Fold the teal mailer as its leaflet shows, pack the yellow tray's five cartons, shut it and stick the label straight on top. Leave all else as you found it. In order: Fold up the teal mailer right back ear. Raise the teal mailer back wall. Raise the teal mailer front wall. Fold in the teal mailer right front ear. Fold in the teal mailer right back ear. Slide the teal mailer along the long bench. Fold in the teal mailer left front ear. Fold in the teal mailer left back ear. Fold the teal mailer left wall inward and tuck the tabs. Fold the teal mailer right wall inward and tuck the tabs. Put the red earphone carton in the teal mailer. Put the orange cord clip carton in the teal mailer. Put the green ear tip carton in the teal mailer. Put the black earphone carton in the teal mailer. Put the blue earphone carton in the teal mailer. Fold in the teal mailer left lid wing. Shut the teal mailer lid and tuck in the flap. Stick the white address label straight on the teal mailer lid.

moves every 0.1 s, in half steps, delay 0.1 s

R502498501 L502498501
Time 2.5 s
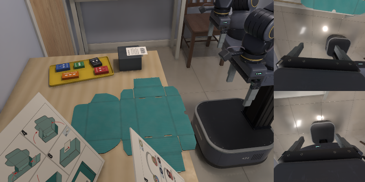C541 R590623490500600500488500599110e602525557 L580616389500600500489500599110e644523420

B501503500
B503509500
R502500501 B507519499
B510529498
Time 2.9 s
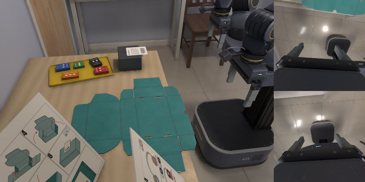C541 R589623487500600500489500599110e601525553 L579616386500600500489500599110e642524416

B513538498
B516547498
B519554498
B521559497
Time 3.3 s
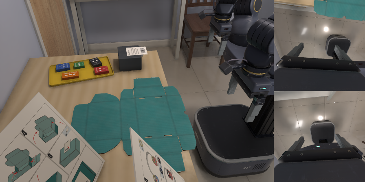C541 R585623468500600500489500599110e597525534 L574616367500600500489500599110e638524397

B522563497
B523565497
B524568497
L502500501 B523566497
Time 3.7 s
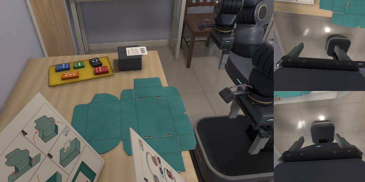C541 R578623441500600500490500600110e591525507 L566616339500600500490500600110e630524369

B522563497
B521561497
B520557497
B518550498
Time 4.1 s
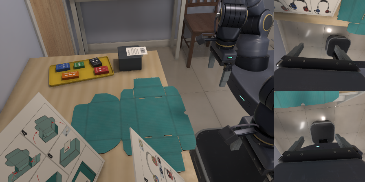C541 R571623415500600500491500600110e585525481 L559617314500600500491500600110e623523344

B515543498
B512534498
B509525499
B505515500
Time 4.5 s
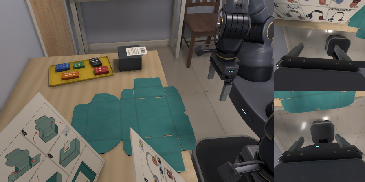C541 R567623400500600500491500600110e581525467 L555616299500600500491500600110e619523328

hold
hold
hold
hold
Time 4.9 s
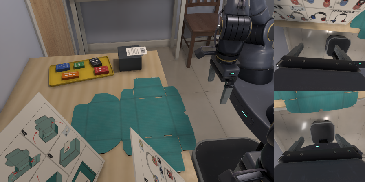C541 R567623399500600500491500600110e581525465 L554616298500600500492500600110e619523327

hold
hold
hold
R486498517495524497500 L497502549500500507500
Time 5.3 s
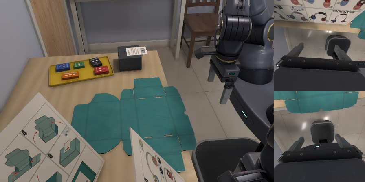C541 R567623399500600500491500600110e581525465 L554616297500600500491500600110e619524327

R468496531489548495500 L492508597498500513500
R458496542487560494500 L490510625497500518500
R461496538487558494500 L492510619497500518500
R459496537487558494500 L490514618499500519500
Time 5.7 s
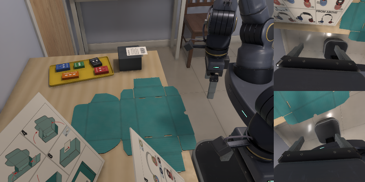C541 R559623405503600492529507595110e584524472 L552619319489599499491500600110e625521331

R459494537487558494500 L491514616500500517500
R459494537487558494500 L491516616500500517500
R457496536487560494500 L489518620500500517500
R459496537487560494500 L490522618500500517500
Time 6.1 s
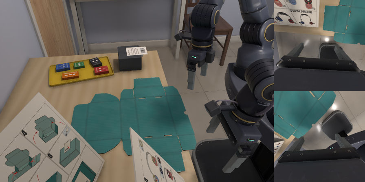C541 R551622413502598481566512574110e587523478 L550622343477597498491500600110e626520333

R457494536487558494500 L491524616498500516500
R457494536487558494500 L492526615498500516500
R457496536487558494500 L491528614500498517500
R456496535487558494500 L491530614500498517500
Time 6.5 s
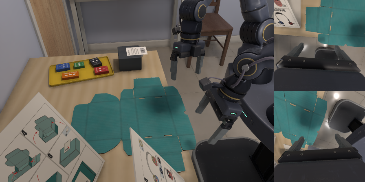C541 R541621420497596472591514538110e590523483 L548628367466594496491501600110e615520337

R456498535487556494500 L492532612500500517500
R454498534487558494500 L491532614500500517500
R454500531487560494500 L491530606500498517500
R453500528487558494500 L496518568
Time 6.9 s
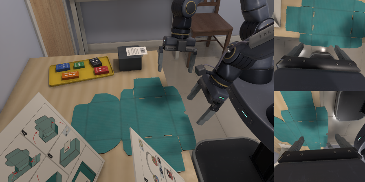C541 R531621427489594466599510496110e591523484 L546635391455589495491501600110e598522351

R453502525487558494500e491506506 L500506524
R453504521487558494500 L501498498502500501500
R452504520489556492500 L502498497
R449506520484550484500
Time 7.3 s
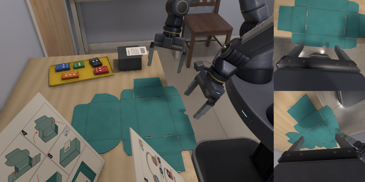C541 R521622432480591464589502455110e589524485 L546636394453588495491500600110e596522354

R447510519480544476500
R444514517474538467500
R443514511470530462500
R439516506467528460500
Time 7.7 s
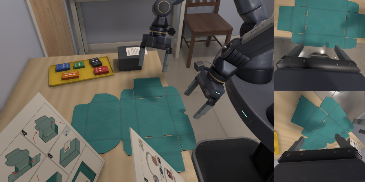C541 R509625436489588453571474434110e577531486 L546636394453588496491500600110e597522354

R440516502466526459500
R439518496467526460500
R437520495467528460500
R434522493468528458500
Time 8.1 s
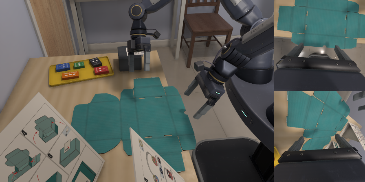C541 R496629435503575434544440433110e561546488 L546636394453588496491500600110e597522354

R433522492467528460500
R432522489467528460500
R436520489469526461500
R460512494480516476500
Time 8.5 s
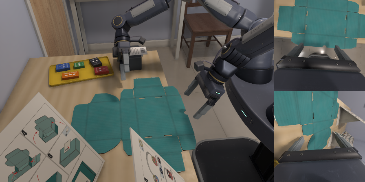C541 R481634434509556418509417445110e548568487 L546636394453588496491500600110e597522354

R487502498493506493500
hold
hold
hold
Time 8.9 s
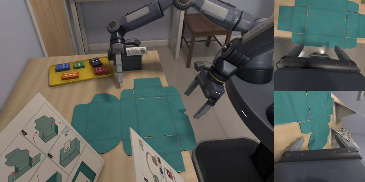C541 R479634434508553416505415447110e546571487 L546636394453588496491500600110e597522354

hold
hold
R502496497 L501498498
hold
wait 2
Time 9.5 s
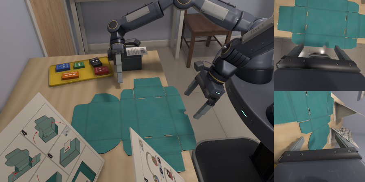C541 R479634433508553416505415447110e547571487 L545636394453588496491500600110e597522354

R504496498 L504528498e471512509
R504494498 L504556498
R504496498 L504572498
L503564500
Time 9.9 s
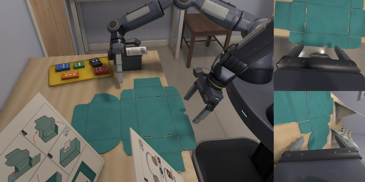C541 R480633433508553416505415447110e547570487 L546645393453588495491500600110e588526358

L506546499
L504528498
L503516500
L501514498
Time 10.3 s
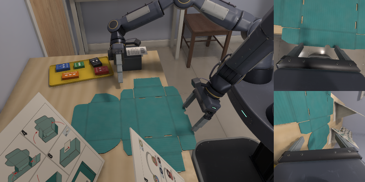C541 R480633433508553416505415447110e547570487 L546653393453588496491500600110e581531362

L501514498
L501514498
L501510498
hold
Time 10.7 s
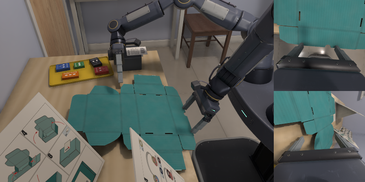C541 R480633433508553416505415447110e547570487 L546655393453588496491500600110e579533362

L503500500
hold
hold
hold
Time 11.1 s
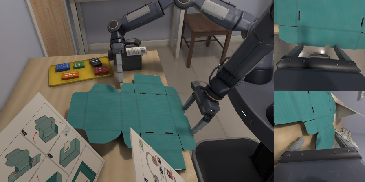C541 R480633433508553416505415447110e547570487 L546655393453588496491500600110e579533362

L503504500
L503506500
L503506500
L503506500
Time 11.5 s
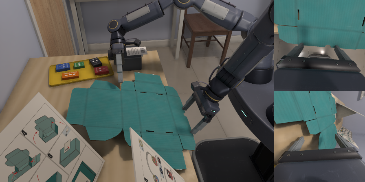C541 R480633433508553416505415447110e547570487 L546656393453588496491500600110e578533363

hold
hold
hold
R504502473488500499500
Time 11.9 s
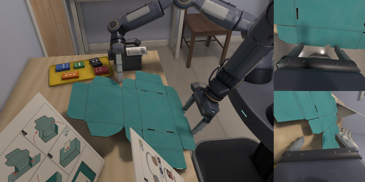C541 R480633433508553416505415447110e547570487 L546656393453588496491500600110e578534363

R506504446480500498500
R509502435475500497500
R509494435472502498500
R508492437471502496500
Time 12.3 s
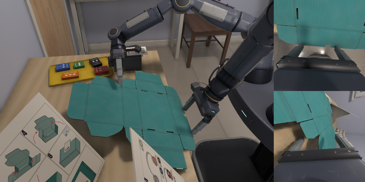C541 R481634421509538408504408462110e545575487 L546656393453588496491500600110e578534363

R507492441472500498500 L501498498
R505492465483500500500 L501490498
R504496488 L501482498
L500476500
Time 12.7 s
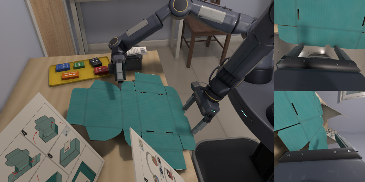C541 R482633414509526404503403474110e544580486 L546654393453588496491500600110e579532362

L496472499500500503500
L473454496499500512500
L447438495498500520500
L423446492498500528500
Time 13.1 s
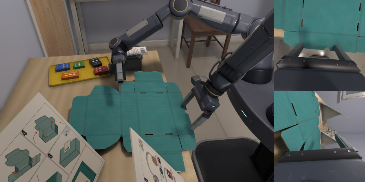C541 R482633414509526404503403474110e544580486 L541646393447585495491500600110e585528359

L406464490497500532500
L400486488497500532500
L405500489496500529500e452536513
L424518493497500525500
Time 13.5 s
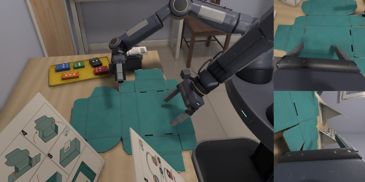C541 R482633414509526404502403474110e544580486 L521642391430572493491500600110e580532360

L443530494498500520500
L469536495501500513500
L490534497
L502534501
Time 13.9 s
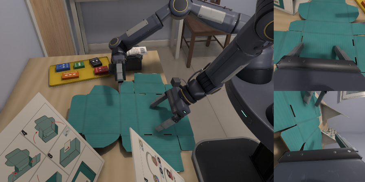C541 R482633414509526404503403474110e544580486 L512648390424564493491500600110e571540361

R504494498499500502500 L503534500
R513486499499496512500e507492515 L504530501
R523476502498494523500e511478522
R534472504498492530500
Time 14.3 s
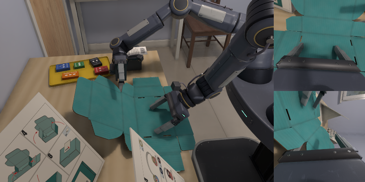C541 R484632414509526404511404475110e545578489 L512651391422563493491499600110e568543362

R538476502497490532500
R540480502496490534500
R540484502496490534500
R543488501499490533500
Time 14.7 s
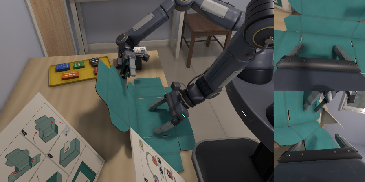C541 R492628415509525404536409479110e549571494 L512651391422563493491500600110e568543362

R545492502497490532500
R545496502496490534500
R545500502496490534500
R545506502499490533500
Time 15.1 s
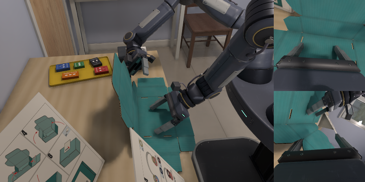C541 R500627416508526404559421484110e553567500 L512651391422563493491500600110e568543362

R547512503501490533500
R545516502502488531500
R544522504502488531500
R543526506502488531500
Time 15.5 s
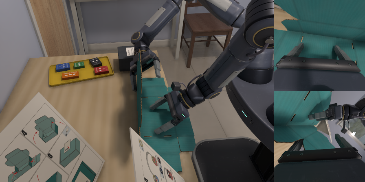C541 R508629416508528404578439489110e557565505 L512651391422563493491500600110e568544362

R543530506504488532500
R540532506504488532500
R535534505503490527500e507516522
R524526505504492515500
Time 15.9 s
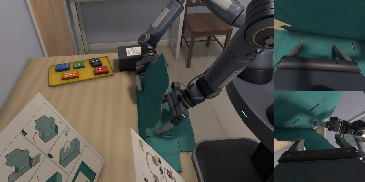C541 R515634417508531405592460495110e559567509 L512651391422563493491500600110e568544362

hold
hold
hold
R487500501505500496500
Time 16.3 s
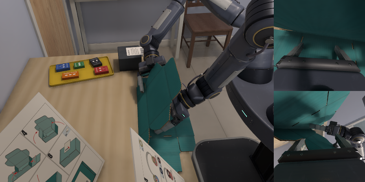C541 R516635418509531405593463496110e559567510 L512651391422563493491500600110e568544362

R473490503507500497500
R460488504510500497500
R457492506511502498500
R453498511513502499500
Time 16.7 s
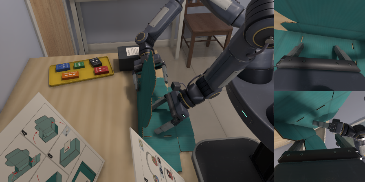C541 R509633418509536407593463494110e558565506 L512651390422563493491500600110e568544362

R453504521514500500500
R455506549522500501500
R457504578526502501500
R476498576522502503500 L507516497
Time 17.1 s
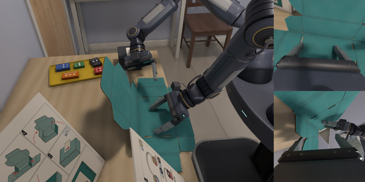C541 R499634428508549413593464489110e556563502 L512651390422563493491500600110e568543362

R497496557517498504460
R514496539514490512460
R525496527514482522460 L507512497
R529500518514472532500 L507500497
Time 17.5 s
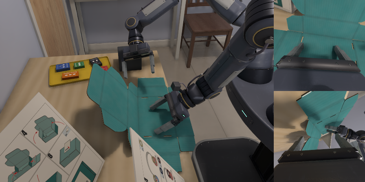C541 R501633438509559420596474491110e560557503 L512651390422563493491500600110e568543362

R528500512514464539500 L507486497500500493466
R530500509513460541500 L505478496502500484500
R535498510512460542460e522478511 L506480495502498472500e540458499
R537500509513460544460 L506486492504498466500e541460504
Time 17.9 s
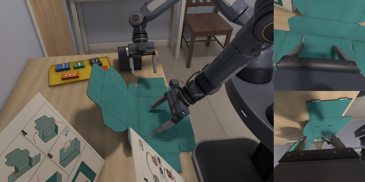C541 R507634440511569428598503517069e564552504 L513648389430571493490501600109e573537361

R537502509514460542460 L506492492504500466500e533470506
R539502508513460541460 L504496491504500466500e522482501
R537500509512462542460 L503500490504500466500
R537500509512460542500 L501504488503500465500
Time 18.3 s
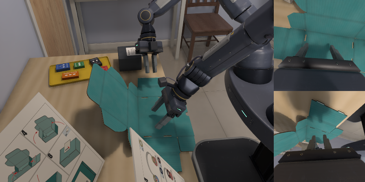C541 R514634443507578438585529545011e571546506 L513647388449586495490500599076e578533360

R537500507513460544500 L500508486503500465500
R537502504513460544500 L502512484504502463500
R535502503513460544500 L503512485504502466500
R534504500514460542500 L504516491503502478500
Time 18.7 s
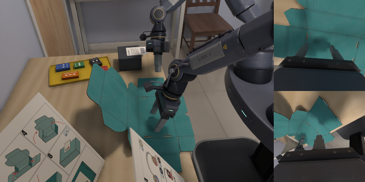C541 R522635444498584446555546570000e579540507 L513649385472596497490500600076e573539349

R534506497513464541500 L504520498
R541508487506476536500 L504522498
R549514476499490533500 L501520498
R557526454488510524500 L501512498
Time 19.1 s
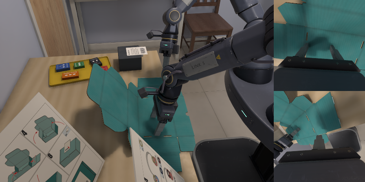C541 R530637441484584449528554580000e586536507 L513652385476597498491500600076e571542348

R558536436480526515500
R560542425475532512500
R556540424476534513500
R555540426476534513500
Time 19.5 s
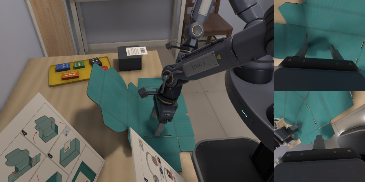C541 R542645427464573442536568564000e578542508 L513652385476597498491500600076e571542348

R550536433476532513500
R534524458484522508500
R514508483
hold
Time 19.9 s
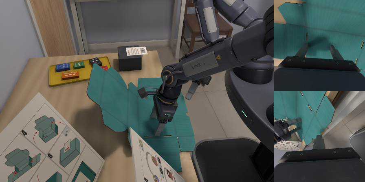C541 R549650417451564441541577549000e561557504 L513652385476597498491500600076e571542348

hold
hold
hold
R501520491500504500500e471528482
R502542484500508500500e448558470
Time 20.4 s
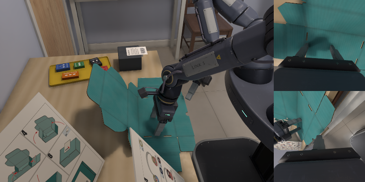C541 R549652417451564441542577549000e559558503 L513652385476597498491500600076e571542348

R503548482500508500500
R502542484500508500500
R497532483500506500500
R492518484502504501500
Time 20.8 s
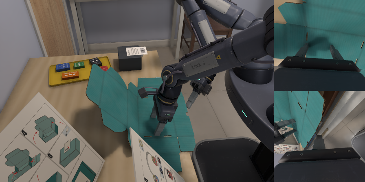C541 R549661413448564444544577546000e550571497 L513652385476597498491500600076e571542348

R481506479
R471500475
R481490479
R495482489
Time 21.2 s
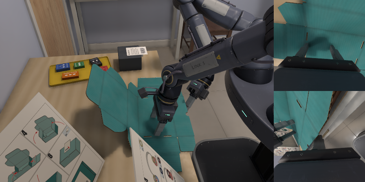C541 R545661409447564445544576547000e548571492 L513652385476597498491500600076e571542348

R502472497 L503512500500500500500
R506466499
R506456499
R500450500
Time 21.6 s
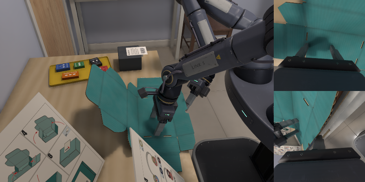C541 R545655409447564445544577547000e552563492 L513652385476597498490500600076e571542349

R491448499
R483450500
R476454500
R471460499
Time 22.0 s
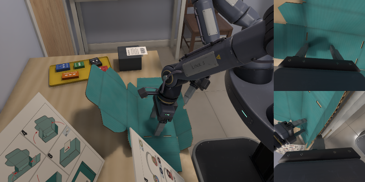C541 R542645409447565445545576547000e560550493 L513652385476597498490500600076e571542349

R465466497
R460472498499500502500
R450482499
R444492500
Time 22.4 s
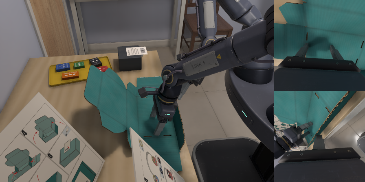C541 R533640409448565445545576547000e565545494 L513652385475597498490500599076e571542349

R450500499 L504514498
R460506501
R470510501
R474514502
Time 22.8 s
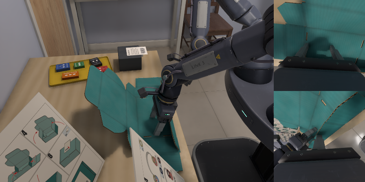C541 R525641408448564444544577547000e563547494 L513652385475597498490500599076e571542349

R484510501
hold
hold
R515494503
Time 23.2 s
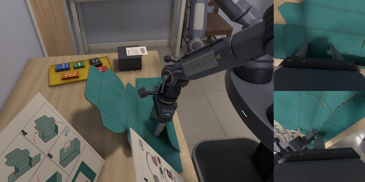C541 R523642408448564444544577547000e562548494 L513652385475597497490500599076e571542349

R535486503
R554488504
R565496502
R563510501
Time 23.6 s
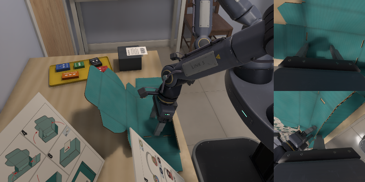C541 R533640409447564445544577546000e565545494 L513652385475597497490500599076e571542349

R558520502500498500500
R547520513501486498500
R536514528504472498500
R528512537504466498500
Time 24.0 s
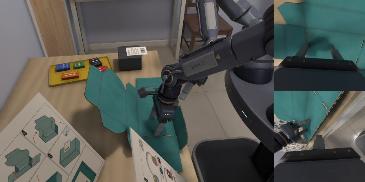C541 R542643412453565441540576551000e565547499 L513652385476597497490500599076e571542349

R523514541504464498500
R514514542504464498500
R507514542506462499500
R503514541506462499500
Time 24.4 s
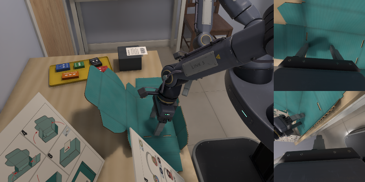C541 R545646420470567432526574562000e574551513 L513652385475597497490500599076e571542349

R497514542507464497500
R493514541505466496500
R490512542504464498500
R488510541504464498500
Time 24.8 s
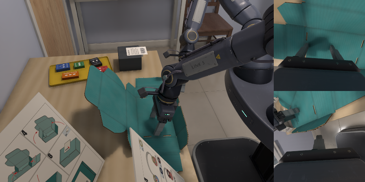C541 R544649429489570430510571570000e579558524 L513652385475597497490500599076e571542349

R480506542504466498500
R469492534503478500500
R461478524503492500500
R454472509510498500500
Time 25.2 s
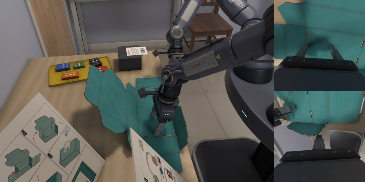C541 R538648437501572430498570572000e579562527 L513652385475597497490500599076e571542349

R450472494517500500500
R449476479523500502500
R451480468526502501500
R461486455524502500500
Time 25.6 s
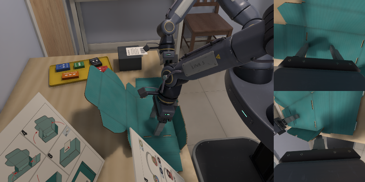C541 R527643434501581442498558581000e573554515 L513652385475597497490500599076e571542349

R468492445523500502500
R483500441519500501500
R495508438514500500500
R510516441512500501500
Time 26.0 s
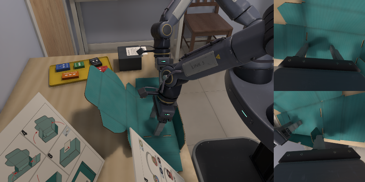C541 R523643422502589454498546589000e564549499 L513652385475597497490500599076e571542349

R522522447510500503500
R533524457509500501500
R534522473
R524514487
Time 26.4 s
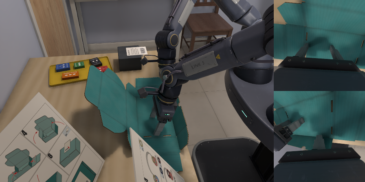C541 R528648413501591459498541591000e561547489 L513652385475597498490500599076e571542349

hold
R505504496
hold
hold
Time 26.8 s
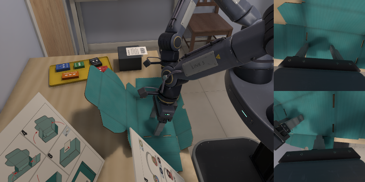C541 R529649413501591459498541591000e561546489 L513652385475597498490500600076e571542349

hold
R482486515496500499500
R463472535493500500500
R464468558490502500500e519516567
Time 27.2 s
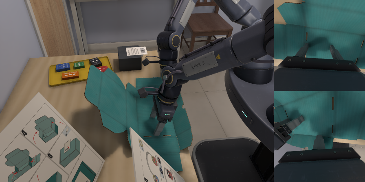C541 R525646416501590457498543590000e562547493 L513652385475597498490500600076e571542349

R481474565486500500500
R503484568483500500500
R510494569483500500500
R477498564502500501500
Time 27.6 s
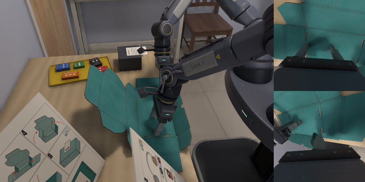C541 R524642430501585448498552585000e569551509 L513652385475597498490500600076e571542349

R431496564522500501500
R401496550527500500500
R394502543523500499500
R392508529514500500500
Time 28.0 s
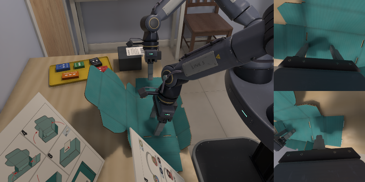C541 R506642442501592460498540592000e564553504 L513652385475597498490500600076e571542349

R394510515e441560466
R413512505e450558470
R436512497502500501500e461546472
R465510487496500502500
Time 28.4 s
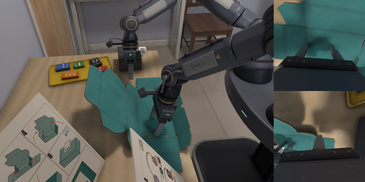C541 R488645444501593463498537593000e554564498 L513652385476597498490500600076e571542349

R483512478489500502500
R499522460477500501500
R508524444470500501500
R523508465476500500500
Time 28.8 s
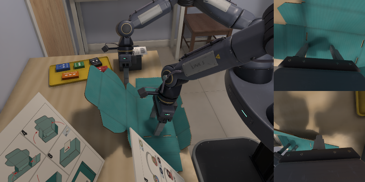C541 R486649438501587451498549587000e551571500 L513652385476597497490500600076e571542349

R538486485
R545474502500500500500
R548470497507500500500
R552470485510500500500
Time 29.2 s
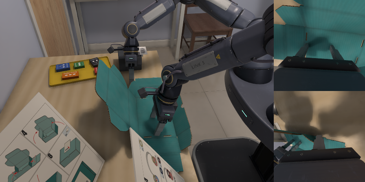C541 R494645436501585448498552585000e556565503 L513652384476597497490500600076e571542349

R550474471510500500500
R543482457510500500500
R537490448510500500500
R524500441510500500500e489488460
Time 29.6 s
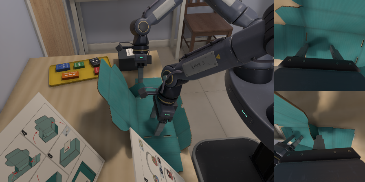C541 R503641428501589454498546589000e558556499 L513652384476597497490500600076e571542349

R513510440507500500500
R499520438506500499500
R488526448
R477530457503500500500
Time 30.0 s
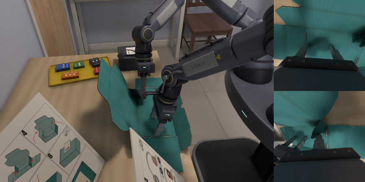C541 R503645416501591458498542591000e553558490 L513652384476597498490500600076e571542349

R472526470
R482516485
hold
hold
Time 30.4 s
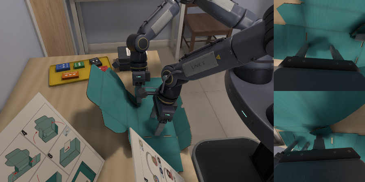C541 R499649412501591459498541591000e550562485 L513652384476597498490500600076e571542349

hold
hold
R513480516497494500500
R523464533494490501500 L503508500
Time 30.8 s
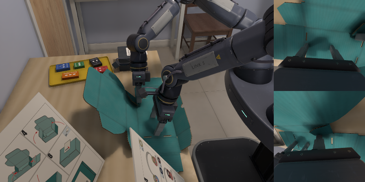C541 R500648413502591458497542591000e551561486 L513652384476597498490500600076e571542349

R518462554490494500500 L506484499
R507470563486498500500 L506454499497504500469
R490482569481500499500 L507432500489520505500
R482490563484496498540 L512432501480538508500
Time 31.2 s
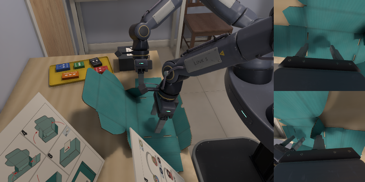C541 R501641425503587450494550586000e557560499 L514645384475597496496503600076e575538348

R491482555503488502540 L516436502473552510500
R510466539523474509540 L522444503472556512500
R517466522527458514540e504474481 L532456503472558512500
R514482512518444515540 L539472503470556511500
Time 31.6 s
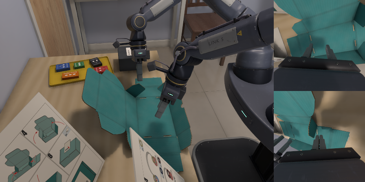C541 R501636434506591459476542588016e559557500 L518633385464593489533523592045e584531348

R509494509513438516540 L546490508470556511500
R509494509513434516540 L555500509469556512500
R510492507513436516535 L562506509469556512500e524484507
R509494509511438515500 L562506509472556512500
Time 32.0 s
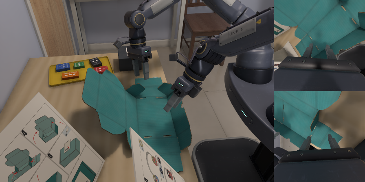C541 R503635436512595472435529571074e557558498 L529632387451586487562545564045e591526350

R507494507511436515500 L562508509472558512500
R507492507511436515500 L560508508470556511500
R507492507511438515500 L552508510470554511500
R506492509511438515500e498498496 L545510510473552510500
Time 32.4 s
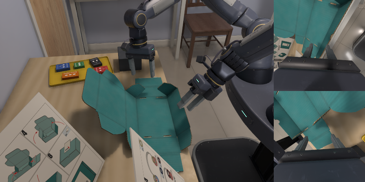C541 R504634438511598485408516535080e556557495 L540634389440579492576560523045e594524351

R506494509513436516500e500498497 L530512506483536507500
R506494509511436515500 L515512503492516504500
R507492507511436515500 L500516500497504500500
R505492506511442515500 L493518500
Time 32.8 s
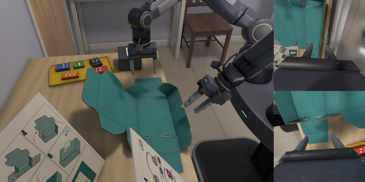C541 R505633440504600496401504491080e557556495 L544637390436577496576564505045e592525353

R503494502507462510500 L496512499500500500500
L500504500
R502498501
hold
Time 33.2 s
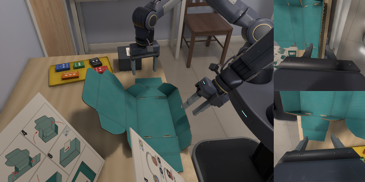C541 R505632440500600500403500474080e558554495 L543638390436577496576564505045e590526354

hold
hold
L490512497
L478526497500500503500
L472534498499500504500
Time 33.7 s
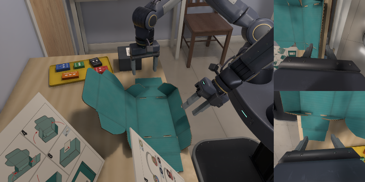C541 R505632441500600500403500474080e558554495 L542640390436577496576564505045e586528354

L477532498499500504460
L486520500500500503460
L496506499502500501460
hold
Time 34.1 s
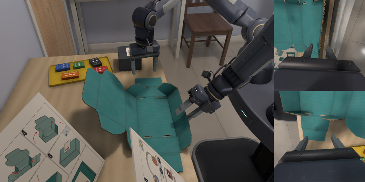C541 R505632441500600500403500474080e558554495 L537646390434575496575566505036e580532356

L503498500500500500471
hold
hold
hold
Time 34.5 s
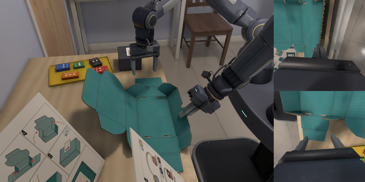C541 R505632441500600500403500475080e558554495 L537646390434575496575566505002e580532356

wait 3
L504498505500496500500
L505498511500488500500
L505498521499480502500
L505500528499474502500
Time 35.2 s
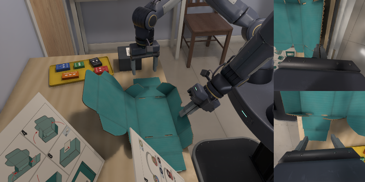C541 R505632441500600500403500475080e558554495 L538645392435575490574566511002e579533360

L506500536500470500500
L504498542500466500500
L503498544500464500500
L502500546500462500500
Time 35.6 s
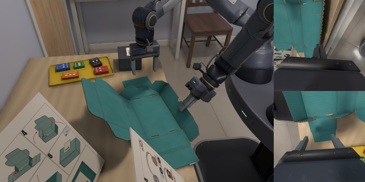C541 R505632441500600500403500475080e558554495 L538645400439575475569566529002e576536373

L499500543500462500500
L496498544500462500500
L496498541500466500500
L495500535499470502500
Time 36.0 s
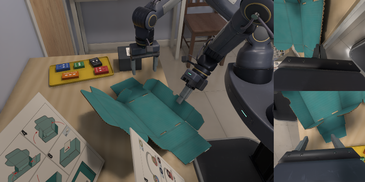C541 R505632441500600500403500475080e558554495 L538645409449575459559566546002e573541384

L495500528499474502500
L496500519500482500500
L499498509500492500500
L499498502500498500540
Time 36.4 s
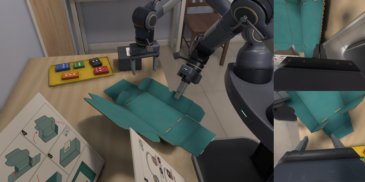C541 R505632441500600500403500475080e558554495 L537646414454575452552566554002e572544389

L501498498500500500540
L501500498500500500540
L501500498500500500540
L501498498500500500540
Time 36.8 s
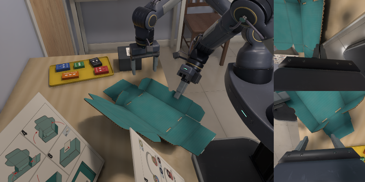C541 R505632441500600500403500475080e558554495 L536646414454575452552566554006e572544390

L501498498500500500539
hold
hold
L504496501
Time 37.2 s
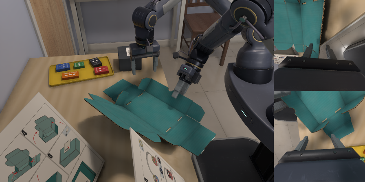C541 R505632441500600500403500475080e558554495 L536646414455575452552566554045e572544389

L518474513
L530454524502500501460
L531456515506496499460
L524470497510494497460
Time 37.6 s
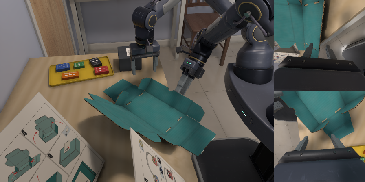C541 R505632441500600500403500475080e558554495 L541639418455576453551565556036e576540389

L517484473518486495464
L517490456527478492500
L519492435539472490500
L522492420547468489500e523464367
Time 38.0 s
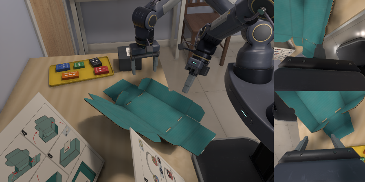C541 R505632441500600500403500475080e558555495 L544636409465586462545551573000e578534374

L524492414548464487500e537468357
L523492416549464486500
L522492417548464487500
L520490419548464487500
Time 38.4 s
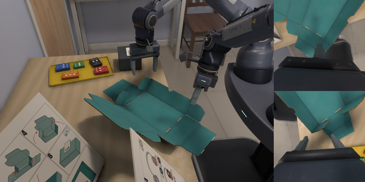C541 R505632441500600500403500475080e558554495 L549635392480597488526517595000e589528345

L520488419548466487500
L518488415550464489500
L518488415550464489500
L516486418548466487500
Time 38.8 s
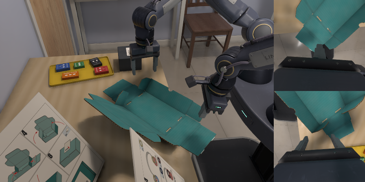C541 R505632440500600500403500475080e558554495 L552632374487597519501481598000e609526327

L516486418549466486500
L515486423546466486500
L509490453529478494500
L504494483
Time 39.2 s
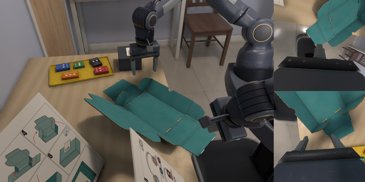C541 R505632440500600500403500475080e558555495 L555630360488589545478454586000e620527321

hold
hold
L502500501500500500500
hold
B500498502
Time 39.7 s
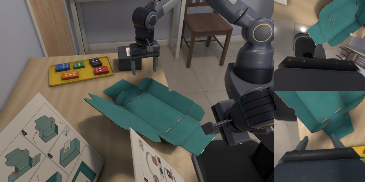C541 R505632440500600500403500475080e558555495 L555630360488588545477453585000e620527321

B501490509
B503479520
B504467531
B505457540
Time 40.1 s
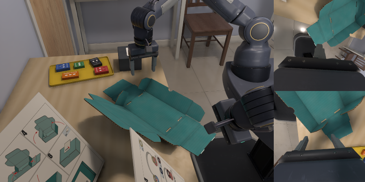C541 R502632441500600500405500469080e552555498 L556630362485588545473453584000e623527327

B507449548
B509441556
B510436561
B510434563
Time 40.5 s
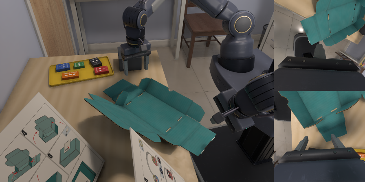C541 R494632442500600500411500455080e534555506 L559630373478588542460453579000e631527349

B510433564
B510432565
B510435561
B509440556
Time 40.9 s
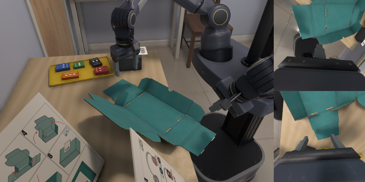C541 R484632442500600500420500440080e512555512 L561630386471588537447453570000e636527375

B508445552
B506454544
B504465534
B503475524
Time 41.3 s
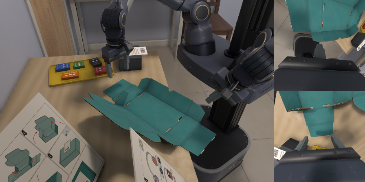C541 R477632440500600500429500429080e495555513 L560630395467588533438453563000e637527394

B502486513
hold
hold
hold
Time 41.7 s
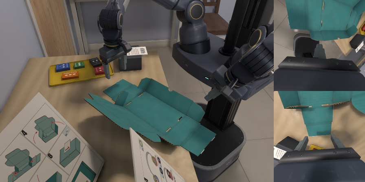C541 R475632439500600500431500428080e492555514 L560630396466588532436453561000e636527397

hold
hold
R522532483 L515530493510500510500
R543566464 L529562484519500521500
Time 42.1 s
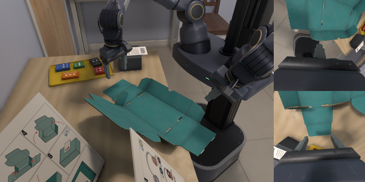C541 R477634438500600500431500428080e492555512 L561632396464587534438450560000e637528395

R552584454500498500500 L535576478524500525500
R547578457 L532568483523498523500
R530556475 L520546492516498516500
R513536492 L507526500507500510500
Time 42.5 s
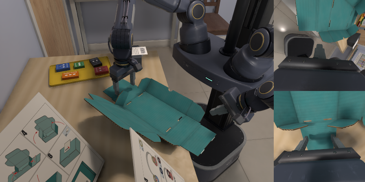C541 R486650430500600500431500427080e490562502 L567646392451573547446432550000e644542380

R502524504 L493512510
R499522504e491518499 L484510516
R500514503 L466514530500500500500
L455514537
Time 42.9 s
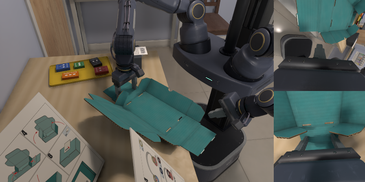C541 R486653430500600500431500427080e489564502 L563649395450572548448431550000e642546376

L462498515
L479480485498500499500
L478470469495500494500
L468468470489500488500
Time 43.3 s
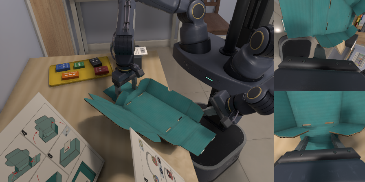C541 R486653430500600500431500427080e489564502 L557647394451573547447432551000e637545376

L453470477484500484500
L443474487481500482500
L440482502483500483500
L439488513484498484500
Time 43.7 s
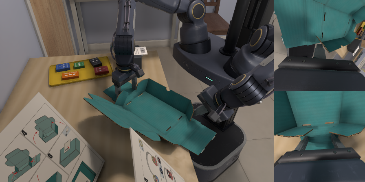C541 R486653430500600500431500427080e489564502 L546642391461584538439446558000e624538381

L443500526488498486500
L450510536490500490500
L460520543491500491500
L472526546491500491500
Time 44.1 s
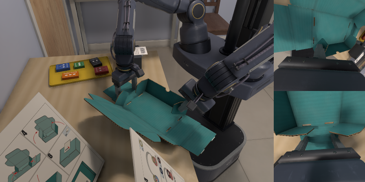C541 R486653430500600500431500427080e489564502 L536643397468590531435456562000e611536384

L487530547
L499528543497500498500
L504516525
L502504511
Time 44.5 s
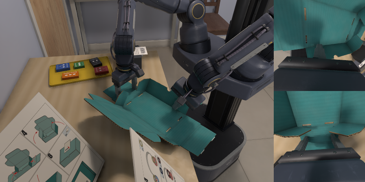C541 R486653430500600500431500427080e489564502 L534649405471591528434459563000e603536386

hold
hold
hold
L502482477502500501500
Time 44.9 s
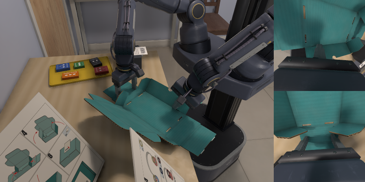C541 R486653430500600500431500427080e489564502 L534649405471591528434459563000e603536386

L507466451504500505500e547504482
L524460438506500509500
L541468446510500510500
L555482460514500512500
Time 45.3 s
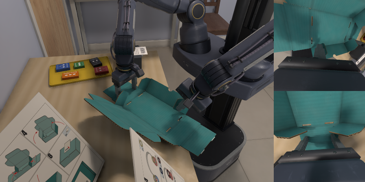C541 R486653430500600500431500427080e489564502 L538642395466589532436454561000e615537383

L557494464512500514500
L532500444504500505500
L499500418496500495500
R500514503 L475502404491500489500
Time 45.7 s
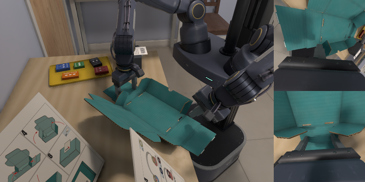C541 R486653430500600500431500427080e489564502 L545641382463586535438449559000e623539379

L466504405490500490500
L457508408493500493500
L452510412495500497500
L446512418
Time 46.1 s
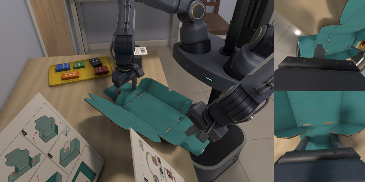C541 R486653430500600500431500427080e489564502 L537643363468589531435455561000e614547374

L445512425
L459510451498500499500
L473508476500500500500
L480508501504498505500
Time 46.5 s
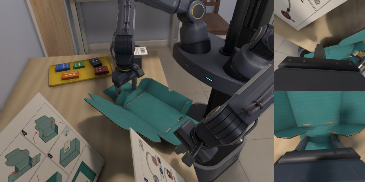C541 R486653430500600500431500427080e489564502 L528645352468590531435456562000e605555370

L479512512509498511500
L470520528515500518500
L467522540519500521500
L491506537516500516500
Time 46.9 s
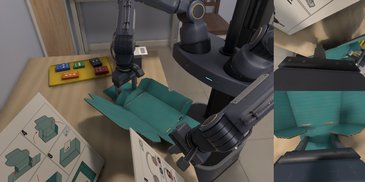C541 R486653430500600500431500427080e489564502 L522649357459582540440443556000e606562366

L519484525
L532470527497500500500
L531468536492500494500e528452522
L523470548491500489500
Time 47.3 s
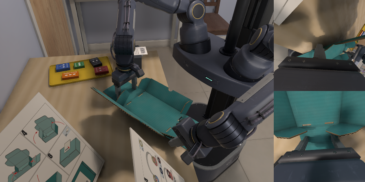C541 R486653430500600500431500427080e489564502 L527645363457581540441442556000e612556368

L512474555491500489500
L498482562491500489500
L487492564491500489500
L474502558490502490500
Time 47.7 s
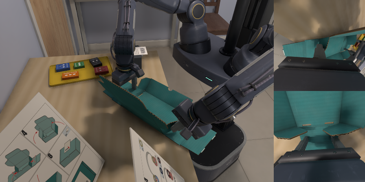C541 R486653430500600500431500427080e489564502 L527641375464587534436451560000e610546375

L464510551491502491500
L456520542493500493500
L452528530495500494500
L456530510496500495500
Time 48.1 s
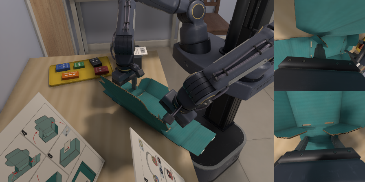C541 R486653430500600500431500427080e489564502 L518645383469591529434458562000e599546378

L461526500
L477516498
L491506499
hold
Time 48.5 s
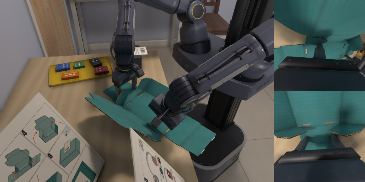C541 R486653430500600500431500427080e489564502 L513649383471591528434459563000e593550378

hold
hold
hold
L526482501500500503500
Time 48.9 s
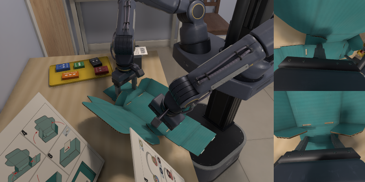C541 R486653430500600500431500427080e489564502 L513649383471591528434459563000e593550378

L552464500504500505500
L562458482507500507500
L558468463510500510500
L544482448514500512500
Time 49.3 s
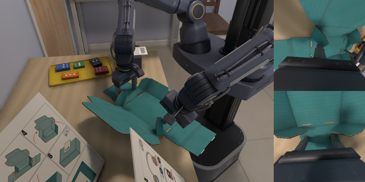C541 R486653430500600500431500427080e489564502 L524642379466588532436453561000e606545377

R502510504499500502465 L540492443512500514500
R510482517498500503500 L552492461
R522454531493500507500 L570488484502500501500
R536444540479500519500 L583488490498500499500
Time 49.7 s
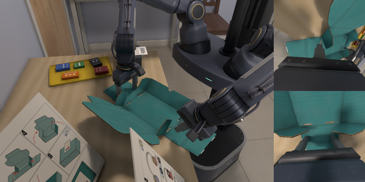C541 R488649432498600498431497427073e491559506 L534640371461584537439446558000e618546374

R549456542468500531500 L589500482498500496500
R558470543463500535500e553416564 L581516472498500496500
R560474543463500535500e557424550 L573528466498500496500
R563476547463500535500e558436536 L570534459497500498500
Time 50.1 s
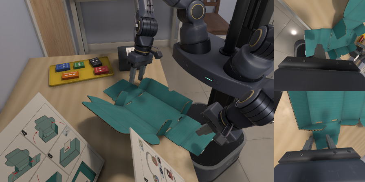C541 R499641441474593474436463433045e502541519 L552642365462586536438448559000e627544376

R565478543464500533500e541458522 L564532462497502498500
R560482530466500530500 L540520474
R552486513469500527500
R551492487478500517500 L502500501
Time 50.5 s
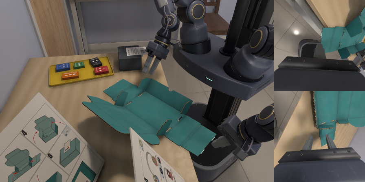C541 R511638447455576454448435444045e506537520 L560647359463586535438449560000e630546374

R553500464 L500500503
R556510442
R558516431
R539512452
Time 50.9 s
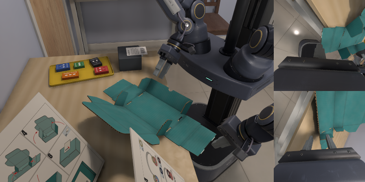C541 R522639436453573451450432447045e503544500 L560647359464586535438450560000e630546374

R517504483
hold
hold
hold
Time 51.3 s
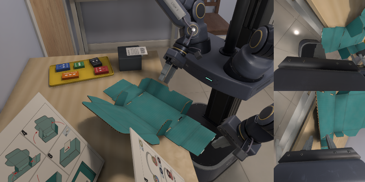C541 R524640434453573451450432447045e504545496 L560647359464586535438450560000e630546374

hold
R498498503
L499498504
hold
R499500502
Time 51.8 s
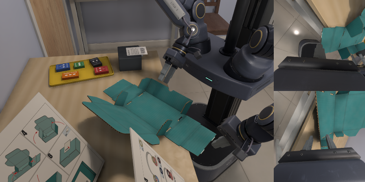C541 R524640434453573451450432447045e504545496 L560647360464586535438450560000e630546374

hold
hold
R493510495501500498500
R485522487502500497500
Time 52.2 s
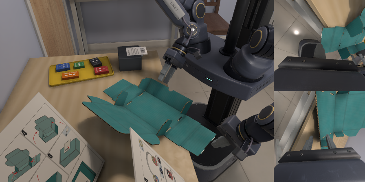C541 R523640433453573451449432447045e503546496 L560647360464586535438450560000e630546374

R480530483502500497500
R482528485502500497460
R490516490501500498460
R497504498500500500460
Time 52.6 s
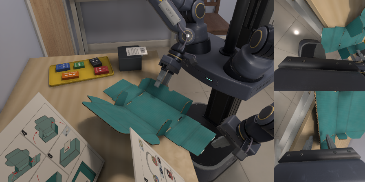C541 R520646430455575452448434446045e500550494 L560647360464586535438450560000e630546374

R500500503500500500500
R500500503500500500464
hold
hold
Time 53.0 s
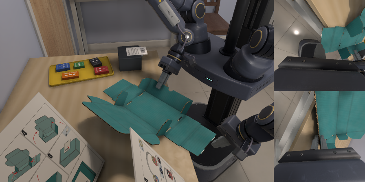C541 R520646430454575452448434446003e500550494 L560647360464586535438450560000e630546374

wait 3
R500498500
R495498494
R487498484 L498498499
R478498475 L484500484502498501500
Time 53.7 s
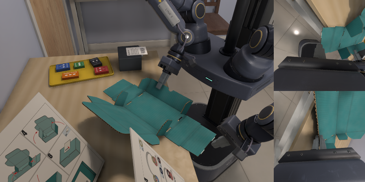C541 R519646429455575452448434446002e500550494 L560647360464586535438450560000e630546374

R475498470 L471502468503500502500
R473500469 L466504459504500505500
R475500470 L468504463504500505500
R481498479 L478504475
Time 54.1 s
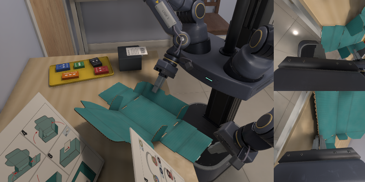C541 R514646422455575452448434445002e500551494 L554648353462585537439447558000e626552369

R486498485 L486506488502500504500
R492496494497500498500 L492512497502500504500
R497494500495500494500 L494516501504500505500
R499492504491500491500 L496512502
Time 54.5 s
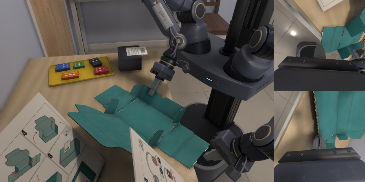C541 R511646419455575452447434446002e499551495 L552650350460583539440444557000e625556367

R499494504491500491500 L498504503
R499496504 L493498510
L487498515
L487496515502500501500e500506497
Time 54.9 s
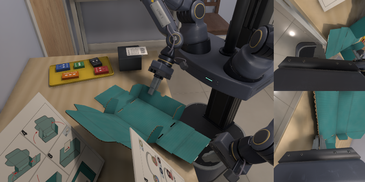C541 R511645420459575449444435449002e498551498 L550652351459582539441443557000e625557366

L487488515503500502500
R502500501500500503500 L486470517505500506500
R502502501504500505500 L481448521507500510500
R504502498505498506500e502508480 L476440527509500509500
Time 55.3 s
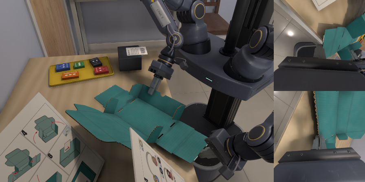C541 R511645420457575450445434448002e499551496 L547648353456580541442440555000e626556367

R505502496505498506500 L467440536
R504502498 L460448543503500502500
L455462547
R503500500500498500500 L456480545
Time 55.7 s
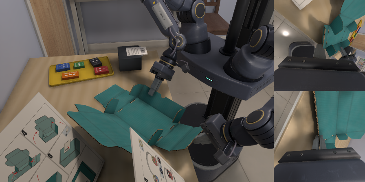C541 R511646419455575453448434446002e499552494 L540637360454577544444436553000e624550370

L462494539
L498514503498500499500
L536532469497500498500
L556546449495500497500
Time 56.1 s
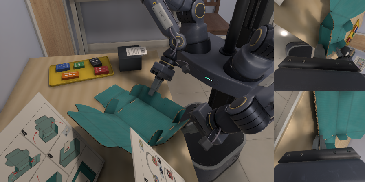C541 R511646419455575453448434446002e499552493 L536637364454577544444437553000e623551370

L556554449495500494500
L546556459493500493500
R499498504500500500540 L534550473493500493500
R499498504500500500540 L518528485
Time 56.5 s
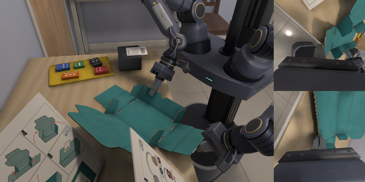C541 R511646419455575452448434445002e499552493 L547648354457581541441441555000e624556367

R500500503500500500540
R500500503500500500536 L502498501
hold
hold
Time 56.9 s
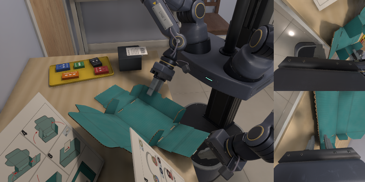C541 R511646419455576453448435445043e499552493 L548651353458582540441442556000e624557366

R502494504 L500498503
R513474516
R522452528500500500540
R517454524502500497540
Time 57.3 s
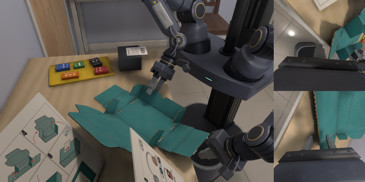C541 R513643421455576453448435445052e501547496 L548651352458582540441442556000e624556366

R502468511507500493540
R481478499518500485536
R470478491523502477500e499492529
R457474484531502470500e487508522
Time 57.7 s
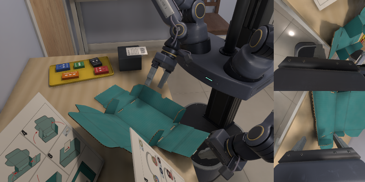C541 R512636423461582459444443440109e503542503 L548651353458582540441442556000e624557366

R449474481533500467500e477526505
R447472478534498465500e470540486
R449474479534498465500e470552466
R448476480536500467500
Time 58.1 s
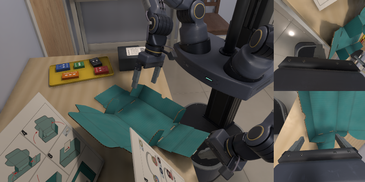C541 R501631418482596481433474430110e498550501 L548651353458582540441443556000e624557367

R445484481534500470500
R437502475521498481500
R428518474
R450518484
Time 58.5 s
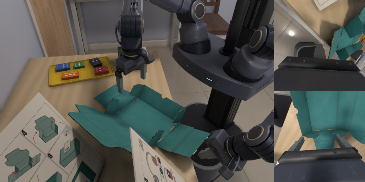C541 R489629413501600501432501427110e495561489 L548651353458582540441443556000e624556367

R481506496
hold
hold
R502510501
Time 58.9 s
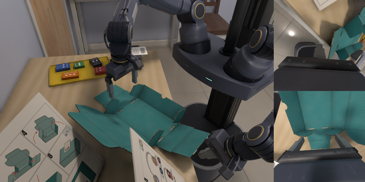C541 R485631411500600500432500427110e495562488 L548651353458582540441442556000e624556367

R502522501500500500496
R502526501
R502520501498500499481
R502516504
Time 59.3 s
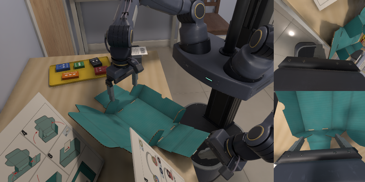C541 R485634411499600500431500427109e495563488 L548651353458582540441442556000e624556367

R502516504501500498472
R502516504
R503514502501500498485
R506518502
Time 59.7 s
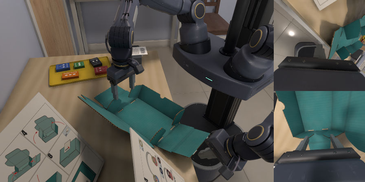C541 R485636411499600499431499427068e495563488 L548651353458582540441442556000e624557367

R510516500501500498485
R511520498
R511518498501498498485
R511520498
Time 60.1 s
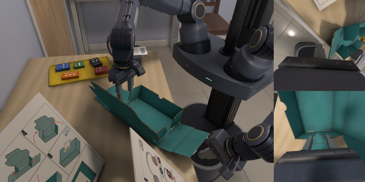C541 R486637410499600500431499427038e495564487 L548651353458582540441442556000e624557367

R511516498501500498487
R510518500e495518494
R510514500500500500495
R506518502
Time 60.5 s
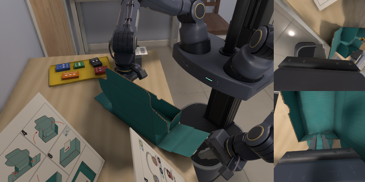C541 R488640409500600500431500427012e494566486 L548651353458582540441442556000e624557367

R504518505
R501520506
R501522506
R501522506
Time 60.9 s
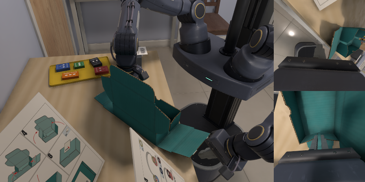C541 R489641409499600499431499427011e494566486 L548651353458582540441442556000e624557366

hold
hold
hold
L492472511504500505500
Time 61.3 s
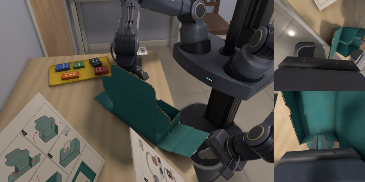C541 R489641409499600499431499427010e494566486 L548651353458582540441442556000e624557366

L485448521509500511500
L478434528511498512500
L472438529509498509525
L468448529505500506500
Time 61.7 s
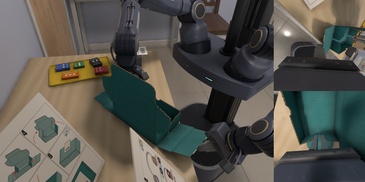C541 R489641409499600499431499427010e494566486 L545641356453577544444436552000e626553369

L468462529504502505540
L462474530504500505540
L456480535505500506533e489508495
R499518509 L450486540509500509500
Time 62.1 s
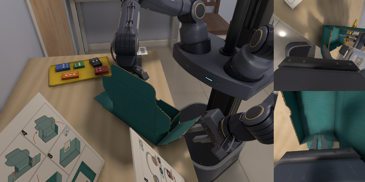C541 R489641409500600499431499427010e494566486 L538634362450573546447432550039e625551370

L446490542510500510500
L446494542509500509500
L450502540505500506500
L458510532
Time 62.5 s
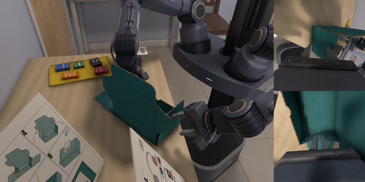C541 R489641409500600499431499427010e494566486 L527632370446567551451426546050e620555368

L464518526495500497500
L475522519488500486500
L482522515481498479500
L490516507476498475500
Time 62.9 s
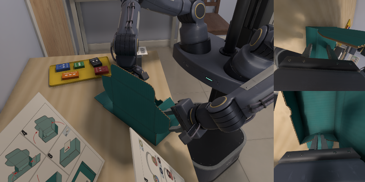C541 R489641409500600499431499427010e494566486 L520636375450572548447431549050e612553370

L494510505474500474500
L497510505474500472500
L497514505472500470500
L498516503472500470500
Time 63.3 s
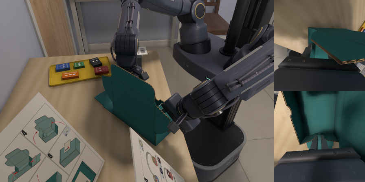C541 R489641409500600499431499427010e494566486 L519639376464587534436451560050e602546377

L499518504472500470496
L502522501472500470500
L503524500470500469493
L503524500470500469500
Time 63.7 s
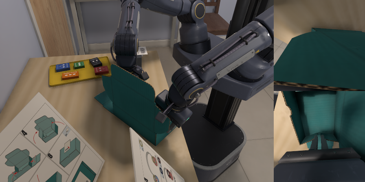C541 R489641409500600499431499427010e494566486 L519643376484597515429478567050e590543386

L504524498474500472500
L503518500482500480500
hold
L503502500498500499497
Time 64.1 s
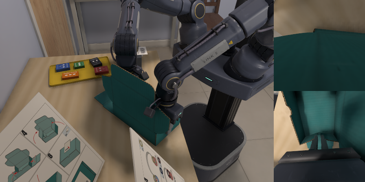C541 R489641409500600499431499427010e494566486 L519647376500600500427500569044e581543392

L503500500500500500509
L502500501
hold
hold
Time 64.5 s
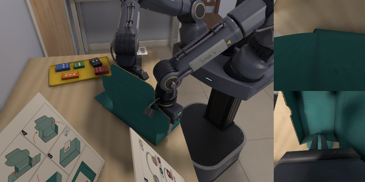C541 R489641409500600499431499427010e494566486 L519647376500600500427500569042e582543392

L500502497489500509494
L499502494476500520490
L499500492472500526500
L499498492472500526486
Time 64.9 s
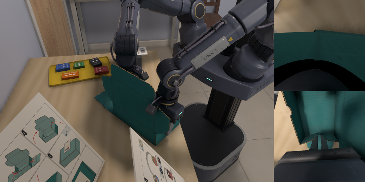C541 R489641409500600499431499427010e494566486 L519647375490599490427500569043e584538396

L499500492472500526500
L496500495472500526495
L498500496473500525500
L502504501474500523500e441490615
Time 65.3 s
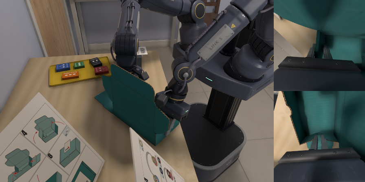C541 R489641409500600499431499427010e494566486 L518647373472591470427500569026e581532409

L505510503479498519500
L508508503481498516500e404542677
L506502499481498516490e408570680
L504498498481500513473
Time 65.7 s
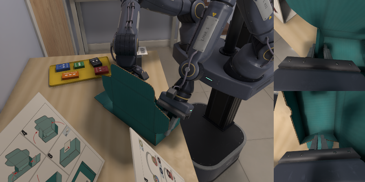C541 R489641409500600499431499427010e494566486 L519647373459580457427499569025e564539442

L502498497487500508500
L501500496490498503500
L501500496494498498500
L501500496
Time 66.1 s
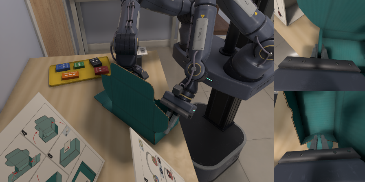C541 R488641409499600499431498427013e494566486 L519647373454575453428499569009e560545452

L502498494
L503496495
hold
L505494493
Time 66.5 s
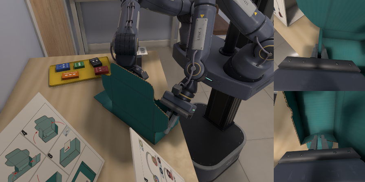C541 R488641409499600499431498427012e494566486 L519646373454575452428500569009e560545452

L505494493
L505494493
L505494493
hold
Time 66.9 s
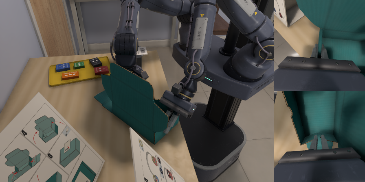C541 R488641409499600499431498427012e494566486 L519646373455575452428501569009e560544452

hold
hold
L505506493500498503508
L505516493
L505520493
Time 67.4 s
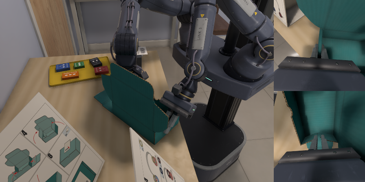C541 R488641409499600499431498427012e494566486 L519647373454575452428500569009e559545452

L505526493
L505532493498498499508
L506534495501498498510
L505528493500498500508
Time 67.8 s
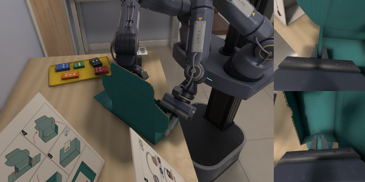C541 R488641409499600499431498427012e494566486 L520649373454575452428500569020e557548452

L505526493497498500500
L506524492493498500500
L507524490490500497504
L507522490488500496500
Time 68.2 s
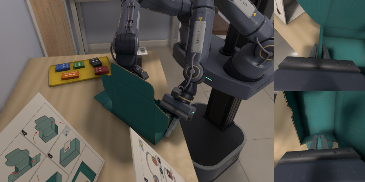C541 R488641409499600499431498427012e494566486 L520650373457576452427502569018e558547451

L508522489486500495507
L508522489486500495500
L508522489488498496500
L508522489490500497500
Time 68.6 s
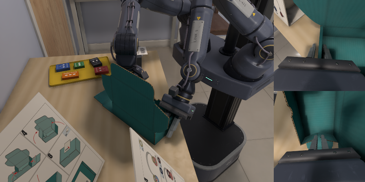C541 R488641409499600499431498427012e494566486 L521649372461576448428510568025e558547453

L505518489492500501503
L502502494499500509500
L497484498506500516500e500500507
L497484498504500515500
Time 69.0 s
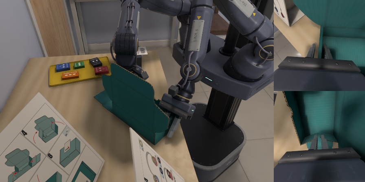C541 R488641409499600499431499427012e494566486 L521648372459576449427506568028e559546452

L497490500
hold
hold
R504510505 L500504503506500495500
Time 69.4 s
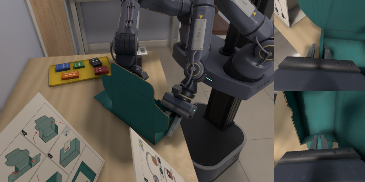C541 R488641409499600499431499427012e494566486 L520647372456574449427504569028e558547454

R504502505 L504506505514498488500e539444417
R504494505 L505502503518498485500
R503488502 L505504506518500485500
R502482504500500500488 L503498502516500487500
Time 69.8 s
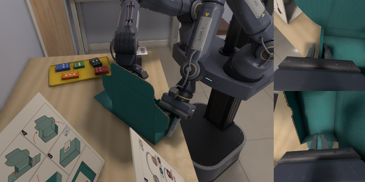C541 R488640410500600500431500427013e495565486 L521649373464583458427503568028e570534431

R501476513 L502494501518500485500
R501472520 L503490500519500484500
R500472524 L505496506522500483500
R495478531501514496500 L505500511525500478500
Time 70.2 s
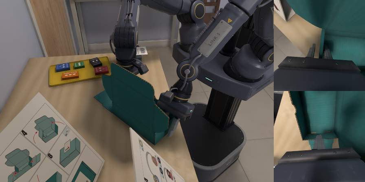C541 R488635413499600500431499427000e495562490 L521647373474591469427503568028e585533404

R488484541500536493500 L506500512532500471500
R481490548500554490500 L508500513539500469500
R473496552501560488500 L508500513539500469500
R468504553501562488500e485500546 L507500510529500476500
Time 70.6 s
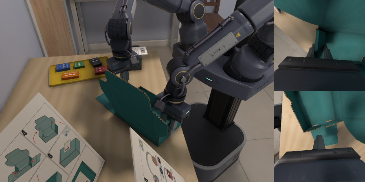C541 R484632422506600499411505454000e493558499 L523647374495600494427501568028e587541391

R463510549499560487500 L504500508515500489500
R459514544499562487500
R457518536501562488500
R455522529501562488500
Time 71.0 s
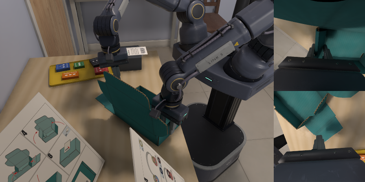C541 R476635431513599495401513497000e491559507 L523647375500600500427500568028e586543389

R450526526501562488500
R448526525501562488500
R447528524501562488500e486528517
R447528524500562490500e484530516
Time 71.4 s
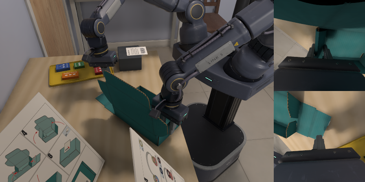C541 R465641436518598488411521540000e488562511 L523647375500600500427500568028e586543389

R447530524498562489500
R461520517499546492500
R483508507501520496500
hold
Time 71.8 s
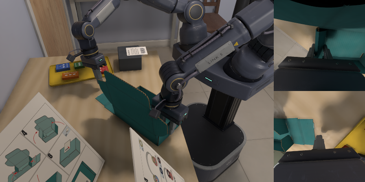C541 R457645439519596482430526566000e486566513 L523647375500600500427500568028e586543389

hold
hold
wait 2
R504498501 L503498500
hold
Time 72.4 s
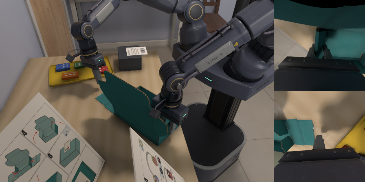C541 R457645439519597482430526566000e486566513 L523647375500600500427500568028e586543389

R504498501
L503500500
hold
L501500498496500502500
L496500495488500511500
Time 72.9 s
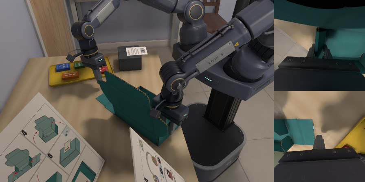C541 R457645439519597482429526566000e487566513 L523647375500600500427500568028e586543389

L494498491476500520500
L494498488473500525500
L492498487472500526500
L492498487472500526500
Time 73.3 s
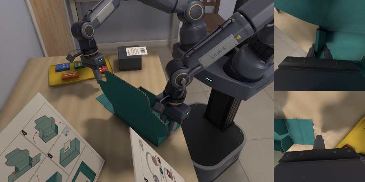C541 R457645439519597482429526566000e487566513 L522647373485598484427500568028e588537395

L494498491472500526497
L499500494473500525496
L501502498477500523500e442484603
L507514507484500516500
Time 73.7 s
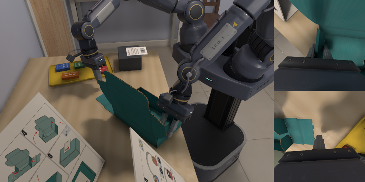C541 R457645439519597482429526566000e487566513 L521647371468589466427500569024e581532411

L510518507488498511500
L504498498488498511500e397556684
L498484496486500512500
L501486496486500512490
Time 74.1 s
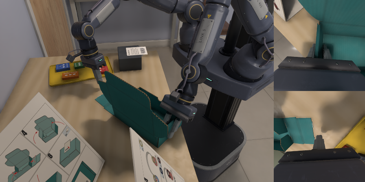C541 R457645439519597482430526566000e486566513 L521648372460582459427500569024e563540444

L501492496485500511490
L498494499489500509490
L498496499493500507500
L502498497498498503492
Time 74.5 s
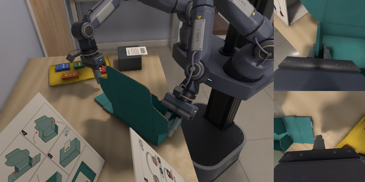C541 R457645439519597482429526566000e487566513 L521647372454575452428500569015e557549456

L505498496499498502492
L505496496500500500493
L504496498498500499495
L504494498500500500495
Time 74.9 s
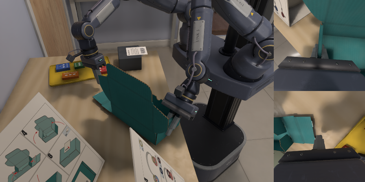C541 R457645439519597482429526566000e487566513 L521647371454574451427500569009e557549456

hold
L504494498
L503496500
L503496500
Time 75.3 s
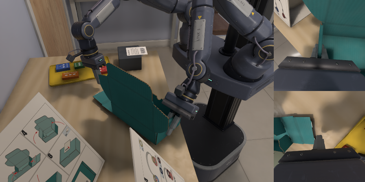C541 R457645439519597482429526566000e487566513 L521646371454574451427500569009e558548455

hold
hold
L502506501500500500507
L502514501
L503516500e481528509
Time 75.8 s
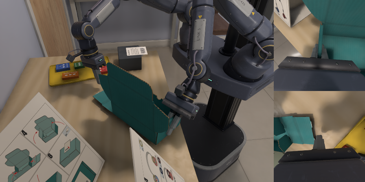C541 R457645439519597482429526566000e487566513 L521647371455575451427501569009e557550456

L503514500500500503500e483526507
L503516500499500502507e485524507
L503520500e483530507
L504522501499500502507e480536515
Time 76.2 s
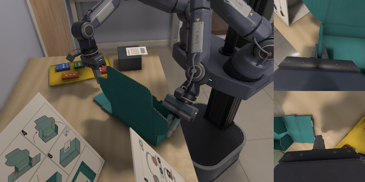C541 R457645439519597482429526566000e486566513 L521649371455575452427500569009e556550454

L506524502e475544522
Le477546525
L506522502
hold
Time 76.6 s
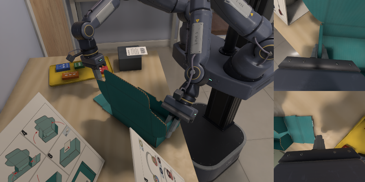C541 R457645439519597482430526566000e486566513 L521649370455576453427499569009e556550453

hold
L505522503495500504510
L506522502493500503509
L508522503492500501500
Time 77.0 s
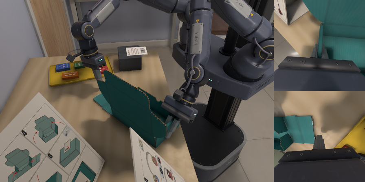C541 R457645439519597482429526566000e486566513 L521650370455576453427500569009e556550453

L510522500488500499512
L511522498488500496500
L510522497486500495507
L508520496485500497500
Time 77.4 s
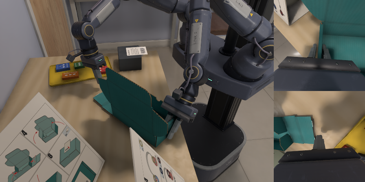C541 R457645439519597482429526566000e486566513 L522650370459576451428505569026e556551455

L508520496487500498500
L508520496488500499500
L508520496490500500500
hold
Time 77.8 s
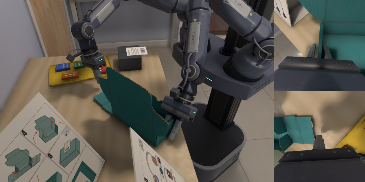C541 R457645439519597482429526566000e486566513 L522650370462576447428512569025e556551456

hold
L500500503501500513503
L497482508507500517500
L498482506510500510500
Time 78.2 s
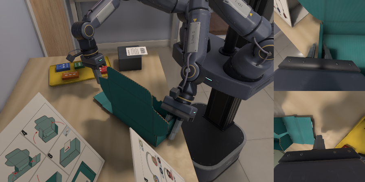C541 R457645439519597482430526566000e486566513 L522649370460576449428508568025e557549455

L501490506512500496500
L505502503514500490500
L505504503514500488500
L505506503512500489500
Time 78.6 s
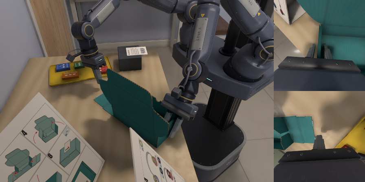C541 R457645439519597482429526566000e487566513 L523649371463582457427503569028e567536435

L498490496508500496500e593464338
L498484496505500496500e568488389
L500490500507500493500
L505500506518500485500
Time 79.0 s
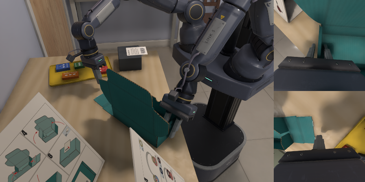C541 R457645439519597482429526566000e487566513 L522647371467586461427503569028e582531410

L508502506528500478500
L509500509534500473500
L506498512535500471500
L508498513536500469500
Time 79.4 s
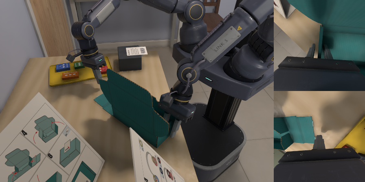C541 R457645439519597482429526566000e487566513 L523648372483596479427502569028e590537392

L509498511536500469500
L507498507524500480500
L504498505511500491500
L503500502
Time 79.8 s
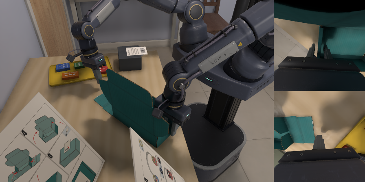C541 R457645439519597482429526566000e487566513 L525647374500600500427500569028e588543387

hold
hold
hold
R503508495491500491500 L496498495500500500471
R505516489481500482500 L490498490
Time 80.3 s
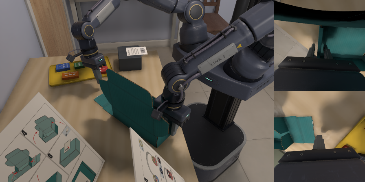C541 R457645439520596482430527566000e486567513 L525647374500600500427500569028e588544386

R504522488477500477500 L491500491500498500500
R504520488477500477500
R506520487477500477500
R506518487479500478500
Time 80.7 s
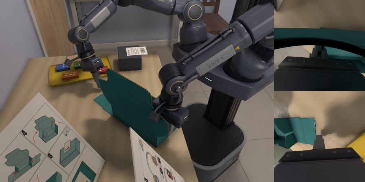C541 R458650436535588467436548560000e482578516 L523647372500600500427500568009e587545386

R503510492488500486500
hold
R503498500 L503498500502500504500
L503498500505500506500
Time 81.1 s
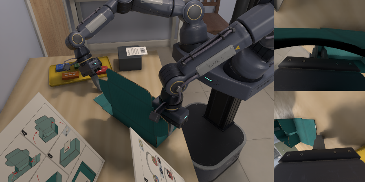C541 R458652435542582461440557556000e481582516 L523647373500600500427500568009e587545386

L503498500507500507500
L503498500504500508500
L503498500504500505500
hold
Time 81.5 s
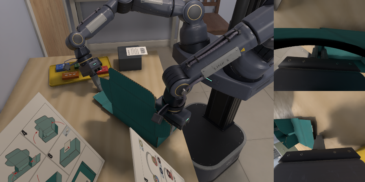C541 R458652435542582461440557556000e481582516 L523647372495600504427494568009e590545384

R509498494
R515498489
R518496485498500499500
R516488487495500497500
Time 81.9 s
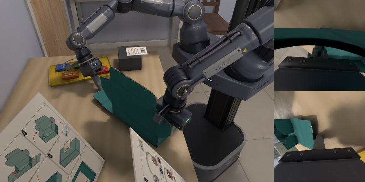C541 R460652433542582461440557556000e481582516 L523647372495600505427493568009e590545384

R519468487493500493500
R520448485491500491500
R528438478491500491500 L498498503498500499500
R534438470493500493525e502488497 L497498505495500497500
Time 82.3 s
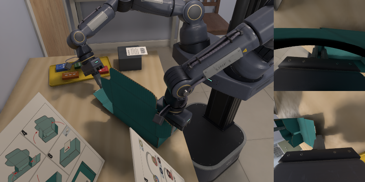C541 R463644430546578457443563553000e482579517 L524647372496600504427494568009e590545384

R532450469495500494500e503492492 L497498505493500495500
R531464470495500494540 L497498505493500495500
R533474464495500494540
R536480459495500494540
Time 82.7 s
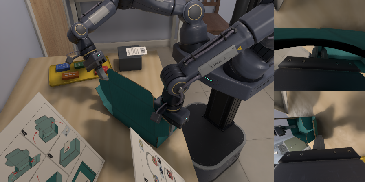C541 R469635424549574454446567551009e483577515 L523647372500600500426500568009e587545386

R543486452491500491534
R550488447490500490500 L500498503500502500500
R547496447491500491500
R541502453495500494500
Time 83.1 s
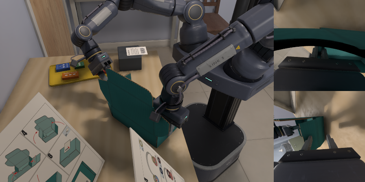C541 R478632414554568450450573546050e483578511 L523647372500600500426500568009e587545386

R534512463498500499500
R529518469504500505500
R521522478512502514500
R513522485518502520500
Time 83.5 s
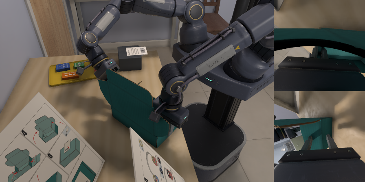C541 R484635406553569451450573547050e484578505 L523647372501600500426501567009e587545386

R509518491522500525500 L500498503
R506512495525500527500e522464459
R505510496526500528500e524466458
R504512498525500530500
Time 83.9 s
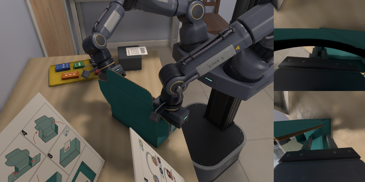C541 R486639404540584463439555557050e488570497 L523647372501600500426500568009e587545386

R503516500528500530500
R503518500528500530496
R502520501527500531500
R499522504527500531493
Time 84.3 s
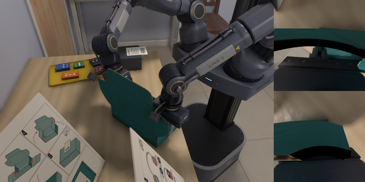C541 R486642403521596480430529565050e495564487 L523647372500600500427500568009e587545386

R499524504528500530500
R500526503526500528500
R499516504516500519500
R499506504
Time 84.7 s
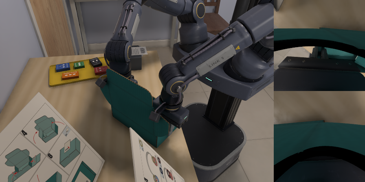C541 R486647404501600498427502568043e502562477 L523647372500600500427500568009e587545386

R499502504
hold
hold
R497500500490502510494
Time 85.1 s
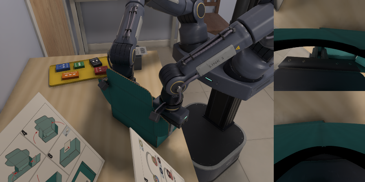C541 R486647404500600499427500568043e502562477 L523647372500600500427500568009e587545386

R494502498478502521490
R491500499472500526500
R491498499472500526490
R492498497470500528500e514462522
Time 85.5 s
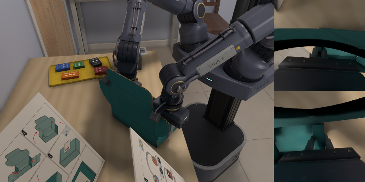C541 R484647404486598485427500568030e504554483 L523647372500600500427500568009e587545386

R494500498472500526497
R494500501472500526500
R496500502472500526500
R498498503475500524497
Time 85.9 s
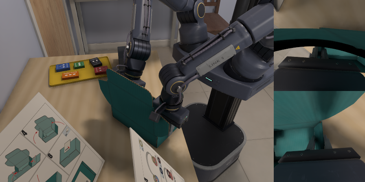C541 R483647403468588465427500568027e510545484 L523647372501600500427500568009e587545386

R499498504478500521500
R499500504483502517490
R498502506486502512490e511500488
R499504504491502509490
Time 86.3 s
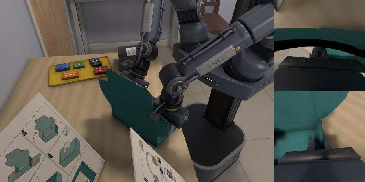C541 R483647404457577452427501568022e518541480 L523647372500600500427500568009e587545386

R498504503498502506490
R498504503502500504490
R497502505503500502491
R497502505503502502491
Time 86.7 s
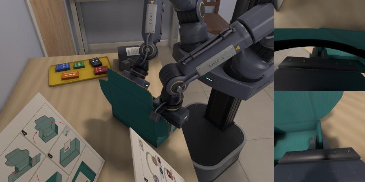C541 R483646404455574450426502568017e517541481 L523647372501600500427500568009e587545386

R497500505503502502492
R498500503503500502493
R498498503502500504493
R502496501500500503495
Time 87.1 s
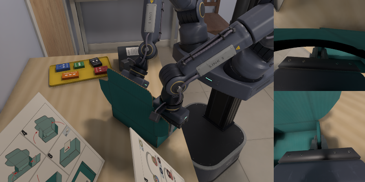C541 R482646405455574451427501568009e517541481 L523647372501600500427500568009e587545386

hold
R500496500500500500500
hold
hold
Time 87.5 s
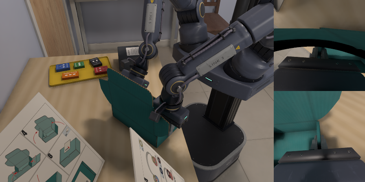C541 R482646405454574451427500568009e517541481 L523647372500600500427500568009e587545386

R502498501500500500507
R502504501
R503512500
R502518501
R502524501500500500507
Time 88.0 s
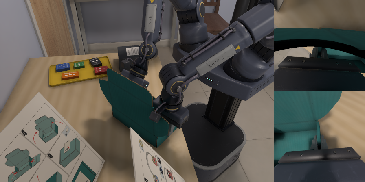C541 R482646405454574451427500568009e517541481 L523647372501600500427500568009e587545386

R502528501500500500507
R502530501
R502528501
R502526501
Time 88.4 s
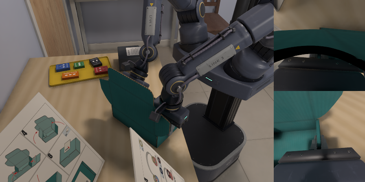C541 R482649405454574451427500568010e515543480 L523647372501600500427500568009e587545386

R502526501
hold
hold
R500524500497500500500
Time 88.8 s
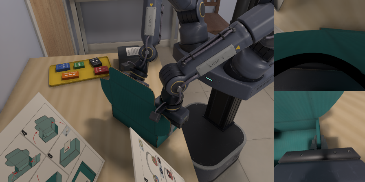C541 R482649405455575452427500568010e515543480 L523647372501600500427500568009e587545386

hold
R500524500497500500510
R500524500499500502509
R500526500
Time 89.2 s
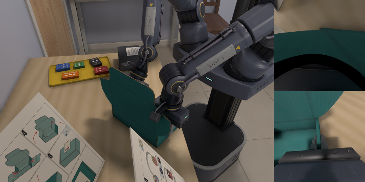C541 R482649405455575451427500568010e515543480 L523647372501600500427500568009e586545386

R499526502499500504500
R498526503503500507510
R494524505505500511500
R493522507505502513506
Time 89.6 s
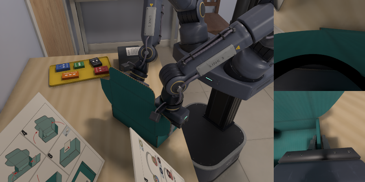C541 R482650405454576453427498568019e517543478 L523647372501600500427500568009e587545386

R491522506505502513500
R491522506505500513500e498518479
R492522504502500514500
R492522504
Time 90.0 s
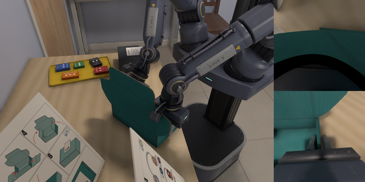C541 R481650406451576457427490567025e520542476 L523647372501600500427500568009e586545386

R495522504499502509500
R495518504498502506504
R500500500491502499500
R503482495483502493500
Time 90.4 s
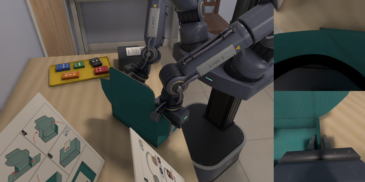C541 R481650406450576458427489567025e520542476 L523647372500600500427500568009e587545386

R503480495483500496500
hold
R500494500
hold
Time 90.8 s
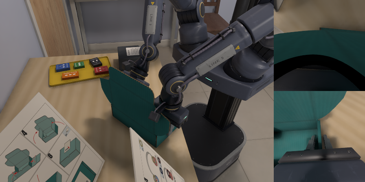C541 R482647405453574453427497568029e517541480 L523647373500600500427500568009e587545386

hold
hold
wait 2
R499500502
hold
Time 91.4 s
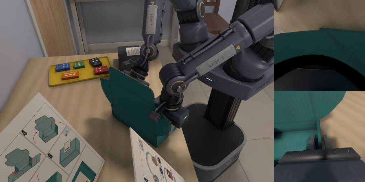C541 R481647405452574452427497568029e517541480 L523647372500600500427500568009e587545386

hold
hold
R511464512501504491500 L502498501500500500519
R518426523503508485500e539446542
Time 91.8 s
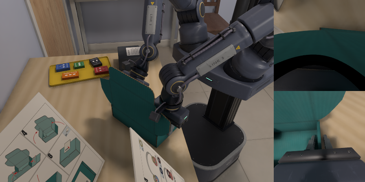C541 R482645406454575453427498569029e519539481 L523647372500600500427500568009e587545386

R523410533505512482500e519448570
R520424548509514480500e498464579 L500498503
R502440570513514478500 L500466503
R485454587517514475500 L504426505
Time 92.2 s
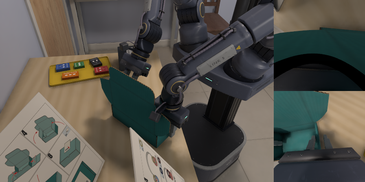C541 R485629415460584462434503575029e521530497 L523645372500600501427500568028e588544387

R470466599517516475500 L515400503499504502500
R464472599516516477500 L529402501500512500500
R457470599516516477500 L545408492500522500503
R454464597516514477500 L556418486500528500500
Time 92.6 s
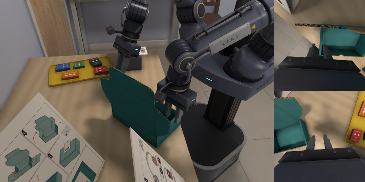C541 R477623435472593476444504583029e518528513 L528625372500600500433500574028e598535391

R450454587515516476500 L545446488500522500500
R449446576516516477500 L520478497
R444438568516516477500
R442434564516514477500
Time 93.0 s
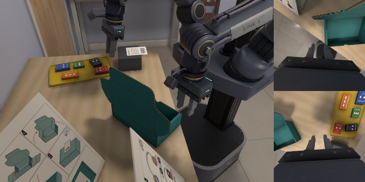C541 R466611452486598489454503589029e516529520 L534618370500600500440500580031e605532392

R445434564515514479500
R447434561515516479500
R464454543510512485500
R487482518
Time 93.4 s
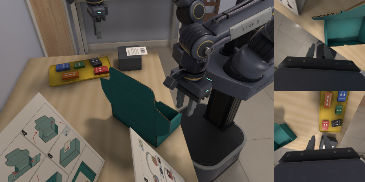C541 R456599463500600499463501593029e512532519 L534618370500600500440500580031e605532392

hold
R502500501502500501500
hold
B500500509
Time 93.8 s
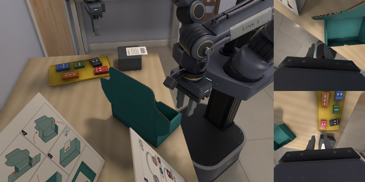C541 R455599464500600500463500593029e512532519 L534618370500600500440500580031e605532392

B500500525
B500500542
L504500501500502500500 B500500552
B500500553
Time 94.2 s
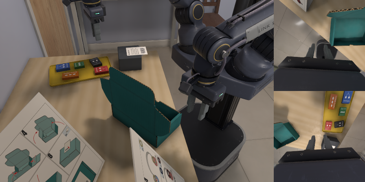C541 R459599448500600499454500589029e509532509 L547618364500600500433500574031e615532392

L502498501500500500500 B500500544
B500500525
hold
hold
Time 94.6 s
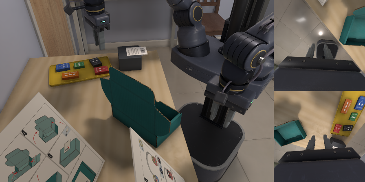C541 R463599436500600500447500585029e508532500 L557618359500600500427500568031e623532393

hold
hold
R495526528498506503531
R487554557498512506500
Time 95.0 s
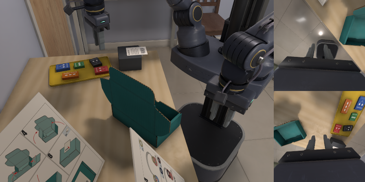C541 R462601438499600499448500585029e508532502 L557618359500600500427500568031e623532393

R481566572497516508500
R482566571497516508500
R484564567497516508500
R483566569497516508500
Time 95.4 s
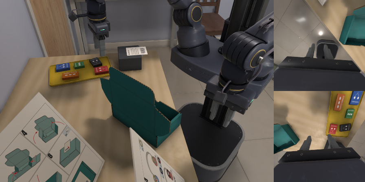C541 R458615452494600498458499591060e510530510 L557618359500600500427500568031e623532393

R484566567497516508500
R483566569497516508500
R483564569497516508500
R485562566497516505500
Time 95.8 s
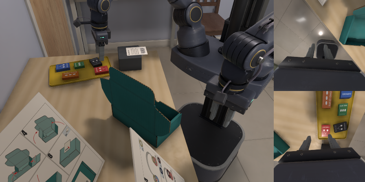C541 R455629466488599497469499595060e510530515 L557618359500600500427500568031e622532393

R491536540498510503500
R497514518
hold
hold
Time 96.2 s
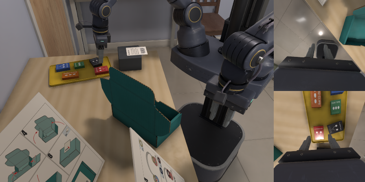C541 R453634472487599496473500596060e509530516 L557618359500600500427500568031e622532393

hold
hold
R503496500
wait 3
R501522498500500500497
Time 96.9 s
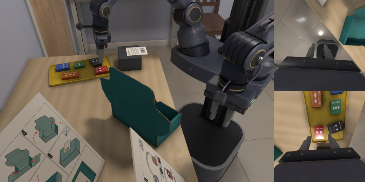C541 R453634471487599496473500596060e509530516 L557618359500600500427500568031e622532393

R500546497
R500558500
R500554500
R500546500499502502500
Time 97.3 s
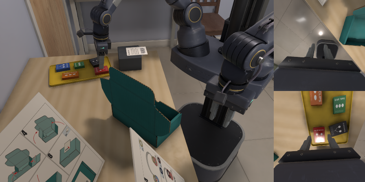C541 R453645471487599496473500596057e504534513 L557618359500600500427500568031e622532393

R500538500
R502526501
R502516501
hold
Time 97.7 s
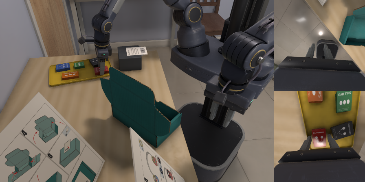C541 R453651471486599496474500597057e501537510 L557618359500600500427500568031e623532393

R502502501
hold
R502498501500500500481
hold
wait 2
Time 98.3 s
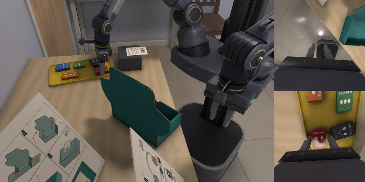C541 R453651471486599496474500597048e501537510 L557618359500600500427500568031e623532393

hold
hold
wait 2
R502458501
R503418500
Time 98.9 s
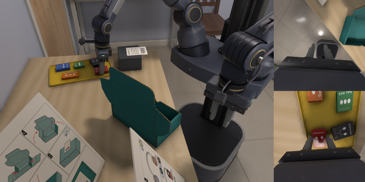C541 R453649471486599496474500597044e503536511 L557618359500600500427500568031e623532393

R505402496
R505410489500498500500
R510434475500490500500
R516458457501478498500
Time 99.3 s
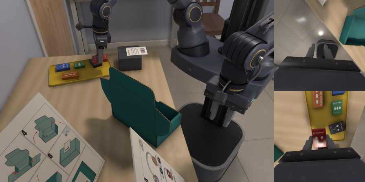C541 R454631468486599496471500596044e510529515 L557618359500600500427500568031e622532393

R526478425500464500500e489508485
R537492399500452500500
R546498386500446500500
R553500383500448500500
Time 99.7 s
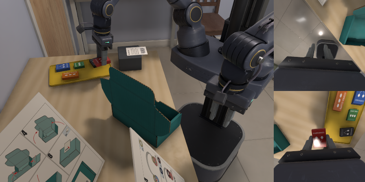C541 R461628449489599492443500582044e507532510 L557618359500600500427500568031e622532393

R561500386499460502500
R570502390499476502500
R574504398500490500500
R579506402
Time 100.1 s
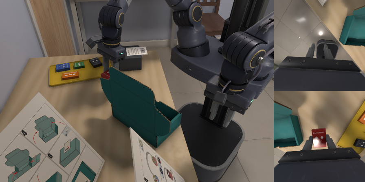C541 R474629426490599490428499569044e506535497 L557618359500600500427500568031e623532393

R584506402
R585506408
R586506406e518520427
R586506406e519524425
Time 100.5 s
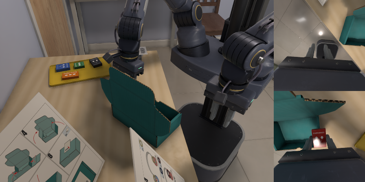C541 R492631406490599491428499569044e510538481 L557618359500600500427500568031e623532393

R585506408e525528422
R583506410
R565510429
R543516452
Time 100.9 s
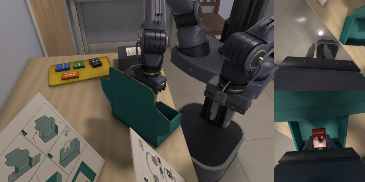C541 R508632388490599491428499569044e516543465 L557618359500600500427500568031e623532393

R520530475
R509546484
R500568493
R496576495
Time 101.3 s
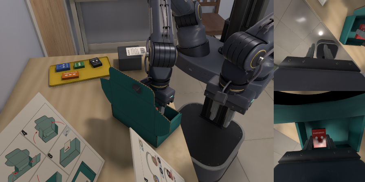C541 R511642383490599491428499569044e517549459 L557618359500600500427500568031e623532393

R497560500
R499532502
R500514503
R499506502499498502511
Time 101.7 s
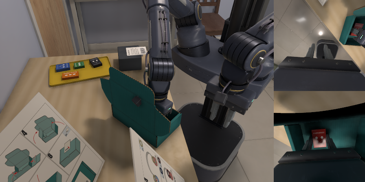C541 R510651383490599490428500569044e516553456 L557618359500600500427500568031e623532393

hold
R500500503500500500500
hold
hold
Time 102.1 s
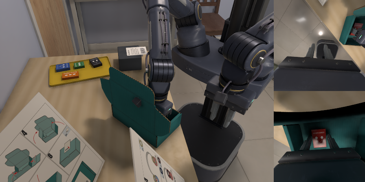C541 R510652383490599490427499569055e516553456 L557618359500600500427500568031e623532393

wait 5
R499498504
hold
hold
hold
R502470504
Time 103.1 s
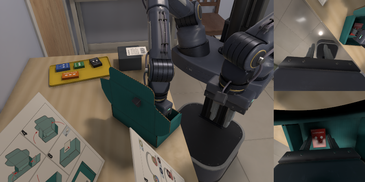C541 R510652383490599490427499569055e516553456 L557618359500600500427500568031e623532393

R504438505
R505418506
R503422510
R494440515
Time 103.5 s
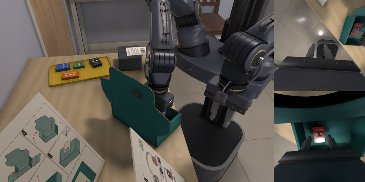C541 R511639384490599490427500569055e518546461 L557618359500600500427500568031e623532393

R483464525
R461482548e473484542
R442490569
R424496586
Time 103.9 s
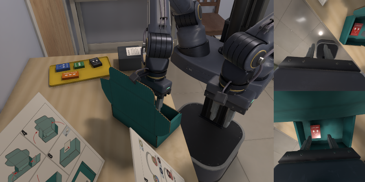C541 R505632391490599490427499569055e514541470 L557618359500600500427500568031e623532393

R418498596
R416498598
R414496601
R416496598
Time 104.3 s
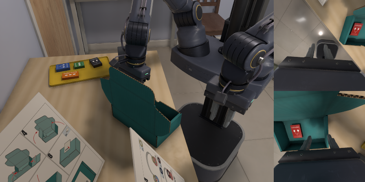C541 R488632410490599490427500569055e508537486 L557618359500600500427500568031e623532393

R411496599
R411498591
R405500590500502500500e475508556
R401500584500516500500e475514546
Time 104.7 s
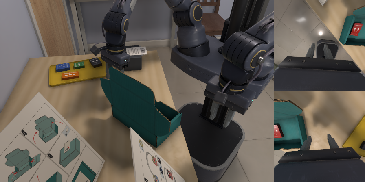C541 R469632430490599490427500569055e504536500 L557618359500600500427500568031e623532393

R399502578500530500500
R393502571500538500500
R391502568500542500500
R387504567502544501500
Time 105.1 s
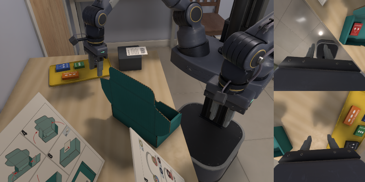C541 R447632445489599492443501582055e498540504 L557618359500600500427500568031e623532393

R387504562502542501500
R387504562500542500500
R398504558499540502500
R435502537500526503500
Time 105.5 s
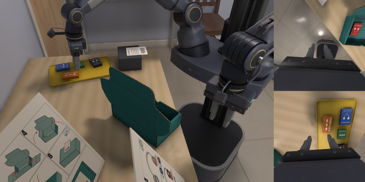C541 R423633459487599496472500596055e491550503 L557618359500600500427500568031e623532393

R478500514
hold
hold
hold
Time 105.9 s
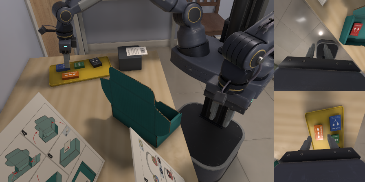C541 R418634462486599497479500598055e490551503 L557618359500600500427500568031e623532393

hold
R501496498
R502496497
hold
hold
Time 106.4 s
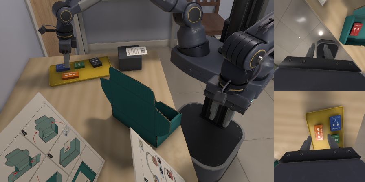C541 R418634461486599497479500598055e490551502 L557618359500600500427500568031e623532393

hold
R502522501
R500544500
R500558500500498500500
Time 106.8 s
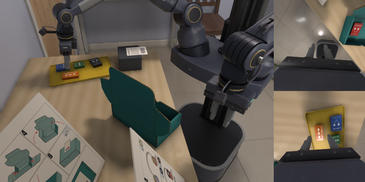C541 R418638461486599497479500598055e489553502 L557618359500600500427500568031e623532393

R500554500
R500548500
R500538500
R503526500
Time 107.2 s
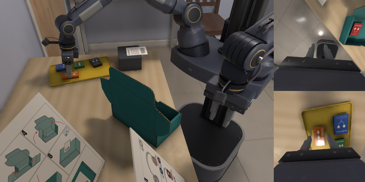C541 R417649461486599497478500598055e486558501 L557618359500600500427500568031e623532393

R502516501
R502506501
hold
hold
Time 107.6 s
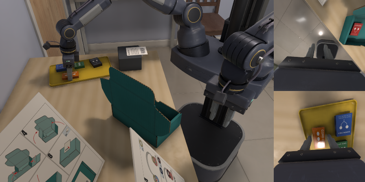C541 R417651461486599497478500598055e486559500 L557618359500600500427500568031e623532393

R503498500500500500476
hold
hold
hold
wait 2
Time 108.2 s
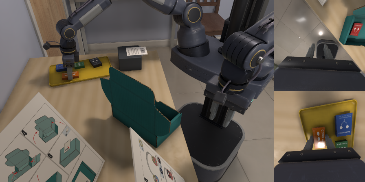C541 R417651461486599497478500598038e485559500 L557618359500600500427500568031e623532393

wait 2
R508462499500500500504
R520430492500498500500e518464513
R545426478500486500500
R571448465500472500500
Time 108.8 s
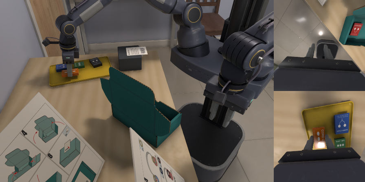C541 R420643460486599497477500597038e489552502 L557618359500600500427500568031e623531393

R597466449500462500500
R613472440500458500500
R620476438500458500500
R618478437498458499500
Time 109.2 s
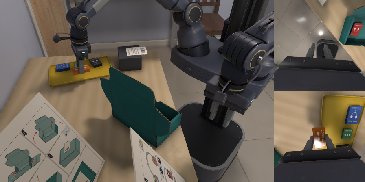C541 R440636449487599494451499587038e498541503 L557618359500600500427500568031e622532393

R614480431500458497500
R612484425501460498500
R607488419500476500500
R601492412500490500500e516498453
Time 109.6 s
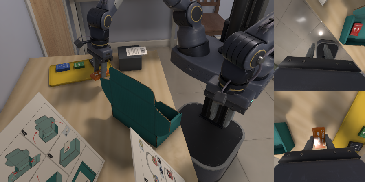C541 R464632434490599490428500570038e504536499 L557618359500600500427500568031e622532393

R596496406
R588500403
R585500401
R582502404
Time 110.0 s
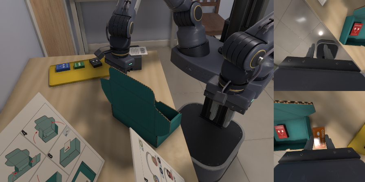C541 R483632414490599490427499569038e507538485 L557618359500600500427500568031e622532393

R568506421
R549514441
R525526468
R510544483
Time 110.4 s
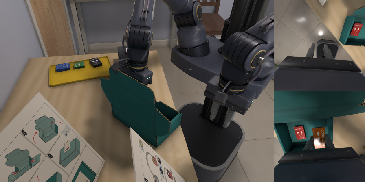C541 R496634398490599491427499569038e511541473 L557618359500600500427500568031e623532393

R501566491
R496578495
R497562500e483534478
R499536502
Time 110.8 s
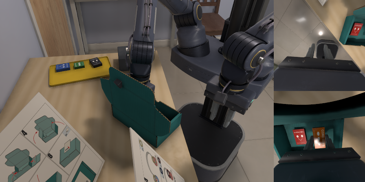C541 R496648396490599491427499569038e509548467 L557618359500600500427500568031e623532393

R500512500
R500508503500500500511
hold
hold
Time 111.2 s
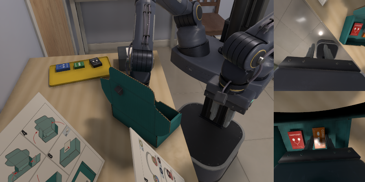C541 R496652396490599490427500569038e508549467 L557618359500600500427500568031e623532393

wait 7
R500498503
hold
hold
hold
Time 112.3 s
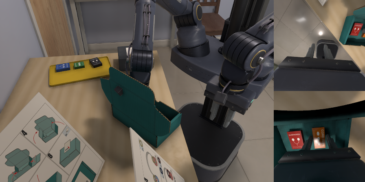C541 R496652396490599490427500569049e508549467 L557618359500600500427500568031e623532393

R502468504
R503438507
R504418508
R502420511
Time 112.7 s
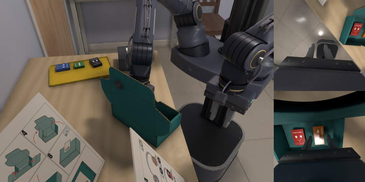C541 R496641397490599490427500569049e510544471 L557618359500600500427500568031e623532393

R494440515
R484464526
R461484551
R440492575
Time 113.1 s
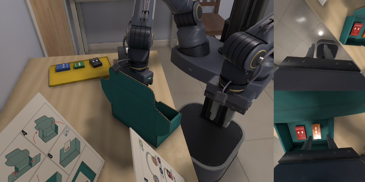C541 R492633403490599490427500568049e510539478 L557618359500600500427500568031e623532393

R423496595
R417496603
R416496605
R417496603500502500507e481496572
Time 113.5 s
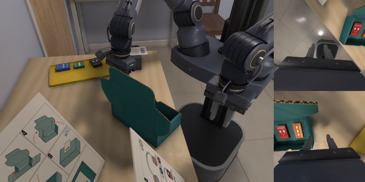C541 R475632423490599490427500569049e506536493 L557618359500600500427500568031e623532393

R417498603500506500500e483500566
R416500602500512500500e487500557
R415500599500520500500e489502546
R414502601502526501500
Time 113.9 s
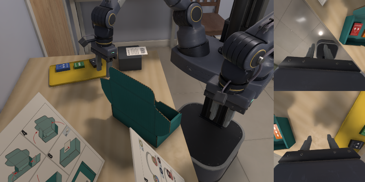C541 R458632444490599490433500574056e503536506 L557618359500600500427500568031e623532393

R414502601502530501500
R413504603500532500500
R416504602500530500500
R417504600500530500500
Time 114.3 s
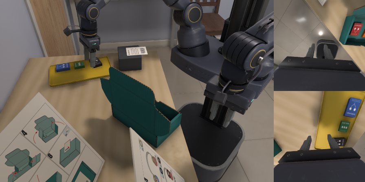C541 R440633465488599493451500587056e500538513 L557618359500600500427500568031e623532393

R414504601500530500500
R419504594499528502500
R450502560500518503500
R481498523
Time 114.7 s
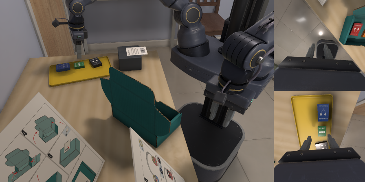C541 R424634483487599495468500595056e496542517 L557618359500600500427500568031e623532393

hold
hold
R503498500500500500500
hold
R503510500
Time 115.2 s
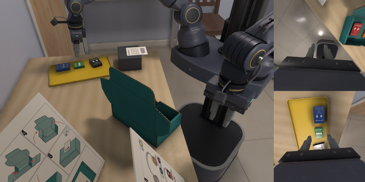C541 R423634483487599495468500595056e496543517 L557618359500600500427500568031e623532393

R503532500
R500552500
R500556500
R500552500e478528499
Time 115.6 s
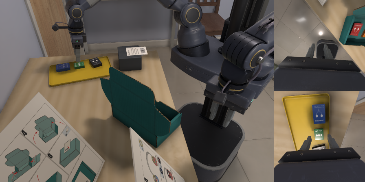C541 R423643483487599496468500595056e493546516 L557618359500600500427500568031e623532393

R500542500
R502532501
R503520500
R503510500
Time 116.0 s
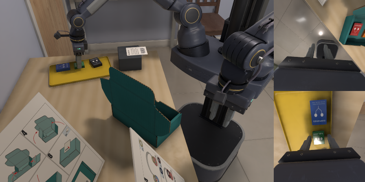C541 R423651483487599496468500595056e490550516 L557618359500600500427500568031e623532393

hold
hold
R502498501500500500475
hold
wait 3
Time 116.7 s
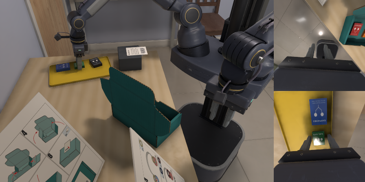C541 R423651483487599496468500595050e490550516 L557618359500600500427500568031e623532393

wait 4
R503498500500500500504
hold
hold
R503496500
hold
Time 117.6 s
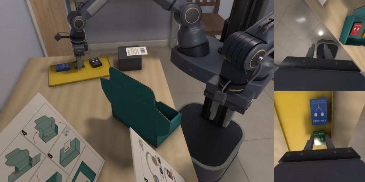C541 R423651483487599496468500595038e490550516 L557618359500600500427500568031e623532393

hold
hold
hold
R505464496
R514434488
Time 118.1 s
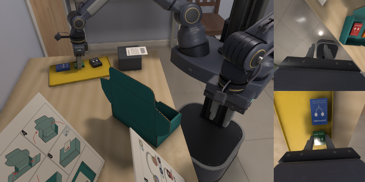C541 R423649483487599496468500595038e491549516 L557618359500600500427500568031e623532393

R530428468500492500500
R547452450500482500500
R565468429500476500500
R577476415500474500500
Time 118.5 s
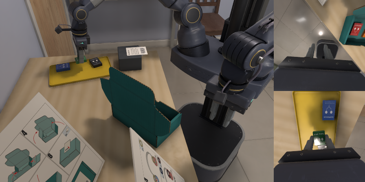C541 R432638473487599494459500591038e497541514 L557618359500600500427500568031e623532393

R587480405500472500500
R589480406500470500500
R586482409500470500500
R587482405500470500500
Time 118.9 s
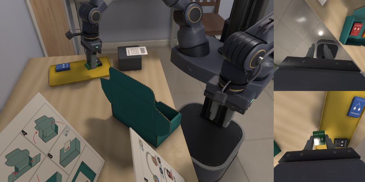C541 R450634453488599492440500580038e502536509 L557618359500600500427500568031e623532393

R584484405500472500500e506498467
R583488407501476498500
R583490407498484499500
R584492405
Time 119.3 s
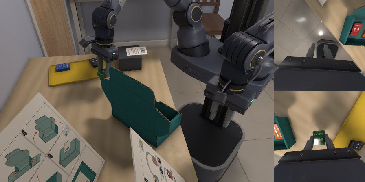C541 R467632433490599490428500569038e504536500 L557618359500600500427500568031e623532393

R583496407
R581500406
R581502403
R579502406
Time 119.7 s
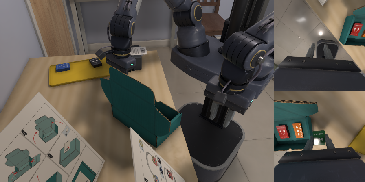C541 R484632413490599490427500569038e507537486 L557618359500600500427500568031e623532393

R569504419
R555508436
R536516457
R516528477
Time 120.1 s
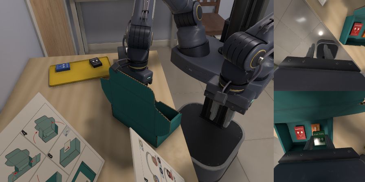C541 R496634398490599490427500569038e511541474 L557618359500600500427500568031e623532393

R504552488
R497568493e482538470
R496556499500500500500
R499532502
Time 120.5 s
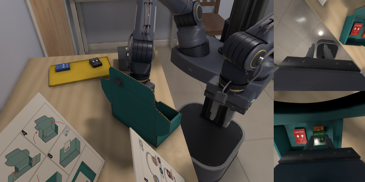C541 R496646396490599490427500569038e509547469 L557618359500600500427500568031e623532393

R500514503
R500506503500500500511
hold
hold
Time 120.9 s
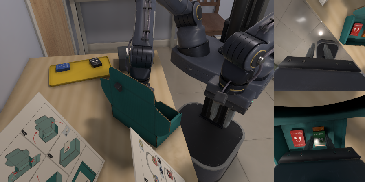C541 R496648396490599490427500569041e508547468 L557618359500600500427500568031e623532393

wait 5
R500500503
hold
hold
hold
R502468504
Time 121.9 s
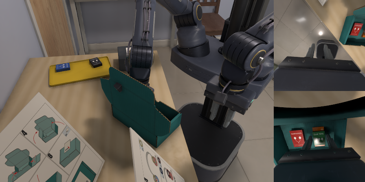C541 R496648397490599490427500569049e508547468 L557618359500600500427500568031e623532393

R504440505
R503428510
R500438514
R491454520
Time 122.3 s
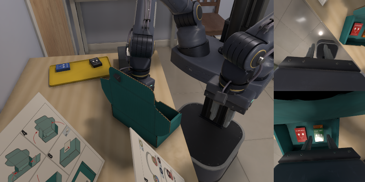C541 R496636398490599490427500569049e510542474 L557618359500600500427500568031e623532393

R479472534
R452488561
R430494588
R417496603
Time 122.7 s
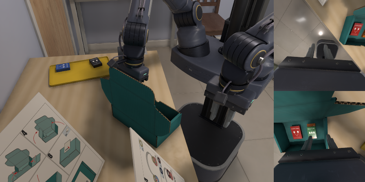C541 R487632410490599490427500569049e508538484 L557618359500600500427500568031e623532393

R420496603
R421498606
R427498603500502500513e486494568
R439498594500518500500e492494556
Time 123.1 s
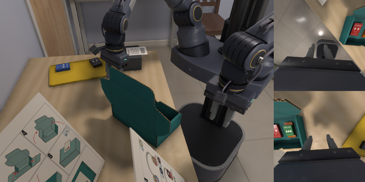C541 R470632431490599490428500569049e505535499 L557618359500600500427500568031e623532393

R450498582500536500500
R459500572502554501500
R467500565502562501500
R471500562500566500500
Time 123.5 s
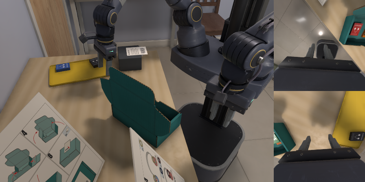C541 R461632447487599494455500589062e506533505 L557618359500600500427500568031e623532393

R471500565500568500500
R471502565500568500500
R474502565500566500500
R474502565500566500500
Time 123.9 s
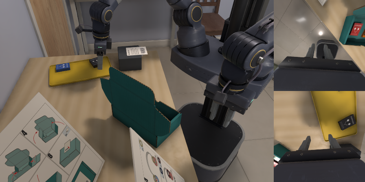C541 R454633460486599500503500600062e508531507 L557618359500600500427500568031e622532393

R477502564500564500500
R475500566502566501500
R477500564500566500500
R477500564500566500500
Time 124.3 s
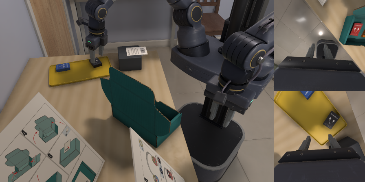C541 R449633473488599506548500588062e509531508 L557618359500600500427500568031e622532393

R475502566500566500500
R477502564500566500500e488508506
R480502559500562500500
R487500540502540501500
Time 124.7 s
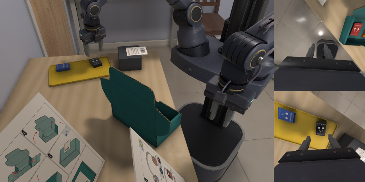C541 R444634487492599511583500555062e507532509 L557618359500600500427500568031e622532393

R497500515
hold
hold
R503522502500500500500
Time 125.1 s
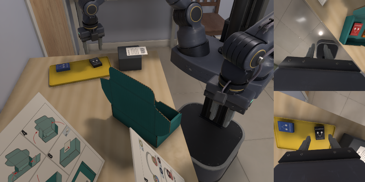C541 R443634489493599512587500550062e507532509 L557618359500600500427500568031e622532393

R503544502
R505556503
R505554503
R502548504
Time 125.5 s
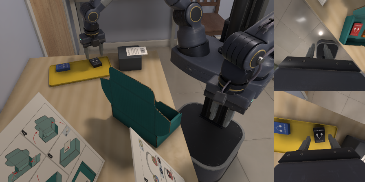C541 R444644489493599512587500550062e503536507 L557618359500600500427500568031e622532393

R502538501
R502526501
R503518500
hold
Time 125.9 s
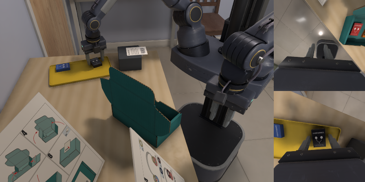C541 R444651489493599512587500550062e500539505 L557618359500600500427500568031e622532393

hold
R502498501
R502498501500500500475
hold
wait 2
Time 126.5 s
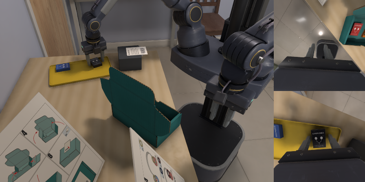C541 R444651489493599512587500550062e500539505 L557618359500600500427500568031e622532393

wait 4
R502498501500500500504
hold
hold
hold
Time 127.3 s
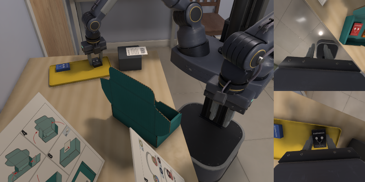C541 R444651489493599512587500550044e500539505 L557618359500600500427500568031e622532393

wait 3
R505464493
R508432486499496502500
R512430472499476502500
R518456461500452500500
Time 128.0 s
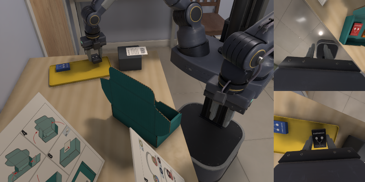C541 R445641486491599511583501556044e505534507 L557618359500600500427500568031e622532393

R521476449501440498500
R524484441501436498500
R526486435500432500500
R525486437500434500500
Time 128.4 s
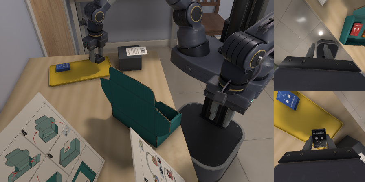C541 R449638474488599507550500587044e507532507 L557618359500600500427500568031e622532393

R526486435500434500500e499502502
R528488436498434499500
R528488436498434499500
R529488435500434500500
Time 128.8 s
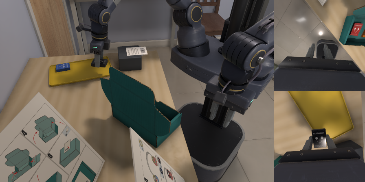C541 R455635461486599500504500600044e507532507 L557618359500600500427500568031e623532393

R529488435500434500500
R529488438499434502500
R532490437497434500500
R535492437500434500500
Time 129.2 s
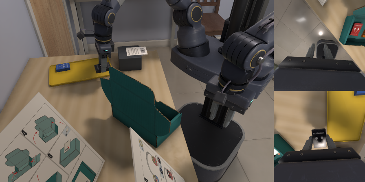C541 R461633447487599494456500590044e506533505 L557618359500600500427500568031e623532393

R538492436500440500500
R545490429500448500500
R560492418500470500500
R572494404
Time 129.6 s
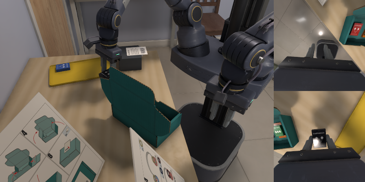C541 R470632432490599490428500569044e505535499 L557618359500600500427500568031e623532393

R582498401
R586500402e511514429
R584500405
R586500406
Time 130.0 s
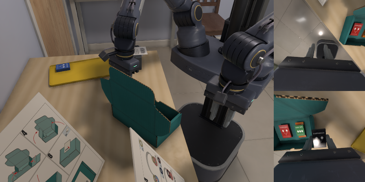C541 R487632411490599490428500569044e508537485 L557618359500600500427500568031e623532393

R590500404
R587500405
R577504415
R565508429
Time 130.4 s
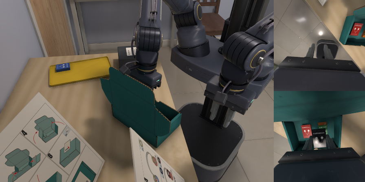C541 R505632391490599491428499569044e515542468 L557618359500600500427500568031e623532393

R541516453
R519526477
R503548490
R497566493e486538475
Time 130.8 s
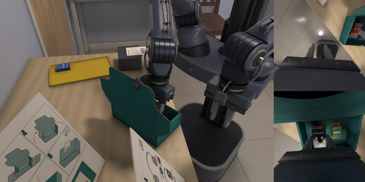C541 R511639384490599490428500569044e517547460 L557618359500600500427500568031e623532393

R497556498
R500532500
R500514503
R500506503500498500511
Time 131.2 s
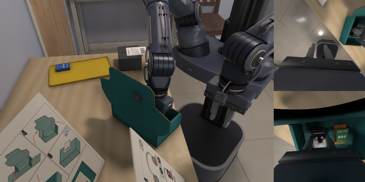C541 R510647383490599490428500569044e516551458 L557618359500600500427500568031e623532393

hold
hold
hold
hold
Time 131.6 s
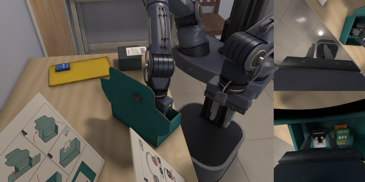C541 R510648383490599490427500568055e516551458 L557618359500600500427500568031e623532393

hold
R502470504
R503442507
R503430510
R498442513
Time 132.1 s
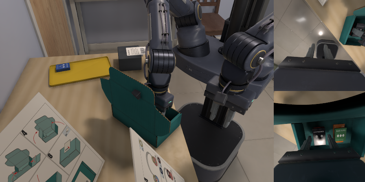C541 R510640384490599490427500568055e517547461 L557618359500600500427500568031e623532393

R485460524
R471474538
R447488565
R426494587
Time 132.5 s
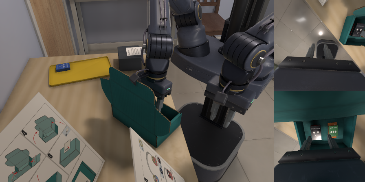C541 R506633389490599490427500568055e514542469 L557618359500600500427500568031e623532393

R416496598
R415496599
R415496599
R411496601e470492577
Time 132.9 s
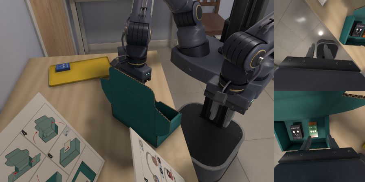C541 R489632409490599490427500568055e508537486 L557618359500600500427500568031e623532393

R411498599
R411498594500502500507
R410498593500504500500
R405498592500508500500
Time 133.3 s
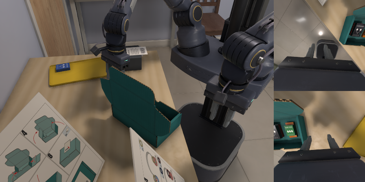C541 R470632429491599490428500569055e504536500 L557618359500600500427500568031e623532393

R402498587500516500500
R400498583502524501500
R398500582502528501500
R399502578500526500500
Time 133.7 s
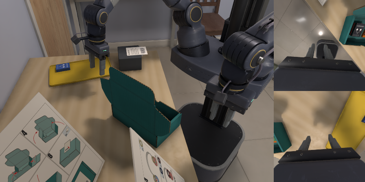C541 R449632447489599491437500578062e500538507 L557618359500600500427500568031e623532393

R394500577500528500500
R395500575499528502500e464540513
R394500577500526503500e459546513
R395500580502526501500
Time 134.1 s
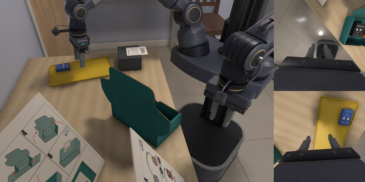C541 R427632463488599493454500589062e493546510 L557618359500600500427500568031e623532393

R398500575500526500500
R402500573499526502500
R439500545499516502500
R478498517
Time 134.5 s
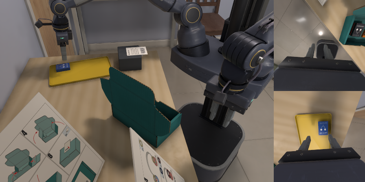C541 R406633479487599495470501595062e485558510 L557618359500600500427500568031e623532393

hold
hold
R503498500502500501500
hold
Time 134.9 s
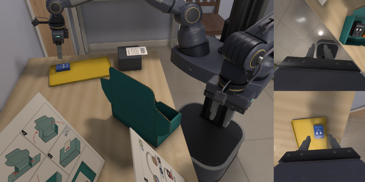C541 R405633479487599496471501596062e485558510 L557618359500600500427500568031e623532393

R501510498
R500532497
R498550499
R498556499
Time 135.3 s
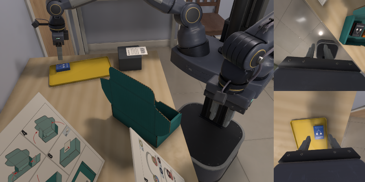C541 R405637479487599496471500596062e483561509 L557618359500600500427500568031e623532393

R498552499
R501542498
R502530501
R502520501
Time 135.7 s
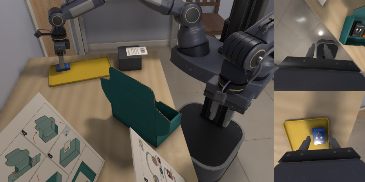C541 R404648479487599496471500596062e481565508 L557618359500600500427500568031e623532393

R502510501
hold
hold
hold
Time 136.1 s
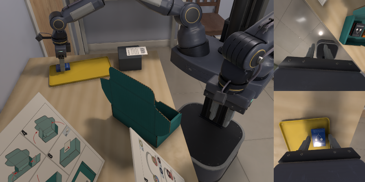C541 R404650479487599496471500596062e481566508 L557618359500600500427500568031e623532393

R503498500500500500475
hold
hold
hold
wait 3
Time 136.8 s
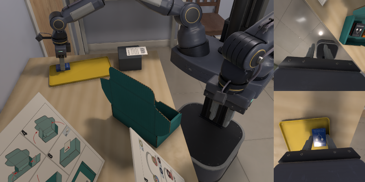C541 R404650479487599496471500596044e481566508 L557618359500600500427500568031e623532393

hold
R502498501500500500504
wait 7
R503498500
hold
hold
R508464496
R517434490500498500500
R536428477499492502500
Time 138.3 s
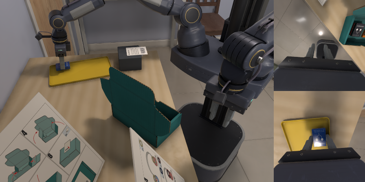C541 R405643478487599496471500596044e483562508 L557618359500600500427500568031e623532393

R558452463500486500500
R580468446500480500500
R595478435500476500500
R606482430500474500500e537450499
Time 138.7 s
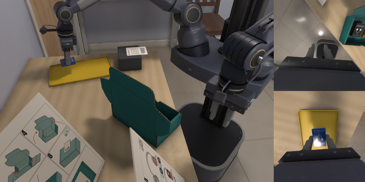C541 R420636467487599494458500591044e491549508 L557618359500600500427500568031e622532393

R606482430500474500500
R603482431500474497500
R605482427500474497500
R605484427500474500500
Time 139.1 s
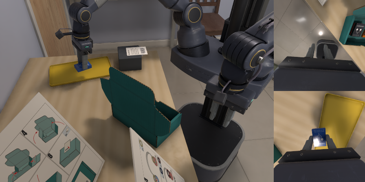C541 R442633452489599492442500582044e498540507 L557618359500600500427500568031e623532393

R605484427500476500500
R603486423500476500500
R596490423500478500500
R596492416
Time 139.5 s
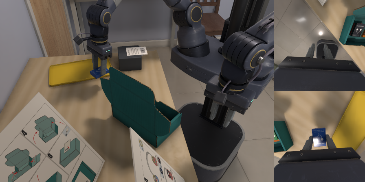C541 R462630436490599490429499570044e504536502 L557618359500600500427500568031e623532393

R593494414498494499500
R588496413e509506445
R587498412500500500500e508510440
R585500408
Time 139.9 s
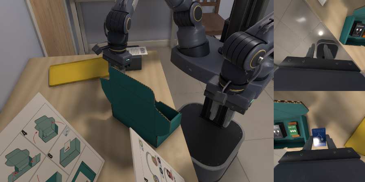C541 R481630418490599490427500569044e507536491 L557618359500600500427500568031e623532393

R586500406
R585500408
R585500408
R582502408
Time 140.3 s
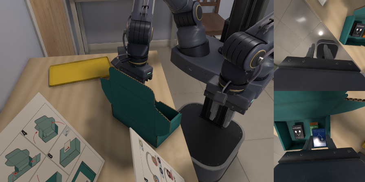C541 R499630398490599490427499569044e512539475 L557618359500600500427500568031e623532393

R577504415
R554508440
R529516466
R507534483498500499500
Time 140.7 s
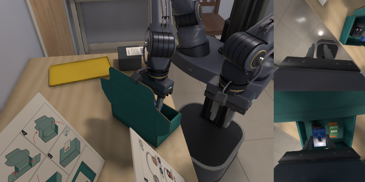C541 R510632384490599490427499569044e518544463 L557618359500600500427500568031e623532393

R500548490
R498544496
R498526499
R500512503
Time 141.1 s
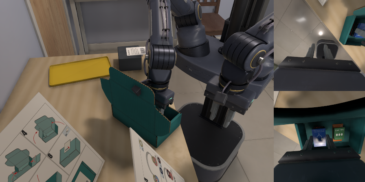C541 R510641383490599490427500569044e517548459 L557618359500600500427500568031e623532393

R500506503500500500511
hold
hold
hold
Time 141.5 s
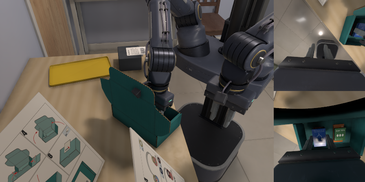C541 R510642383490599490427500569056e517549459 L557618359500600500427500568031e623532393

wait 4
R499500504
hold
hold
hold
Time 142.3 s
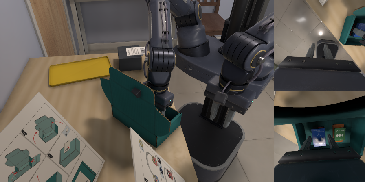C541 R510642383490599490427500569055e517549459 L557618359500600500427500568031e623532393

R504472505 L490496497519482501500
R507446510500500500460 L476492493536462501500
R506430519e500468534 L469492488543454501500
R501428533 L468490490545452502500
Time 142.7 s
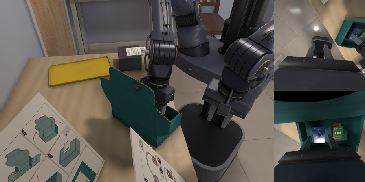C541 R511633385490599490427500569049e518544463 L553617357497598520414487549031e618538387

R482436556 L468490490545452502500
R467446575500502497500 L467492491545454502500
R453462577501510488500 L464492492543454501500
R449472569502520477500 L464492492543454501500
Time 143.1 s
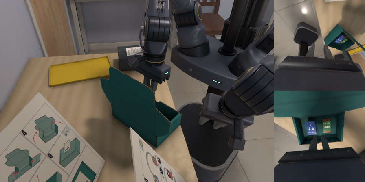C541 R505622398493599490429502571015e515536477 L546615355484586548403476511031e613549379

R444482558503532465500 L463492491544454504500
R441486552501538457500 L463494491544454504500
R439488548501542454500 L460492491545454502500
R437488548502542452500 L458494490545452502500
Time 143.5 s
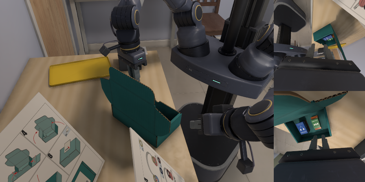C541 R493619409519598489453519586015e506538487 L538614353464568564407478471031e611560372

R436488545502542452500 L458494490545452502500
R437486544502542452500 L458494490545454502500
R434486544502544452500 L455496490545452502500
R434486542501542454500 L461498490540456502500
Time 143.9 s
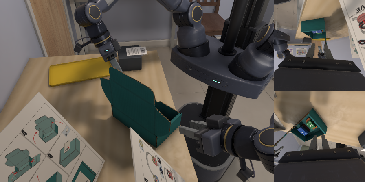C541 R479616418546586480490528596015e496546493 L529613350441546566423492437031e614566368

R436486535502542452500 L477496494526472501500
R440486526502542452500 L491498499509488501500
R445490508502540455500
R455492488501538457500 L503498502500500500500
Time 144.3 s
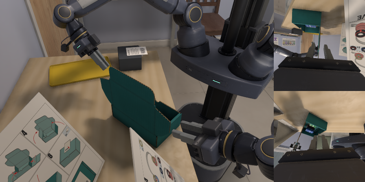C541 R466613423564568464527524593015e487558495 L525613349432538563432500427031e616567368

R462496461501540457500
R466498441501542454500
R470500425501542454500
R475500421501540457500
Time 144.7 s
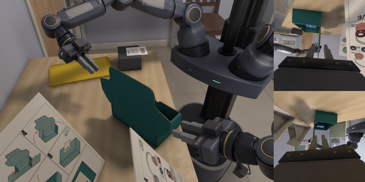C541 R458613412569546445559508581015e481575489 L525613349432538563432500427031e616567368

R486498444501526471500
R496498478499512487500
hold
hold
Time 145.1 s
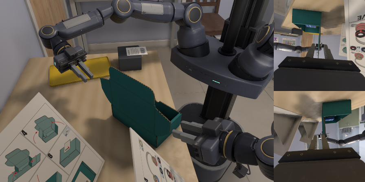C541 R456613405568537437568500573015e481581486 L525613349432538563432500427031e616567368

hold
hold
R503500500
R506500499
hold
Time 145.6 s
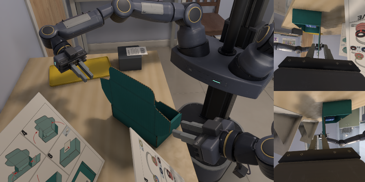C541 R456613405568537437568500573015e481581486 L525613349432538563432500427031e616567368

hold
hold
L477498525
R504498501 L452498547
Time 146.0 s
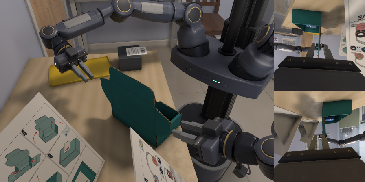C541 R456613405568537437568500573015e481581486 L524613350432538563432500427031e615566368

R516498492 L440498561
R528498481 L442498557
R536498477 L442498557
R535498478 L446498555
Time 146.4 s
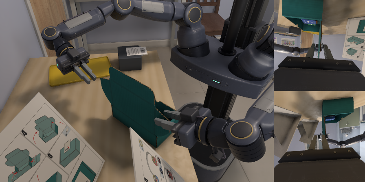C541 R461613401568537437568500573015e481577487 L511613363432538563432500427031e609564371

R522498486 L469498534
L491498513
hold
L502498501499500502469
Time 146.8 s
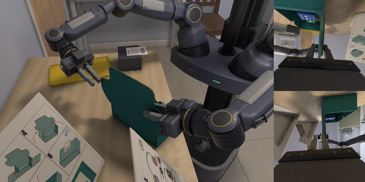C541 R463613399568537437568500573015e482575487 L507613367432538563432500427031e607563372

hold
L502498501500500500500
hold
hold
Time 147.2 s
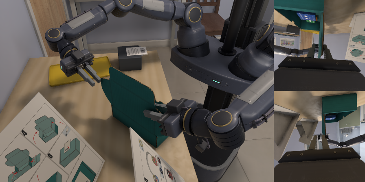C541 R463613399568537437568500573015e482575487 L507613367432538563432500427012e607563372

hold
R503498502500500500531
hold
hold
hold
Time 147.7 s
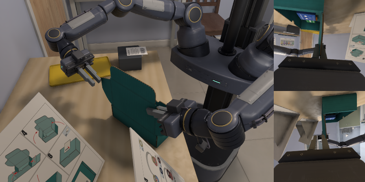C541 R463613399568537437568500573019e482575487 L507613367432538563432500427002e607563372

hold
hold
R504498501
R512498504
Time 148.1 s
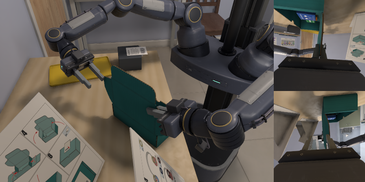C541 R463613399568537437568500573046e482575487 L507613367433538564431500427002e607563372

R521498508e499486522
R535498510
R543498508
R546498501
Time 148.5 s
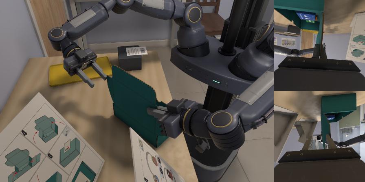C541 R468613401568537437568500573046e482570492 L507613367433538564431500428002e607564372

R545498492
R539498486
R534498483
R527498480
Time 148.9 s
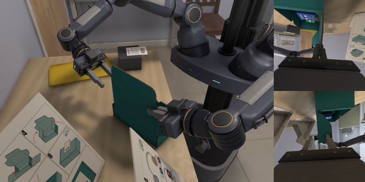C541 R476613399568537437568500573046e484566494 L507613367433538564432500427002e607563372

R523496477
R518498474
R512498472
R509500477
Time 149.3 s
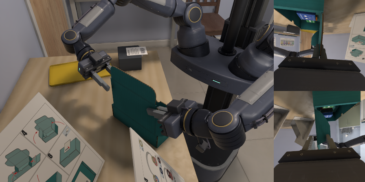C541 R480613394568537437568500573047e484566490 L507613367432538563432500427002e607563372

R508498486500502500460
R508498496500502500460
R506498499500500500460
R504498501
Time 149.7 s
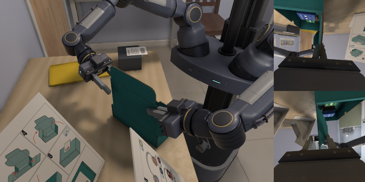C541 R481613391568537437568500573046e485566489 L507613367432538563432500427002e607563372

hold
R502498501499502502469
hold
hold
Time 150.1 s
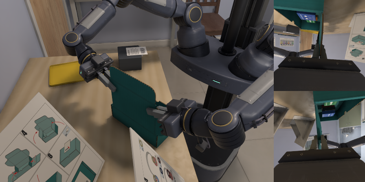C541 R481613391568537437568500573007e485566489 L507613367432538563432500427002e607563372

hold
hold
hold
hold
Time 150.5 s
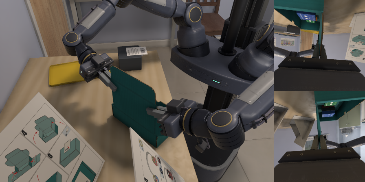C541 R481613391568537437568500574006e485566489 L507613367432538563432500427002e607563372

L502500501500500500513
hold
hold
hold
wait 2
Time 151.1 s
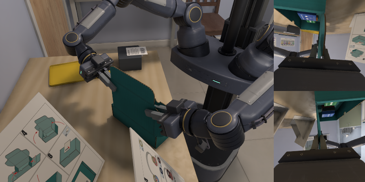C541 R481613391568537436568500573006e485566490 L507614367433538564432500427015e607563372

L515496489
L537498468
R502498501 L557498450
L564498445
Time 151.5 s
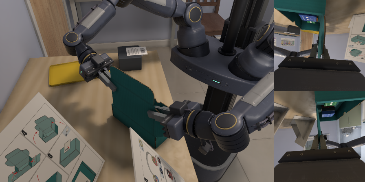C541 R481613391568537436569500573006e485566490 L511613362432538563432500427015e610564370

L559498448
L548500456
L533500467
L515498479
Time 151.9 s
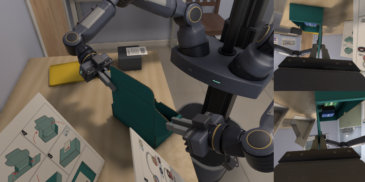C541 R481613391568537436568500573005e485566490 L522613352432538563432500427015e614566368

L499498484
R502498501500500500500 L487498484
L483500486
L484498491
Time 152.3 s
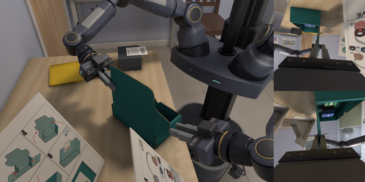C541 R481613391568537437568500573005e485566489 L521613348433538564432500427015e611571367

L482498505
L473498520
L475498524500500500531
L488498514
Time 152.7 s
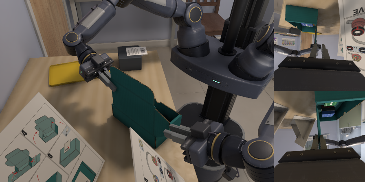C541 R481613391568537437568500573005e485566489 L517613349433538563432500427015e608571368

hold
hold
hold
hold
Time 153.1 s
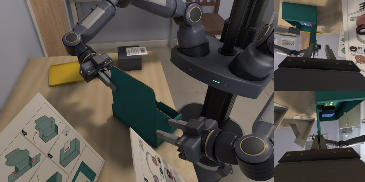C541 R481613391569537437567500574005e485566489 L516613350432538563432500427046e608571368

L504498508
L506498516
L508498530
R500498500 L506498541499500502500e525476503
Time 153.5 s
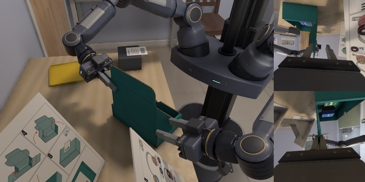C541 R481613392569537438567500574005e485566489 L516613351432538563432500427046e610568369

L501498547
L496498544
L488498541
L483498535
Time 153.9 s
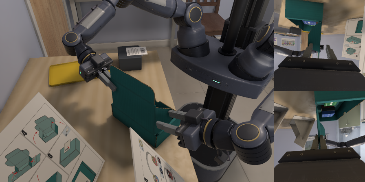C541 R481613392568537437568500574005e485566489 L516613360432538563432500427046e613563370

L479498529
L477498523
L476498517
L472498512
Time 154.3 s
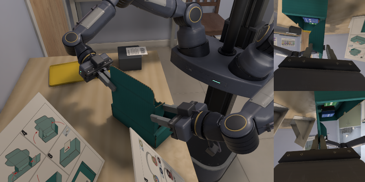C541 R481613391568537437568500573005e485566489 L511613365432538563432500427046e611563371

L475498507
L483500507
L490500507500500500460
L497498505500500500460
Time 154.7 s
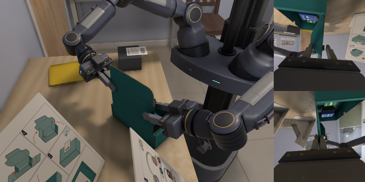C541 R481613391567537436569500573005e485566490 L507613367433538564431500427046e608564371

L499498504500498500460
L500498503500498500460
hold
hold
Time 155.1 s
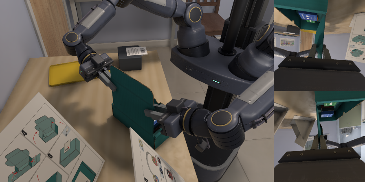C541 R481613392568537437568500574005e485566489 L507613367432538563432500427007e608564371

hold
L502498501
hold
hold
hold
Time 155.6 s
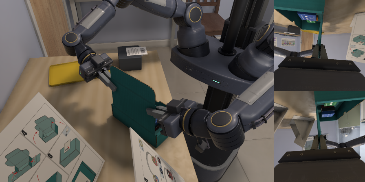C541 R481613392569537438567500574005e485566489 L507613367433538564431500428005e607564371

hold
L499498502500496500519
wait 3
L502498501
hold
L514498488
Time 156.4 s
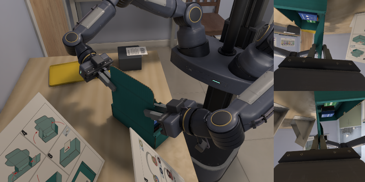C541 R481613391568537436569500573005e485566489 L507613367432538563432500427025e608563371

L537494465
L545490453497502500500
L531486466493508503500
R505500506497500505500 L508480486481518506500
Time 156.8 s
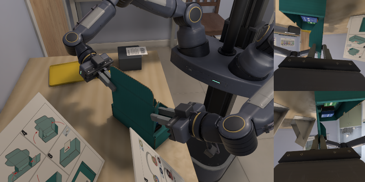C541 R481613391567537436569500573005e485566489 L513612360433538563431499428024e610564370

R511500512489500512500 L491468496469528510500
R515500518483500517500 L482460505459536513475
R515502520480500518500 L477456515454540514500
R516502519480498518500 L475460532452542513500
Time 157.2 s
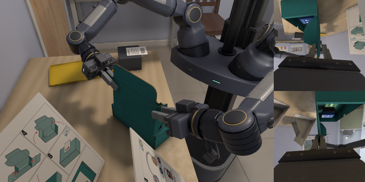C541 R483613393564537433568513572005e485562496 L511606360443549566418478446024e601565373

R516504519480498518500 L479466547452542513500
R516506519480498518500 L485474556452542513500
R516506519479500519500 L488476562451542514500
R516508519482500519500 L487476564451542514500
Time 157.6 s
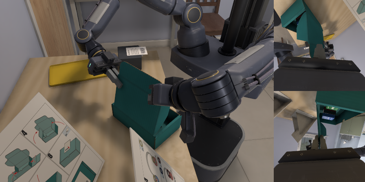C541 R486614397559535428565532569005e485559503 L506599369458567561411458485000e594557382

R515508518482498519500 L488476562454542514500
R512508514485498514500 L487476560452544515500
L487482560451542514500
L487490560451542514500
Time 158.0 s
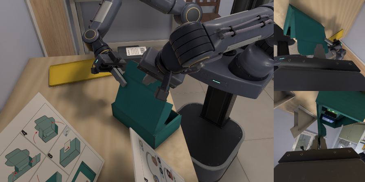C541 R489616400555533424561547564005e484559508 L503595382467582547418450528000e593546391

R502500501500500500500 L489502561452542513500
L503518561463534511500
R502500501 L527534558481516506500
R503502502498500503500 L543548550
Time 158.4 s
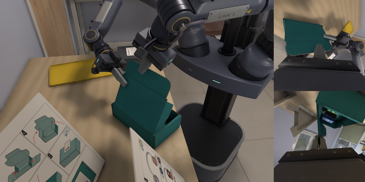C541 R489616400555533424560547564005e484560508 L502597394469591529434458562000e598537398

R505504503494500505500 L542558542
R507504505489502509500 L538574539
R509506509484504513500 L542586542
R510508510480504515500 L536586535
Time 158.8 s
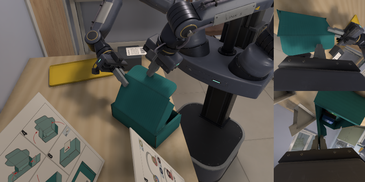C541 R490618401555532423556555562005e483561511 L510609402468590528434457562000e604534398

R510506510482504515500 L519576518
R510508510481502513500 L501564498
R514510512477500515500 L494558491
R517516514475500519500e482550539 L490546493
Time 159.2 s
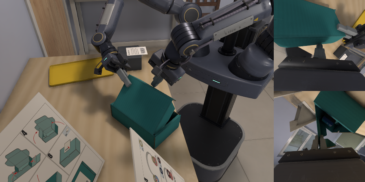C541 R492621403549528418548570553005e482565518 L512623405469591529434458562000e601537396

R518518515472498522500e480562542 L488538504
R517520514472498522500e482564539 L490530510e480520491
R515518513477498518500 L497526508
R513518509482496515500 L504524505
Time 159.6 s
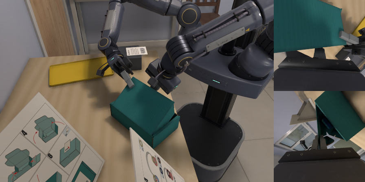C541 R494625406544520413536585538005e479576526 L511631406469591529434458562000e597540394

R511516508485496511500 L505518503
R510514507486498510500 L505514503
R510512507486498510500 L505510503
R508510506489498509500 L506506502
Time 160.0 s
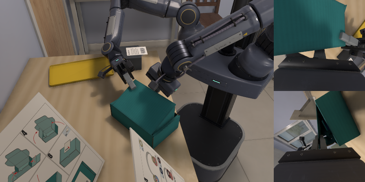C541 R495628407543515411527592529005e477584530 L511635408469591529434458562000e597541394

R507510505491498506500 L506502502
R505508503495498504500 L504500501
L502500501500500500500
R504502501
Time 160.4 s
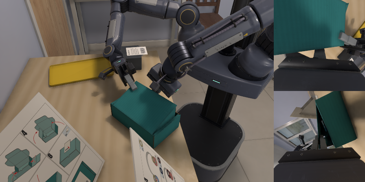C541 R496629408543513411522595524005e477588531 L512636408469591529434458562000e597541394

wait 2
L503498500
hold
L504498498
hold
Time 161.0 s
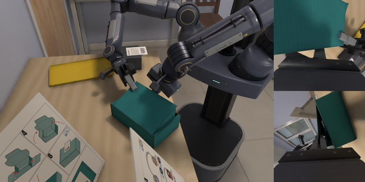C541 R496629408543513411522595524005e477588530 L512636408469591529434458562000e597541394

hold
hold
L507466500
L512436501500502500500
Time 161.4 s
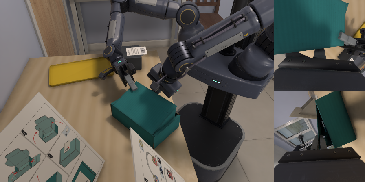C541 R496630408543513411522595524005e477588531 L513634408469591529434458562000e598540394

L511430498
L506446495500502500500
L499468492500502500500
L491484489
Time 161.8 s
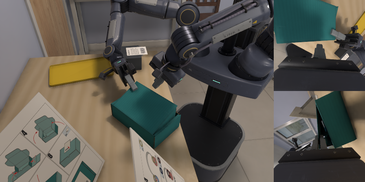C541 R496630408543513411522595524005e477588530 L514622407470591529435458563000e602536396

L478496475500502500500
L467502464500502500500
L470506466500502500500
L481508479
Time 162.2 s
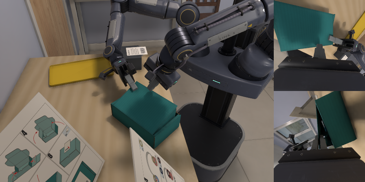C541 R496630408543513411522594524005e477588530 L508623401470591530435458564000e597540394

L493516490499502502500
R502498501498500499518 L496522495
L501518498
hold
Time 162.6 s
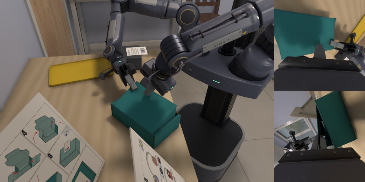C541 R496630408543513411522594524005e477588531 L506626399470591530436458565000e595543393

hold
hold
hold
R499498502
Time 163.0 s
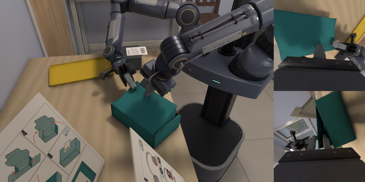C541 R496630408543512411522594524024e477588531 L506626399470591530436458565000e595543393

R484500516500504500500
R464502533500508500500
R452502547
R449500552 L502502501
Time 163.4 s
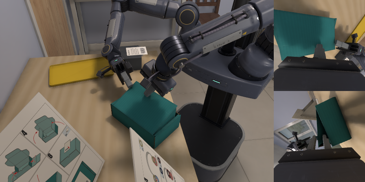C541 R490630414540512409523594523023e479587536 L506626399470591530436458565000e595542393

R449500555 L503510502
R451500551 L507520505
R470498532 L508526506
L507526505
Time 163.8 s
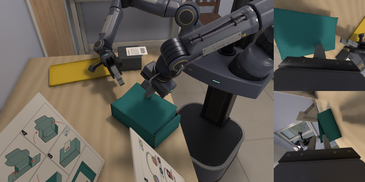C541 R480630424540512409523595523023e481584541 L507630400470591530436458565000e595543393

R503498500500502500500 L505524503
L503524502
L503522502
L503520500
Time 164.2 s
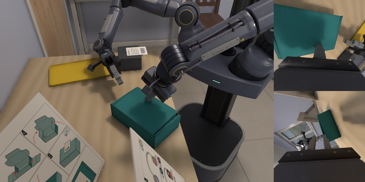C541 R480630424539512409524594523023e481584541 L507635400470591530436458565000e594545392

L503514500
L503512500
hold
hold
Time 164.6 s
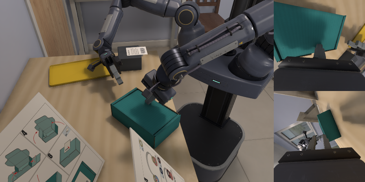C541 R480630424539512409524594523023e481584541 L507637400470591530436458565000e593546391

L506470502
L510440507503500500520
L511436522509496504500
R504494498502498504500 L512458542516488509500
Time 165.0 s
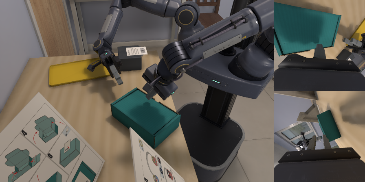C541 R480630424539512409524594523023e481584541 L508628402469590532436456563000e597542393

R499480480517490517500 L513480575527480514500
R497464463532482530500 L517488605537474521500
R499454453541478539500 L521492620542472524500
R502460455543480540507 L519492621543472523500
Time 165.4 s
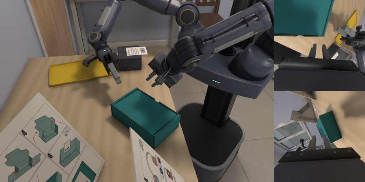C541 R479625417545536418503591542023e483566528 L511626422452575544434435539020e606539390

R510466455543480540500 L518492623543470523500
R517474456543478540500 L518494623544470524500
R527484455543478540500 L519492621544470524500
R535494454542480542500 L522490618543470523500e470668410
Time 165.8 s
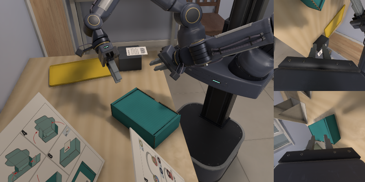C541 R482619408540571442471570565030e491549507 L515625448431551551442419502020e608555376

R542502454541480539500 L520488614540470523500e438690439
R546504456541480539500 L519486611540472526500e409676480
R546504456541480539500 L519488609542472524500e382654532
R547502457539478538500 L520488607540472523500e366632569
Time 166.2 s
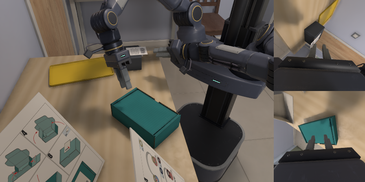C541 R491620398523593471445537575030e502542486 L519622471415524546459415467020e591589371

R547502455541478539500 L514492574528480515500e403594564
R546500456539480538500 L506494529513490506500e460538533
R536502467529486528500
R516500487
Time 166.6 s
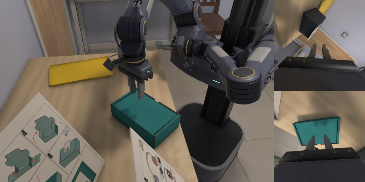C541 R499620390501600499430501572030e514544466 L521621480409512540468418453020e578601380

R502500501 L500502503
hold
hold
hold
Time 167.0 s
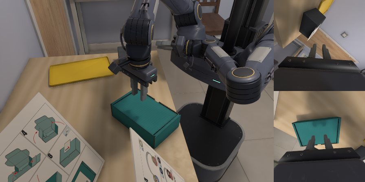C541 R499621389500600500430500572030e514545465 L520622480409512540468418453020e578601380

hold
L499500502
hold
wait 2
L492518504479508512500
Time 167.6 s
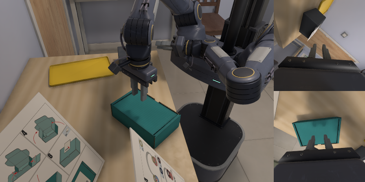C541 R499621389500600500430500572030e514545465 L520622480409512540468418453020e578601380

L484536508459516523500
L479544509449520527500
L479542509450520526500
L474536513461516521500
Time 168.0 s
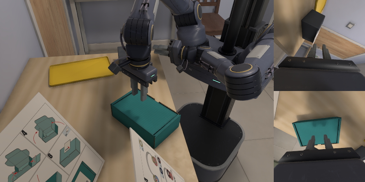C541 R499621389500600500430500572030e514545465 L516630482413511548480403486020e576596381

L468528517474510513500
L462518522485506507500
L464510523496502502480
L477504515500500500500
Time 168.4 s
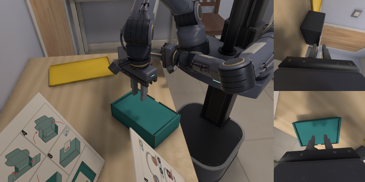C541 R499621390500600500430500572030e514545465 L508635486415511551486401499020e571596386

hold
hold
L502498501
hold
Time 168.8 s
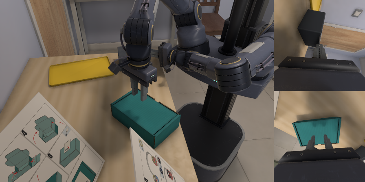C541 R499621389500600500430500572030e514545465 L507634487415510551487401498000e571596387

L503502502
L510484503
L520462502
L533450499
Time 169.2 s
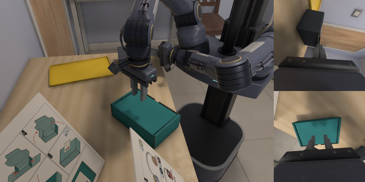C541 R499621390500600500430500572030e514545465 L509631487415511551486401499000e571592387

L533452491
L527462475500496500500
L518476457500490500500
L507490424500482500500
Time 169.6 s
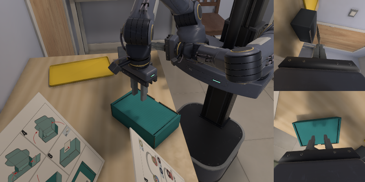C541 R499621390500600500430500572030e514545465 L514623482413511548486401498000e576584383

L500498392500476500500
L498502378500474500500
L497502373500472500500
L497502373500472500500
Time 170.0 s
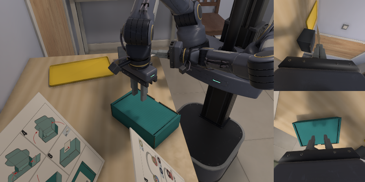C541 R499621389500600500430500572030e514545465 L514623457406512532486401496000e591583372

L496502374500472500500
L495502372499472502500
L497502376499472502500
L498502374500472500500
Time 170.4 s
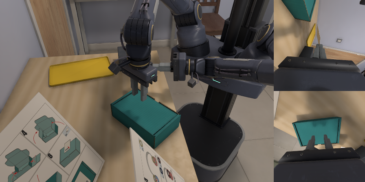C541 R499621389500600500430500572030e514545465 L513624431401511513488401493000e608581365

L498502371500472500500
L498502374500472500500
L499504377500472500500
L500506400500476500500
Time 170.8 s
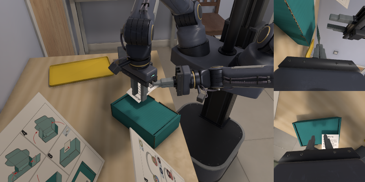C541 R499621389500600500430500572030e514545465 L512624404401511493489401491000e621579363

L500510427500484500500
L500512461500492500500
L500510486500496500500
L500504500
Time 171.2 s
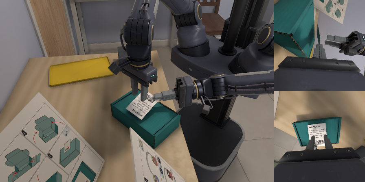C541 R499621389500600500430500572030e514545465 L512627394402511486490401490000e624581362

hold
hold
hold
hold
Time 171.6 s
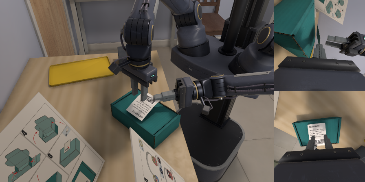C541 R499621389500600500430500572030e514545465 L512627394402511485490401490000e624581362

L499498504
hold
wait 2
R497516493500498500500 L505508503
R492532484 L507518505
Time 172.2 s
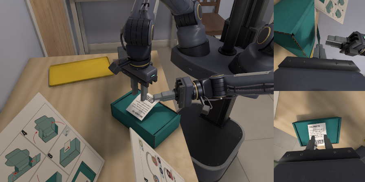C541 R499622389500600500430500571030e514545464 L512627394402511485490401490000e624581362

R489540480500498500500 L505522503
R489536480500498500500 L500516503502500497500
R491536481 L502512504506500495500
R492534484499498502500 L502510504509500491500
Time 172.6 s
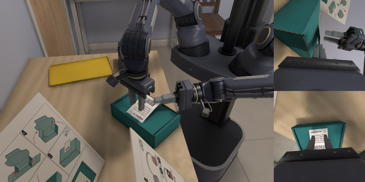C541 R497630384500600500429500570030e513552459 L513631395402514486488401488000e623584361

R494522491 L503508502510500490500
R498510496 L502504504510500490500
R500512500 L500500503506500495500
R500522503
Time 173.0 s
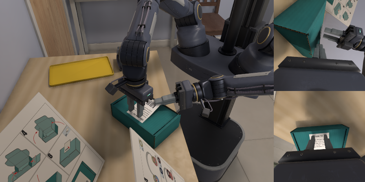C541 R496634383500600500428500570030e513555457 L513633395403520487482403482000e623581362

R500522503
R500516503 L500498503500500500512
hold
R500506503
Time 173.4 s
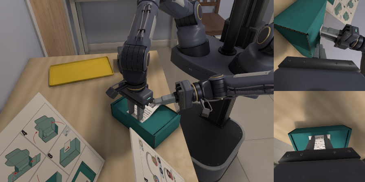C541 R496637383500600500428500570030e513555456 L513633395403521487482403481000e623580362

hold
hold
hold
L505498503
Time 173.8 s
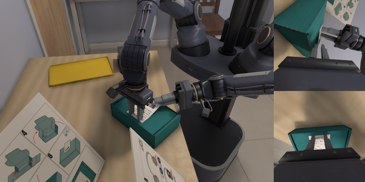C541 R496637383500600500428500570030e513555456 L513633395403521487482403481012e623581362

L527496504
L549494507
L552494510
L539498510
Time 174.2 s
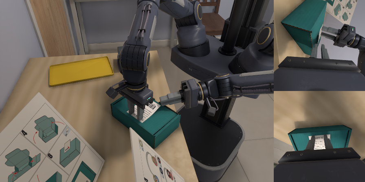C541 R496637383499600500428500570030e513556456 L521632396403521487482403481012e630579362

L522504511504504498500
L511510515508508496500
L503520524515514493500
L499530533519518491500
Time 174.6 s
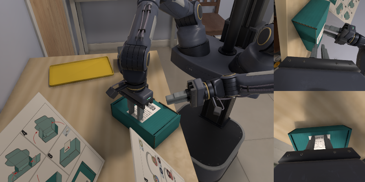C541 R496637383499600500428500570030e513556456 L524634399403524493478405477012e633580362

L493536537520520489500
L490536535519518491500
L483534525511512495500
R502506504 L475530514
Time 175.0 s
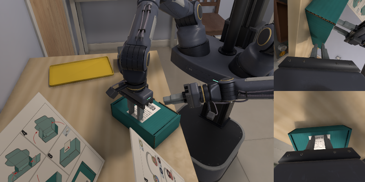C541 R496637383499600500428500570030e513556456 L522642405405529508470410469012e633587360

R507506510 L475518504
R516506519 L484508498500500500500
R522508525e494492515 L493500495
R525508527
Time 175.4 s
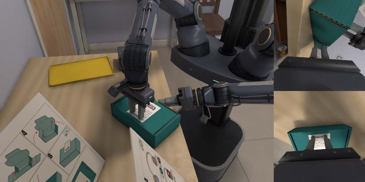C541 R498637385499600499428500570030e512553459 L518645405405529509470410469012e630590360

R523508526 L498498499
R526508526
R523508523
R524508525
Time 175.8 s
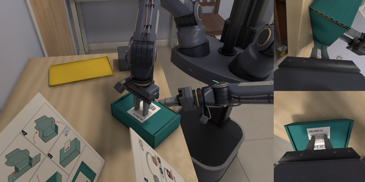C541 R502637389499600499429500570030e513550462 L518645405405529509470410469012e630590360

R525508527
R526508528
R526508526
R524508525
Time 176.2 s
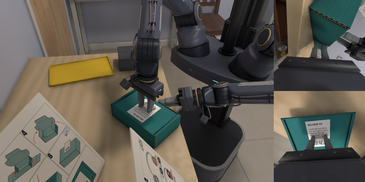C541 R506637393498600498429500570030e513546465 L518645405405529509469410469012e630590360

R523508526
R523508526
R525508527
R524508525
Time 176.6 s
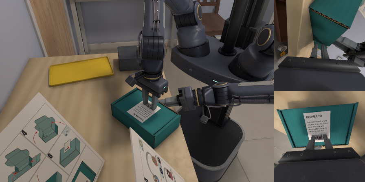C541 R510638397499600499429500570030e514543467 L518645405405529509470410469012e630590360

R516508519
hold
R505506506
hold
R503500507 L506498499500500500518
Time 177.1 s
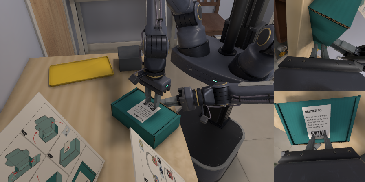C541 R511638398499600499428500570030e515542468 L518645405405529508470410469012e630590360

R493472507 L534484490
R475440507 L566466476
R451420510 L579454458
R432426516 L575452443
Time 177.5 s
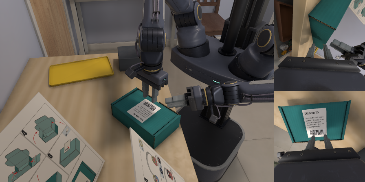C541 R506628400499600500428500570030e514539472 L529639400405529508470410469030e646585362

R417430517 L570450432
R418436516 L568450428
R448460512 L566450427
L563452432
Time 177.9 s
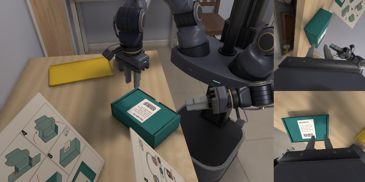C541 R491616403500600500428500570030e511539477 L543629385405530508469410469030e673586371

L541468456
L515488486
hold
hold
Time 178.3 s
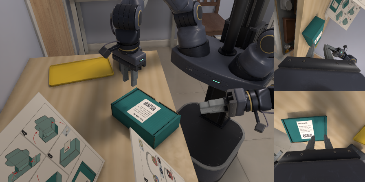C541 R491616402500600500428500570030e511539476 L549625379405529508470410469030e681590375

hold
hold
R499498504
R498498503 L498500503
R498498503
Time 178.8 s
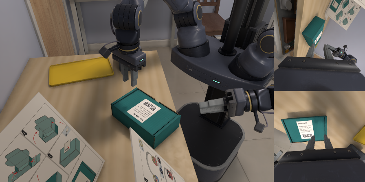C541 R491616403500600500428500570030e511539477 L549625379405529508470410469030e681590375

hold
hold
hold
hold
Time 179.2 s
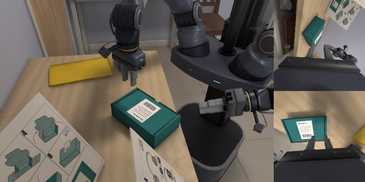C541 R491616403500600500428500570030e511539477 L548625379405529508470410468030e681590375

hold
hold
hold
hold
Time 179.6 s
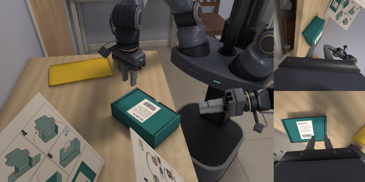C541 R491616403500600500428500570030e511539477 L548625379405529508470410469030e681590375

done
